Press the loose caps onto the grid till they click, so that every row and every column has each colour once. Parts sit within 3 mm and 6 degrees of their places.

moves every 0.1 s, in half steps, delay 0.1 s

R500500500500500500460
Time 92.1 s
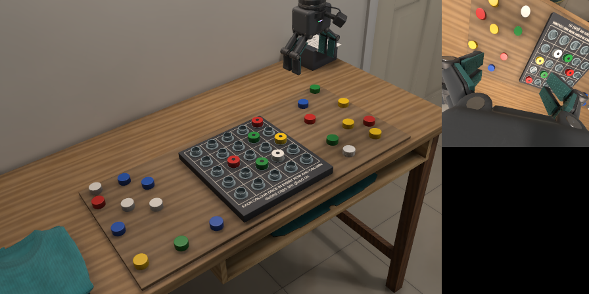C537 R543644518500600500421500439112e613508458

R506520494500502500460
R517550483500504500460
R527576473502504500460
R531588469502504500471
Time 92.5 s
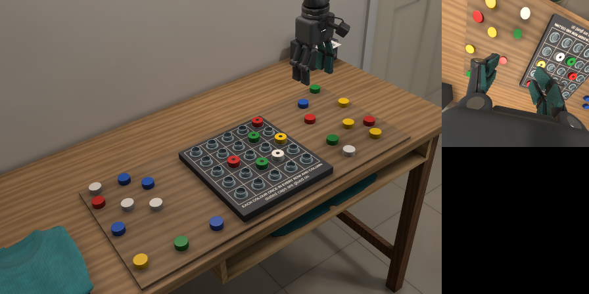C537 R546652516500600500420500440064e611509459

R533592467500504500500
R533588469500504500500
R533582469500504500500
R531568471500504500500
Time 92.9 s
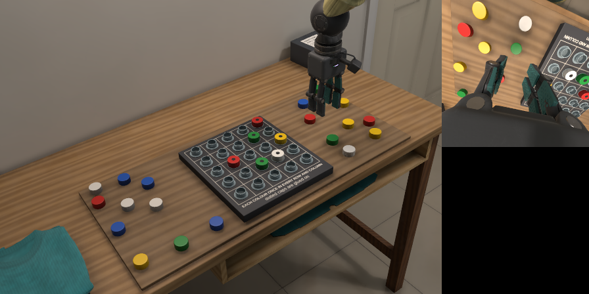C537 R553672509500600500418500443042e605513463

R523548477500504500500
R515530485
R508514492500502500500
hold
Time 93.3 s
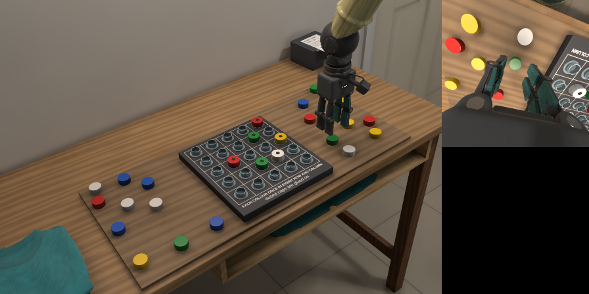C537 R558681505500600500417500445042e601517466

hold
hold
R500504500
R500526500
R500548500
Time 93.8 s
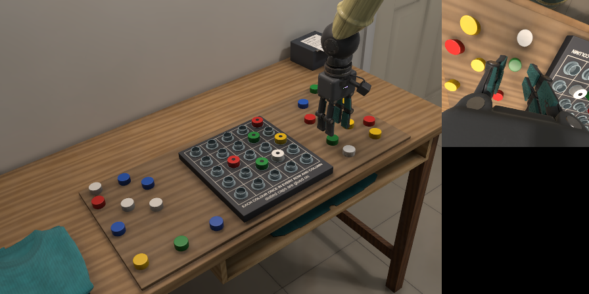C537 R558682505500600500416500445042e601518466

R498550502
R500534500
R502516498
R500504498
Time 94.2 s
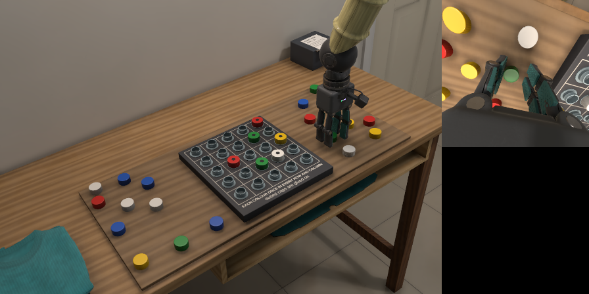C537 R558691505500600500416500445042e596524470

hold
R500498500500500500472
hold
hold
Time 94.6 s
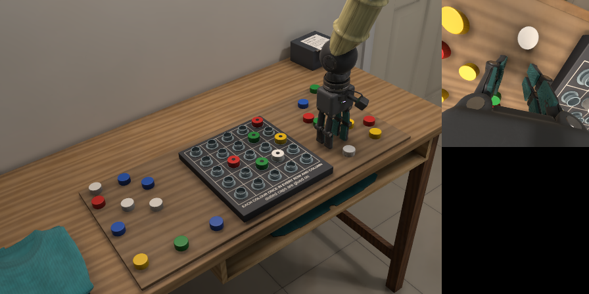C537 R558692505500600500416500445038e595524471

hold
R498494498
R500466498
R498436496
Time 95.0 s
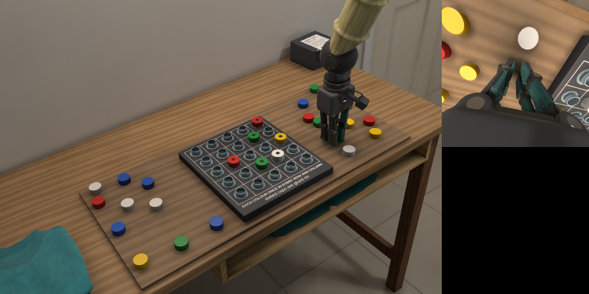C537 R558691505500600500416500445014e596524470

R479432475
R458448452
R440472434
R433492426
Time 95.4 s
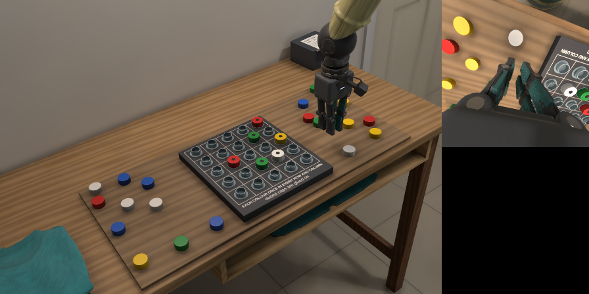C537 R554678499499600500416500445014e599515461

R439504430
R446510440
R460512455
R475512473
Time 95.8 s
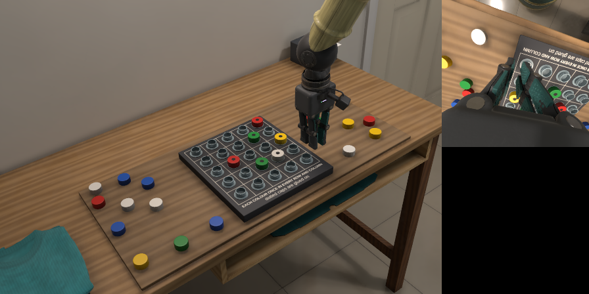C537 R540678484500600500416500445014e588515449

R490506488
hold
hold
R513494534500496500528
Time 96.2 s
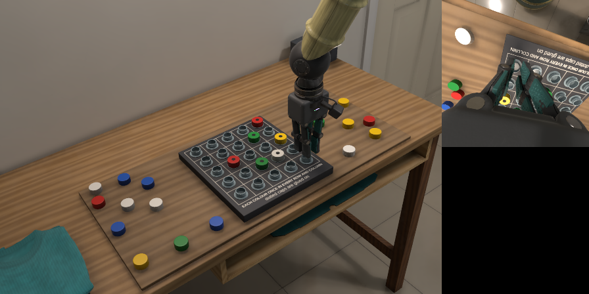C537 R537680481500600500416500445014e585516448

R525490569500492500500
R533492593500490500500
R540498603500490500500e549512572
R538500603500490500500e551518574
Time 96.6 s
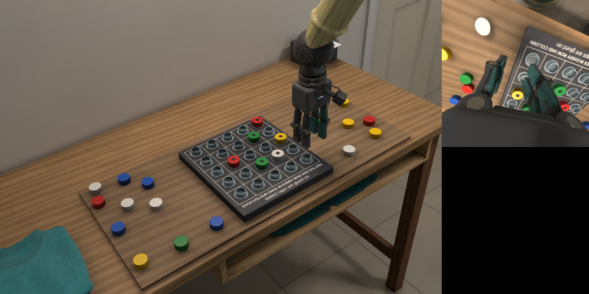C537 R542678494500600500419500441042e591517456

R538500605500490500500e547520568
R536504597502490500500e538522561
R531510583502490500500
R522514561502492498500
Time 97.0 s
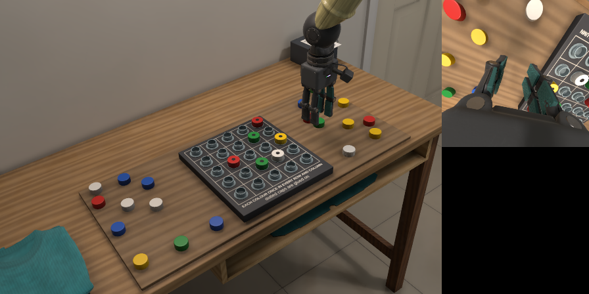C537 R550679516499600499424499435042e602521472

R511514536502494498500
R505508516
hold
hold
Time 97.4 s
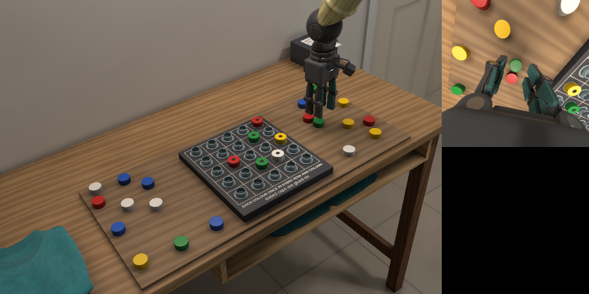C537 R553682526500600500427500432042e605525479

hold
hold
hold
hold
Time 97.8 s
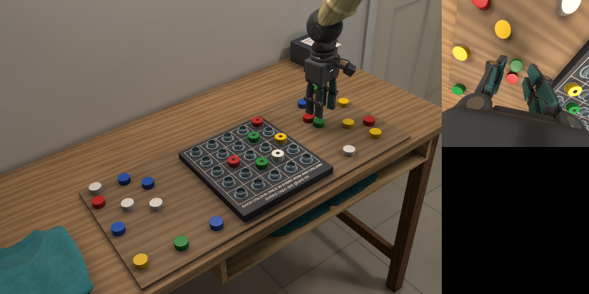C537 R553682526500600500427501432042e605525478

R498498498
hold
hold
hold
R498528498
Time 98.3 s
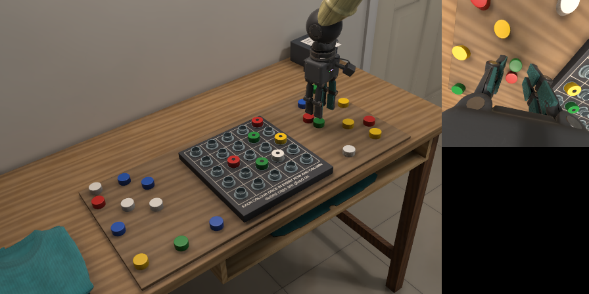C537 R553681525500600500427501432042e604525478

R496554498
R496554500
R498532500
R502514498500500502500
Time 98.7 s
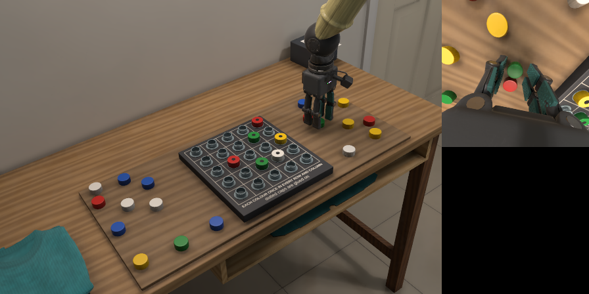C537 R552691525501600500427500432042e600530481

hold
hold
R498500500500500500472
hold
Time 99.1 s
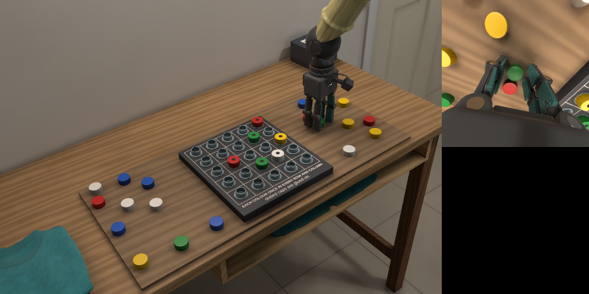C537 R553692525500600500427500432042e600531483

hold
hold
R500494500
R500464500
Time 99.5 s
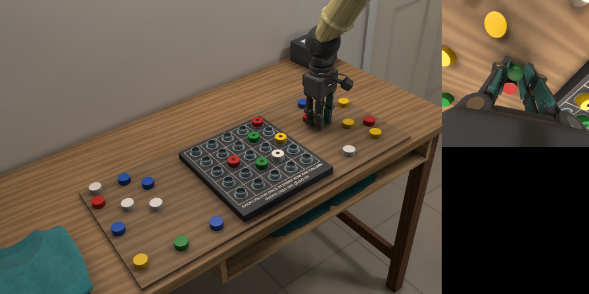C537 R552692525500600500427500432028e600531483

R500434492
R489430464500504500500
R477446433500508500500
R467472411500510498500
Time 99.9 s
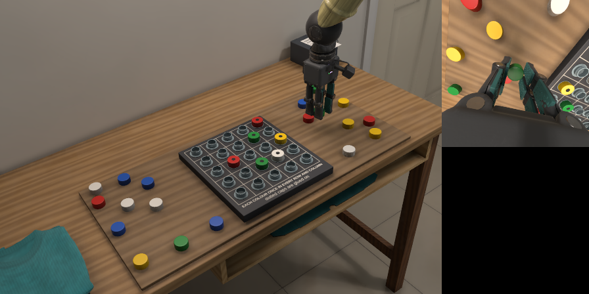C537 R551680520499600500426500433028e603524476

R462490397500510498500
R462500395500510500500
R464502395498510500500
R468504403498510500500
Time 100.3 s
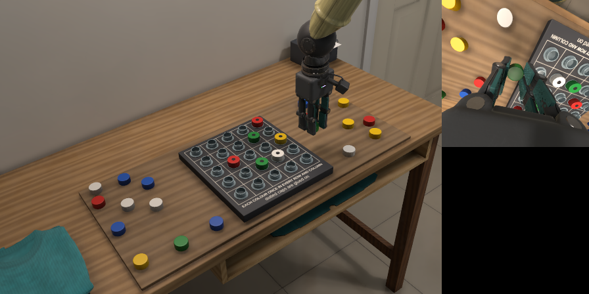C537 R543677498500600501421501439028e594517460

R469508415498510502500
R478512439498508502500
R487512462498506500500
R493508484
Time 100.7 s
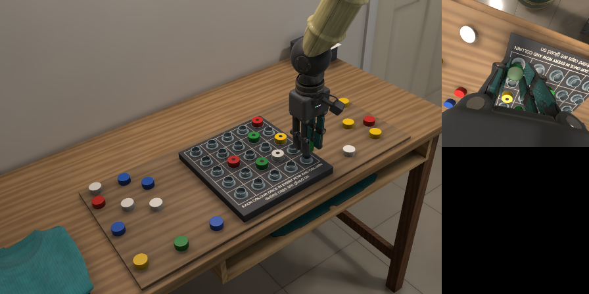C537 R538679481500600500417500445028e587516449

hold
hold
hold
hold
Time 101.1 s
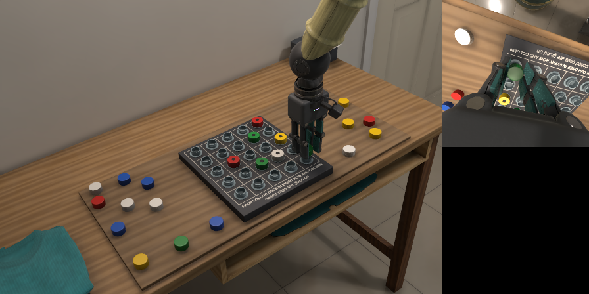C537 R537680480500600500416500445028e585516448

R502508500
R502518502
R502524502
R500528500
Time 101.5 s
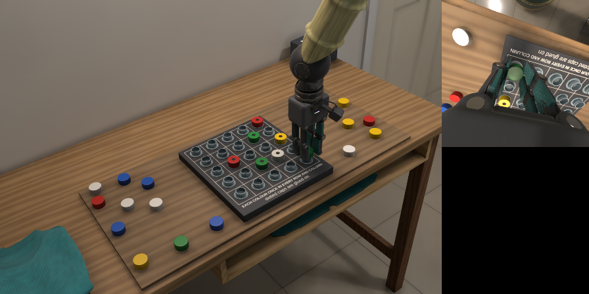C537 R537682481500600500416500445028e584518449

R500530500
R500528500
R500524500
hold
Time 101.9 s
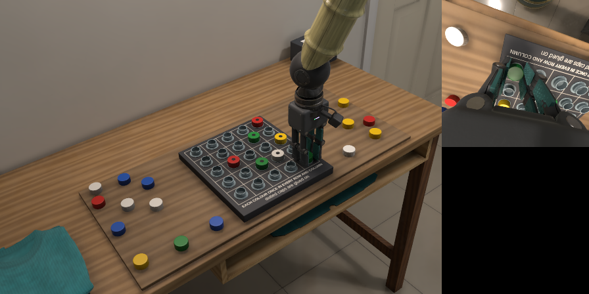C537 R537686481500600500416500445028e582520451

hold
R500510498
R500498498
R500496498
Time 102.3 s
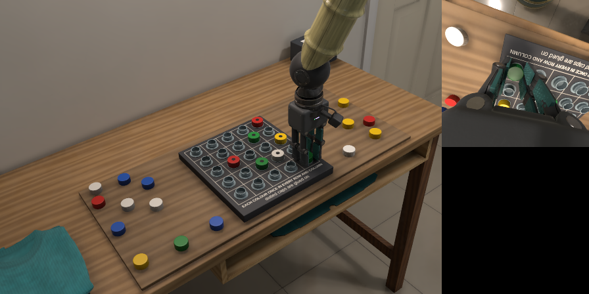C537 R537686481500600500416500445027e582520450

hold
hold
R500496498500500500510
hold
hold
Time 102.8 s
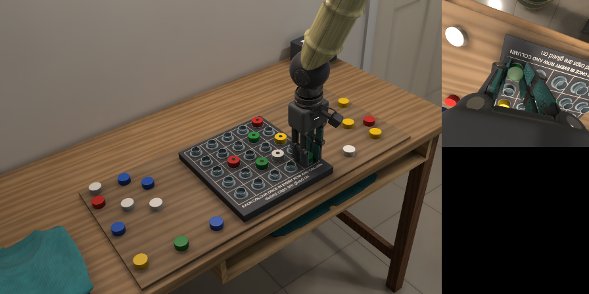C537 R537686481500600500416500445034e582520450

hold
R500488502
R500466500
R516460503500500500505
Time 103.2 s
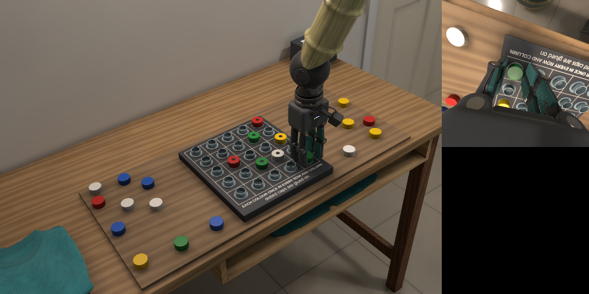C537 R537684481500600500416500445038e583519450

R545474514
R569488527
R585498533
R587502531
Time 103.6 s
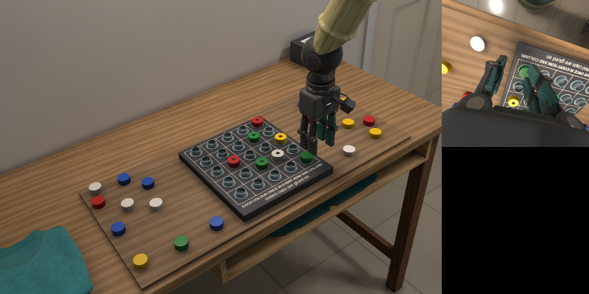C537 R546678484500600500416500445043e591514450

R581508527
R563512522
R545516516
R522512509
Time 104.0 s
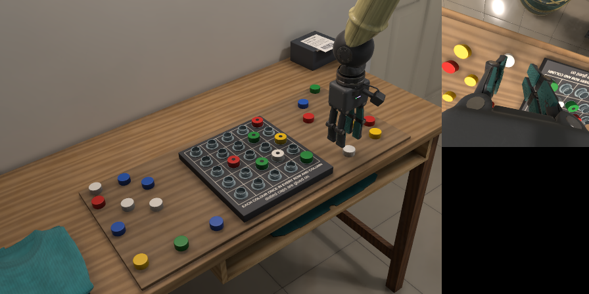C537 R563680490499600500416499445043e601512458

hold
hold
hold
R500500500
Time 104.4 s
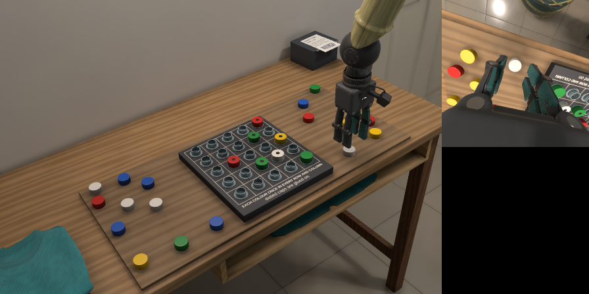C537 R566681491500600500416500445043e602513459

hold
R500504500
R500526500
R498550500
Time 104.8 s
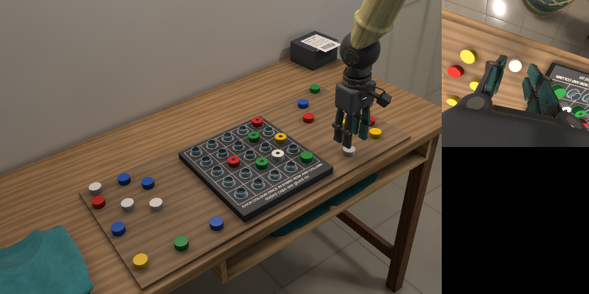C537 R566682491500600500416500445043e601513459

R498550500
R500534500
R500514500
R500504500
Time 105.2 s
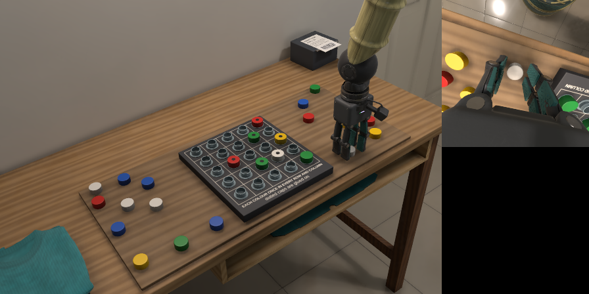C537 R566692491500600500416500445043e596519464

hold
R500500500500500500472
hold
hold
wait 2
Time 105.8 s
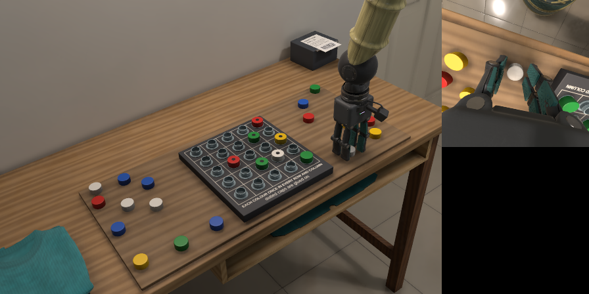C537 R566692492500600500416500445043e595520465

hold
hold
hold
R500494500
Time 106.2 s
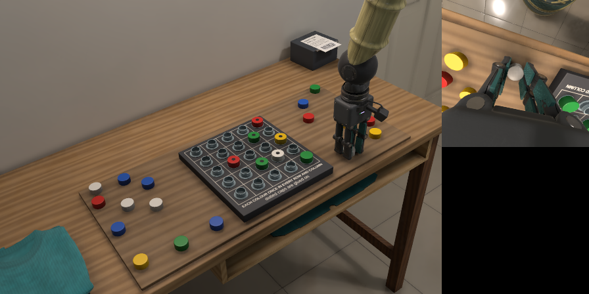C537 R566692492500600500416500445028e595520465

R500464498
R496436500
R472432511e533466471
R443448524e511486484
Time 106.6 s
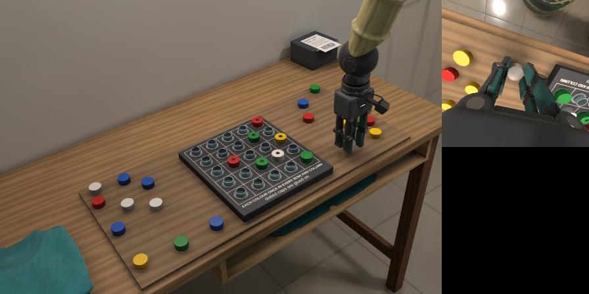C537 R566684492500600500416500445028e600515461

R419474533e482508497
R407492537
R405500538
R409500539
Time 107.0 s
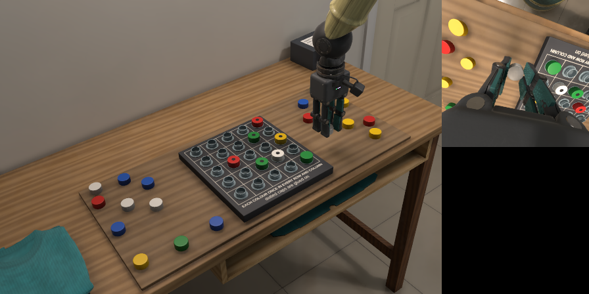C537 R549677498501600500416500445028e597515459

R407500539
R409500537
R415504533
R425508531
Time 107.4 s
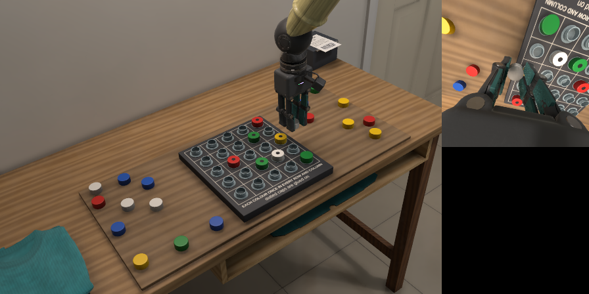C537 R529677507501600500416500445028e587523462

R447512522
R469512515
R486506507
hold
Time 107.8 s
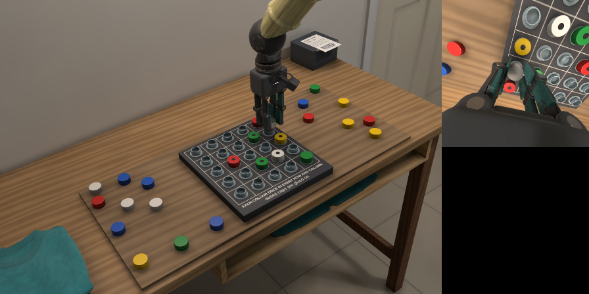C537 R517680512500600500416500445028e580530464

hold
hold
R502510500
R502520500
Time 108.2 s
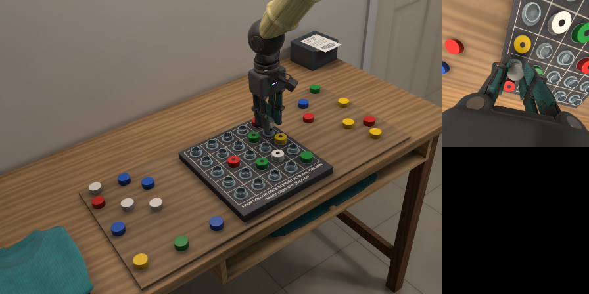C537 R516680512500600500416500445028e580531464

R502528500
R500528500
R500530498
R500528498
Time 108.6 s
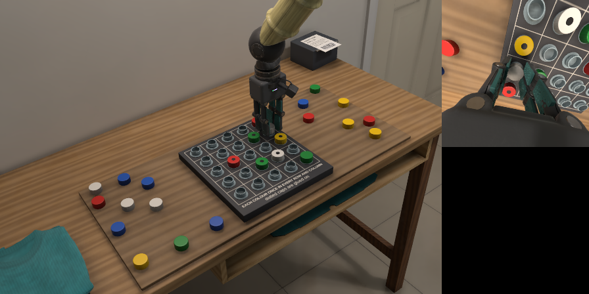C537 R517685512500600500416500445028e578534466

R500524498
hold
hold
R500510498
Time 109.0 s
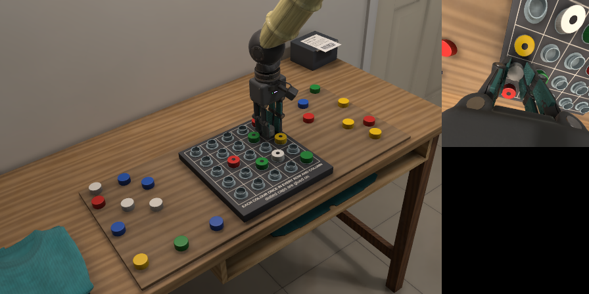C537 R517686512500600500416500445028e577535466

R500498498
R500496498
hold
hold
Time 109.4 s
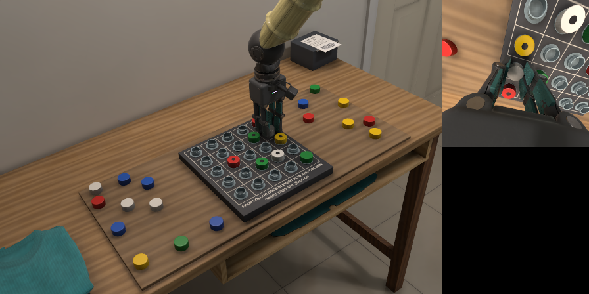C537 R517686512500600500416500445028e577534466

R500496498500500500510
hold
hold
hold
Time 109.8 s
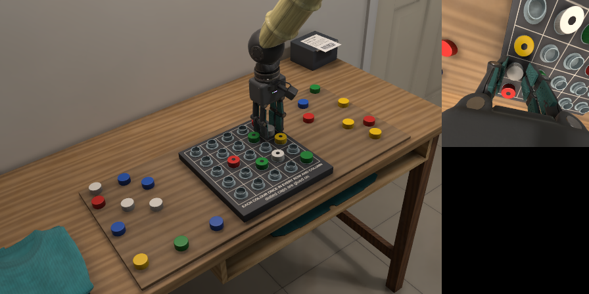C537 R517685512500600500416500445038e577534466

R500488500
R500466500
R512458508500500500505
R535474521
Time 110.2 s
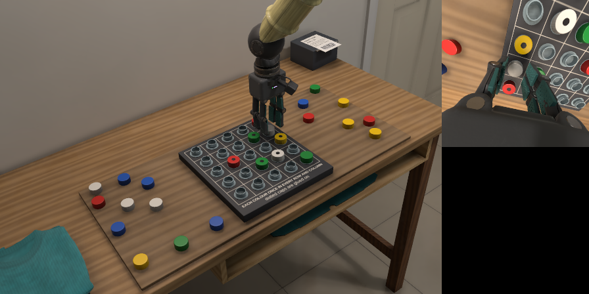C537 R517681512500600500416500445038e579532465

R553490536
R564498544
R570498545
R572500545
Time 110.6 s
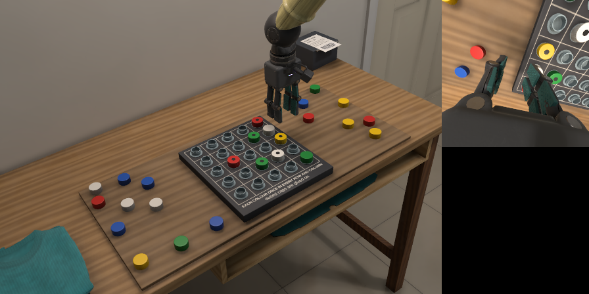C537 R529679520500600500416500445043e587528469

R568504542
R564508540
R549512530e533504531
R533514521e521508525
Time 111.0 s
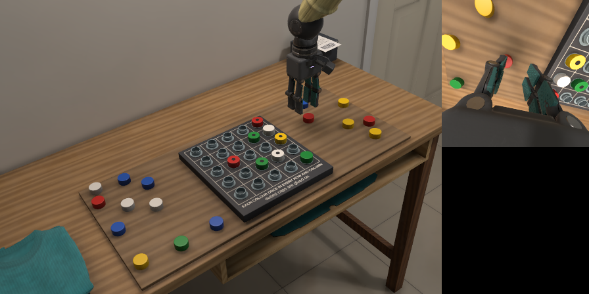C537 R543680530500600500416500445043e596527475

R516512511e506508512
R506506504e500504502
Re498500498
hold
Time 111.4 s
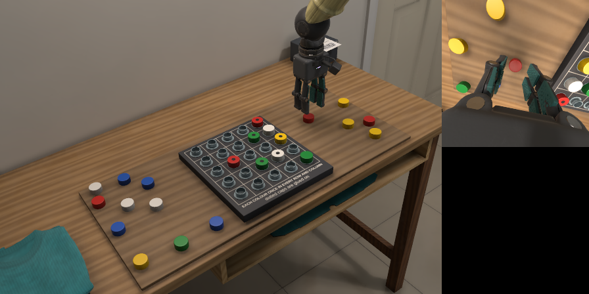C537 R547682532500600500416500445043e599529479

hold
R498526500
R496550498
R498550500
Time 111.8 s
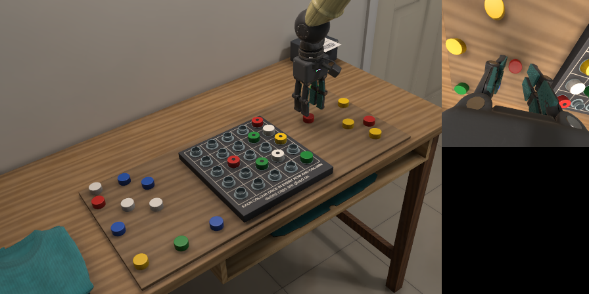C537 R547685532500600500416500445043e598530480

R500534500
R500514498
R500504498
hold
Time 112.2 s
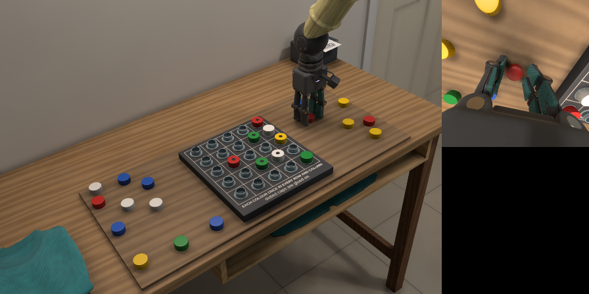C537 R546692532500600500416500445043e595535483

R500500500500500500472
hold
hold
hold
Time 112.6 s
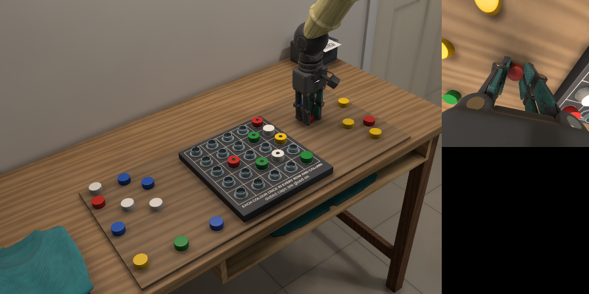C537 R546692532500600500416500445028e595535483

R500494500
R500464500
R496434496
R475430481
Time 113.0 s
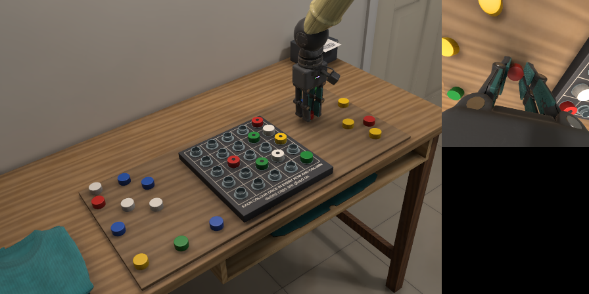C537 R546687532500600500416500445027e596533481

R451448466
R430474457
R424492451
R422500447
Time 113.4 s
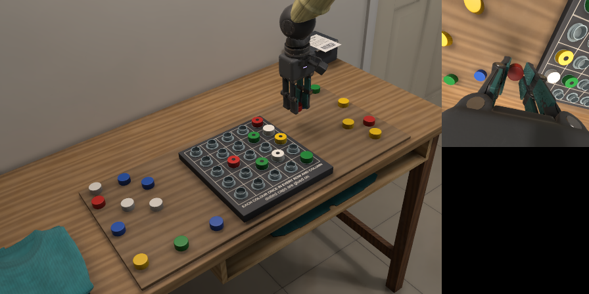C537 R535677524501600500416501445027e594527473

R422500449
R420500449
R420500449
R420500447
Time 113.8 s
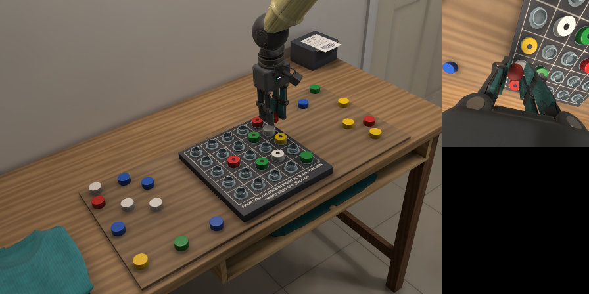C537 R517677513501600500416501445027e582529465

R422500449
R428504451
R436508458
R455512470
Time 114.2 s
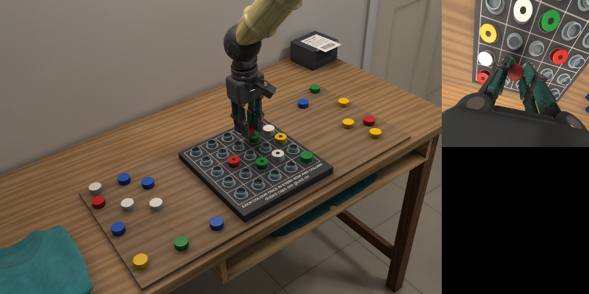C537 R501678502501600500416501445027e572532456

R473512483
R488506492
hold
hold
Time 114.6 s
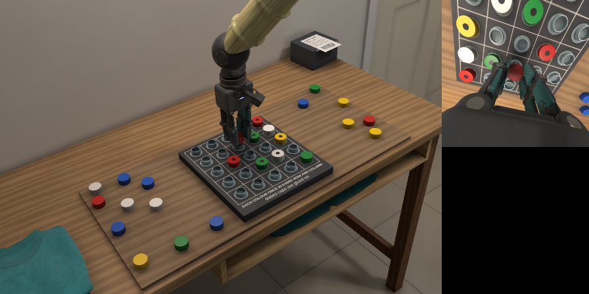C537 R496680498500600500416500445027e567535454

hold
hold
hold
R500500502
R502500502
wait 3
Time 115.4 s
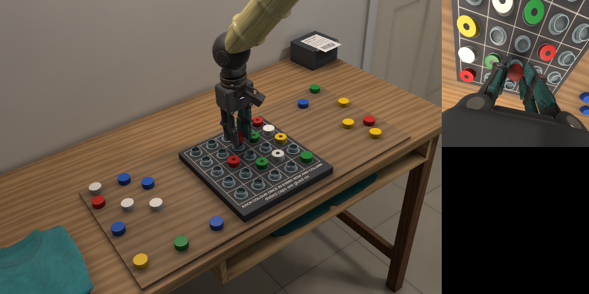C537 R496680498500600500416500445027e567535454

R500510500
R500520500
R500526500
R500528500
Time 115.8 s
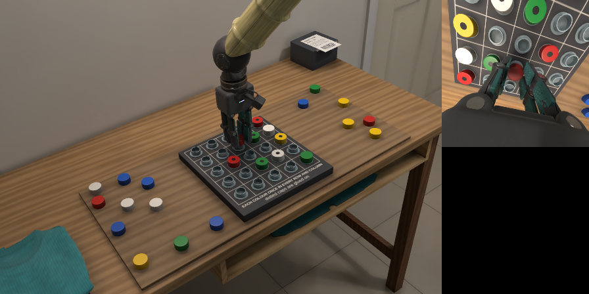C537 R496683499500600500416500445027e566537455

R500530500
R500528500
R502526500
hold
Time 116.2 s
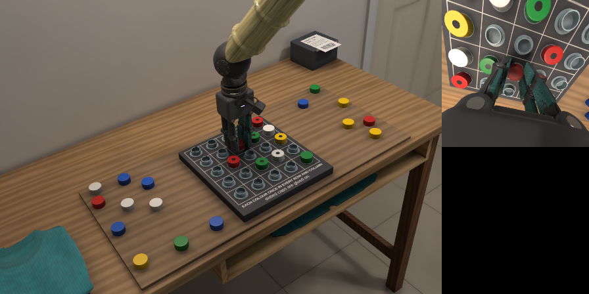C537 R496686498500600500416500445027e565539456

hold
R500512500
R500500500
R500496500
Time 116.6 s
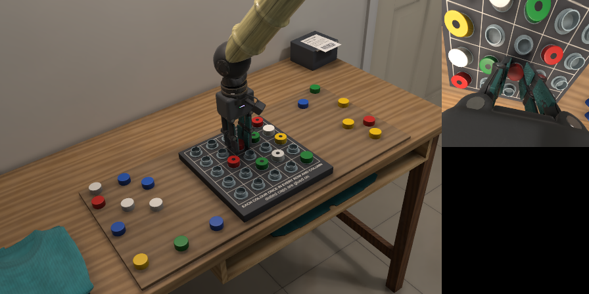C537 R496686498500600500416500445027e565539456

hold
hold
R500496500500500500510
hold
hold
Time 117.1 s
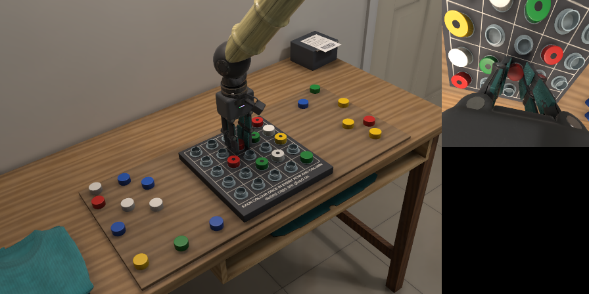C537 R496686498500600500416500445029e565539456

hold
R500488498
R502466498
R497460482500500500505e516474487
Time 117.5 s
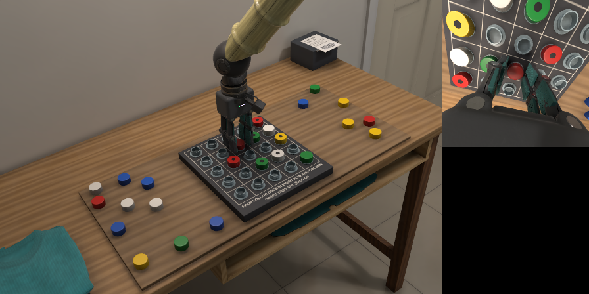C537 R496684498500600500416500445038e566538455

R490474452e512478488
R481490427e505484482
R477498411e501488480
R476500405e499490482
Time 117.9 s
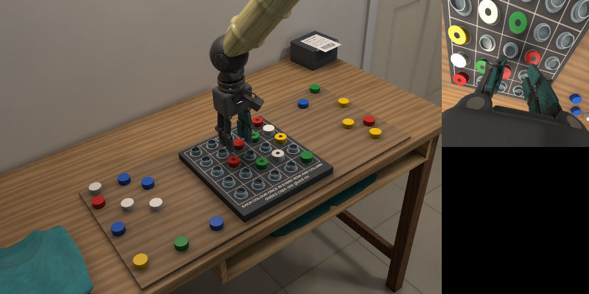C537 R494678489500600500416500445043e568533452

R478500401e497492482
R476502403e498496490
R476502401e498500496
R476500403e496502496
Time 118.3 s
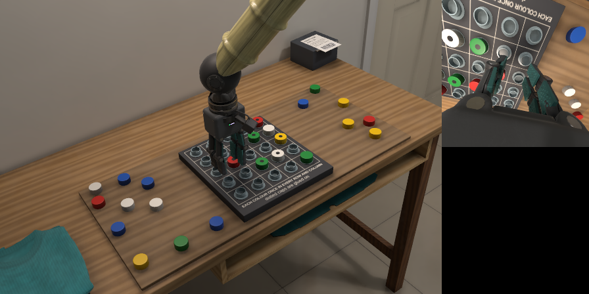C537 R489678468500600500416500445043e567531447

R476500403e494506502
R477504407e490510498
R479510415e484514497
R483514433500500500500e486518505
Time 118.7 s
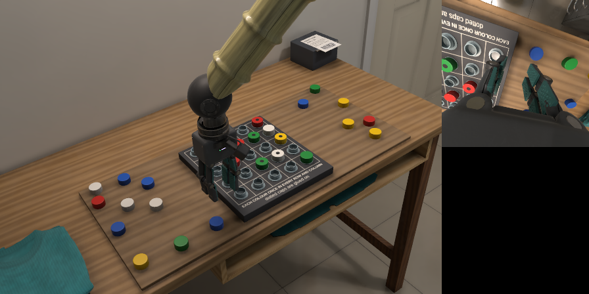C537 R484679446500600500416500445043e565532446

R490514456e491520516
R495512478e495516518
R498506492e498508512
Re500502504
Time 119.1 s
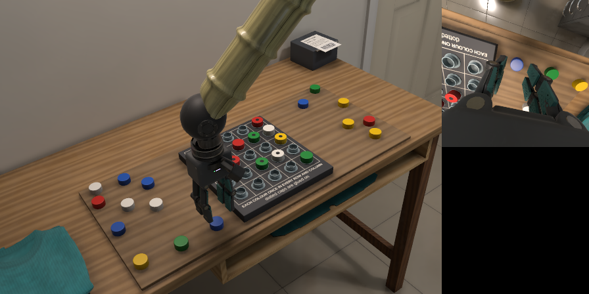C537 R481681436500600500416500445043e563536447

hold
hold
R500526500e490518510
R500548498e483538527
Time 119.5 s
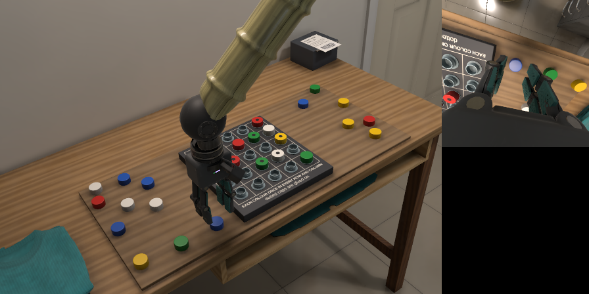C537 R481682435500600500416500445043e563536448

R498550498e481538523
R498532500
R502516498
hold
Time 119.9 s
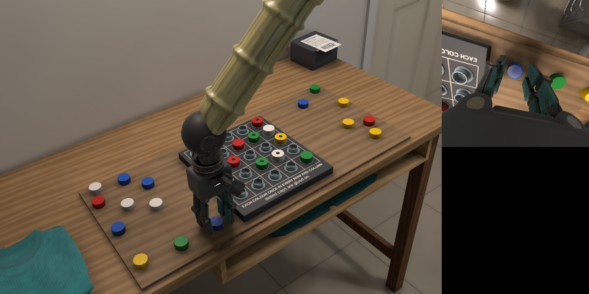C537 R481691435500600500416500445043e559543452

hold
R500500500500500500472
hold
hold
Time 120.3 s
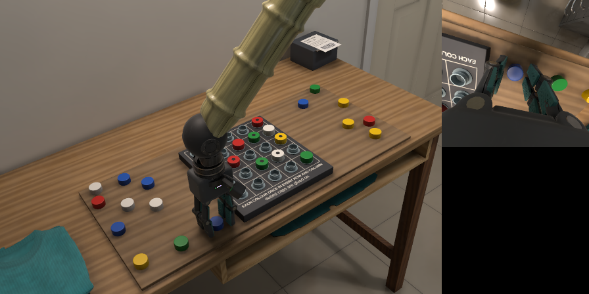C537 R481692435500600500416500445042e559543451

hold
R500494500
R500464500
R504434504
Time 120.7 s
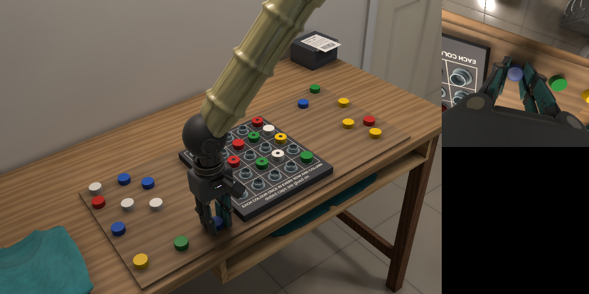C537 R481691435500600500416500445028e559543451

R525432529e551458524
R546450556e562464544
R557476572e558476550
R557500568e546488546
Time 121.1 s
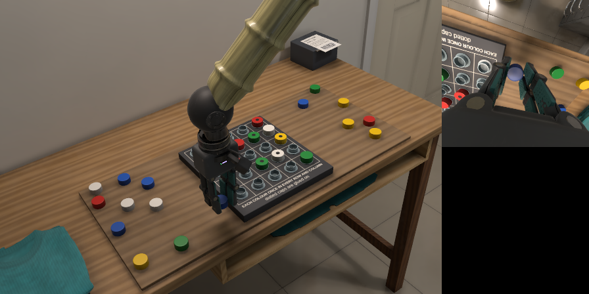C537 R486678441500600500416500445027e569534456

R542510550
R523512531
R513508514
hold
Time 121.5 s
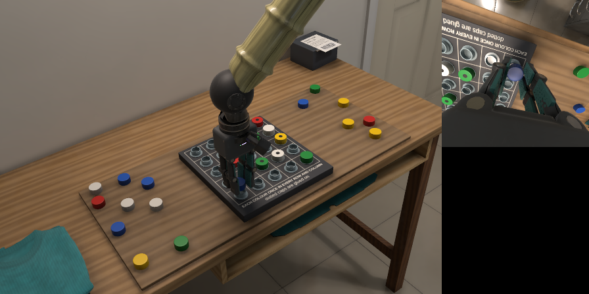C537 R495679453500600500416500445027e576533463

R500500500
hold
hold
hold
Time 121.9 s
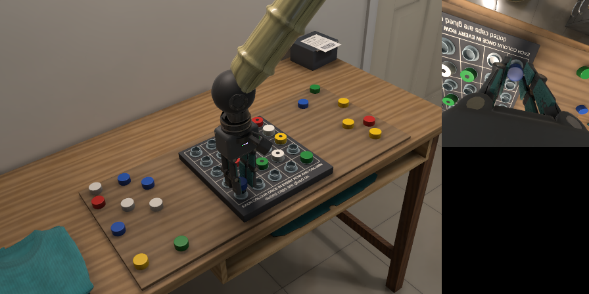C537 R496680454500600500416500445027e576533463

R500510498
R500522498
R498528498
R498528500
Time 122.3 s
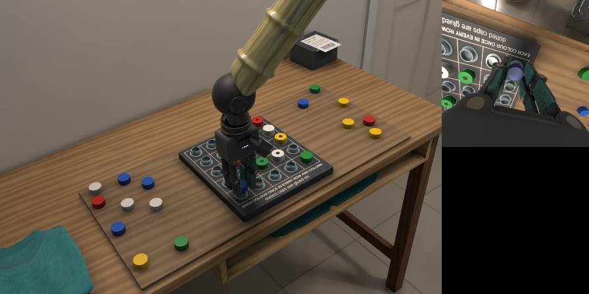C537 R496682453500600500416500445027e575534463

R500528500
R500528500
R500528500
hold
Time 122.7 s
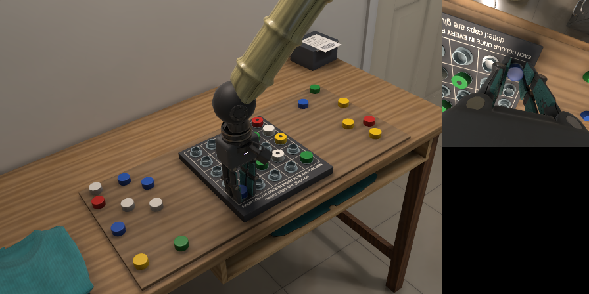C537 R496686453500600500416500445028e572536463

hold
R500512500
R500498500e506500508
R500496500
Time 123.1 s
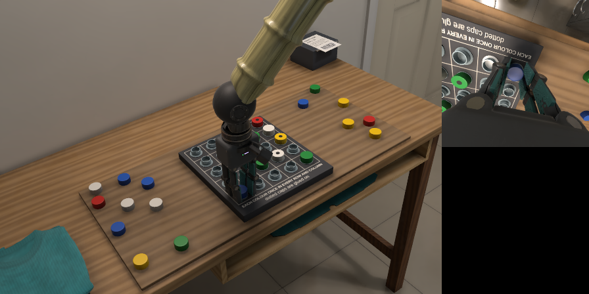C537 R496686453500600500416500445027e572536462

hold
hold
R500496500500500500510
hold
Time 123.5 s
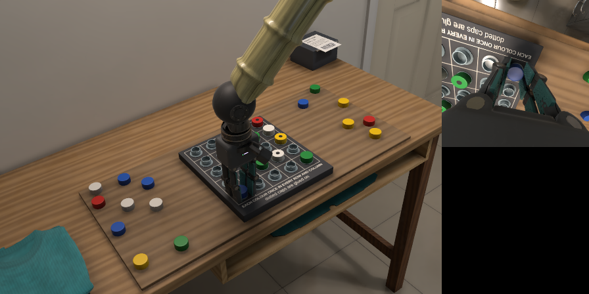C537 R495686453500600500416500445027e573536463

hold
hold
R500488500
R500466500
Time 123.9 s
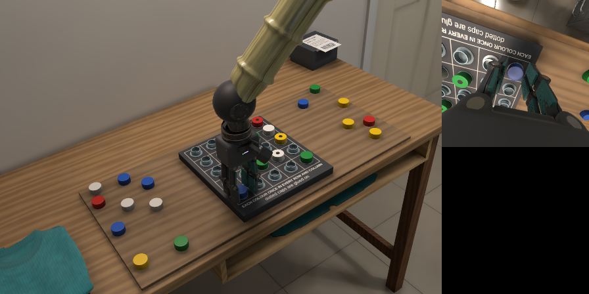C537 R496685453500600500416500445038e573536463

R486460499500500500505
R456474498
R428490499
R410498501e458544500
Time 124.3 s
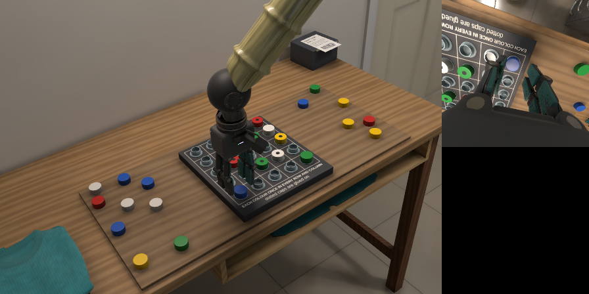C537 R491678453500600500416500445043e574534463

R406500501e454552500
R406500499
R406500499
R404502498
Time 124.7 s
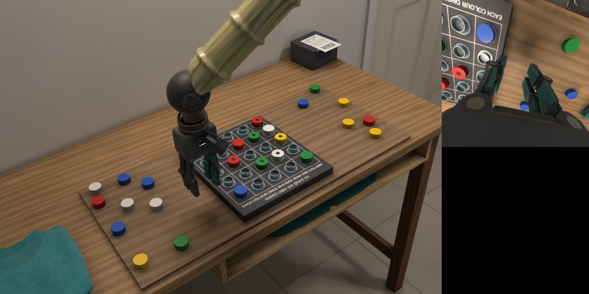C537 R471678454500600500416500445043e564544462

R408504499
R418508501e456562494
R434514500e468564511
R456516500e479552515
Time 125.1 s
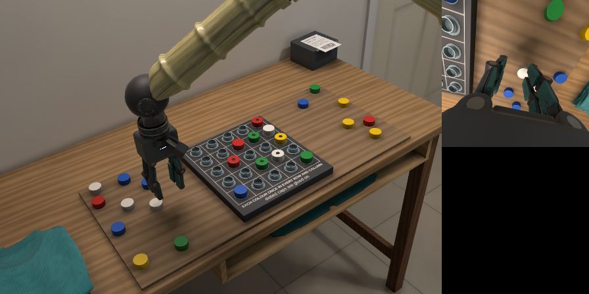C537 R452679453501600500416501445043e553557459

R478514501
hold
hold
hold
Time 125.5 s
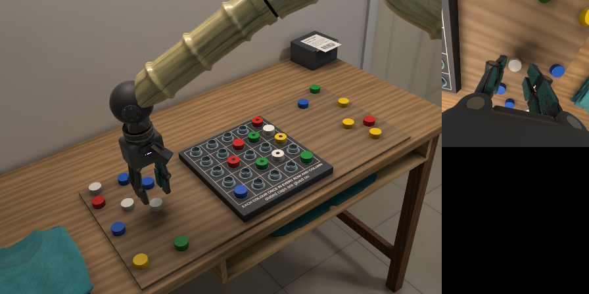C537 R445682453500600500416500445043e550565460

hold
R500526500
R500550500
R500550500
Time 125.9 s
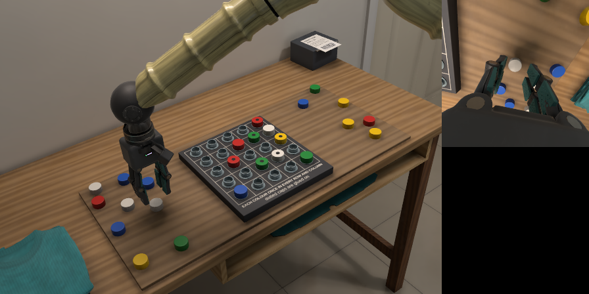C537 R445683453500600500416500445043e550566460

R500534502e497528516
R502514500
R502506500
hold
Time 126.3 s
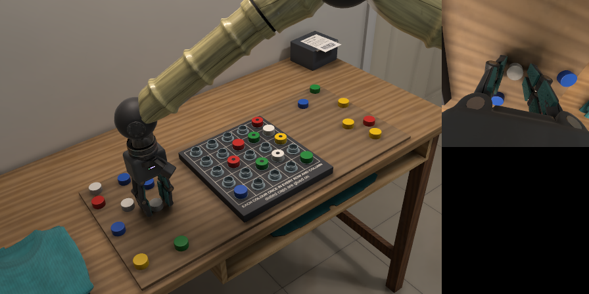C537 R445691454500600500416500445043e548571462

R500498498500500500472
R500498500
hold
hold
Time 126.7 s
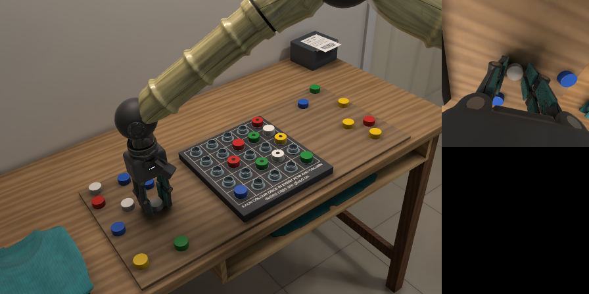C537 R445691453500600500416500445028e548571462

R500494500
R500466500
R504436504
R519432531e533460521
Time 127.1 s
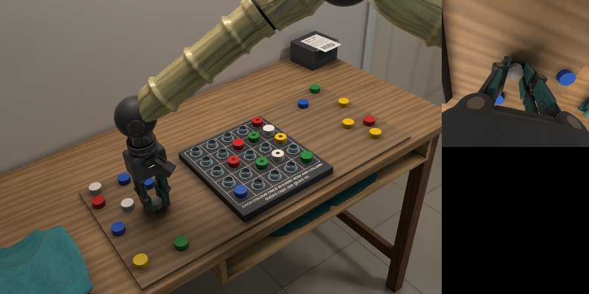C537 R445689454500600500416500445028e549569462

R534448561e544470542
R545474586
R552492596
R554498596
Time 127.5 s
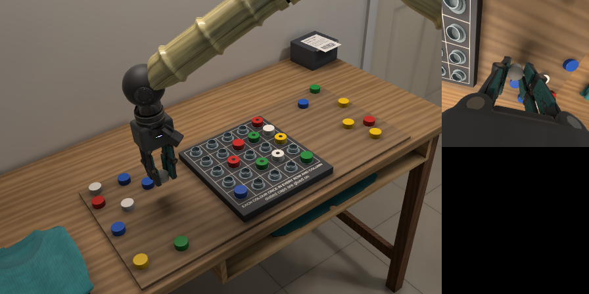C537 R452677466500600500416500445028e558562469

R554500594e550498556
R549504590
R545510580
R532512555
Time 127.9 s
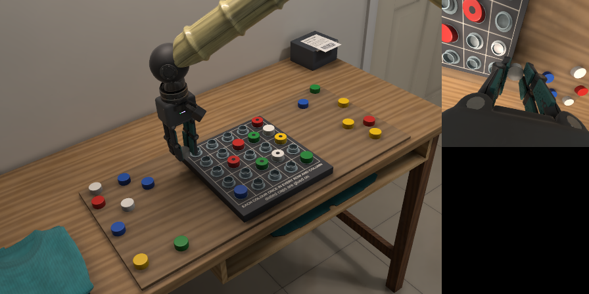C537 R463678486500600500416500445028e568561481

R519510531
R509506516
hold
hold
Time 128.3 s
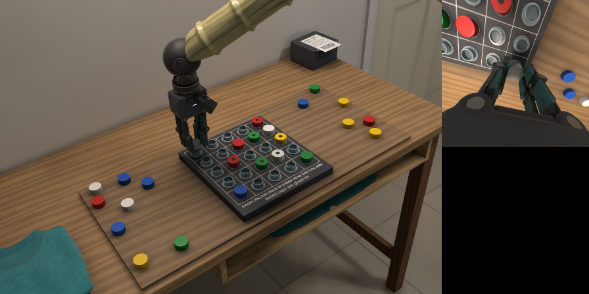C537 R468680495500600500416500445028e572562485

hold
hold
R500508500
R502518500
R500524500e496518508
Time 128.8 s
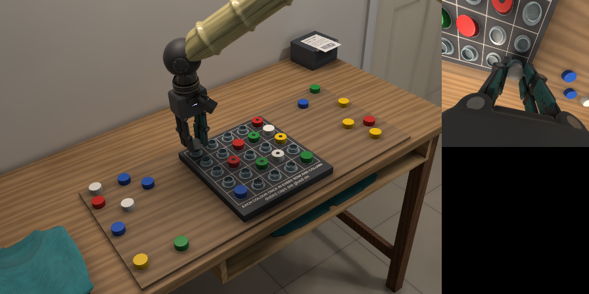C537 R468681495500600500416500445028e572562485

R500526500
R500530500
R500528500
R500524500
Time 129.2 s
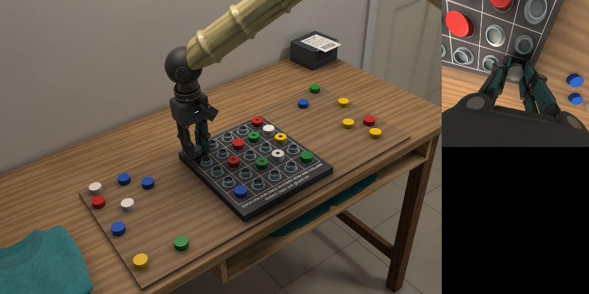C537 R468686495500600500416500445028e571565486

hold
hold
R500510500
R500498500
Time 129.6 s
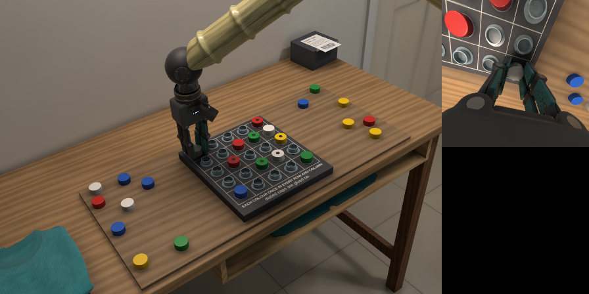C537 R468686495500600500416500445028e570565486

R500496500
hold
hold
R500496500500500500510
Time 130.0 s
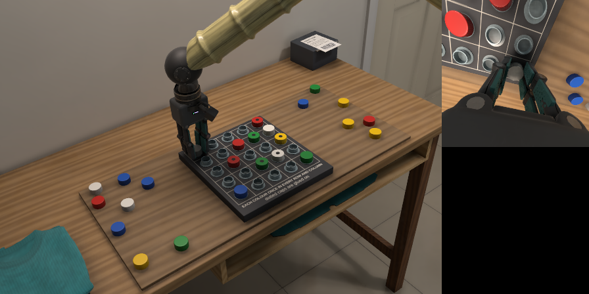C537 R468686495500600500416500445028e571565486

hold
hold
hold
R500488498
R500466498
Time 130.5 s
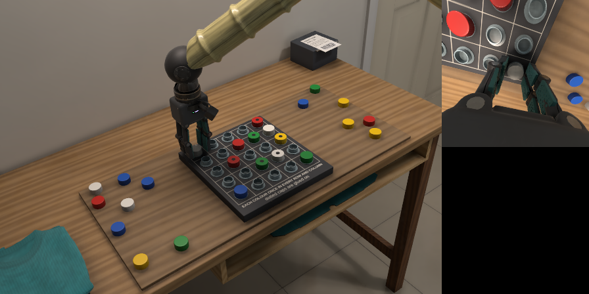C537 R468685495500600500416500445038e571564486

R499460482500500500505
R496474454e499478486
R491490428
R491498412
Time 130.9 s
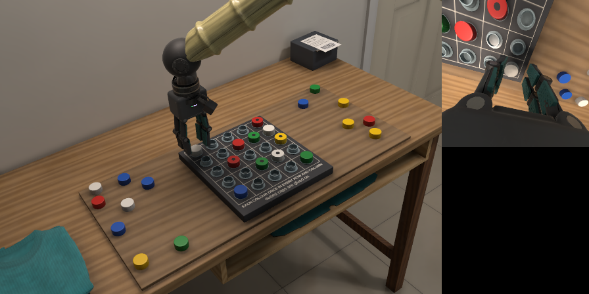C537 R468678491500600500416500445043e572560484

R490498402
R492498400e476480459
R490502404e477486461
R491502406e474484455
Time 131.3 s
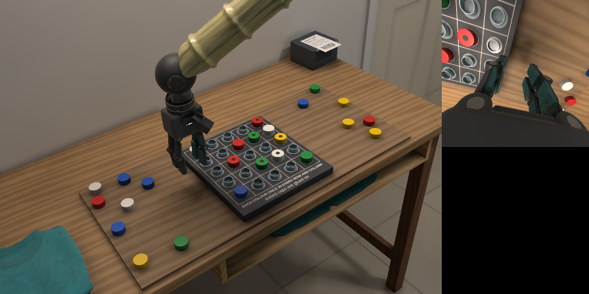C537 R466678470500600500416500445043e567554475

R490500402e474484453
R490498400e474486453
R492500402e474488451
R490500404e474490451
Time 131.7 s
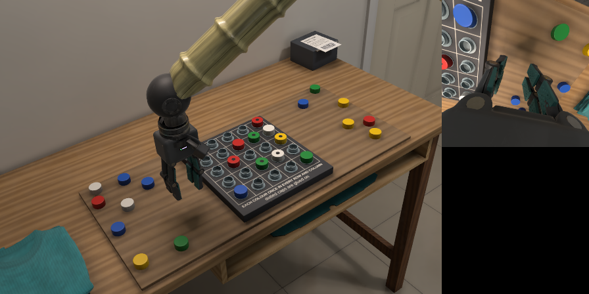C537 R464678449500600501416500445043e561551464

R491504408e474494453
R493508416e475502461
R493514432e481516487
R496516456e486522503
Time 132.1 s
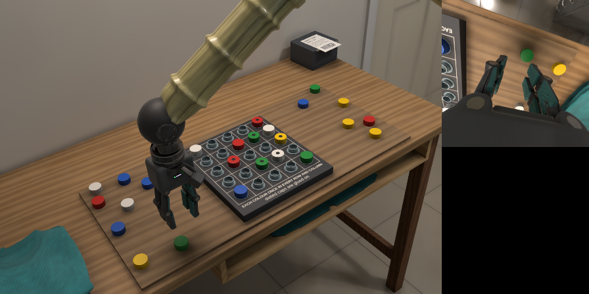C537 R462679429500600500416500445043e555549454

R497512478e492514502
hold
R500500498
hold
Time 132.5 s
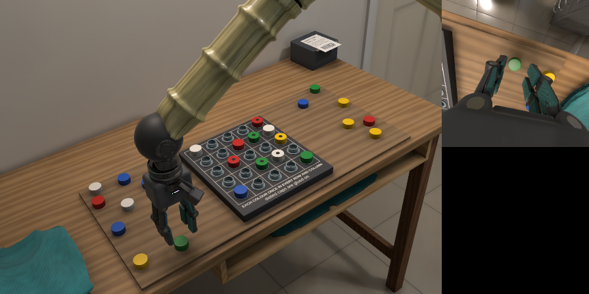C537 R461681422500600500416500445043e553552453

hold
R502526500e495528522
R504550500e489546530
R502550502e489536516
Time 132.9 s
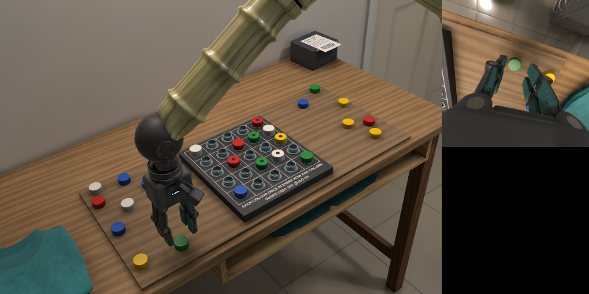C537 R462683422500600500416500445043e553555455

R500534500e490520502
R502516496e494510500
R502504500
hold
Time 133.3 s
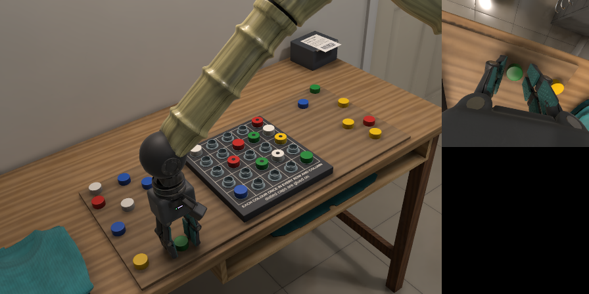C537 R462692422500600500416500445043e551560457

R500498500500500500472
hold
R500500500
hold
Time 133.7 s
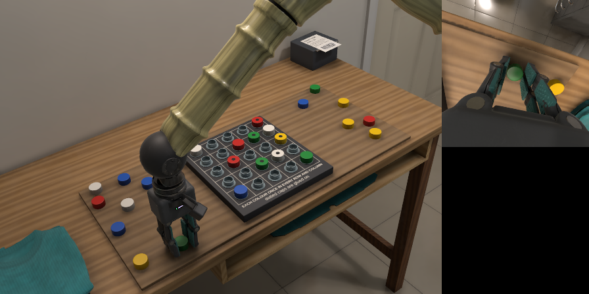C537 R462691422500600500416500445028e551560458

R500494500
R500466500
R502436504
R513432530e537464523
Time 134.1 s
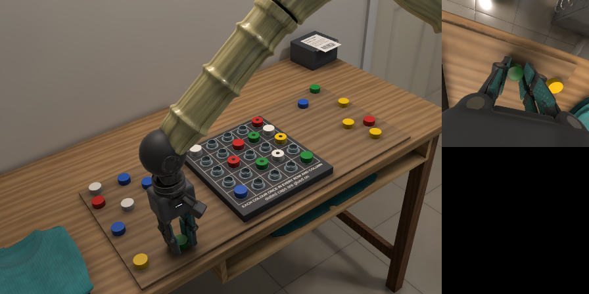C537 R462689422500600500416500445027e552558457

R524450559e546472542
R533474585e548484556
R536490597e548492558
R538500597e546498556
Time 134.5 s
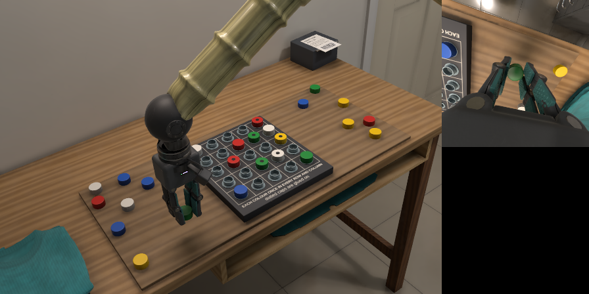C537 R466677434500600500416500445027e561552465

R538500597e548498554
R538500597e548500552
R538500595e548502550
R535504589e544506546
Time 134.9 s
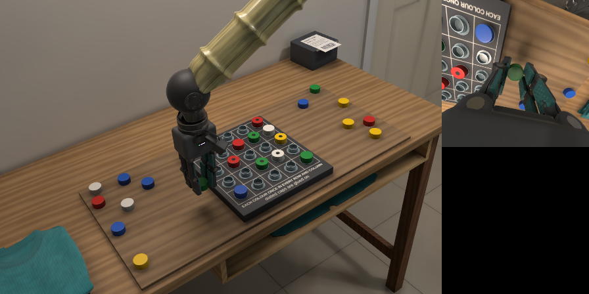C537 R475677456500600500416500445027e572552478

R531508579e535510539
R522512555e523510527
R513510534
R507506514
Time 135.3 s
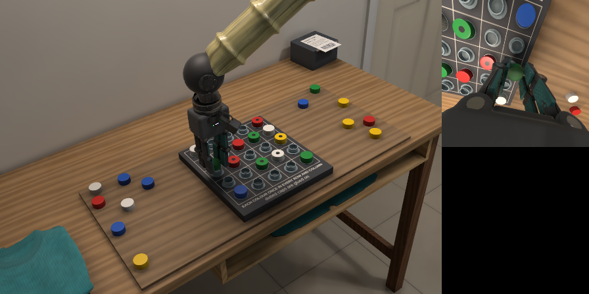C537 R481679472500600499416500445027e580554487

hold
hold
hold
hold
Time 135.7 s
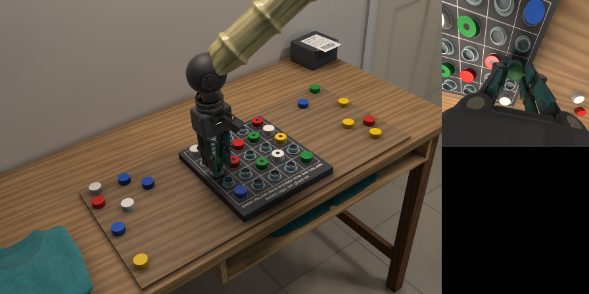C537 R482680474500600500416500445027e580554487

R498508500
R498518500
R500526500
R500528500
R500530500
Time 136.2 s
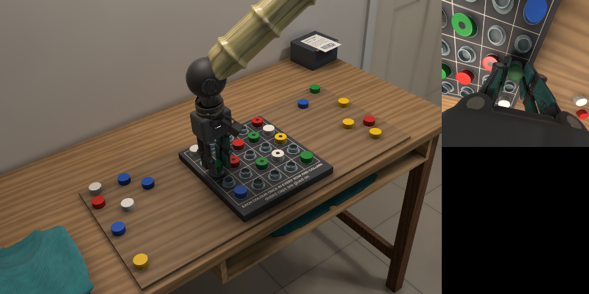C537 R482683474500600500416500445027e579555487

R500528500
R500524500
R500526500
hold
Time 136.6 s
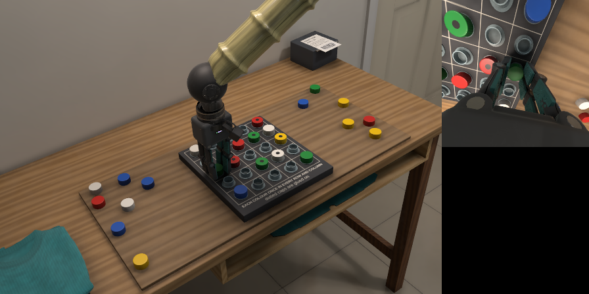C537 R482686474500600500416500445027e578557487

hold
R500512500e502510508
R500500500
R500496500
hold
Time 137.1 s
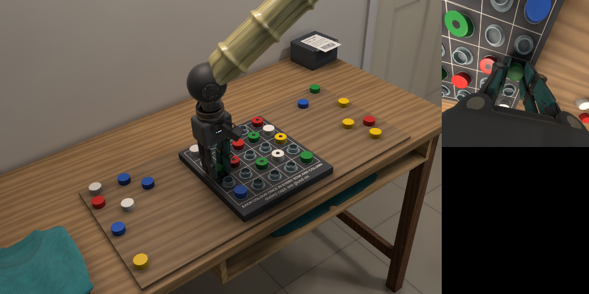C537 R482686474500600500416500445027e578557488

hold
R500496500500500500510
hold
hold
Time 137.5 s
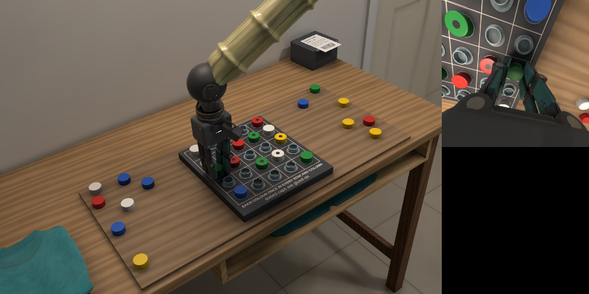C537 R482685474500600500416500445032e578557487

hold
R500488500
R500468500
R512462512500500500505
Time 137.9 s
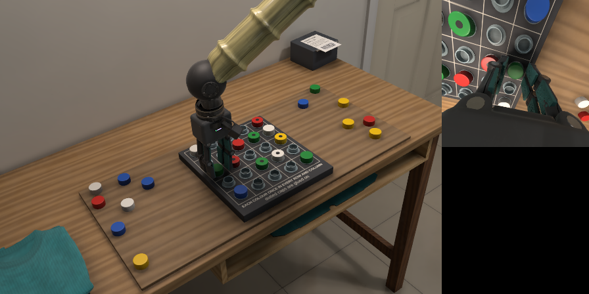C537 R482683475500600500416500445038e579556487

R533474535e541486522
R550490560e555494538
R561498574e562496542
R565500576e564498540
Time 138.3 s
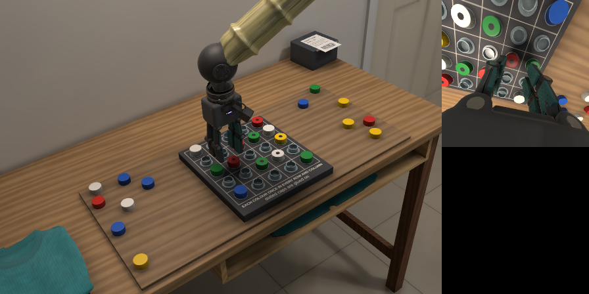C537 R490678484500600500416500445043e587552491

R565498576e565498538
R565500578e565500536
R565500578e565502534
R565500576e565504532
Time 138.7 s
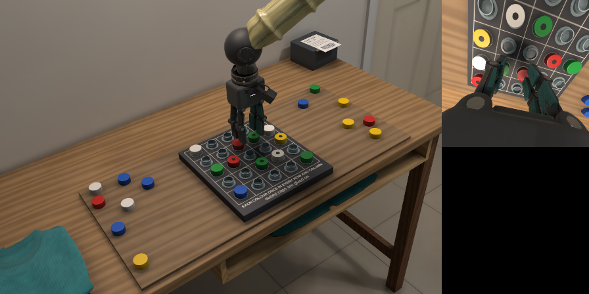C537 R504679501500600500416500445043e602552500

R565498578
R565498578
R565500576e565508526
R565500576e567514528
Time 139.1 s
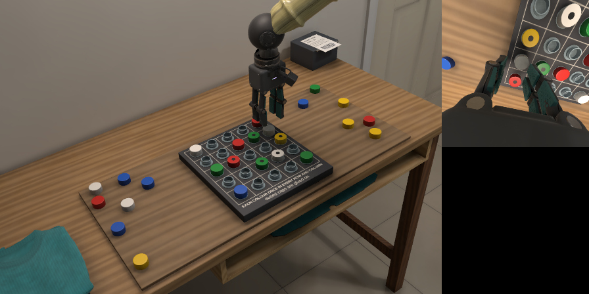C537 R519678519500600500416500445043e616552507

R565500578e563514524
R565500578e561512520
R565500576e559514518
R563502574e555516518
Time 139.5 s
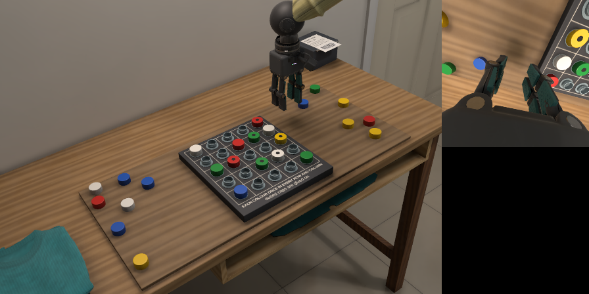C537 R533678536500600500416500445043e631556512

R559508568
R544512554500500500500
R527514533
R515512517
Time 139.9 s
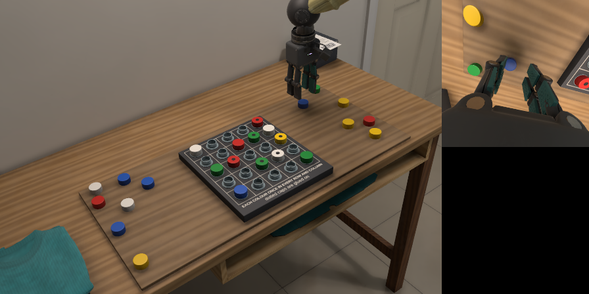C537 R544681549500600500416500445043e641559516

hold
hold
hold
hold
hold
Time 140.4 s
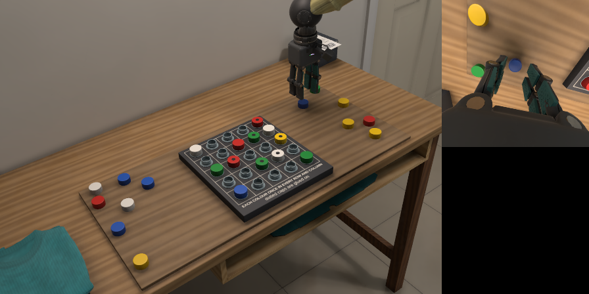C537 R546682551500600500416500445043e642560516

hold
R498498498
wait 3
R500526500
R498550500e486528513
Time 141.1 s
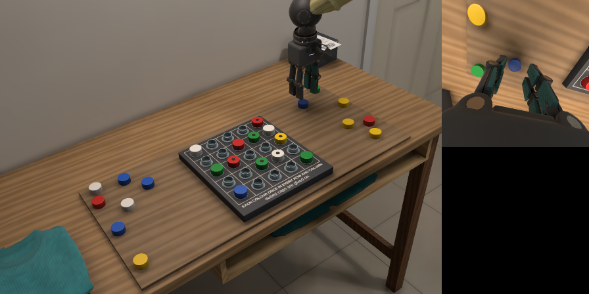C537 R545682551500600500416500445043e642560516

R498552502e488530512
R500534502
R500514498
hold
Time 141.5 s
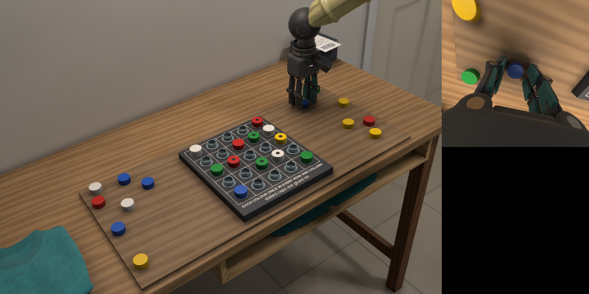C537 R545691551500600500416500445043e639565518

hold
R500500498500500500472
hold
hold
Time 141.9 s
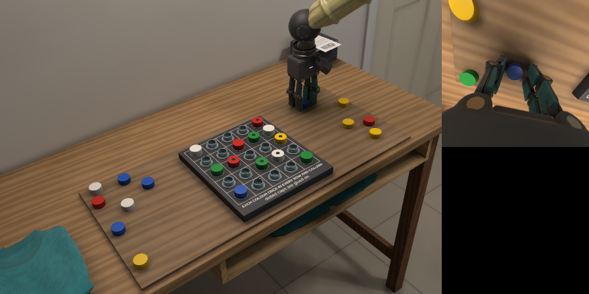C537 R545692551500600500416500445042e639565518

hold
R500494500
R500466500
R500434494e518470487
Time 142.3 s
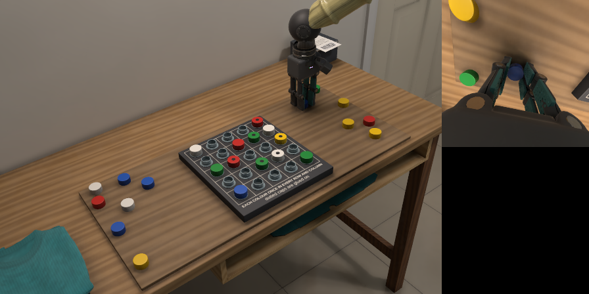C537 R545691551500600500416500445028e639565518

R493430468e515462483
R486446440e503460480
R479472421e487462480
R475492411e477468481
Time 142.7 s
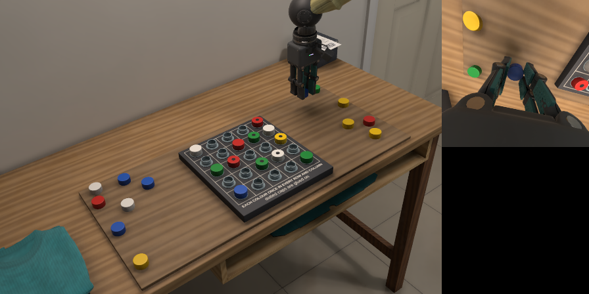C537 R544678544499600501416500445028e642557515

R475500407e471472481
R477500407e471474481
R477498407e469474479
R477500407e465476479
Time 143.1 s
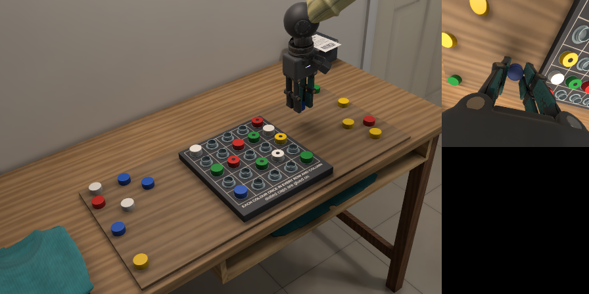C537 R539677524500600501416500445028e636550510

R476500405e461476477
R477500407e459476476
R479504415e459482478
R481508425e461488479
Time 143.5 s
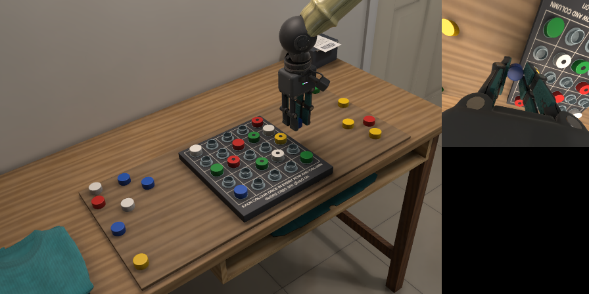C537 R534677504500600501416500445027e628544504

R484512447e467494485
R491512466e478500493
hold
R500502496
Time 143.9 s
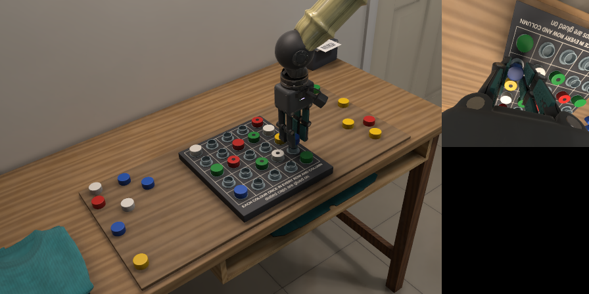C537 R530679492500600500416500445027e620542501

hold
hold
R500508500
R500518500
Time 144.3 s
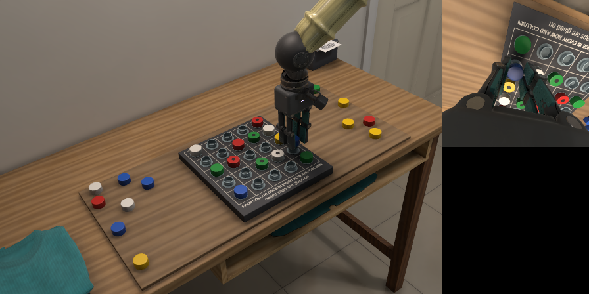C537 R530680491500600500416500445027e620542501

R500526500
R500528500
R500530498
R500528500e486516507
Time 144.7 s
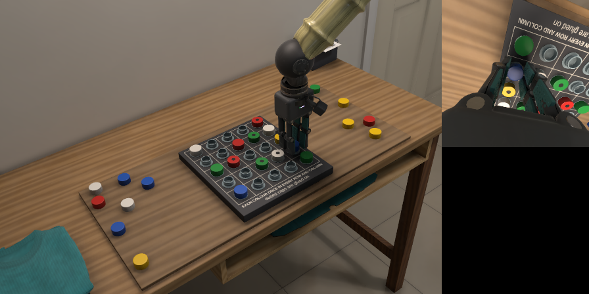C537 R530685491500600500416500445028e617544501

R500526498e490516508
hold
hold
R500510500
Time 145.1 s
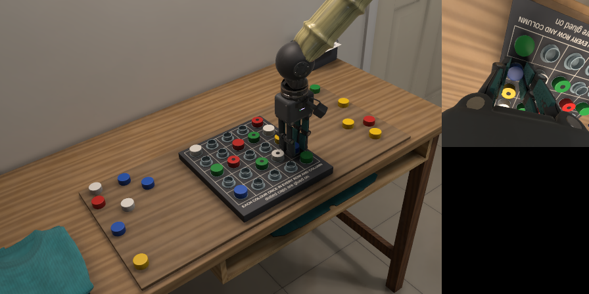C537 R530686491500600500416500445027e617545502

R500498500
R500496500
hold
hold
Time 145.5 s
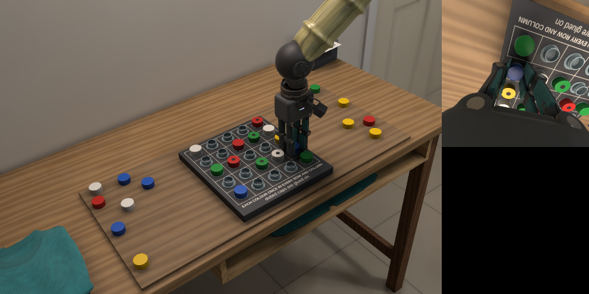C537 R530686491500600500416500445027e617544502

R498496498500500500510
hold
hold
R500498500
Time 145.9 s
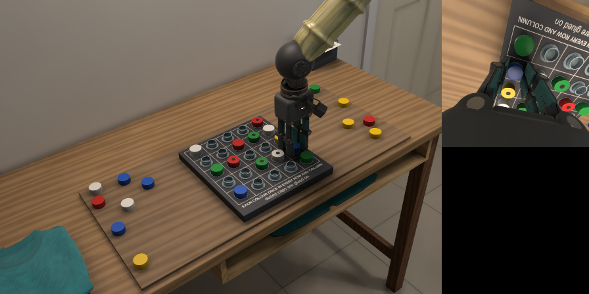C537 R530685491500600500416500445038e617544502

R502488500
R502466500
R514460509500504500505e534484499
R537474527500512500500e548490506
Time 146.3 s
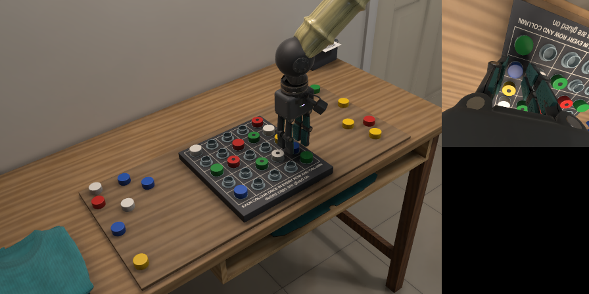C537 R530682491500600500416500445038e619542501

R560492542500516500500e560492510
R574498551500516500500e570494511
R580500555500516500500e576498511
R580500555500516498500e576498509
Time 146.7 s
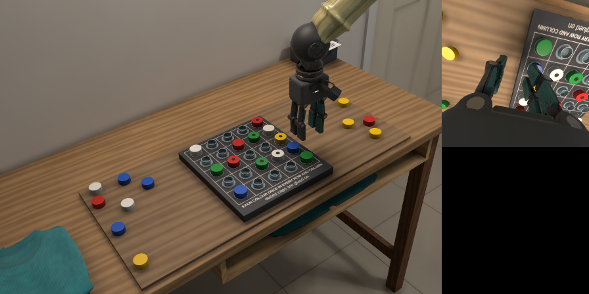C537 R542678500499600500411500454043e632540503

R580500555500516498500e574500507
R580498557500516498500e576500505
R576502553500516500500e570502505
R568508548500518500500e558504504
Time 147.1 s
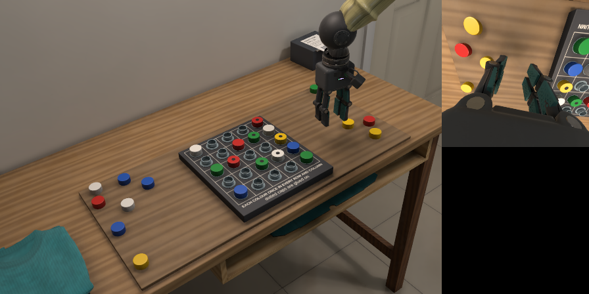C537 R560678512500600500406500465043e650540505

R553512538502516498500e540506503
R537516525502510498500e522508503
R519512513500506498500
R506504504
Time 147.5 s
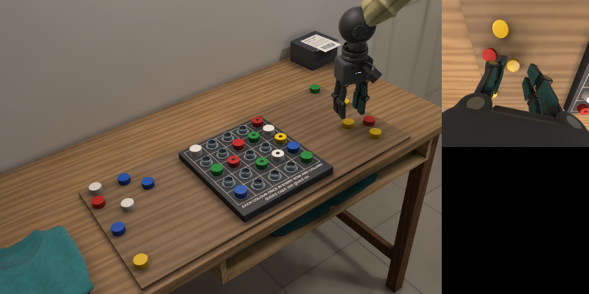C537 R572681521500600500403500476043e660542506

hold
hold
hold
R496526500
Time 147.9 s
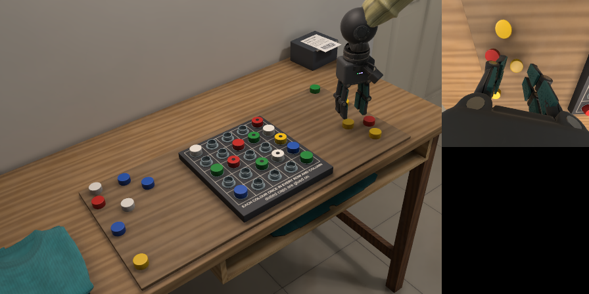C537 R573681521500600500403500477043e660542506

R492552500
R492552500
R496532500e484516511
R500514498e498510506
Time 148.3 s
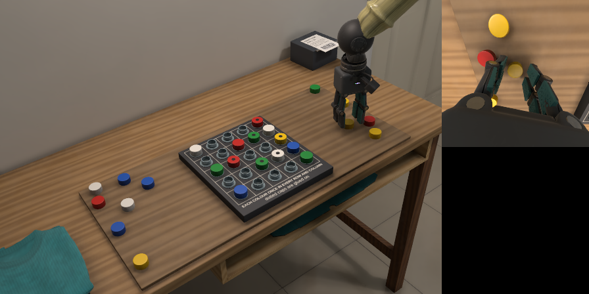C537 R572690522501600499403501477043e654545508

hold
hold
R500500500500500500472
hold
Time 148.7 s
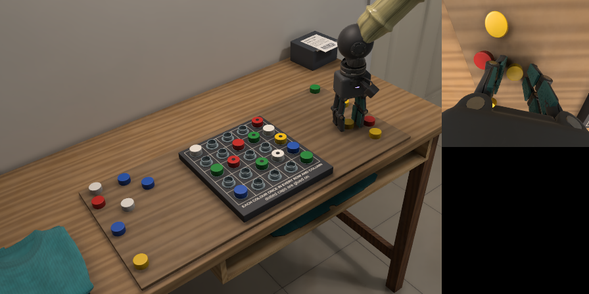C537 R572692521500600500403500477043e654547509

hold
hold
R498494500
R498464500
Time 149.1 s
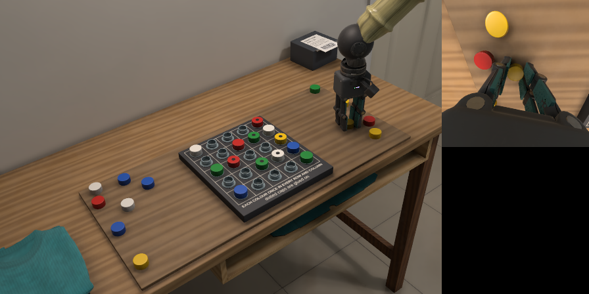C537 R572692522500600500403500477027e654547509

R494434498e529472481
R470430495500496500500e511476484
R442448494500490500500e476488493
R416474493500488500500e442500502
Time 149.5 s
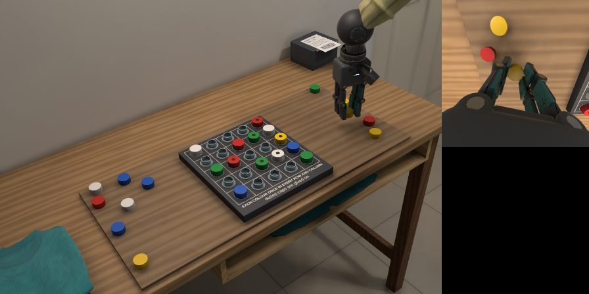C537 R569681521500600500403500476027e657542506

R404492492500488500500e424510507
R404500492500488500500e416516505
R404500492500488502500e422520505
R404500492500488502500e426522503
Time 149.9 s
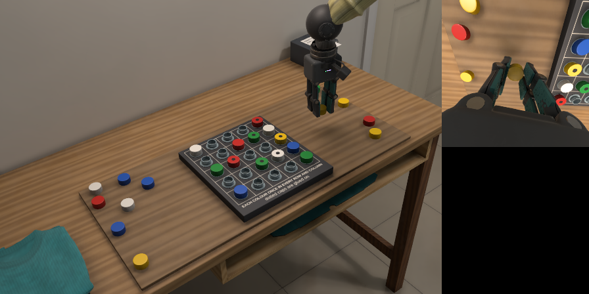C537 R550677520501600500406501467027e642543507

R404500492500488502500e424522501
R402500492502488502500e424524499
R402500492502488500500e424526497
R404500492500488500500
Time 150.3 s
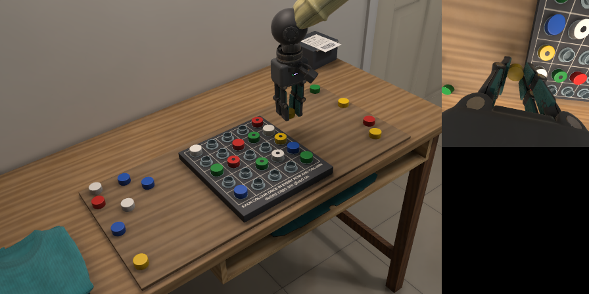C537 R528677518500600500409500458027e625548507

R406500493500488502500
R414504493500488502500
R424508493500488502500e442534496
R446512496502490502500e458530500
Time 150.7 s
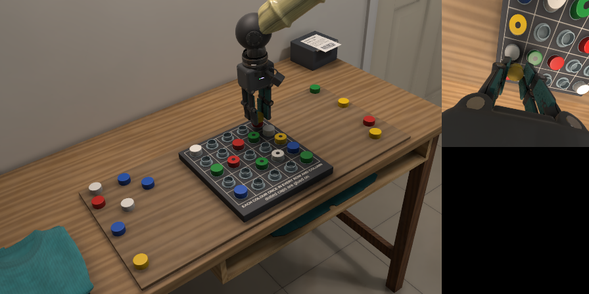C537 R508678516501600499413500450027e608555505

R466512497502492502500
R486506499
hold
R500498500
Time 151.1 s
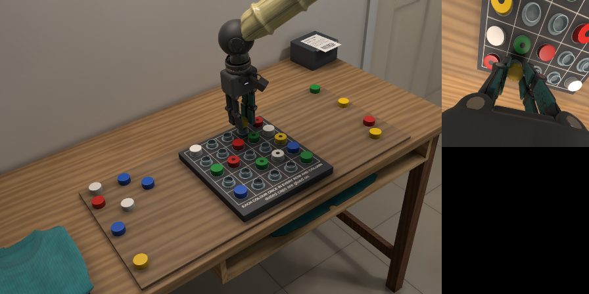C537 R499680516500600500416500445027e602559505

hold
R500502500
R502510500
R502518500
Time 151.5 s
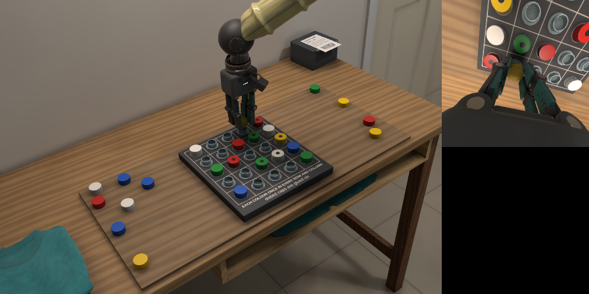C537 R499680516500600500416500445027e602559505

R502524500
R500528500
R500530500
R500528500
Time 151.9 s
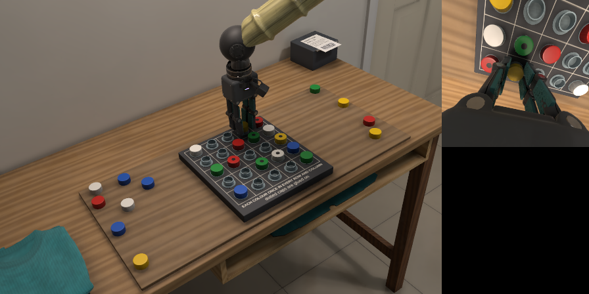C537 R500685516500600500416500445027e600562505

R500524498
hold
hold
R500510500
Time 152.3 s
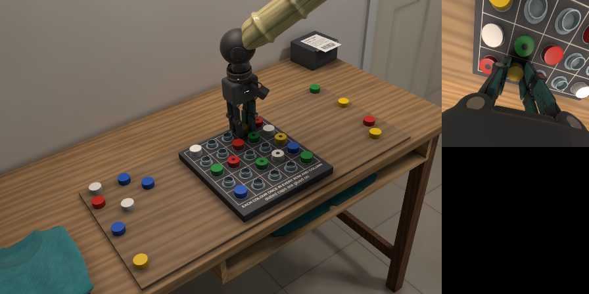C537 R500686516500600500416500445027e599562505

R500498500e504504504
R500496500e504502504
hold
hold
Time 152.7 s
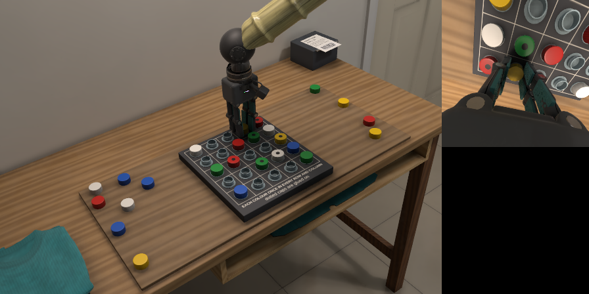C537 R500686516500600500416500445027e600563506

hold
R500496500500500500510
hold
hold
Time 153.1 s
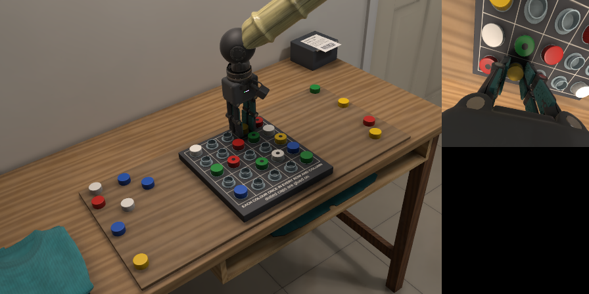C537 R500686516500600500416500445037e600562506

hold
R500488498
R500466498
R518460499500500500505
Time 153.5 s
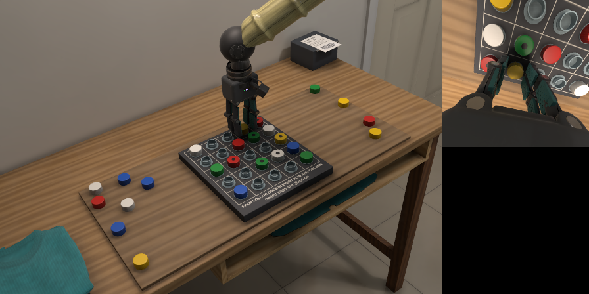C537 R499684516500600500416500445038e601562505

R548472502
R576488507e567476514
R594496509e579478517
R600500508e583476515
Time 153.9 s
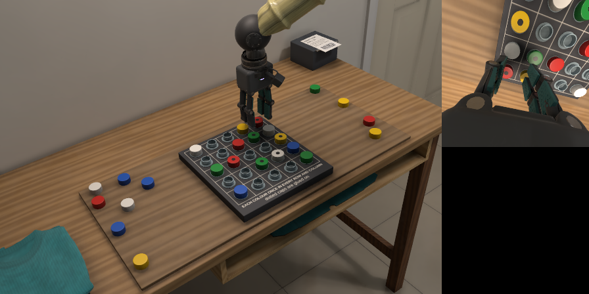C537 R512678517500600500416500445042e610555506

R600500506e582476511
R600500506e584480509
R602500508e586482507
R602500508e586484505
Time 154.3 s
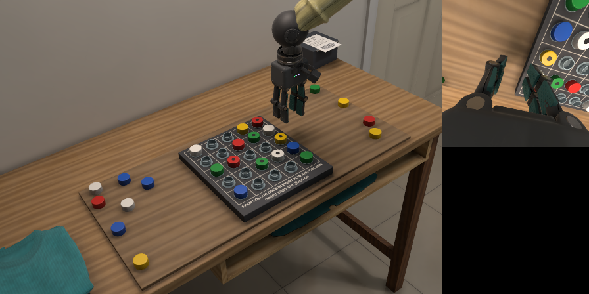C537 R534678519499600500416499445042e629550509

R602498506e588486503
R602498506e588490499
R602500508e590492497
R600500508e590496495
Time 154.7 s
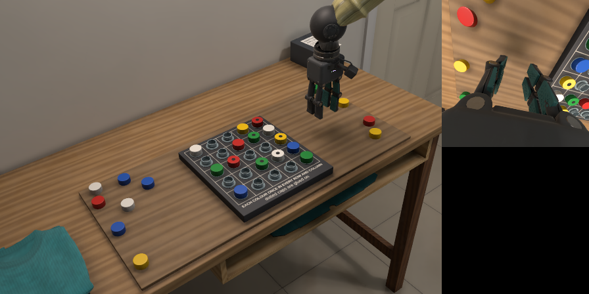C537 R556678520499600500416499445042e649547509

R598500508e592498493
R596502506e590502491
R588508507e580506491
R570514505e560508494
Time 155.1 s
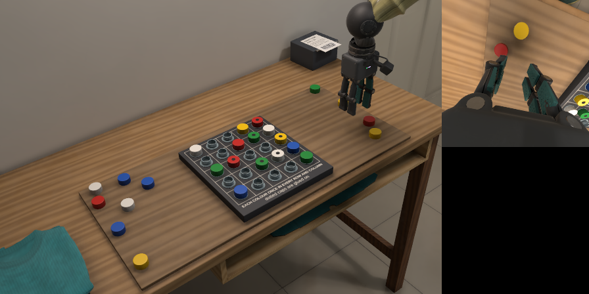C537 R578679522499600500416499445042e670546508

R546516504e536508497
R524510503e514502497
R508504500e502502500
hold
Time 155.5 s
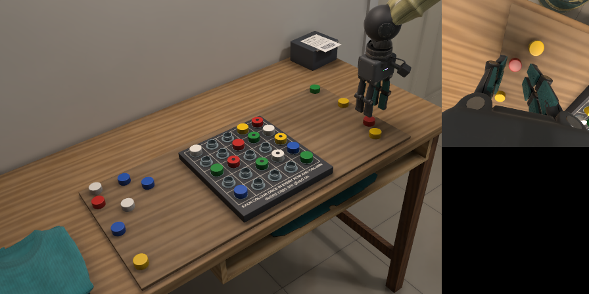C537 R587682523499600500416499445042e680548507

hold
hold
R498526500
R498550500
R498550502e475520517
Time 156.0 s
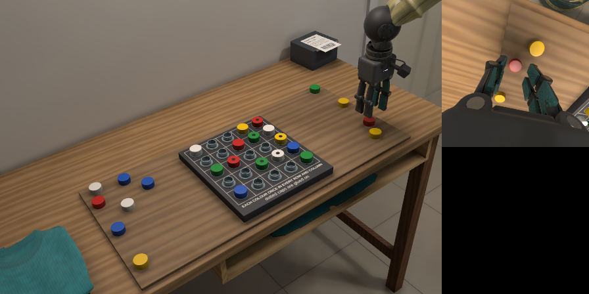C537 R587684523500600500416500445042e678549508

R500532502e486516513
R500514498e494510506
hold
hold
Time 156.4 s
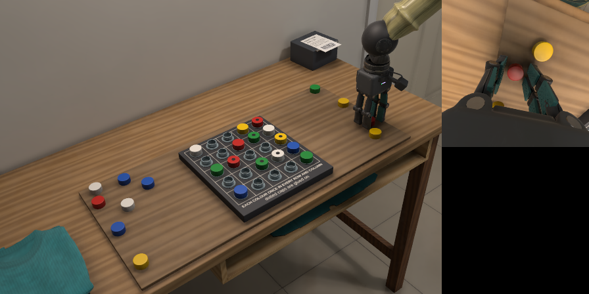C537 R587692523500600500416500445043e675552510

R500500500500500500472
hold
hold
hold
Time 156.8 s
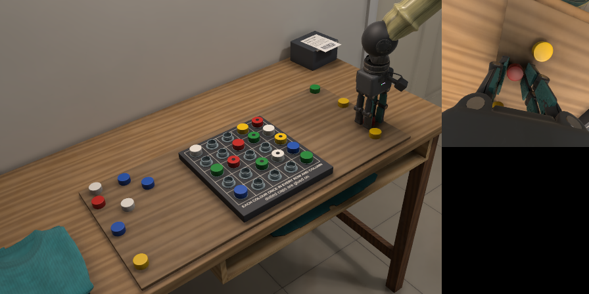C537 R587692523500600500416500445028e675552510

R500492500
R500464500
R496436494e525474479
R473432475e503470480
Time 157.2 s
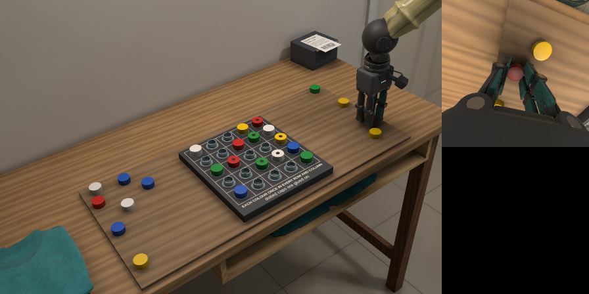C537 R587689524500600500416500445028e676551509

R448446458e467466485
R428470445e434470492
R422492437e416478499
R422500435e410482497
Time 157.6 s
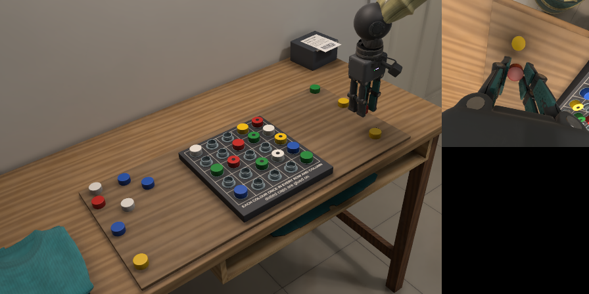C537 R577677515500600500416500445028e670544506

R420500435e410486495
R420500435e410488493
R419500433e410490489
R418500435e409492485
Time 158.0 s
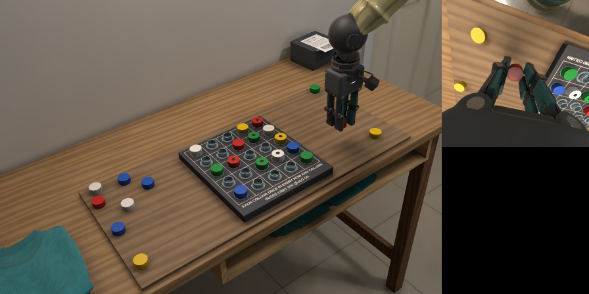C537 R560677501501600500416501445028e650539504

R418500435e409494483
R420500435e413496481
R424502435e415500479
R428504439e419504479
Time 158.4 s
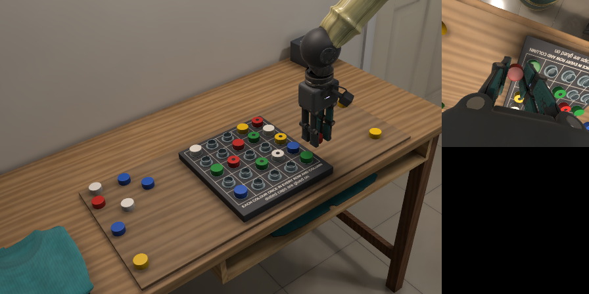C537 R542677487500600500416500445028e629538500

R434508448e427506481
R453510464e447508486
R471512477e466508493
R490508490e486504499
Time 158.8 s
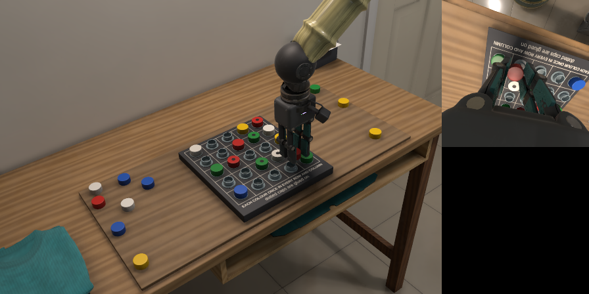C537 R528679475500600500416500445028e613538496

Re496500498
hold
hold
hold
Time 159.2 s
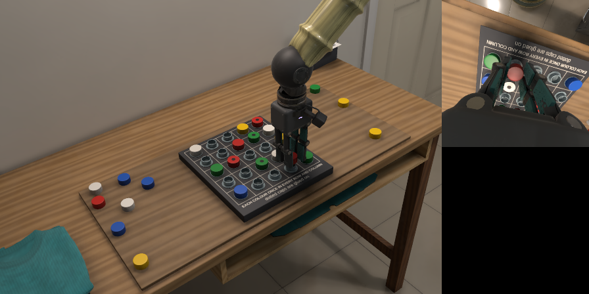C537 R527680474500600500416500445028e611539495

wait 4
R502510500
R502520500
R500526498e486512505
R500526498e486514505
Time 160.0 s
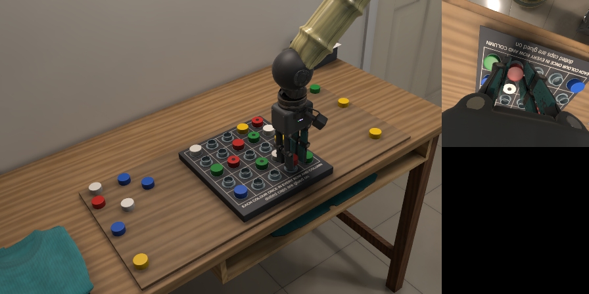C537 R527682474500600500416500445028e610540495

R502530500e484514503
R502530500e482514503
R502526500e484512503
Re488512502
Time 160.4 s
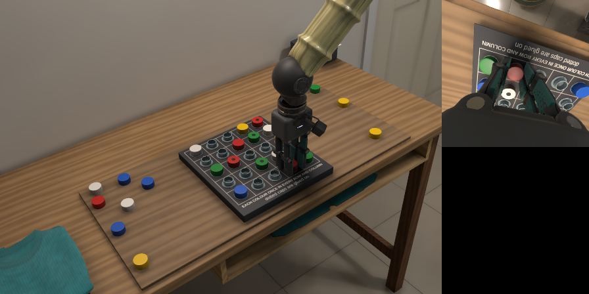C537 R527686474499600500416500445028e608542496

hold
hold
R502512500
R502500500
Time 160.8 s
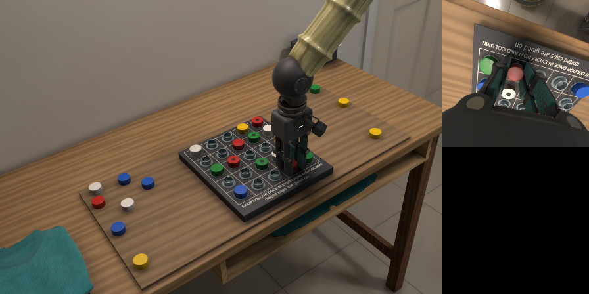C537 R527686474499600500416499445027e608542496

R502496500
hold
hold
R502496500500500498510
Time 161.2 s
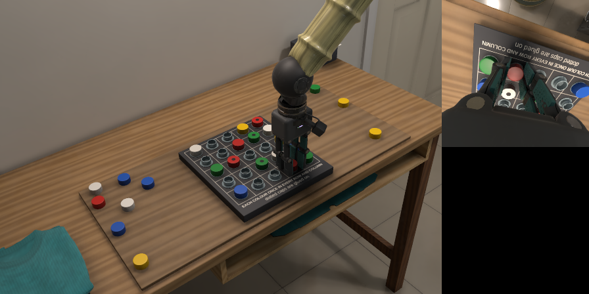C537 R527686474499600500416499445027e608541496

hold
hold
R500498500
R498488500
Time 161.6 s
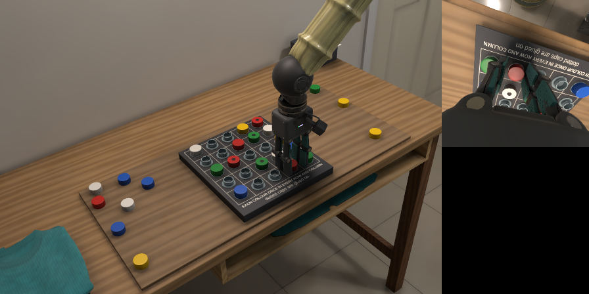C537 R527685474500600500416500445038e608541496

R498468500e520488499
R516460507500500500505e540484505
R547472524e560484512
R572488539e575488517
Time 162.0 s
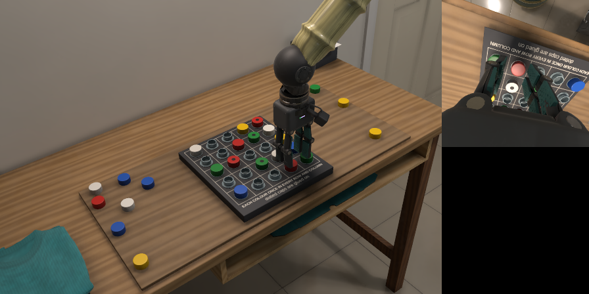C537 R530679475500600500416500445043e613539496

R586498549e587494521
R594500553e595496520
R594500551e597498518
R594500553e599500514
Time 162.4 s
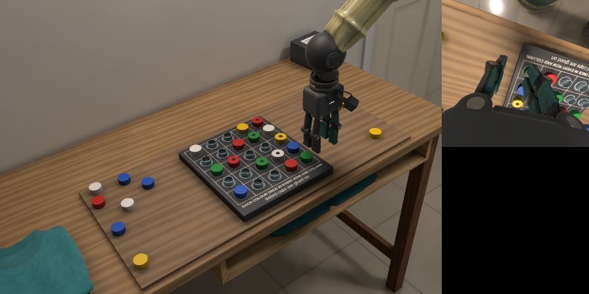C537 R549678486500600500416499445043e632537500

R594500553e601504512
R594498553e602506508
R596500552e604508504
R590502551e598512500
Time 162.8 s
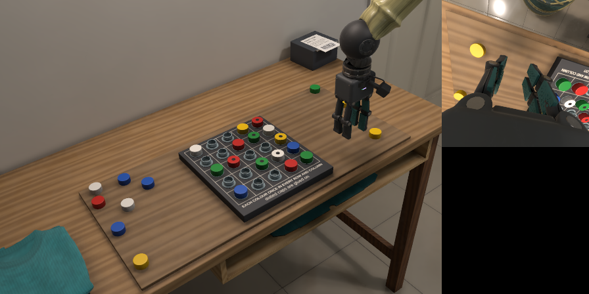C537 R570678498500600499416499445043e655538503

R580508545e586516501
R563512536e562514500
R543514524e536510501
R523512513e514506501
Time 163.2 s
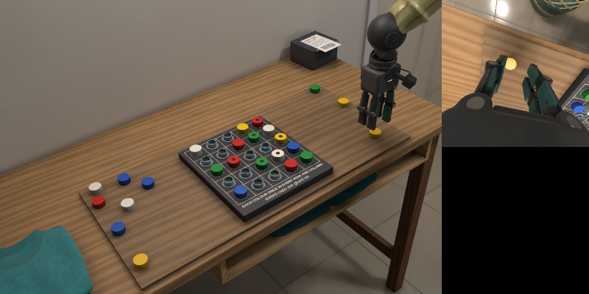C537 R586680507499600499416499445043e675542504

hold
hold
hold
hold
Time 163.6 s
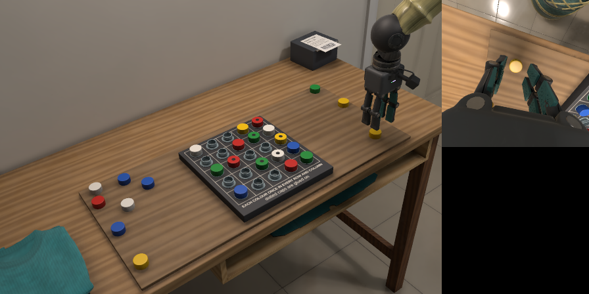C537 R588682508500600500416500445043e677543504

hold
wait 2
R496526500
R494550500
R494550502e471520519
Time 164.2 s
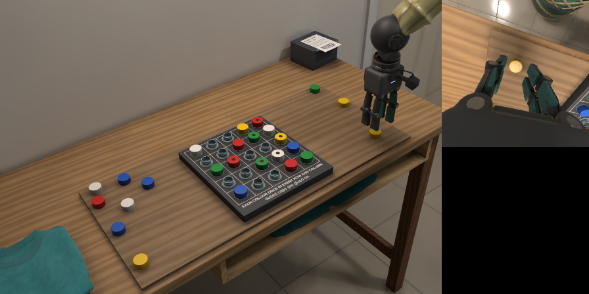C537 R587684508500600500416500445043e675543505

R498532500e485516515
R502514498
R500504498
hold
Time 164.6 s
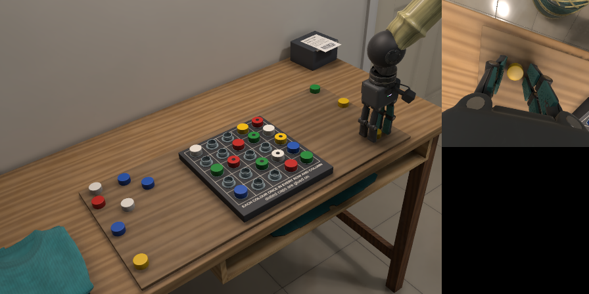C537 R587692508500600500416500445043e670546508

R500500500500500500472
hold
hold
hold
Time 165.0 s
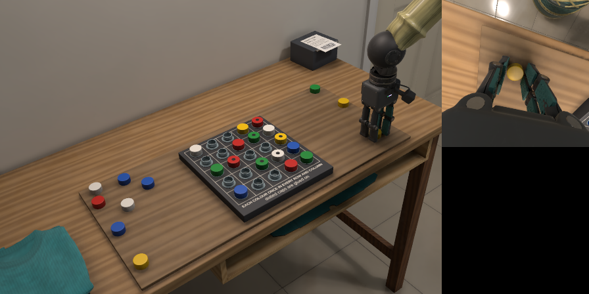C537 R587692508500600500416500445028e670547508

R498492498
R500464498
R496436496e533474475
R469430481e505472478
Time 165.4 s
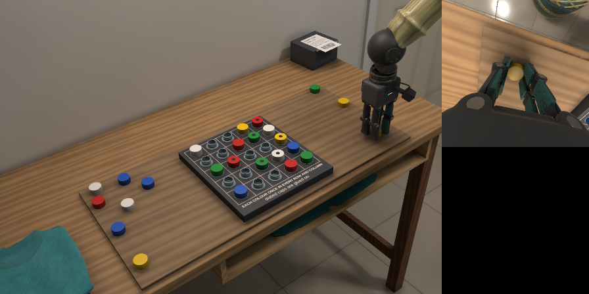C537 R587689508500600500416500445028e671545507

R441446464e461470485
R416472455e422474493
R406492447e402484500
R406500445e396490498
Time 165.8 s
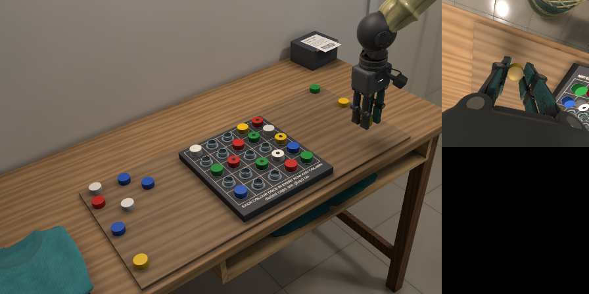C537 R575677502501600500416501445028e664538503

R408502445500500502500e400492494
R406502443e402496492
R404500444e401498488
R406500445e403500484
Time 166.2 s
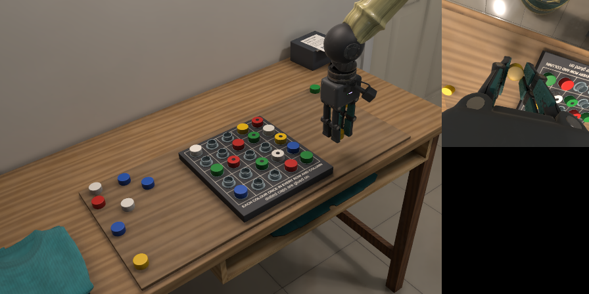C537 R555677490501600500416501445028e641536501

R406500447e407504481
R404500444e407508479
R408502445e413510477
R412504449e417512477
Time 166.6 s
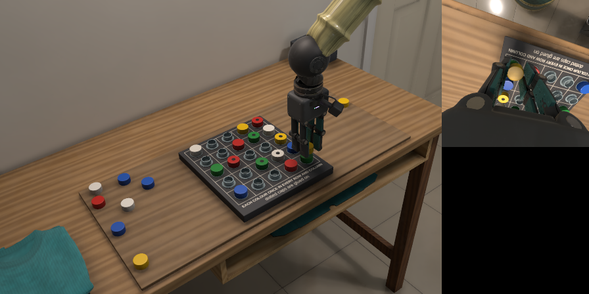C537 R534677477501600500416501445028e619537497

R424508459e429514481
R447512470e445514486
R467512481e468510491
R486506491
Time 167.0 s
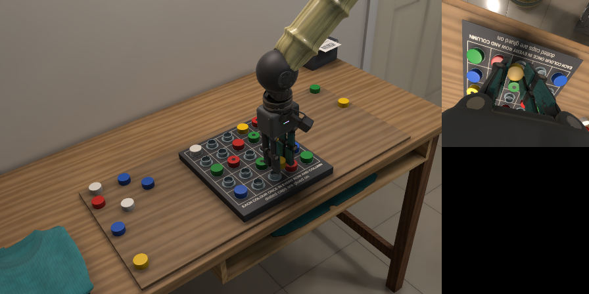C537 R518679468501600500416501445028e603540492

hold
hold
hold
hold
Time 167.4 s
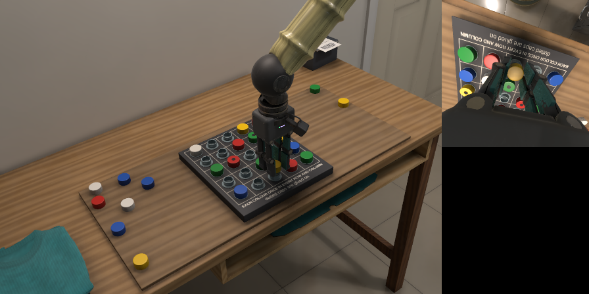C537 R516680467500600500416500445028e601540491

hold
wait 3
R502510502
R504520502
R502526500
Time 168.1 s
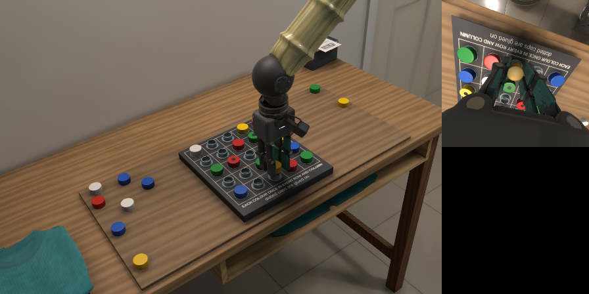C537 R517681467500600500416500445028e601541491

R500526498
R500528498e484516505
R502530500
R502522500
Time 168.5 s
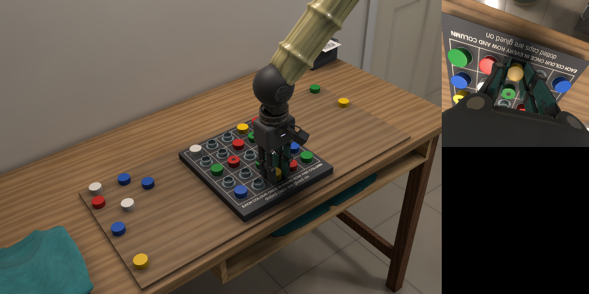C537 R516686467500600500416500445028e598543492

R502522500
hold
hold
R502510500
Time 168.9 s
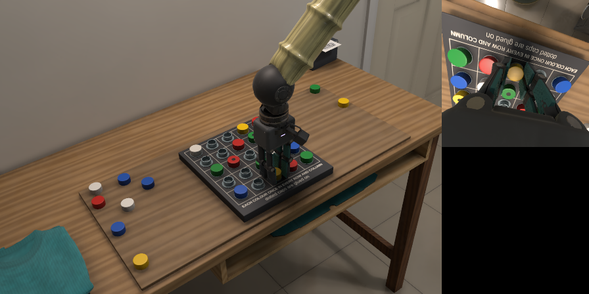C537 R516686467500600500416500445027e598543492

R502500500
R502496500
hold
hold
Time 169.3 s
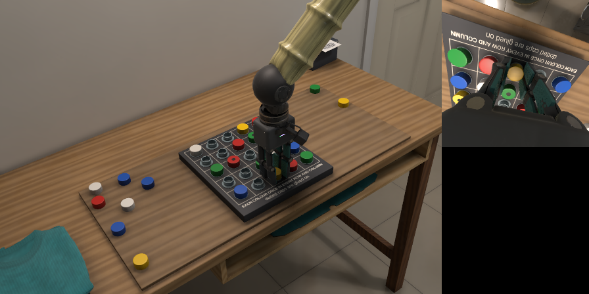C537 R516686467500600500416500445027e598543492

R500496500500500500510
hold
hold
hold
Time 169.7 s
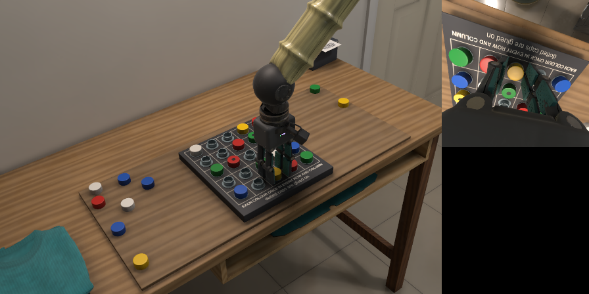C537 R516685467500600500416500445038e598543492

R500490500
R500468498e518486499
R510460512500500500505e534484507
R529472539e551490518
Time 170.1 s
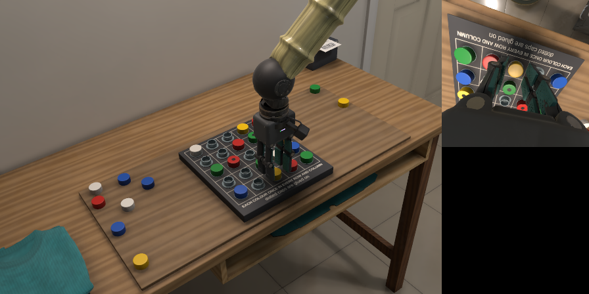C537 R517681467500600500416500445038e600541492

R546488564e563500530
R555496576e571506535
R559498582e575508535
R559498582e575510533
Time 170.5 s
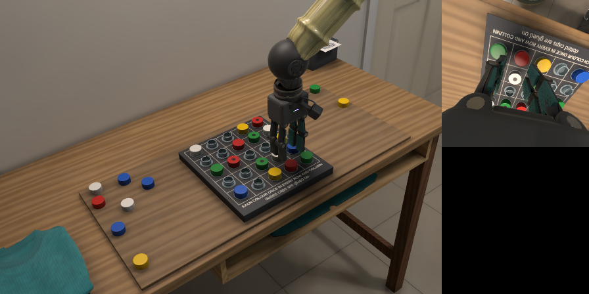C537 R527678482499600500416499445043e614540497

R561500584e575510531
R561500582e573512527
R559500582e573514523
R559498582e571516521
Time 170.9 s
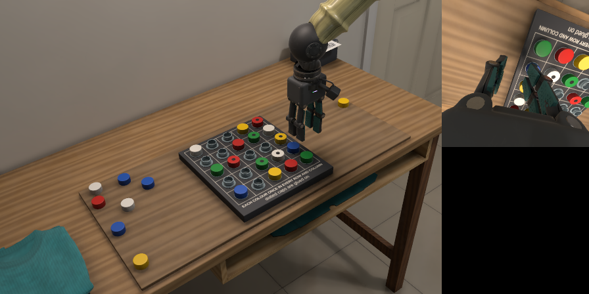C537 R540678500499600499416499445043e631543505

R559498582e571516519
R561500582e569518517
R561500582e567520514
R561500584e564520512
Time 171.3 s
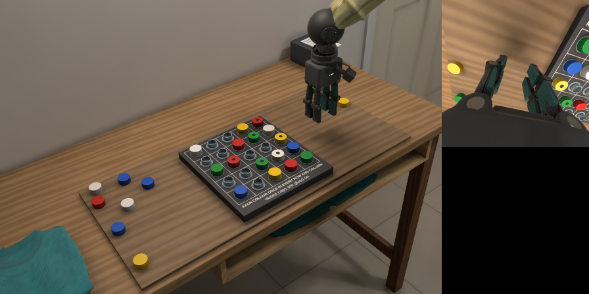C537 R554678519499600500416499445043e647547509

R559500580e560520512
R559498582e556522510
R555502578e550522508
R551508570e542524508
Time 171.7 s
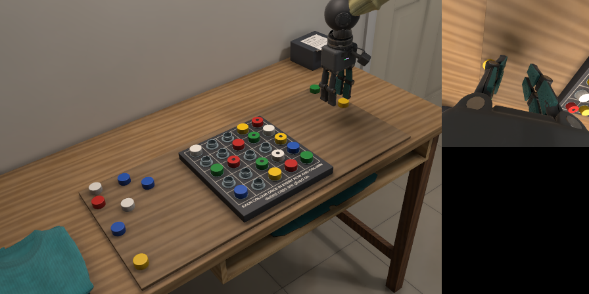C537 R567678537499600500416499445043e662552512

R540512555e528520507
R527514537e516518507
R513512520
R504506506
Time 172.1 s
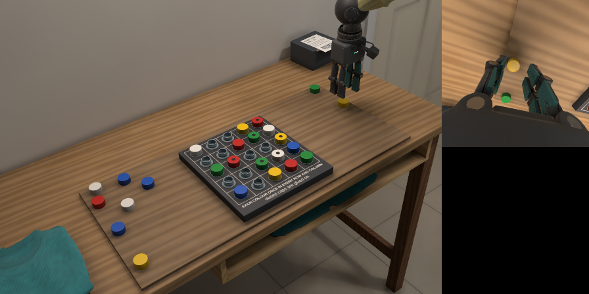C537 R575681548500600500416499445043e669557514

hold
hold
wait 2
R498498498
hold
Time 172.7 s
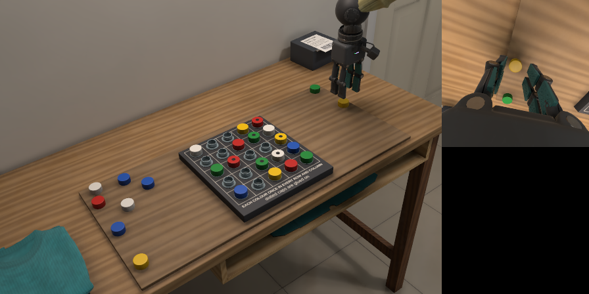C537 R575682548500600500416500445043e670557514

hold
hold
R498526500
R496550500
R496550502
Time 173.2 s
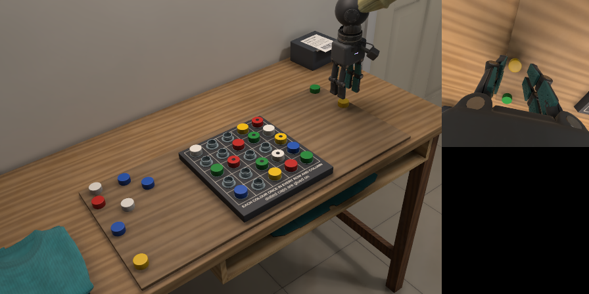C537 R575684548500600500416500445043e668558515

R498534500e488520510
R500516498
hold
hold
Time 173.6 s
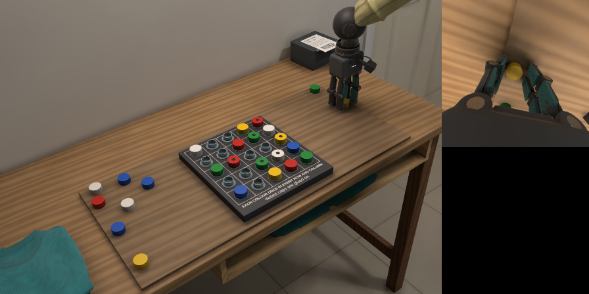C537 R574692548500600500416500445043e665562517

R500498500500500500472
hold
hold
hold
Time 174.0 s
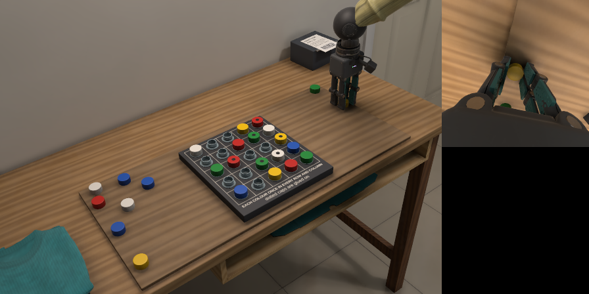C537 R574692548500600500416500445028e666562517

R500494498
R500464498
R496434494
R473430473e499466482
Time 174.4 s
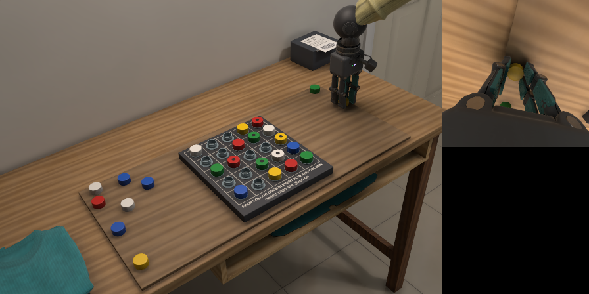C537 R574689548500600500416500445028e666560516

R450446448e473470487
R433472432e448470490
R425492425e430476493
R423500421e426482491
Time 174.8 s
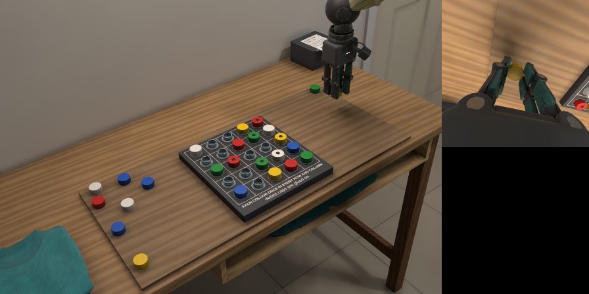C537 R565677539500600500416500445028e662552512

R421500419e424484489
R423500419e421484487
R423500421e421486485
R423500421e421488483
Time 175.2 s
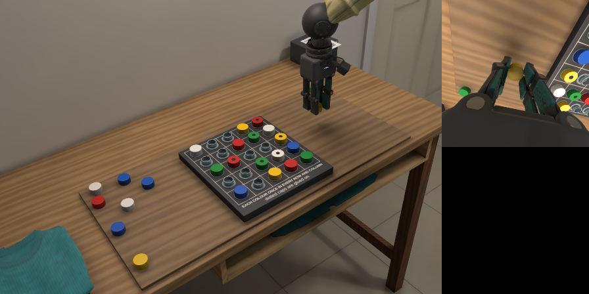C537 R548677521500600500416500445028e644548510

R421498421e419490481
R421500421e417492477
R421500419e417494475
R423498419e419496473
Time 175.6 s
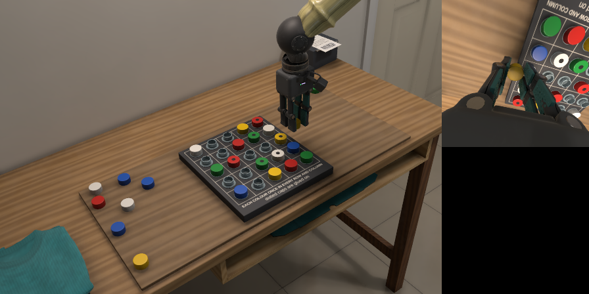C537 R531677503500600500416500445028e625545505

R425498421e421498469
R423500421e419500465
R423502423e421504465
R429504429e427506467
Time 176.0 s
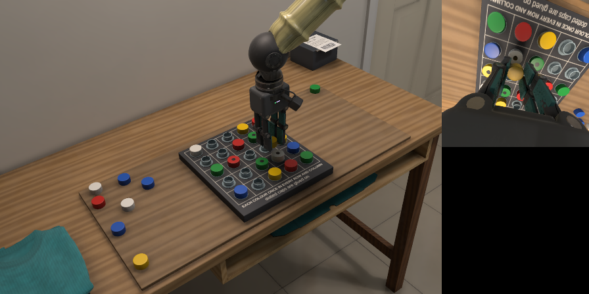C537 R514677486500600500416500445028e607544497

R438508434e435510470
R456510456e453510480
R475512473e470508487
R490506488e486506495
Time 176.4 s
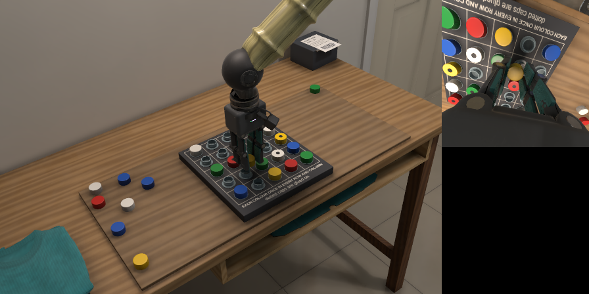C537 R500679472500600500416500445028e593546491

Re498502500
hold
R500500500
hold
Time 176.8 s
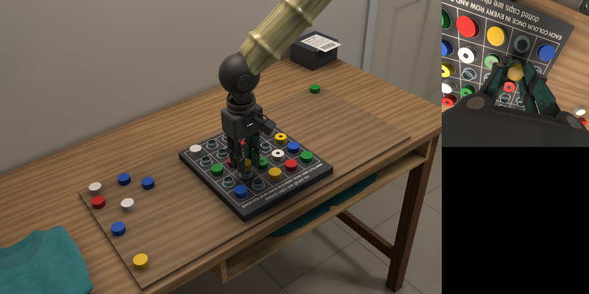C537 R499680470500600500416500445028e591547490

hold
hold
R500500502
hold
hold
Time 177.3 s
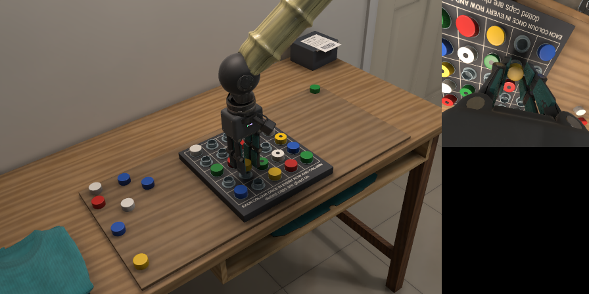C537 R499680471500600500416500445028e591547490

hold
R502508500
R502518500
R500526500
R500528500
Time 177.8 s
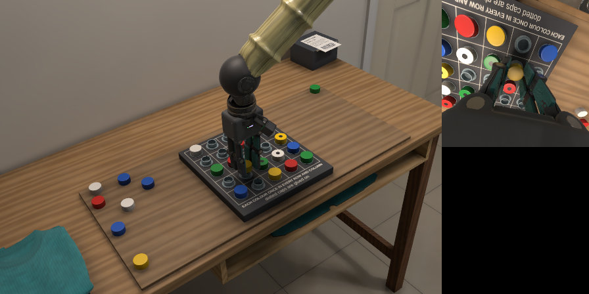C537 R499682471500600500416500445028e590547490

R502530500e488518504
R500528500e488518504
R502526500e490514502
Re490512500
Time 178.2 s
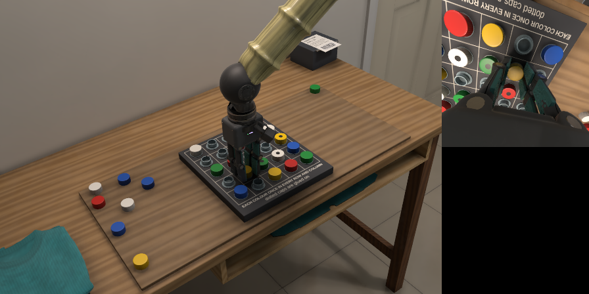C537 R499686471500600500416500445028e588550491

hold
hold
R502512500
R502500500
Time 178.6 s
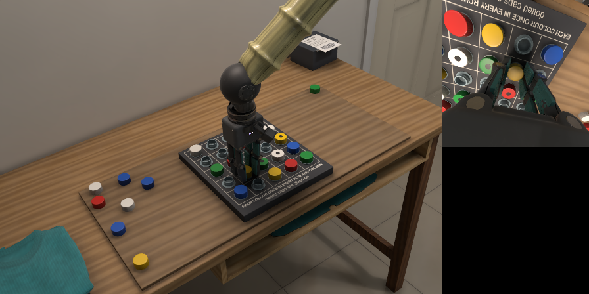C537 R499686471499600500416499445028e589550491

R502496500
hold
hold
R502496500500500498510
hold
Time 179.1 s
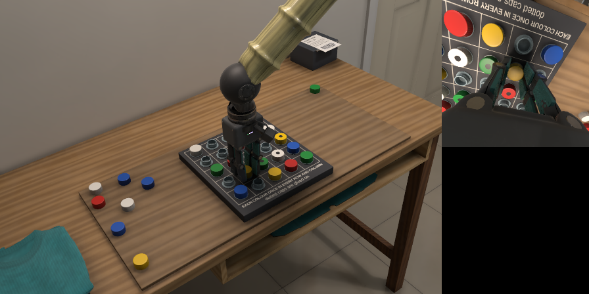C537 R499686471500600500416499445028e589549490

hold
hold
R498488498
R500466498e516486499
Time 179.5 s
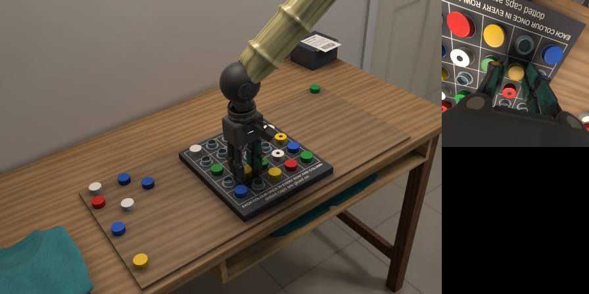C537 R499685471500600500416500445038e589549490

R511460516502502500505e530482507
R526474543500508500500e541488519
R541490571500512500500e551494528
R549498586500514500500e559500534
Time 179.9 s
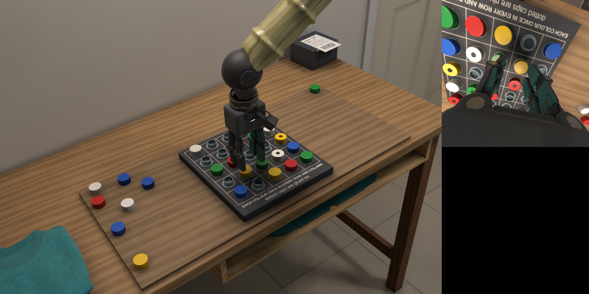C537 R502678475500600500415500448043e595546492

R553500590500514500500e563502534
R555500592500514500500e563504534
R555500592500512500500e561506532
R553500590500512500500e559508528
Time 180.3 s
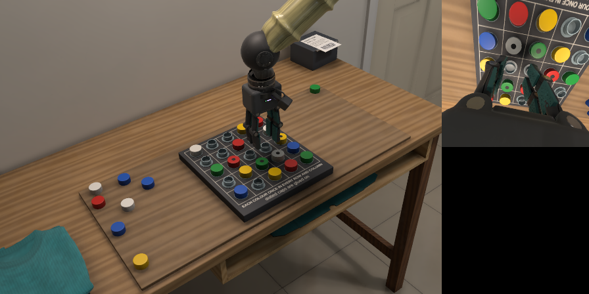C537 R513678495500600500410500457043e608547500

R553500590502514500500e557510526
R553498590502512500500e555510524
R553498590500512500500e553510522
R553500592500514500500e553514522
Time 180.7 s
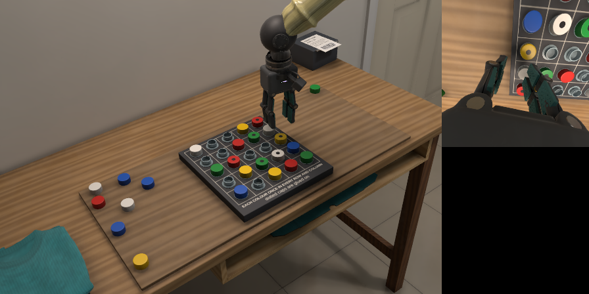C537 R525678515500600500406500465043e622549506

R555500592502514498500e551516520
R553498590502512498500e547516518
R553498590500512500500e545516518
R553500590500514500500e543518516
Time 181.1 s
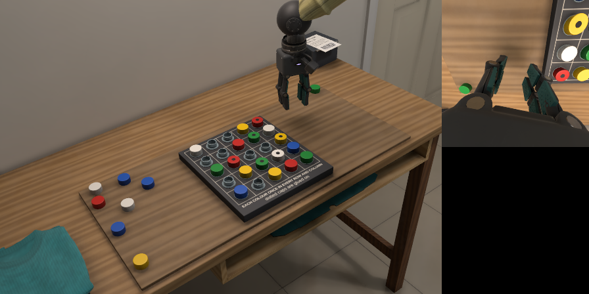C537 R537678535500600500403500475043e633552511

R553502592502514500500e541522517
R553500592502512500500e539522515
R551500586500512500500e533522515
R545506576500514500500e523524513
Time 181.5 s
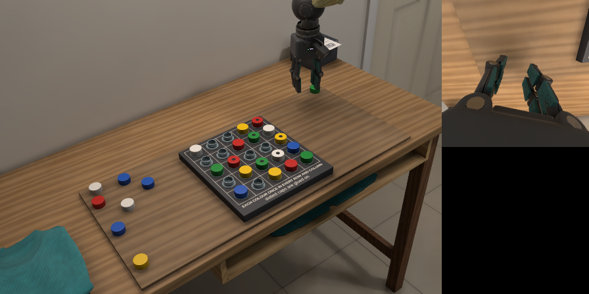C537 R549678556500600500401500485043e643557515

R536512563502512500500e514520511
R526516541502508498500e506516508
R513512520502504498500
R502504508502502500500
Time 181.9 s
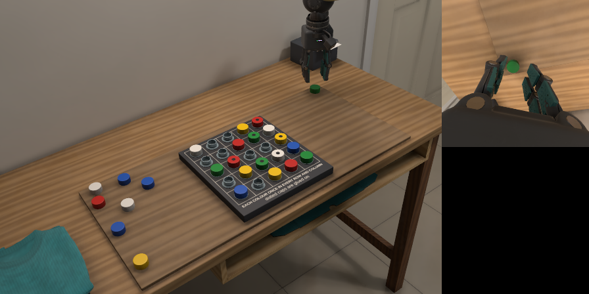C537 R557681570500600499400500493043e647562517

hold
R500498498
hold
hold
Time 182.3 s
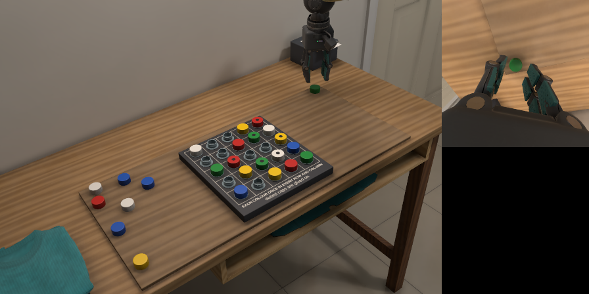C537 R558682571500600500400500494043e647562518

hold
R498498498
hold
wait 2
R498524498
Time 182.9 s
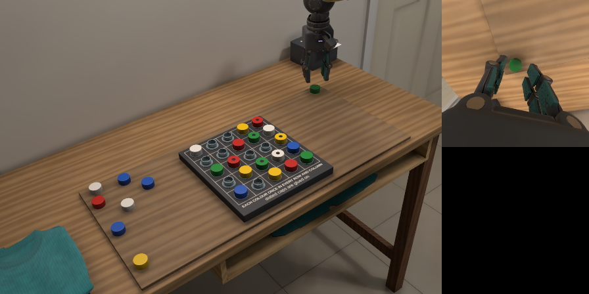C537 R558682571500600500400500494043e647562518

R498550498
R498552500
R500534500e494520508
R500514498
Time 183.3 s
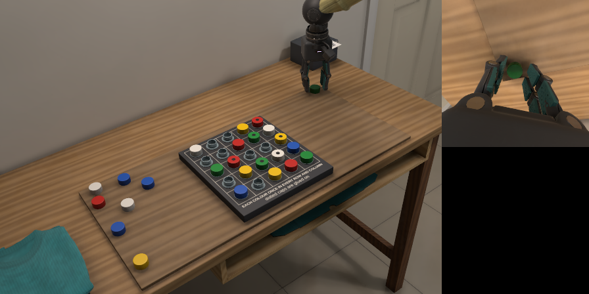C537 R557690571500600500400500494043e644566519

hold
hold
R500500498500500500472
hold
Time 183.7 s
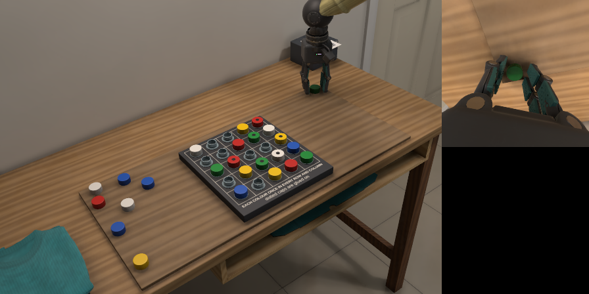C537 R557692571500600500400500494043e644567520

R500498500
hold
R498494498
R498460498
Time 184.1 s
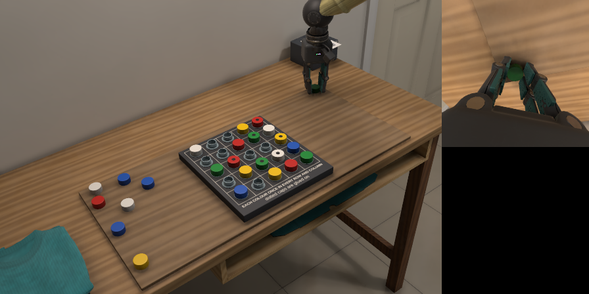C537 R558692571500600500400500494028e644567520

R500426498e520466487
R500418498e521466485
R500436500e514472487
R500464502e508484492
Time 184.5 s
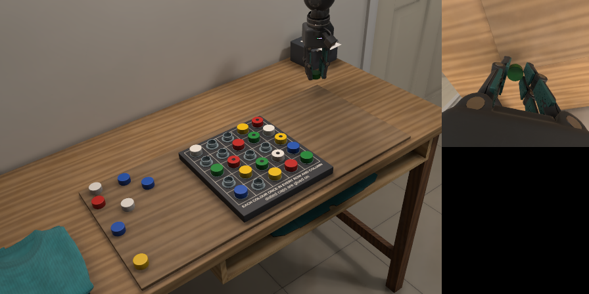C537 R557677571500600500400500494028e647561517

R500488500
hold
hold
B500500501
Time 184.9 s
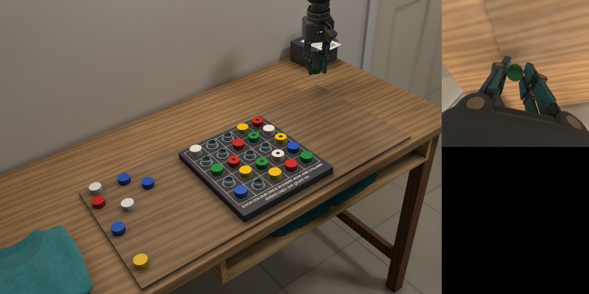C537 R558675571500600500400500494028e648559516

B500500508
B500500520
R496500498 B500500535
R494500496 B500500548
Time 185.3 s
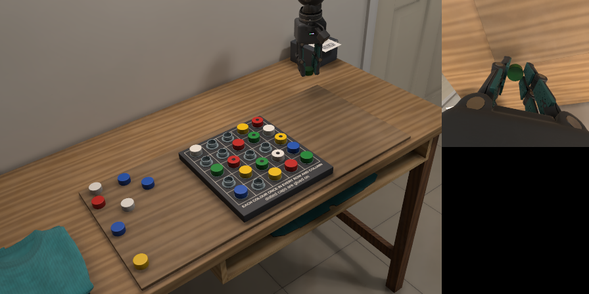C537 R549675568500600500401500490028e644559517

R494498496 B500500559
R496498498 B500500566
B500500571
R498500498 B500500571
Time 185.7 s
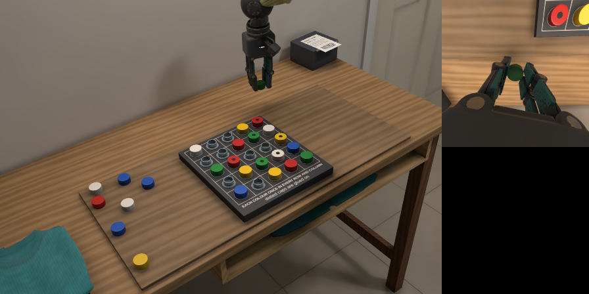C537 R509675551500600500404500472028e614559518

B500500570
B500500564
B500500556
R502498500 B500500546
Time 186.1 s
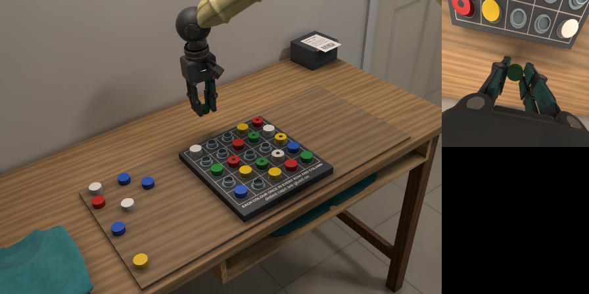C537 R470675524500600500412500453028e579559513

B500500533
R504498502 B500500519
hold
R504498504
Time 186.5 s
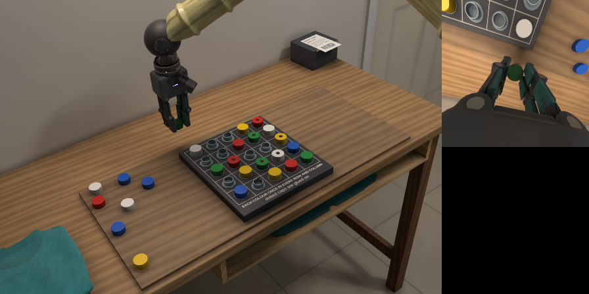C537 R456675510500600500416500445028e563559508

R502500502
hold
hold
hold
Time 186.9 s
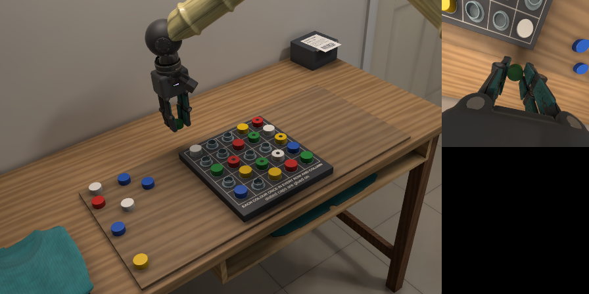C537 R457675511500600500416500445028e563559508

hold
hold
hold
R535508485
R569518469
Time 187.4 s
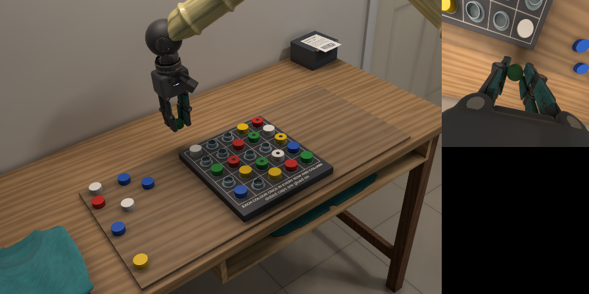C537 R457675511500600500416500445028e563559508

R587520463e555474516
R583516463e553480516
R561514474
R537508485
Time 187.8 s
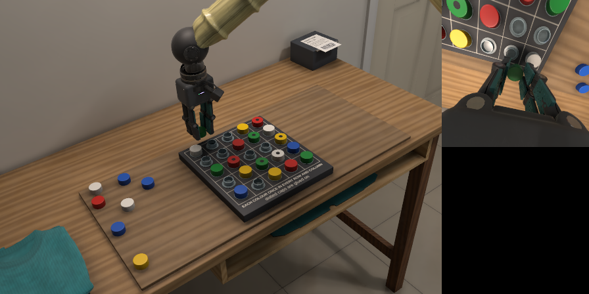C537 R474679504499600500416499445028e574553511

R516504491
hold
hold
hold
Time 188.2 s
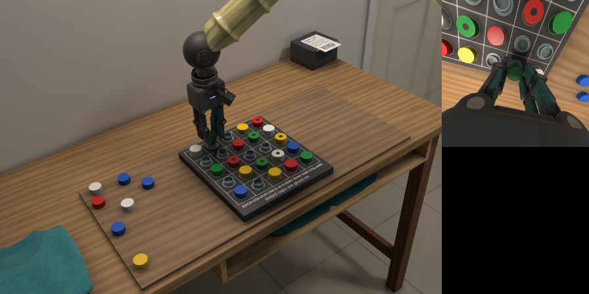C537 R479680502500600500416500445028e576552512

R500508498
R500518498
R500526500
R500528500
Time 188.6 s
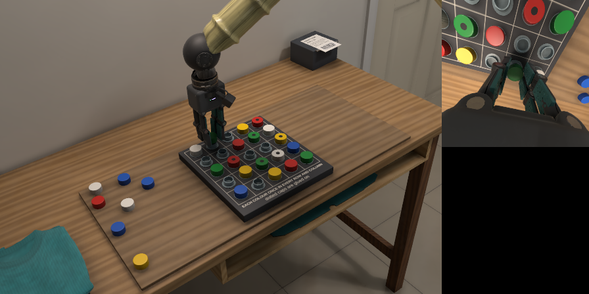C537 R479682502500600500416500445028e575553512

R500530500e490518506
R500528500
R500528500
hold
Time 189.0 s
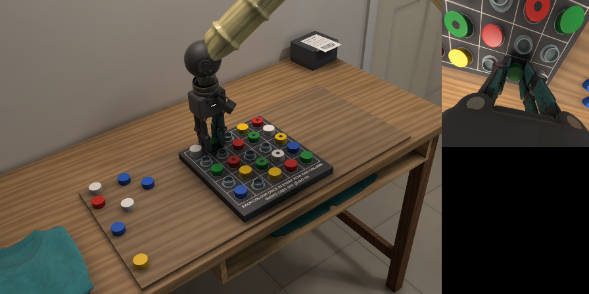C537 R479686502499600501416500445028e574555512

R500526500
hold
R500524500
R500512500
R500498500
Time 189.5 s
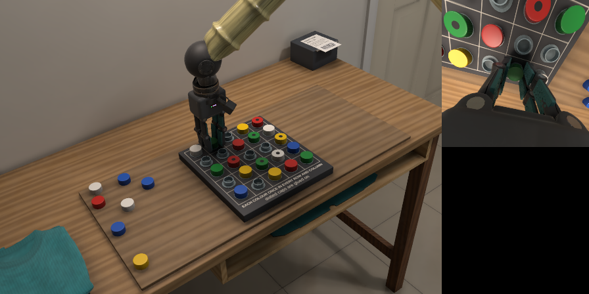C537 R479686502499600501416500446028e574555512

R500496498
R500494498
hold
hold
R500494498500500500510
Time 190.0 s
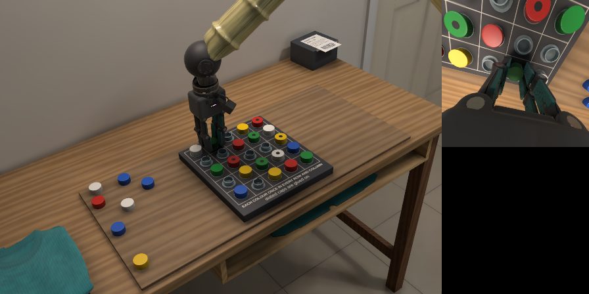C537 R479686502500600500416500446028e574554512

hold
hold
hold
R500490500
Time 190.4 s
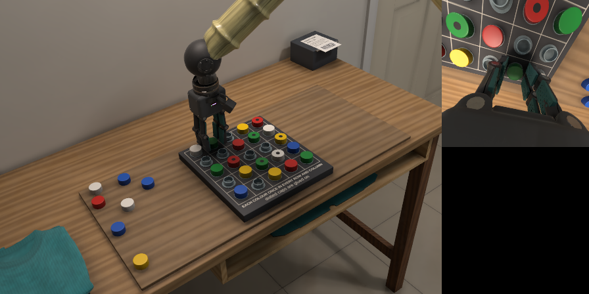C537 R479685502500600500416500446038e574554512

R500468500e516492501
R488460488500500500505
R465474473
R440490458
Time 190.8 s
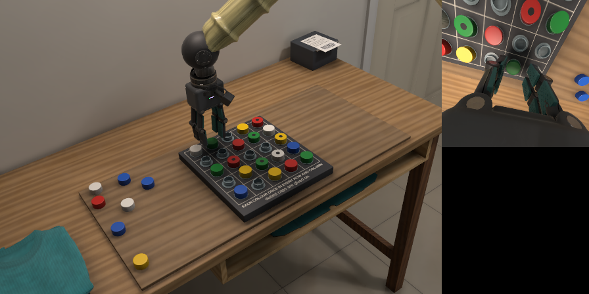C537 R477679501499600500416500446043e576552511

R426498449e433508468
R424498445e431512467
R426500447e431512463
R422500445e432514460
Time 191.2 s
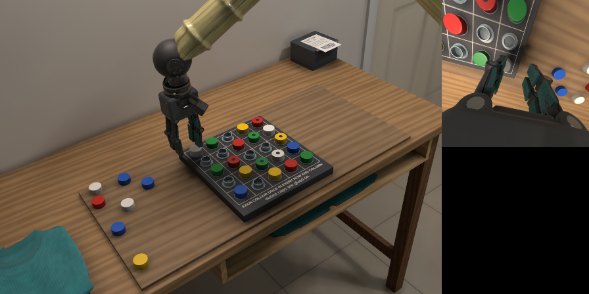C537 R461678490500600500416500446043e562553504

R422500445e434516458
R426502449e436518460
R434506452e443520464
R447514462
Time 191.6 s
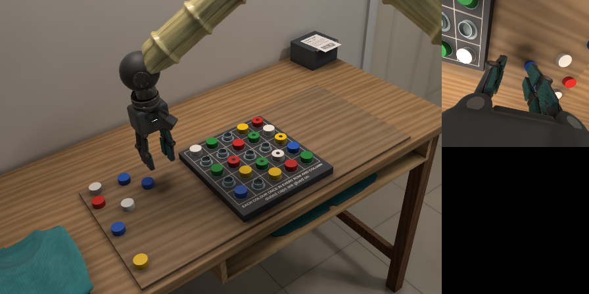C537 R445679478501600500416500446043e547557495

R465516475
R481510487
hold
R500500500
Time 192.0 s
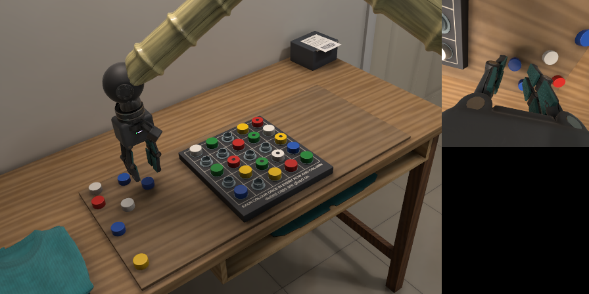C537 R438681473500600500416500446043e539560490

hold
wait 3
R502500500
hold
hold
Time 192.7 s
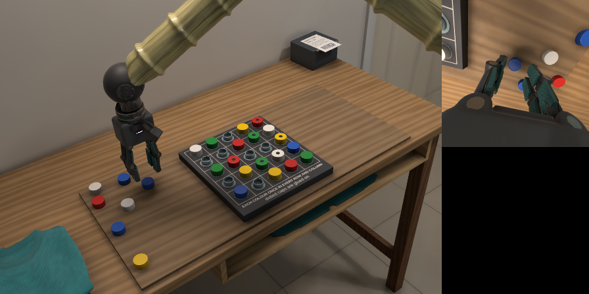C537 R438682473500600500416500446043e539560490

R500500500
hold
R500504500
R502528500
R502550498
R500550498e486528503
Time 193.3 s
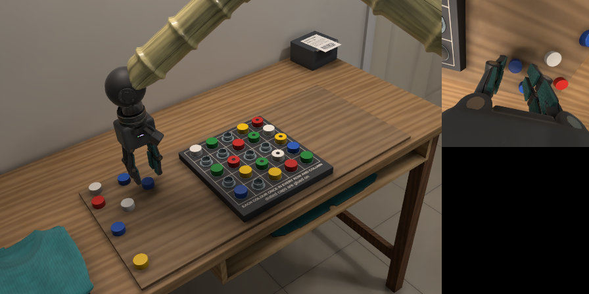C537 R439686473500600500416500446043e538561490

R498532498e492522504
R502514500
R500502500
hold
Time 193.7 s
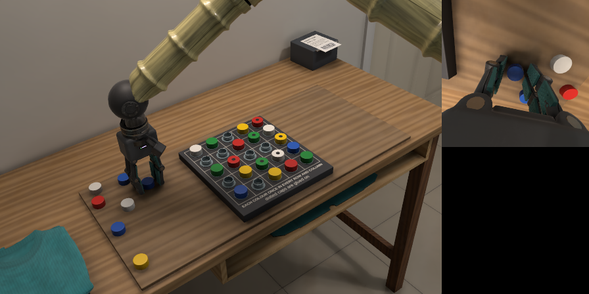C537 R438692473500600500416500446043e536566490

R500500498500500500472
hold
R500498500
hold
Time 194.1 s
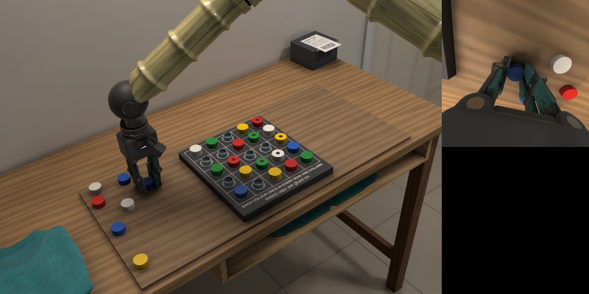C537 R438692473500600500416500446028e536566490

R500494500
R500464500
R506434500
R530430509e543456514
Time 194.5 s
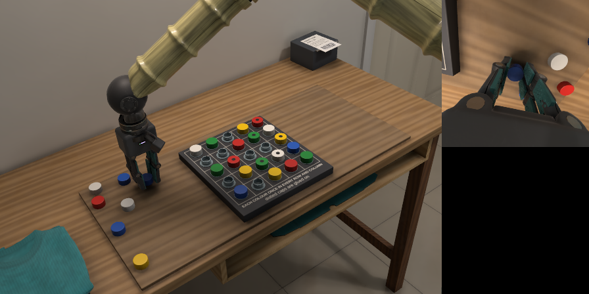C537 R438687474500600500416500446028e537564490

R557446520e559458530
R577470531e569462537
R585492533e567470538
R589500533e569476537
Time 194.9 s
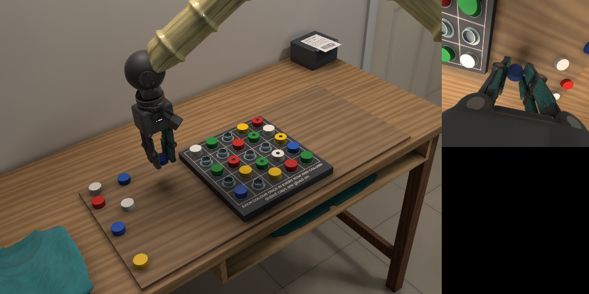C537 R452677479499600500416499446028e549554495

R589500533e569478535
R589500535e571480533
R587500535e571482533
R581504531e565488530
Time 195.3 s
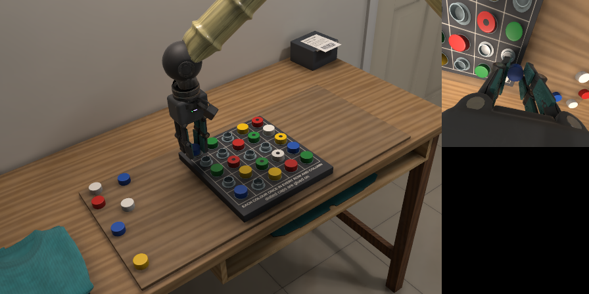C537 R471678486499600500416499445028e565549503

R571508525e555492524
R551512518e539498517
R530510511
R514508505
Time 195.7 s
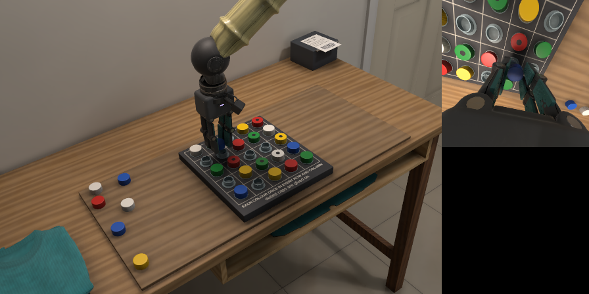C537 R484679491499600500416499445028e578547509

hold
hold
hold
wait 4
R500510496
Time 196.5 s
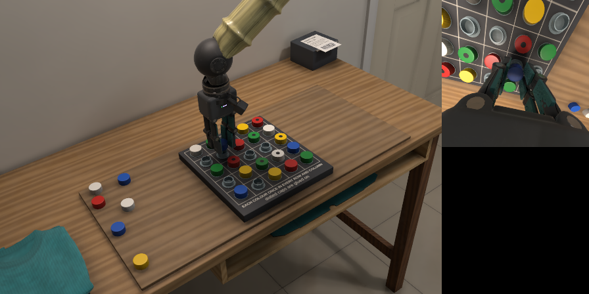C537 R486680492500600500416500446028e578547509

R500520496
R500526498
R500526500
R500528498
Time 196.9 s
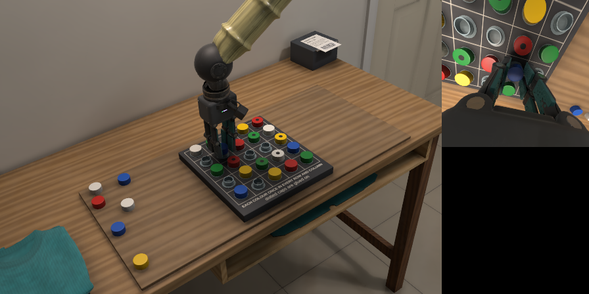C537 R485684491500600500416500446028e576548509

R500530498e488518506
R500524498
hold
hold
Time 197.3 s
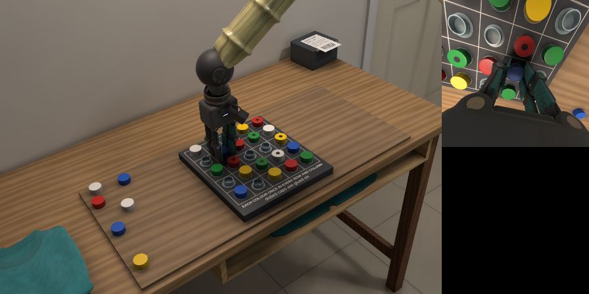C537 R486686492499600500416500446028e575550510

R500510498
R500498500
R500496498
hold
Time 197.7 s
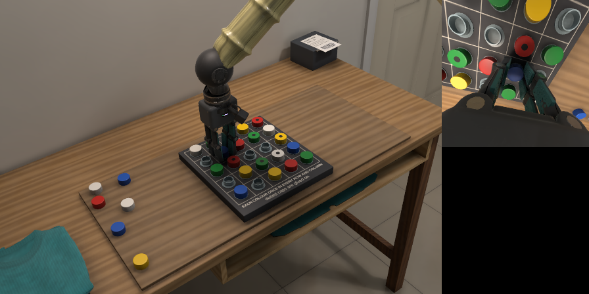C537 R486686492500600500416500445028e575550510

R498496498
hold
R498496498500500500510
hold
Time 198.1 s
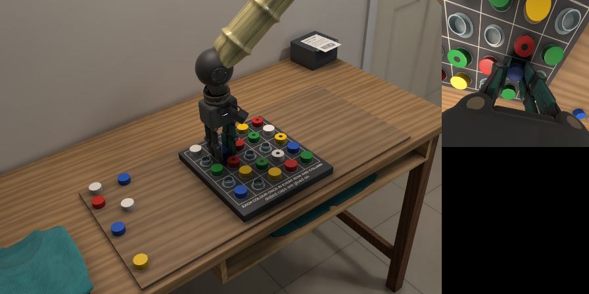C537 R486686492500600500416500445028e575550509

hold
hold
R502496500
R502478500
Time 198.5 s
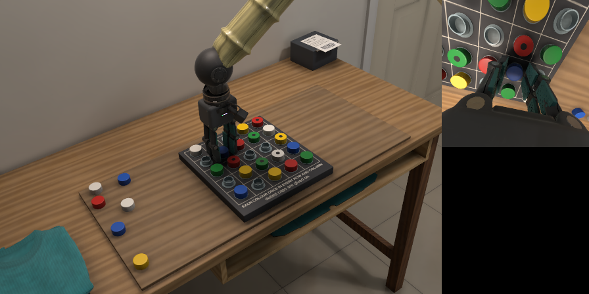C537 R485686491500600500416500445038e575550509

R496460498500500500505
R468464491e492494492
R437480486e459508485
R413494483e435518476
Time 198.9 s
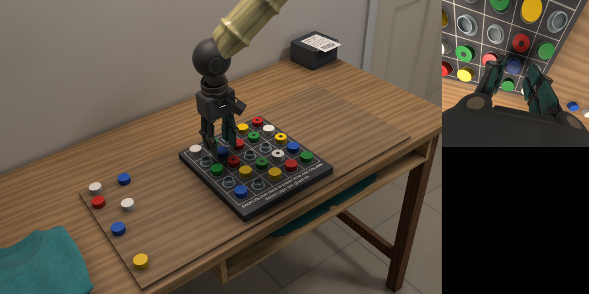C537 R483679491500600500416500446043e576547508

R403498480e425524473
R403498478e423526469
R401498478e425528467
R401500480e427532467
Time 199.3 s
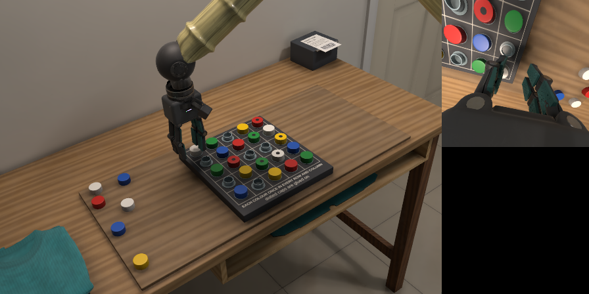C537 R463679487501600500416500446043e560552502

R399500480e427534465
R401500480e429536463
R405500480e430538461
R411504479e437542462
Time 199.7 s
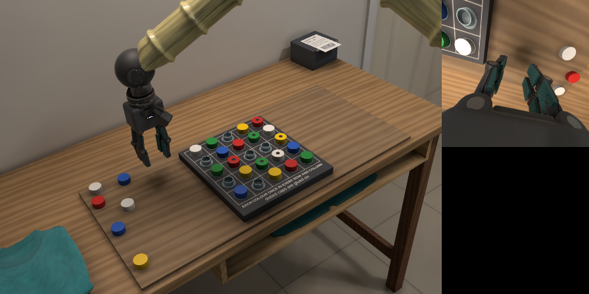C537 R441679482501600500416500445043e544560494

R421510483
R444514488
R466514493
R484508499
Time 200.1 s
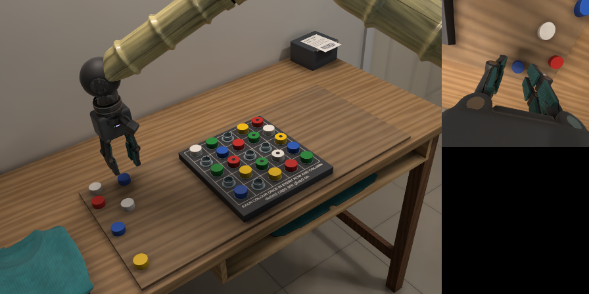C537 R424681478501600500416501446043e531569486

hold
hold
hold
hold
R502526500
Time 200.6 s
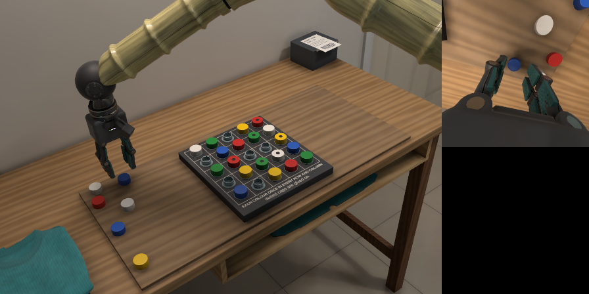C537 R422682478500600500416500446043e530570485

R504550502
R504552502
R500534500e494520504
R500516498
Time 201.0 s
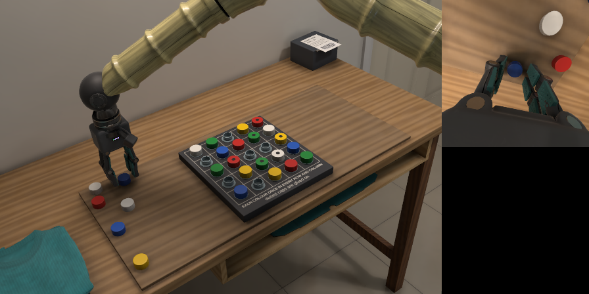C537 R422690479500600500416500446043e528574485

hold
hold
R502500500500500500472
hold
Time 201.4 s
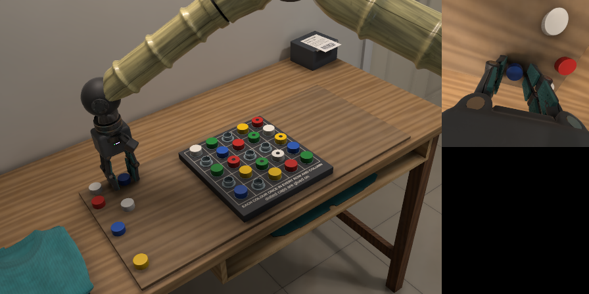C537 R422692478500600500416500446043e528576486

hold
hold
R500480498
R500446498
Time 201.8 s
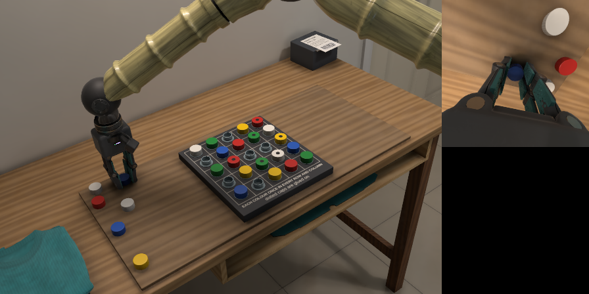C537 R423692479500600500416500446028e528576486

R516428505e528456509
R545436518e549452528
R567458532e562452540
R582482539e566460544
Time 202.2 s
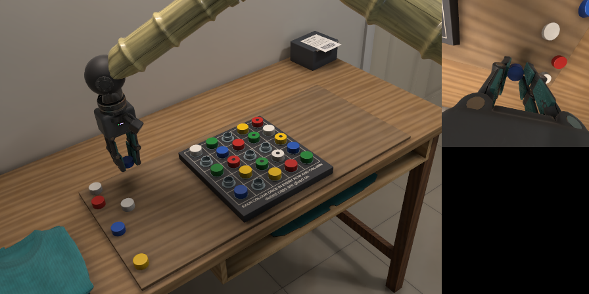C537 R429678481499600500416500446027e534567488

R586496539e568468546
R589500539e570472545
R589500539e572474541
R589500539e572478539
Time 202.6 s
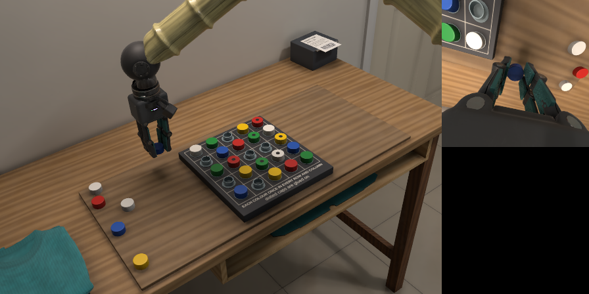C537 R448677490499600500416499446027e549559498

R587498539e574480539
R588498541e573482537
R587500539e575486535
R587500539e577488533
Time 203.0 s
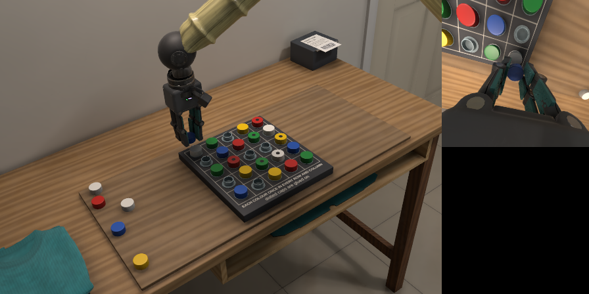C537 R467677499499600500416499446027e566554507

R583502537e573490529
R577506533e567496526
R561510526e551500520
R539510519
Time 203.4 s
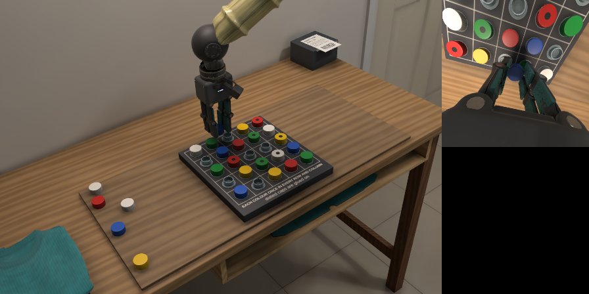C537 R485679507499600500416499445027e583552514

R518508509
hold
R500500500
hold
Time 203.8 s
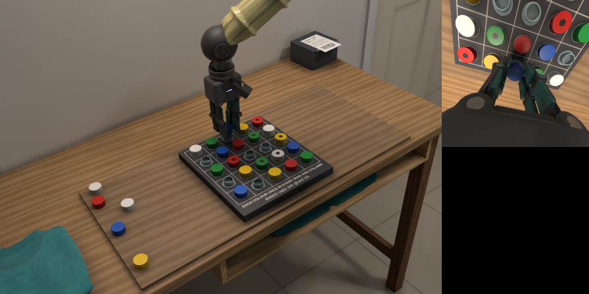C537 R489680509500600500416500445027e587552516

hold
R502508498
R502518500
R500524500
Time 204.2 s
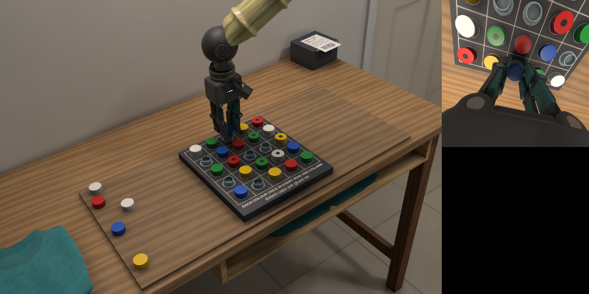C537 R489681509500600500416500446027e587552516

R500526500
R500528498e490514504
R500528498e490516504
R502522500
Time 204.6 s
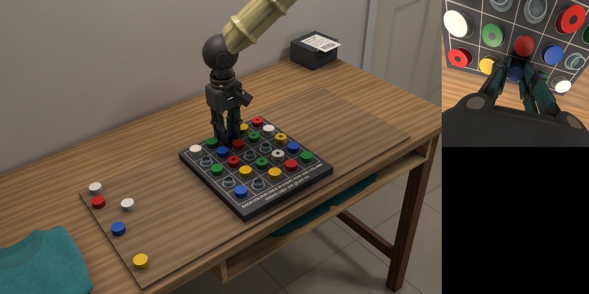C537 R489686509500600500416500446027e585555517

R502522500
hold
hold
R500510500
R500498500
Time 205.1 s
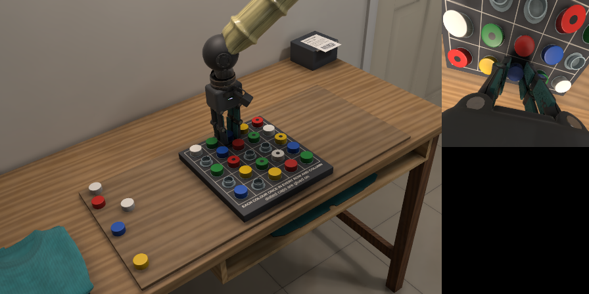C537 R489686509500600500416500446027e584555517

R500496498
hold
hold
R500496498500500500510
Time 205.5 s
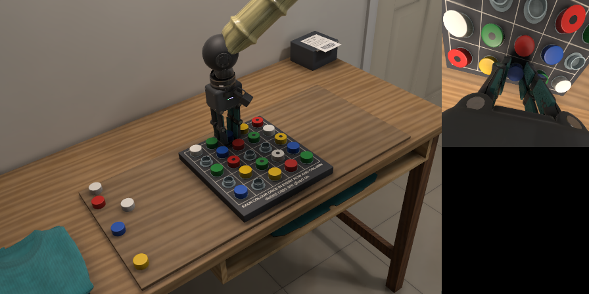C537 R489686509500600500416500446027e585555516

hold
hold
hold
R500488500
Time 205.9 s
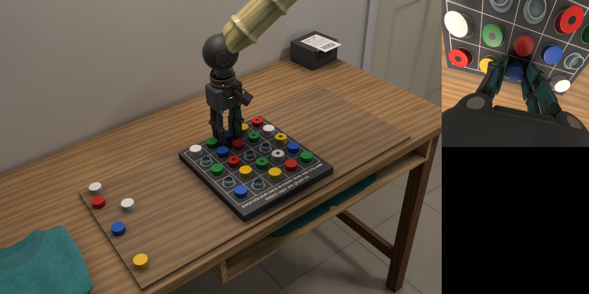C537 R489686509500600500416500446038e585554516

R500466500
R485458487500500500505e502486494
R461472463e469490483
R438490444e439494472
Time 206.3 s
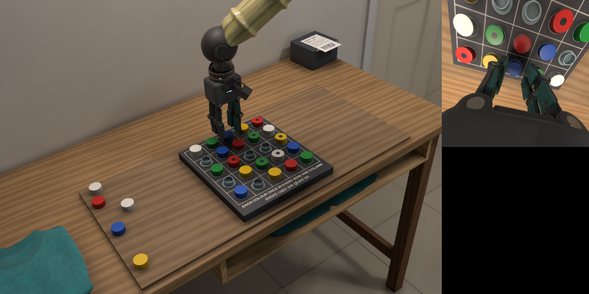C537 R488680508500600500416499446040e586552516

R423498433e423498463
R421498429e418500459
R419498427e418504457
R419500429e420506457
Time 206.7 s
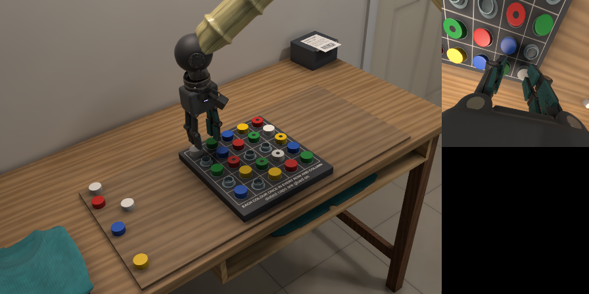C537 R473679494500600500416500446043e570551508

R419502429e422510455
R417500429e424514453
R419500427e426516451
R419498427e430516449
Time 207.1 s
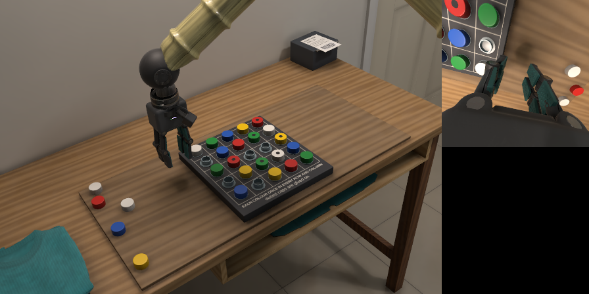C537 R455679479501600500416500446043e553554497

R419498427e432518446
R421502431e434524448
R430508439e440526452
R444514450e450526460
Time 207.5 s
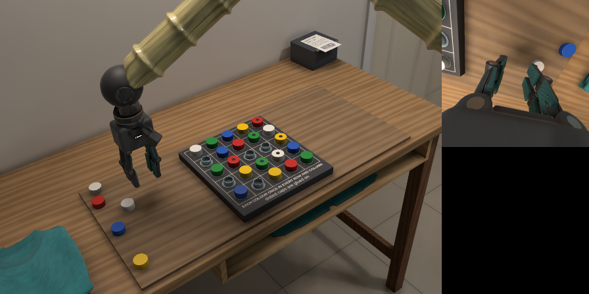C537 R437679463501600500416500446043e537558486

R465516467e467520473
R481510483e483512487
R494504494
hold
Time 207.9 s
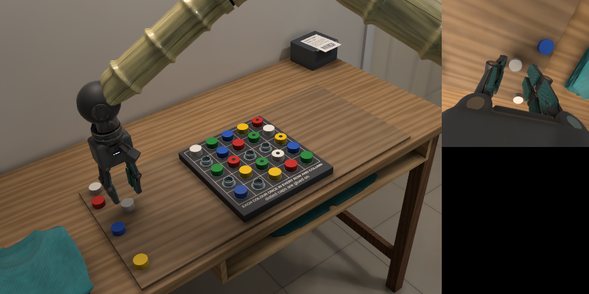C537 R428682455500600500416500446043e529562479

hold
hold
R502526502
R502550502
R500552500
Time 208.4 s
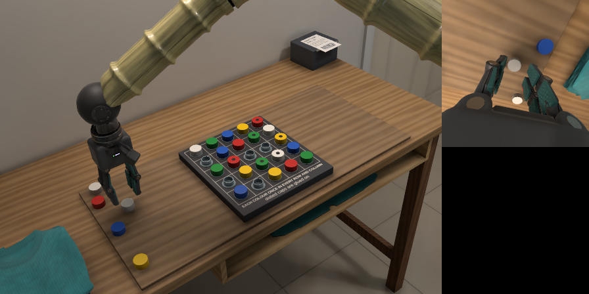C537 R428684455500600500416500446043e528564479

R500534500e490520502
R502514500e496512504
R500502500e500502502
hold
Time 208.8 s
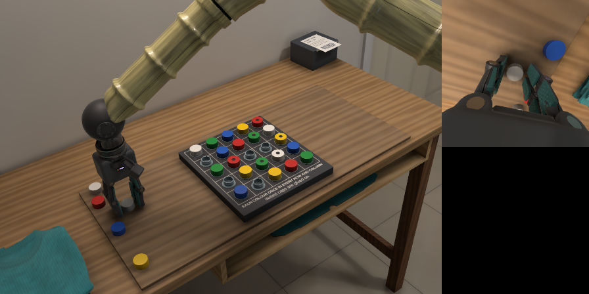C537 R428692455500600500416500446043e526568479

R500500498500500500472
hold
hold
hold
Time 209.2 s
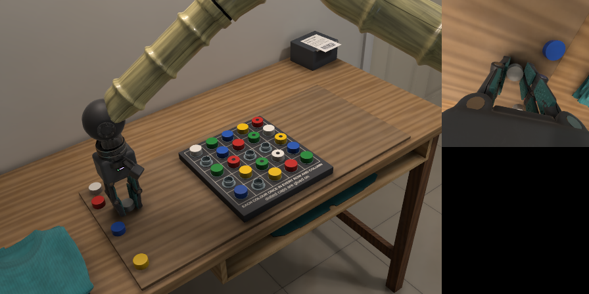C537 R428692455500600500416500446028e526568479

R500480500
R500446500
R518428501e530454507
R552436502e549444520
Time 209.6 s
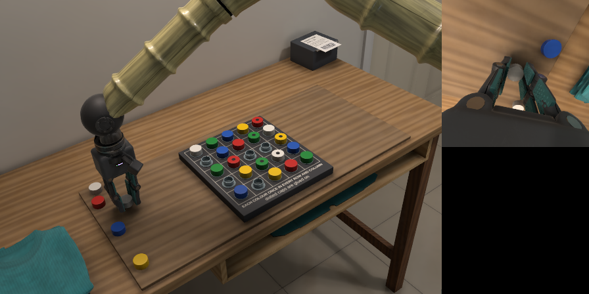C537 R428687455500600500416500446028e528565479

R578460505e559444528
R594482507e563450532
R602496506e563456532
R602500506e561458530
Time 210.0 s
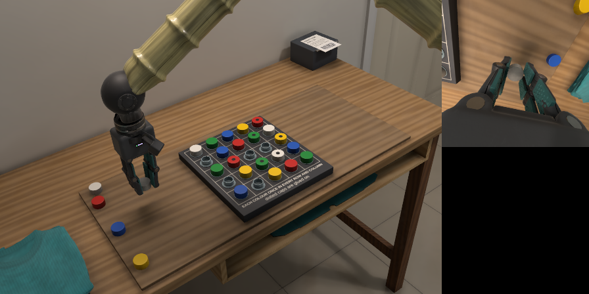C537 R444677456499600500416499446028e540552484

R604500506e561462528
R604500506e563464526
R604502506e563466522
R604500506e563466520
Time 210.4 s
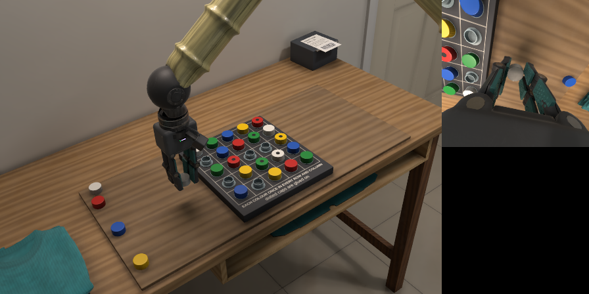C537 R466677457499600500416499445028e554543490

R602500506e563470520
R602500506e565472518
R600504506e561474516
R590506505e552478512
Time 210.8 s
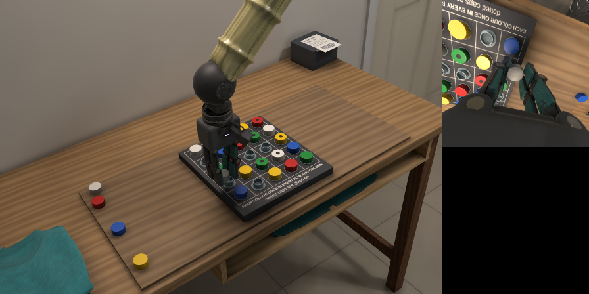C537 R489677459499600500416499445028e569536495

R570510505e538486509
R546512502e520494505
R526510501e508498502
Re502500500
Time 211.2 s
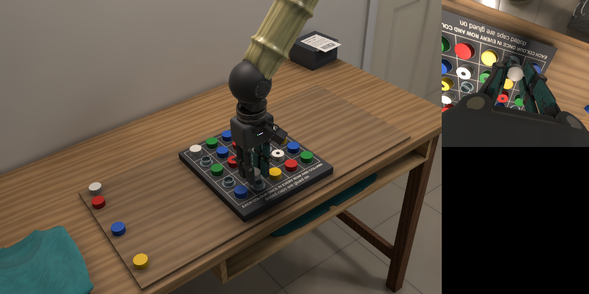C537 R505679460500600499416499445028e578532497

hold
hold
R502510498
R502522498
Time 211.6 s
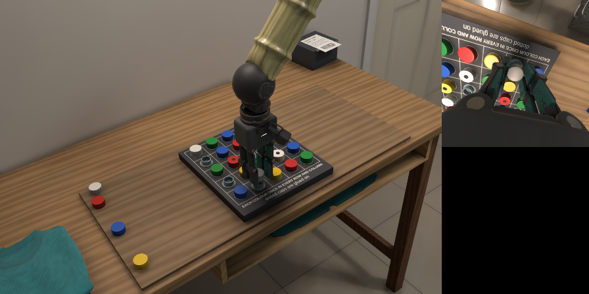C537 R506680460500600500416500445028e578532497

R502526498
R500526500e480510499
R502530500e476514499
R500530500e476514499
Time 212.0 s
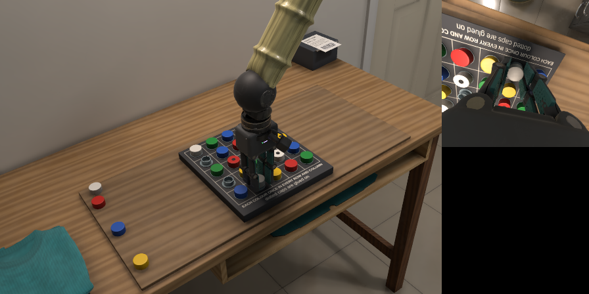C537 R506685460500600500416500446028e574534496

R502526498e480512499
Re484512499
R502526500
hold
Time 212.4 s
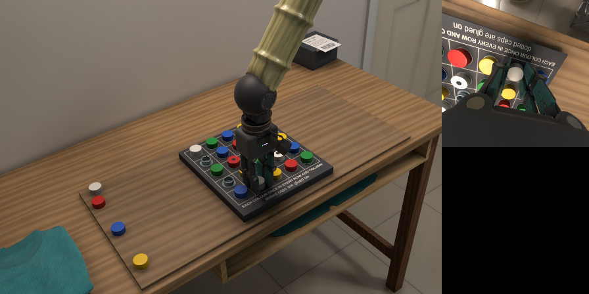C537 R506686460499600500416500445028e573534496

R502524500
R500512500
R500498500
R500496500500500500500
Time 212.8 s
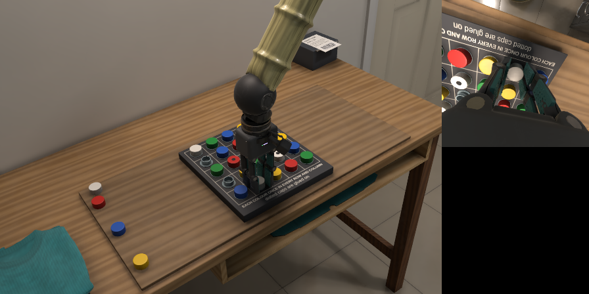C537 R506686460500600500416500445028e573534496

hold
hold
R500496498500500500510
Re502502506
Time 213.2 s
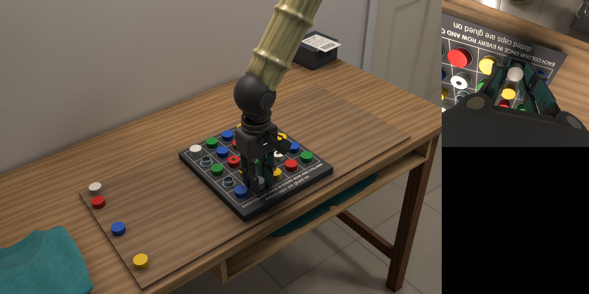C537 R506686460500600500416500445028e573534495

hold
R500500500
R500488500
R500466498
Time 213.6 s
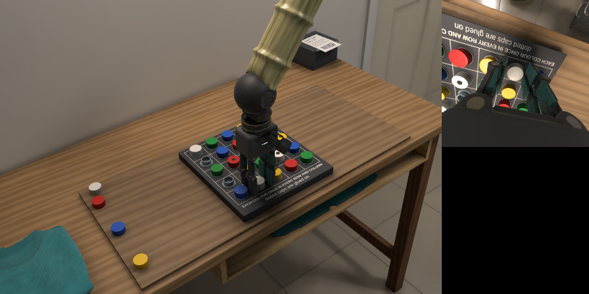C537 R506685460500600500416500445038e574534496

R485460487500500500505
R459474470e477498483
R434490452e445506472
R418498441e427512463
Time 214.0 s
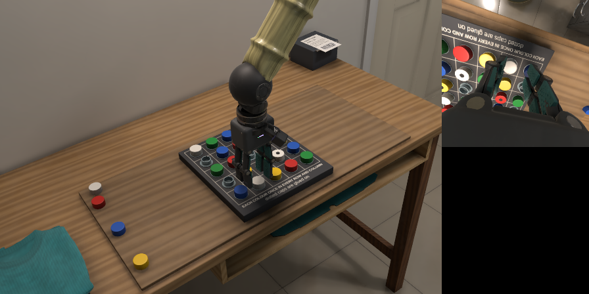C537 R502679457500600500416500445043e574532494

R416500435e420514457
R416500435e424518455
R414500435e426520455
R414500437e430522457
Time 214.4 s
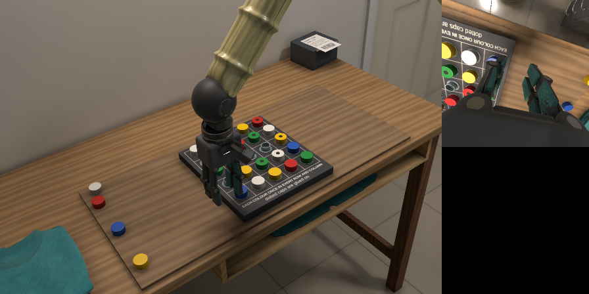C537 R484678443500600500416500445043e558535485

R414500437e432524454
R414500435e434526452
R413498433e436528450
R414500435e438530450
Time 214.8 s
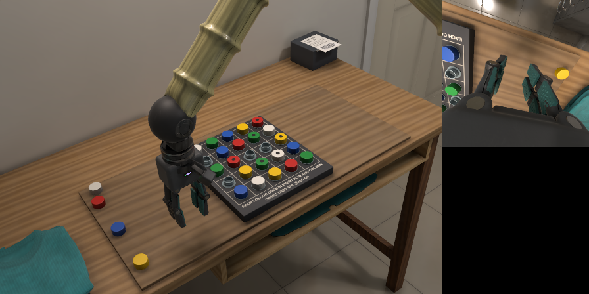C537 R465678429501600500416500445043e542540474

R420504441e442532452
R424508445e444534454
R440512454e455532462
R461516469e469524473
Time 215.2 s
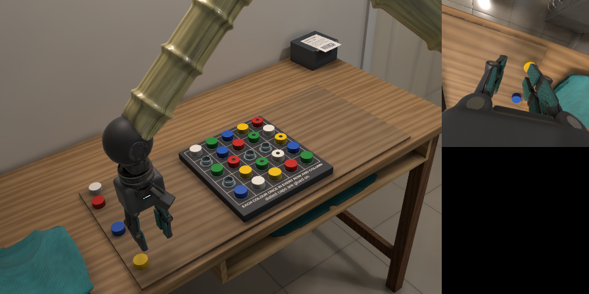C537 R447679416501600500416501445043e529547464

R479512487e483514487
R492504496e494506496
R498500500
hold
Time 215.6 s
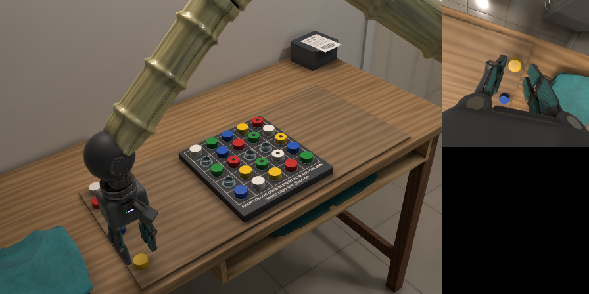C537 R441682411500600500416500445043e524551460

hold
hold
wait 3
R502526502
R502550502
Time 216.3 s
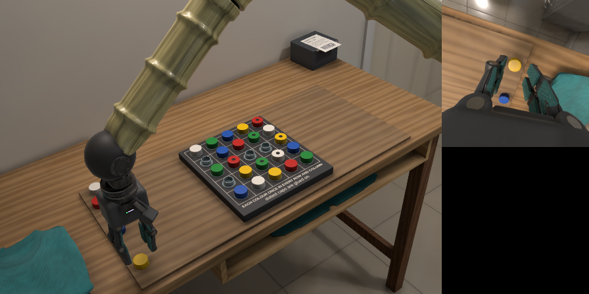C537 R441682412500600500416500445043e525551460

R500552502e482526497
R500534500e486522501
R502516498
hold
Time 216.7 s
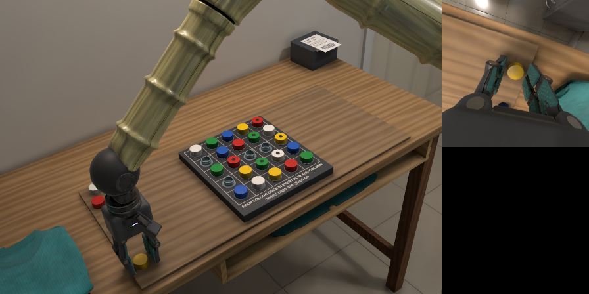C537 R442692412500600500416500446043e521556459

hold
R500500500500500500472
hold
hold
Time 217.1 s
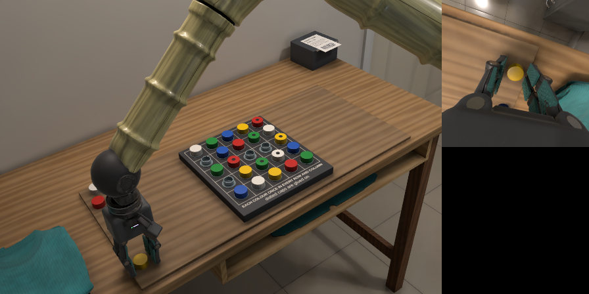C537 R442692412500600500416500445036e521556459

hold
R500494500
R500464500
R502434504e526466509
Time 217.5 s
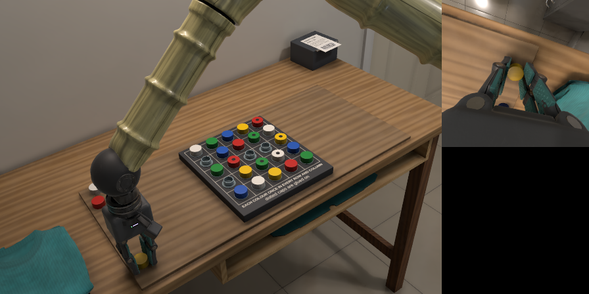C537 R442691412500600500416500445027e521556459

R515430529e541460528
R530448561e550466548
R539472585e552478562
R543492592e550488564
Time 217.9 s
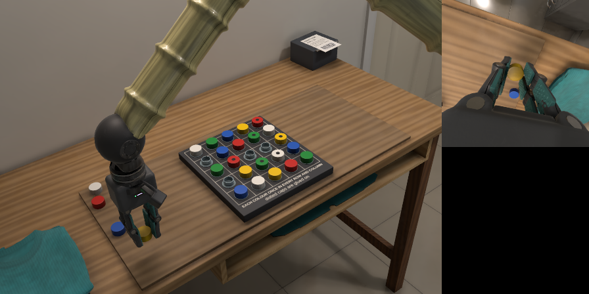C537 R446678421499600500416499445027e530548465

R546500594e552492564
R546500596e552496562
R544498596e554496560
R546500594e556498558
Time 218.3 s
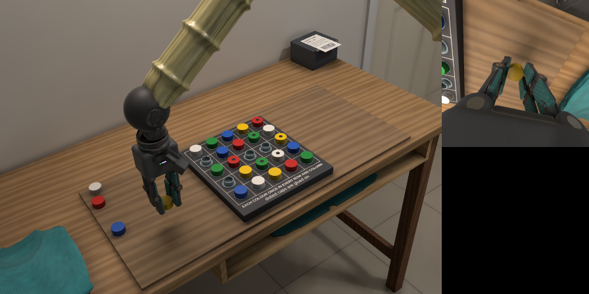C537 R456677442500600499416499445027e541546480

R546500594e558500556
R546498594e558502554
R544498596e560504554
R544500594e560508552
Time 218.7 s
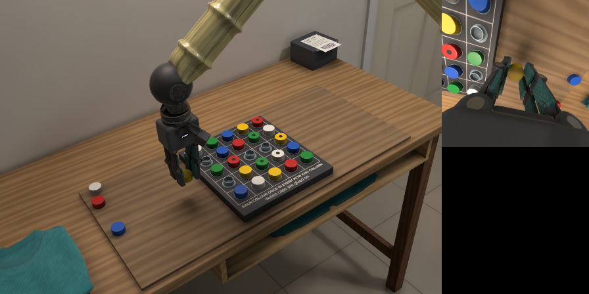C537 R466677463500600500416499445027e555546493

R541504587e554508544
R537508577e545510538
R526512555e531510527
R515512533e517508515
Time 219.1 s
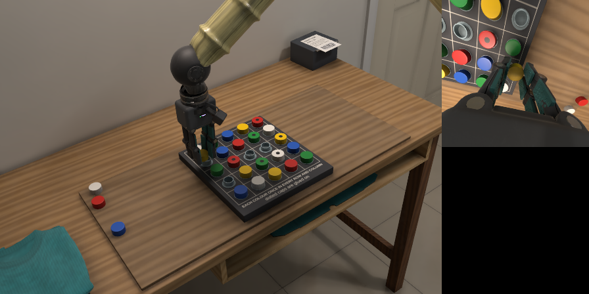C537 R474679482500600499416499445027e567548503

R507506514
hold
hold
hold
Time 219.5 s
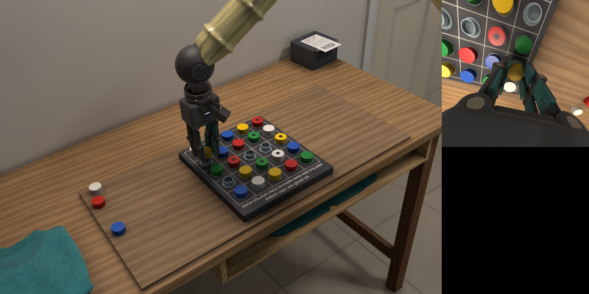C537 R475680485500600500416500445027e569549506

hold
R498500498
hold
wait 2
R500508498
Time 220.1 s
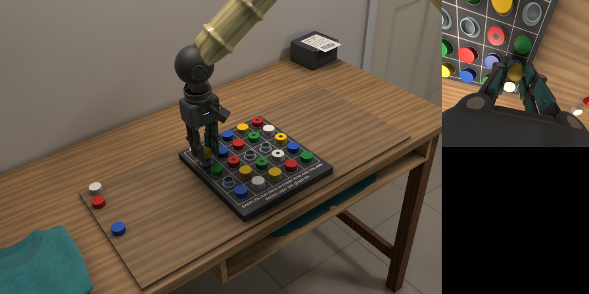C537 R475680485500600500416500445027e569549505

R500518498
R500526500
R500528500
R500528498e488516504
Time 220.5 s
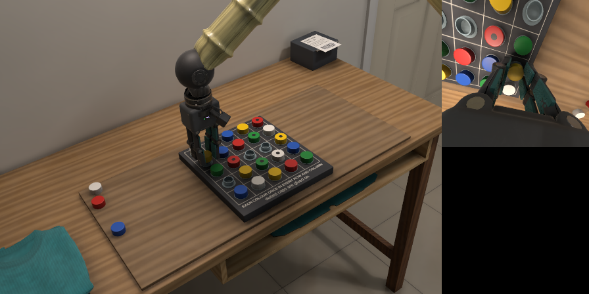C537 R475683485500600500416500445028e567550505

R500528498
R502524498
hold
hold
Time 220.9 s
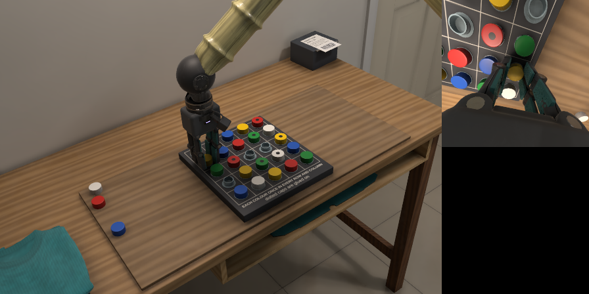C537 R475686485499600500416500445027e566552506

R502510498
R500498498
R500496498
hold
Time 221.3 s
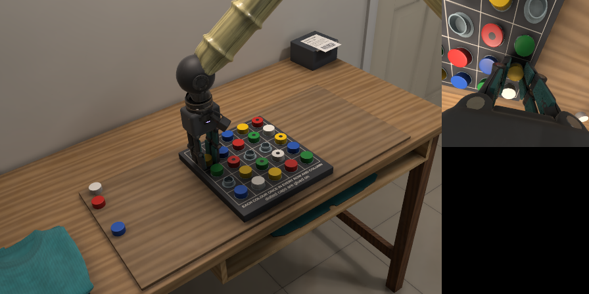C537 R475686485500600500416500445027e566551506

R500496498
hold
R500496498500500500510
hold
hold
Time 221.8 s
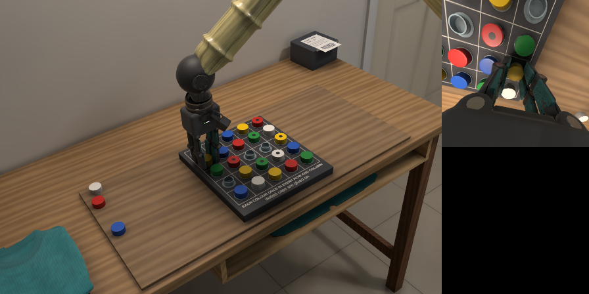C537 R475686485500600500416499445032e566551506

hold
R500496500
R500478500
R496460496500500500505e514486497
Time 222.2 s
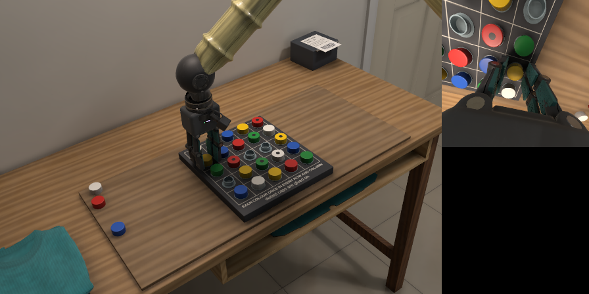C537 R475685485500600500416500445038e566551505

R467464485e488496488
R435480474e453508476
R411496465e429518467
R402500460e420524461
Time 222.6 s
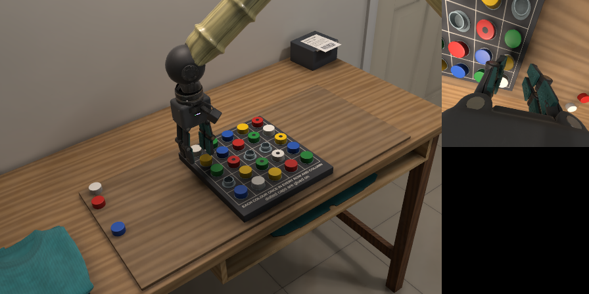C537 R468679482500600500416500445043e563550503

R398498458e418528455
R396498458e420532453
R396500460e424536453
R398500460e424540451
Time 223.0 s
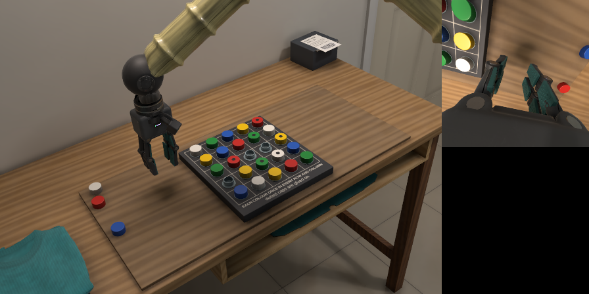C537 R446678473500600500416500445043e546556493

R398500460e426542449
R398500460e426546445
R407506461e434548446
R419512467e442548450
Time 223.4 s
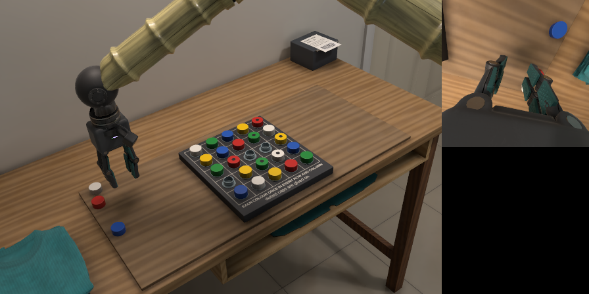C537 R424678464501600499416500445043e529566481

R439514476e457540462
R464514487e473528477
R486508497
hold
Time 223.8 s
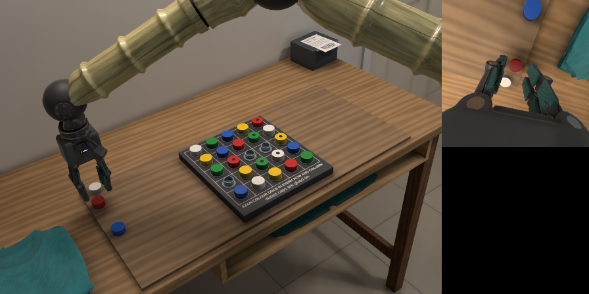C537 R410682459501600500416500445043e519575473

R500498500
hold
R500506500
R502528502
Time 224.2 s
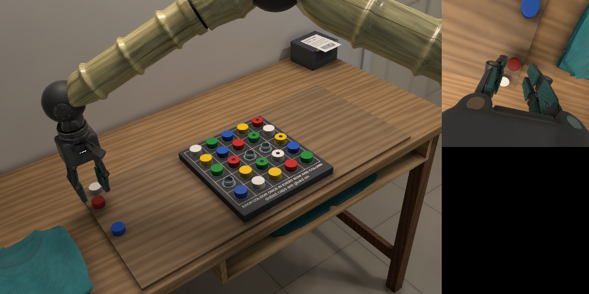C537 R409682458500600500416500445043e519575472

R504548502
R502548502
R500532502
R500514500
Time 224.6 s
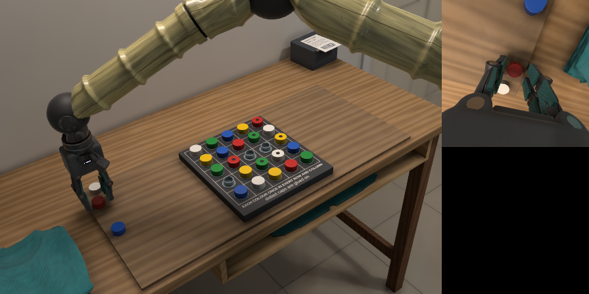C537 R410690459500600500416500445043e517579472

hold
hold
R500500500500500500472
hold
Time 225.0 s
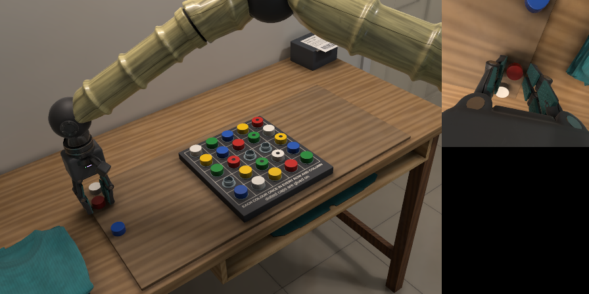C537 R410692459500600500416500445043e517580472

hold
hold
R502480498e504492504
R502446498e512474506
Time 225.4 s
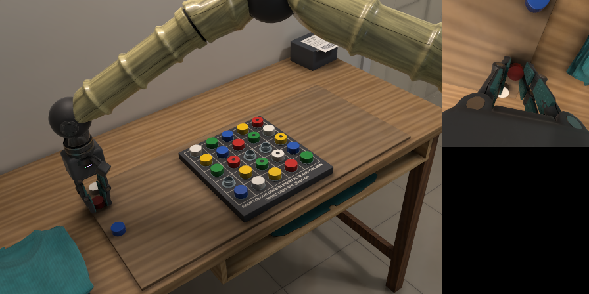C537 R410692459500600500416500445028e517580472

R518430501e524452511
R550436502e543434524
R580458503e557430538
R598480506e564436544
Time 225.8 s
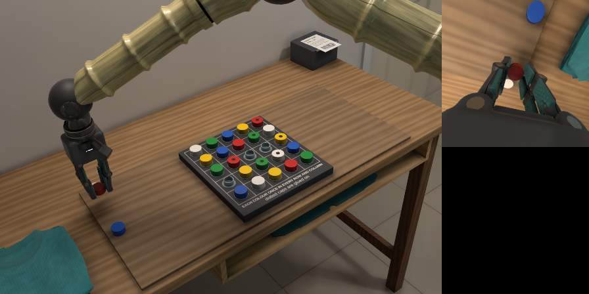C537 R415680459499600500416499445028e523570475

R604496506500500498500e566444544
R604502506e564452540
R606502506e565454538
R608500506e565456534
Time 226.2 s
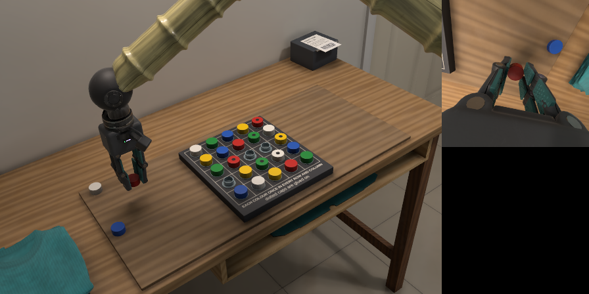C537 R436677460499600500416499445028e537557485

R606500506e565458532
R606500506e565462530
R604500506e565464526
R606502506e565466524
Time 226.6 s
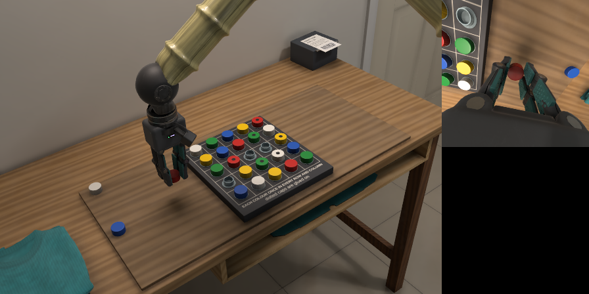C537 R460677462499600500416499445028e552547492

R602504506e563470522
R592506505e555476518
R574510503e541484515
R548512504
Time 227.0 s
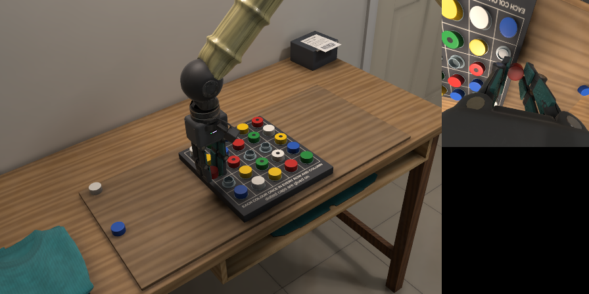C537 R482678463499600500416499445028e566540496

R526510501
R510506500
hold
hold
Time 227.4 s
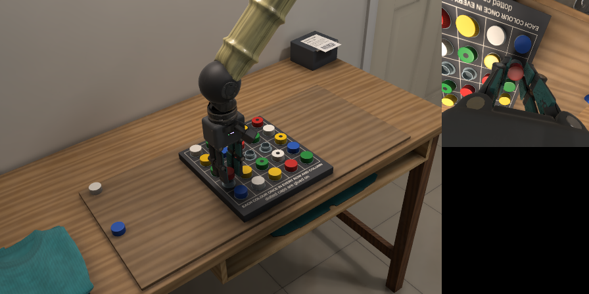C537 R489680464500600500416500445028e569539498

hold
R500508500
R500518500
R500524500
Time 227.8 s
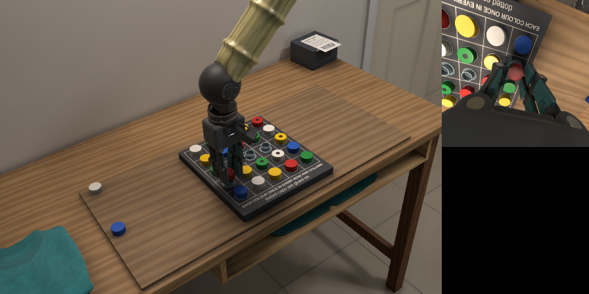C537 R489681464500600500416500445028e569539498

R500526500
R500530500e484516503
R500530500e484518505
hold
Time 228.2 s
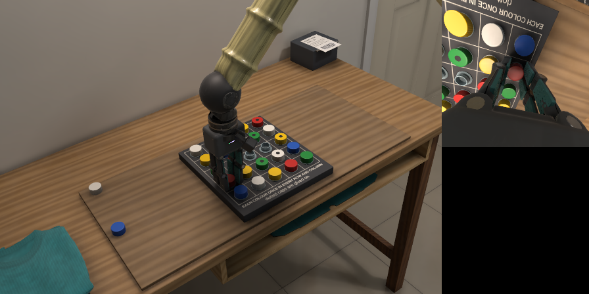C537 R489686464500600500416500445028e565541497

R500524498
hold
hold
R500510500
R500500500
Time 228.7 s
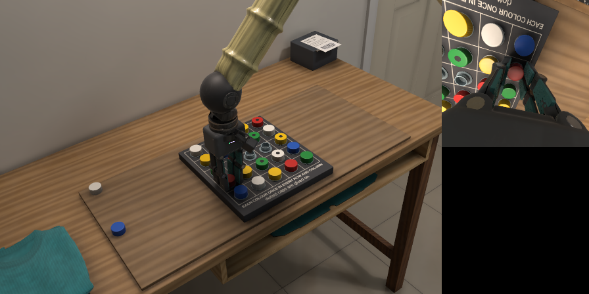C537 R489686464500600500416500446028e565541497

R500496500
hold
hold
R500496498500500500510
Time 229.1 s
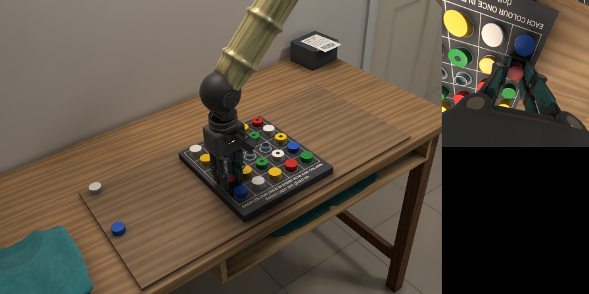C537 R489686464500600500416500446027e566541497

hold
hold
hold
R500488500
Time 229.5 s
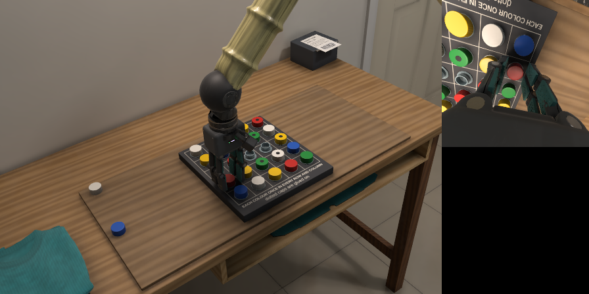C537 R489685464500600500416500446038e566541497

R500468500e522490503
R484460491500500500505e510492498
R453474478e475502485
R425490467e443512472
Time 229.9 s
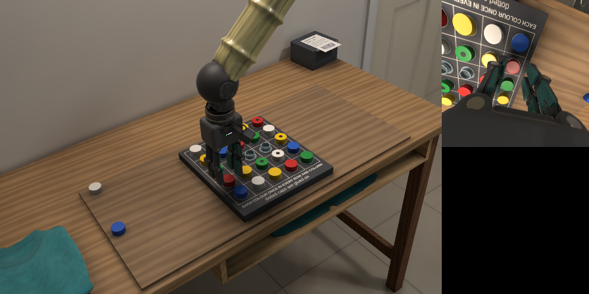C537 R486679463499600500416499446043e568539497

R406500457e429522467
R402500456e422526461
R402500456e424528459
R402500456e428530459
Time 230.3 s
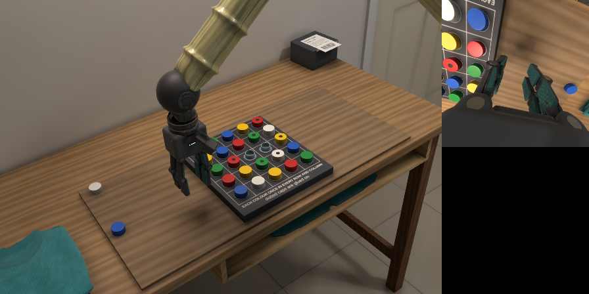C537 R466678454500600500416500446043e554543490

R400500456e430534459
R398500456e430536455
R400500456e432538452
R406502457e436540454
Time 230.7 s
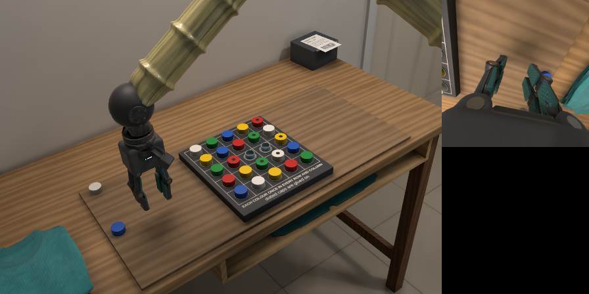C537 R444678444501600500416501446043e538551480

R414508461e440542456
R431514471e451538464
R453516480
R476512491
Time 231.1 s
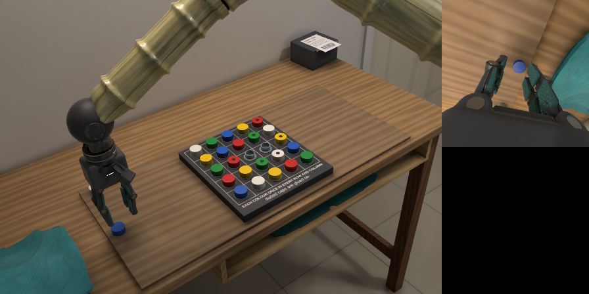C537 R427681436501600500416501446043e525560471

R492506496
hold
hold
hold
hold
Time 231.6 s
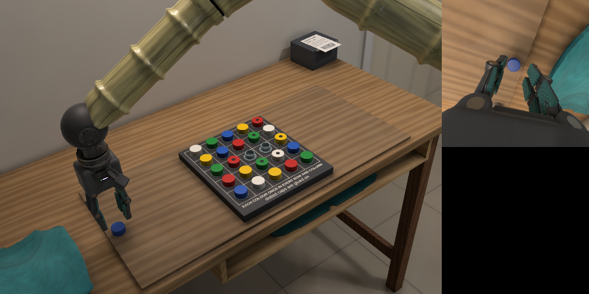C537 R425682435500600500416500446043e523562469

R502498502
hold
hold
hold
R500528502
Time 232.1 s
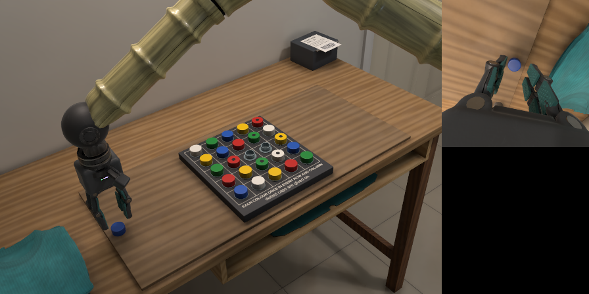C537 R425682436500600500416500446043e523561469

R502552502
R502552502e488528502
R502534500e492520502
R502514500e496510500
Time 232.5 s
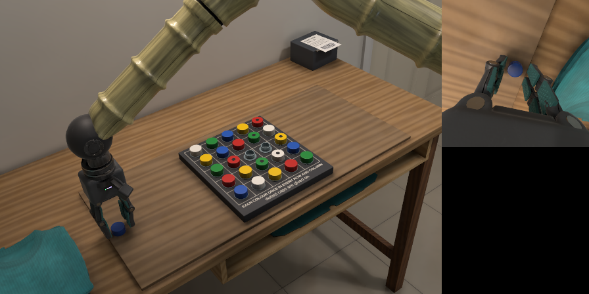C537 R426690436500600500416500446043e521566469

R500502498
R500500498500498500472
hold
hold
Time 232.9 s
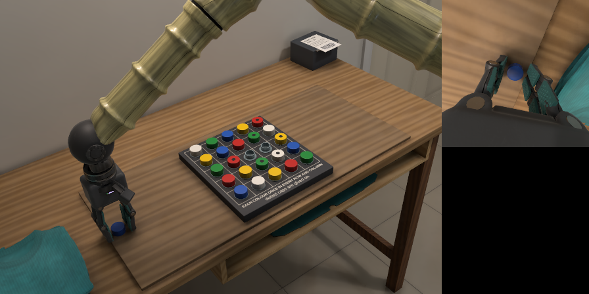C537 R426692436500600500416500445041e521567469

hold
R500494500
R500464500
R504434502
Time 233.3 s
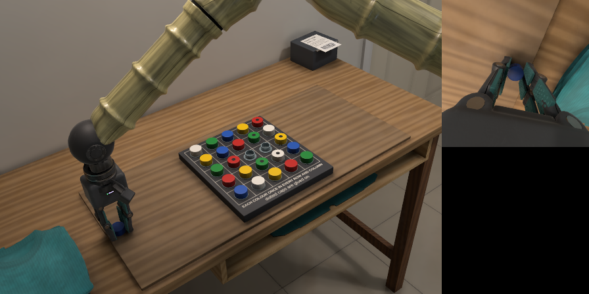C537 R426692436500600500417500445028e521567469

R529430519e539452523
R557448538e556452544
R578472553e564456554
R588490559e568462556
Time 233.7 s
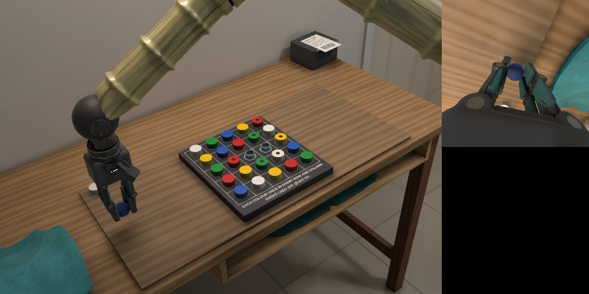C537 R432679440499600500417499445028e529557474

R592498559e568468556
R592500559e570472553
R592502563e572476553
R592502561e574478549
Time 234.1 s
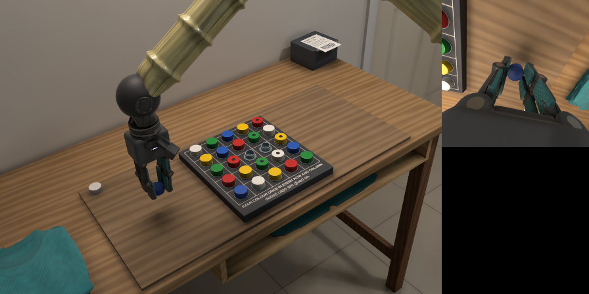C537 R451677453499600500417499445028e544549486

R590500559e574478547
R590500559e576482545
R590500559e578486543
R590500561e582488543
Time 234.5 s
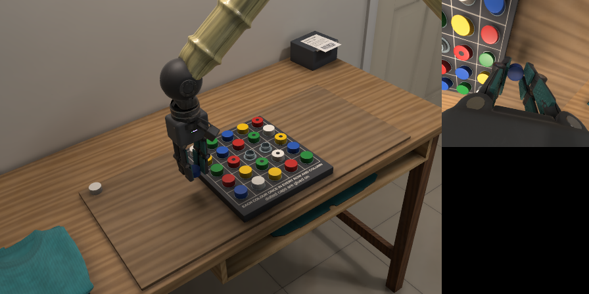C537 R471677466499600500417499445028e561544497

R590498561e586490543
R590498559e587494539
R590500559e589498537
R590502559e591500535
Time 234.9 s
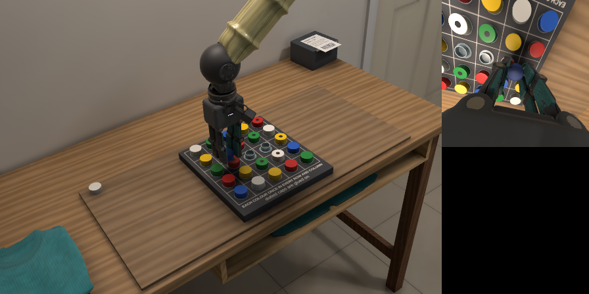C537 R491677480499600500417499445028e580542507

R582504555e583504531
R574508547e573506525
R551510534502502498500e549506516
R531510521
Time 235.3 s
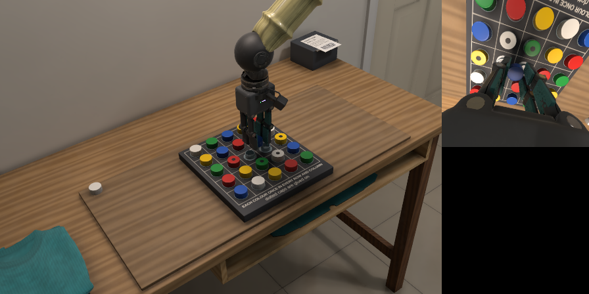C537 R509678492499600499417499445028e600543514

R512506510
hold
hold
R500500500
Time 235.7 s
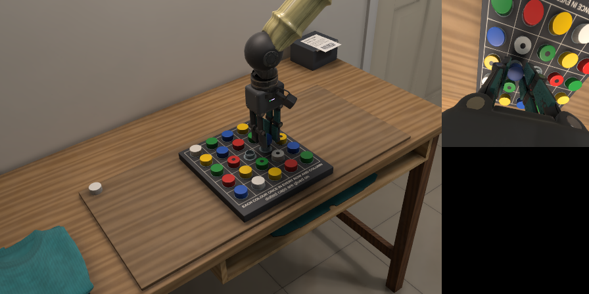C537 R514680494500600500416500445028e603544515

R500502500
R498510500
R498518502
R498524502
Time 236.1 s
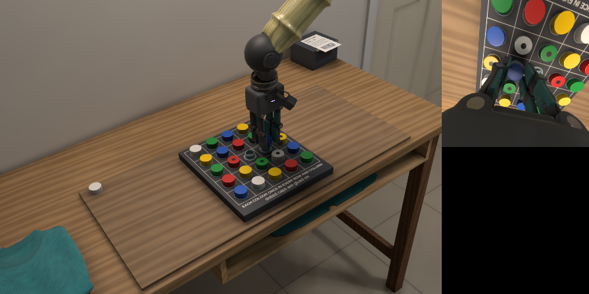C537 R513682495500600500416500445028e602544515

R500526500
R500528498e484514507
R500528498
R500526500
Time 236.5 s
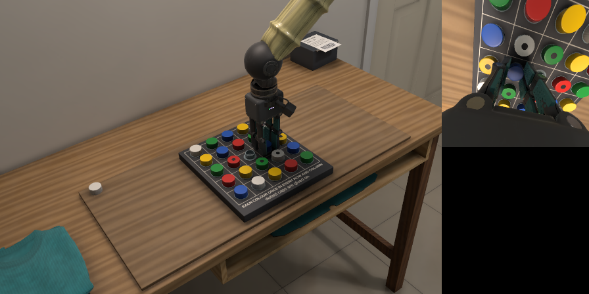C537 R513686495500600501416500445028e599546516

hold
hold
R502512500
R502500500
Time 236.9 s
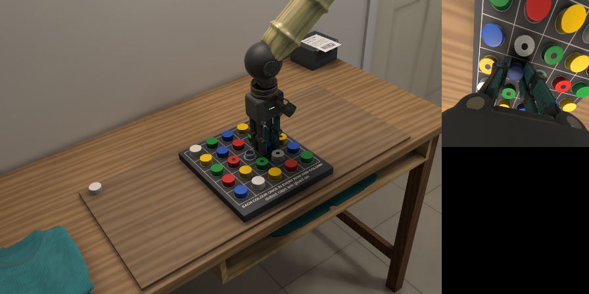C537 R513686495500600500416500445028e599546516

R502496500
hold
hold
R500496500500500500510
hold
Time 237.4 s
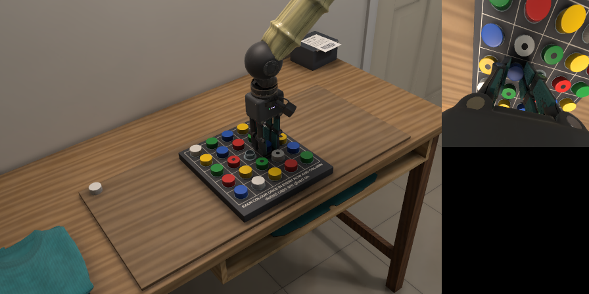C537 R513686495500600500416500445028e599546516

hold
hold
R498488498
R500466498e520492497
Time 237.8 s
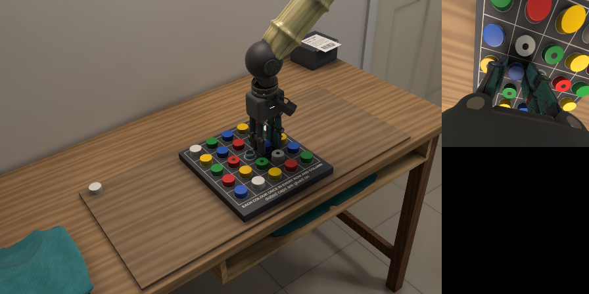C537 R513685495499600500416500446038e600546516

R484460495500500500505e508492496
R454474488e468496489
R423490483e431502483
R407500479e415508479
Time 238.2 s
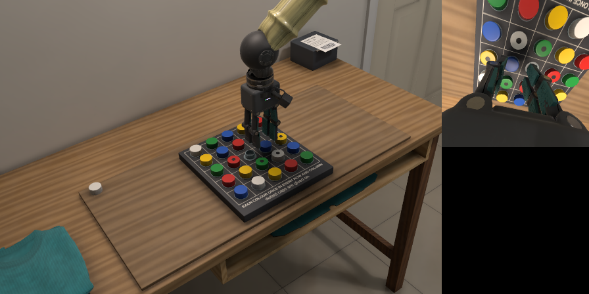C537 R509679494499600500416499446043e599544514

R403500478e411512477
R401498478e413516477
R401500478e417518475
R399500478e417520473
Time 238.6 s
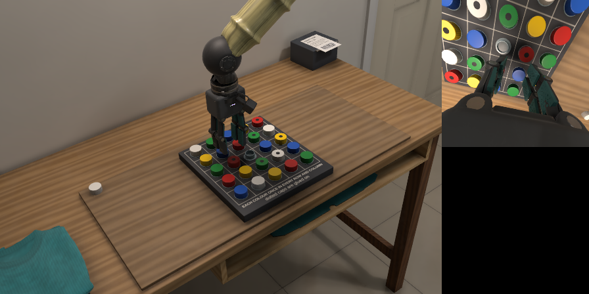C537 R488679489500600500416500446043e580546509

R399500478e419524471
R401498478e423526471
R401500478e425528469
R399500478e425528465
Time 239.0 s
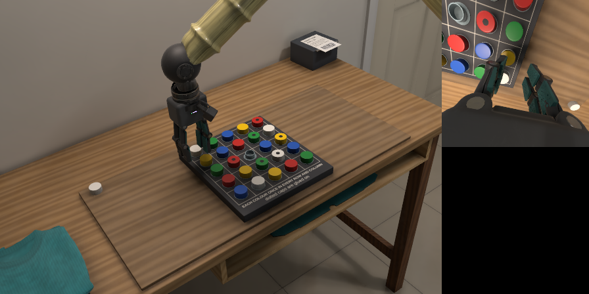C537 R466679484500600500416500446043e562551503

R401500478e427532465
R401498478e429536463
R401498480e428538461
R399500478e428542457
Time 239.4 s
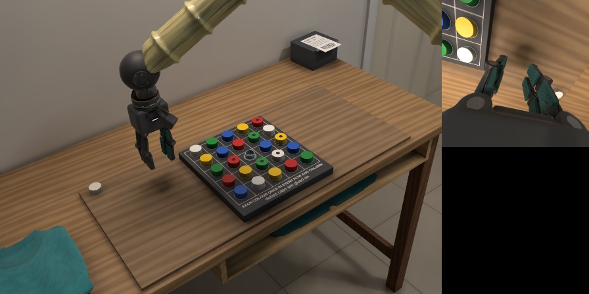C537 R444679480501600500416500446043e546558495

R399500478e428546455
R399500478e430550451
R403500480e432552448
R413508481e438556450
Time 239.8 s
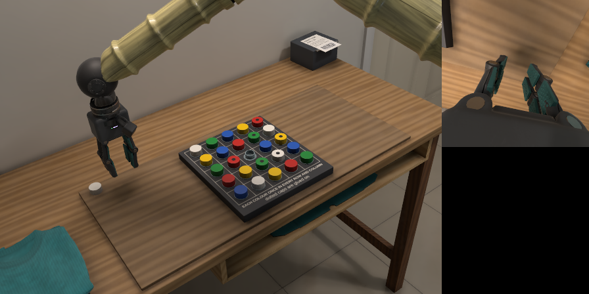C537 R422679475500600499416500446043e530569484

R431512485
R456514492
R476512497
hold
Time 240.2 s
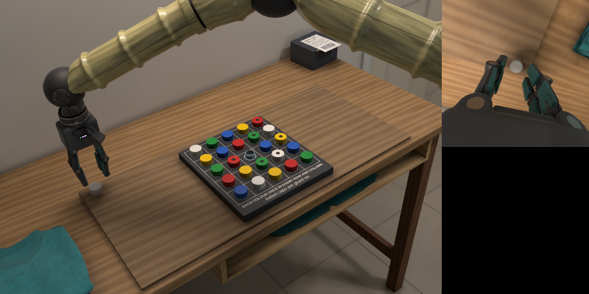C537 R406681471500600500416500446043e519580475

hold
hold
hold
R502526502
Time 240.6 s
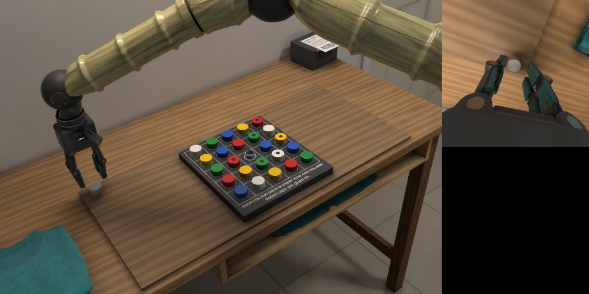C537 R405682471500600500416500446043e518581474

R502550504
R502552502
R500532500
R502514498
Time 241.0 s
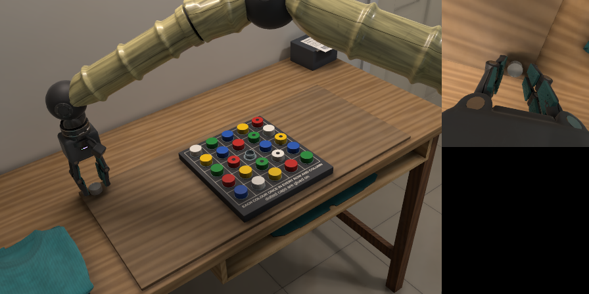C537 R406690472500600500416500446043e517585474

hold
hold
R500500500500498500472
hold
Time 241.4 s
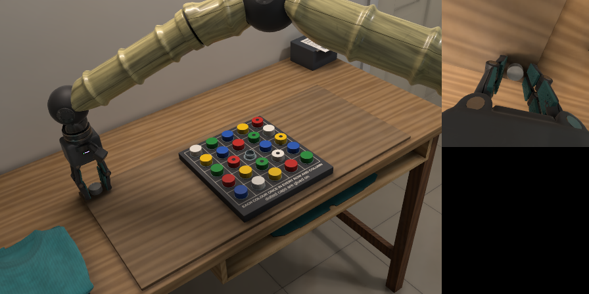C537 R406692472500600500416500445043e516586474

hold
hold
R500494500
R500464500e506484504
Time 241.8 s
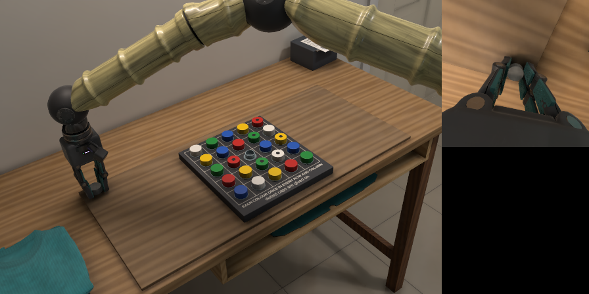C537 R406692472500600500417500445027e516586474

R506434500e516464509
R534430505e535442525
R564446510e551430538
R585470515e564432548
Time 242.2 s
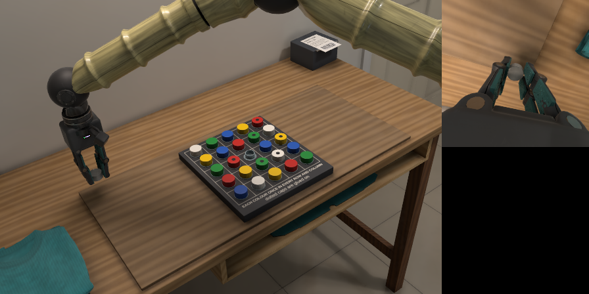C537 R411680472499600500417500445027e521578477

R597490516e566442552
R601500516e568448550
R603502518e570454547
R603502516e570458543
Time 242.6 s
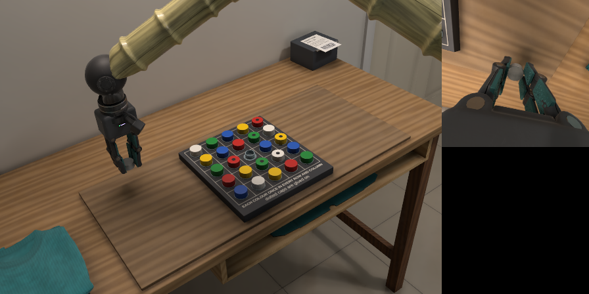C537 R431677476499600500417499445027e535563488

R603500518e572460541
R603500516e571464537
R601500516e571468535
R603502516e571468533
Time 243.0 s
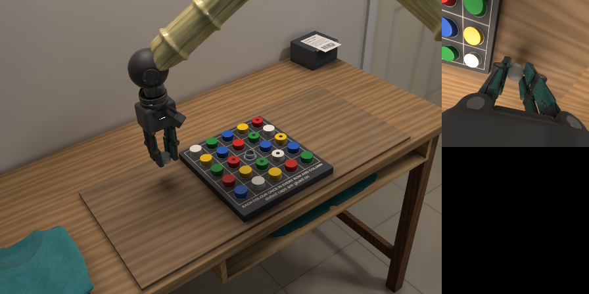C537 R453677479499600500417499445027e551554497

R603500516e573470531
R603500516e575474529
R603500518e577478529
R603502516500502498500e577480527
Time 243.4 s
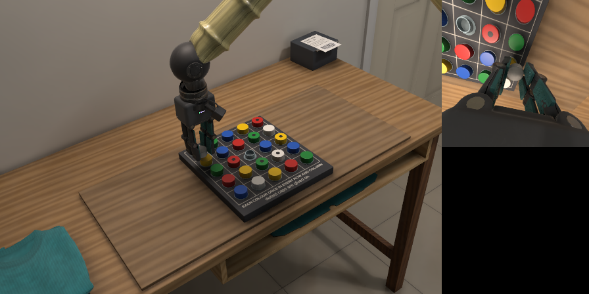C537 R475677483499600500417499445027e568547504

R601502516e579482525
R593504515e571488521
R581508513e561492518
R558512510e540498513
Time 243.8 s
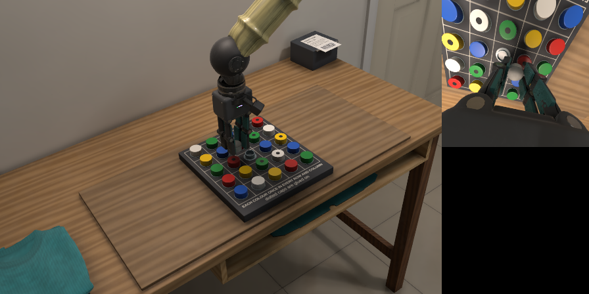C537 R496678487499600500416499445027e585543510

R534512505
R514508501
R504502500
hold
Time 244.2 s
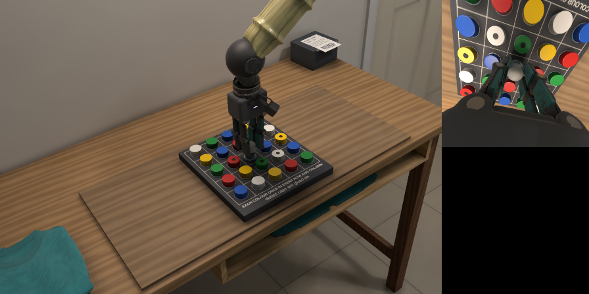C537 R503680488500600500416500445027e591543511

hold
R500508500
R500518500
R500526500
R500528500
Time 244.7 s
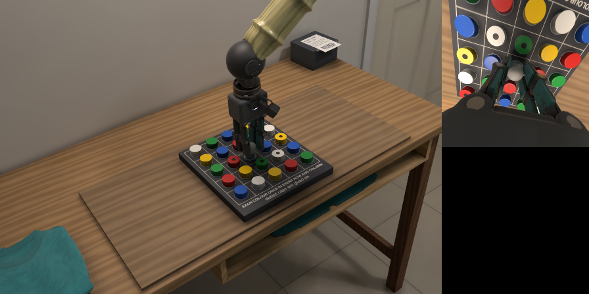C537 R503682488500600500416500446027e590544511

R500530500e484514505
R500528500e484516505
R500526500
hold
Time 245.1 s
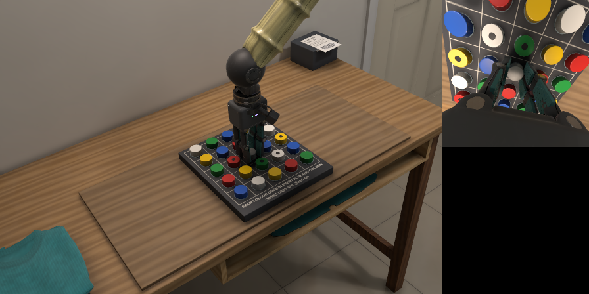C537 R503686488500600500416500445027e587545512

hold
R502512500
R502500500
R502496500
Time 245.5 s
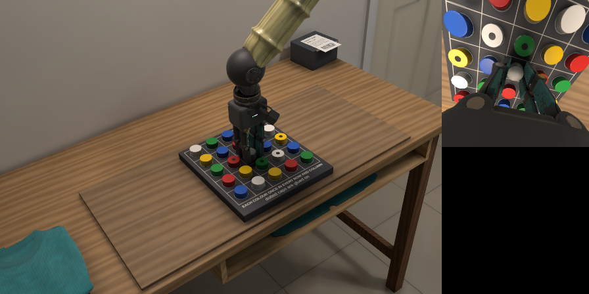C537 R503686488500600500416500445027e587545512

hold
hold
R500496500500500500510
hold
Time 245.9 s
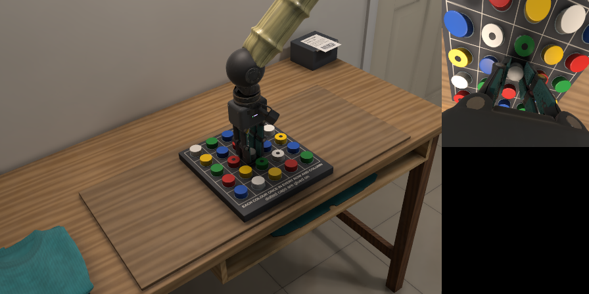C537 R503686488500600500416500445027e587545511

hold
hold
R500486498
R500462498e526490501
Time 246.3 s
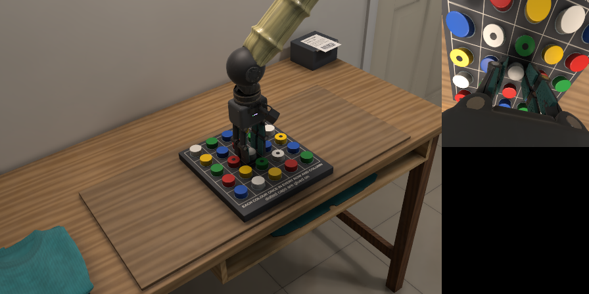C537 R503685488500600500416500445037e588545511

R502434498500500500532e542480500
R506414494e550470494
R508402488500500500540e556464488
R515398479500500500540e559462484
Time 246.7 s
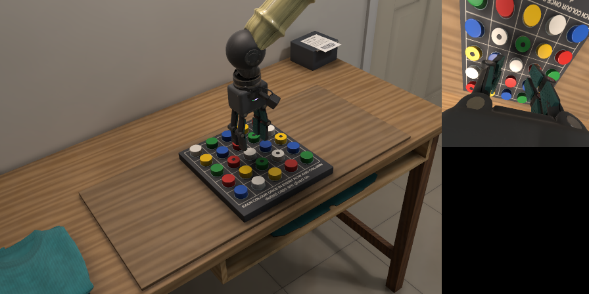C537 R503672488500600500416500445063e596540511

R521406475500500498529e555464484
R523416473e549470484
R519434475
R515454479
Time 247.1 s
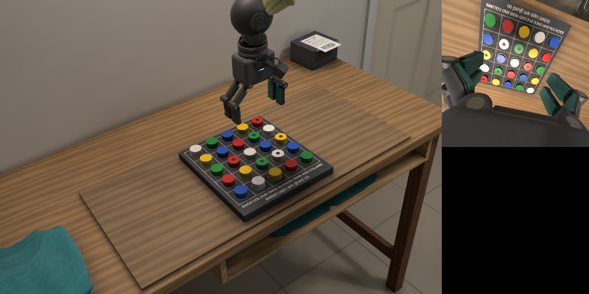C537 R507652483499600500416500445112e609533508

R509474486
R504490494
hold
hold
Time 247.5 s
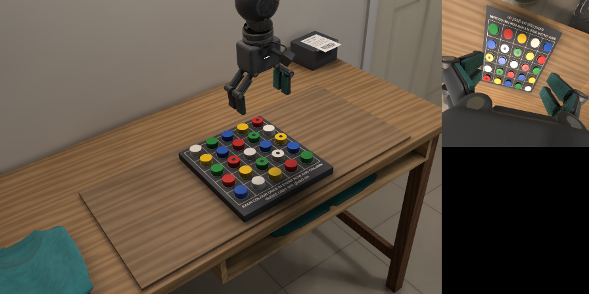C537 R510645480500600500416500445112e613530505

R500500500
hold
hold
hold
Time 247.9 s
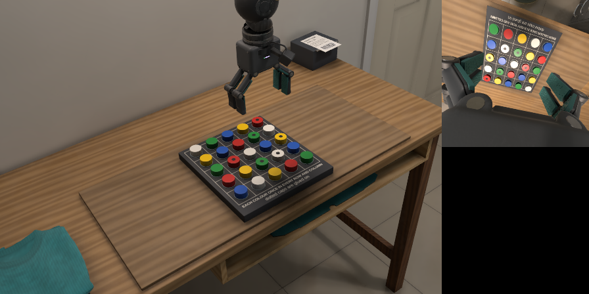C537 R510645480500600500416500445112e613530505

hold
hold
hold
hold
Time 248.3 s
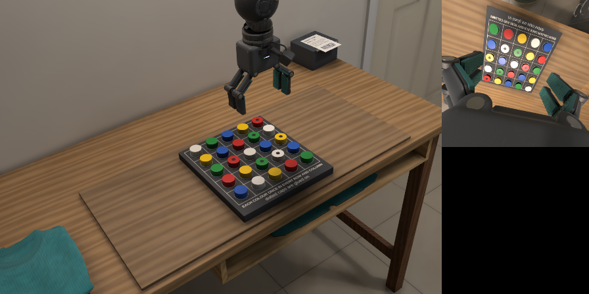C537 R510645480500600500416500445112e613530505

done
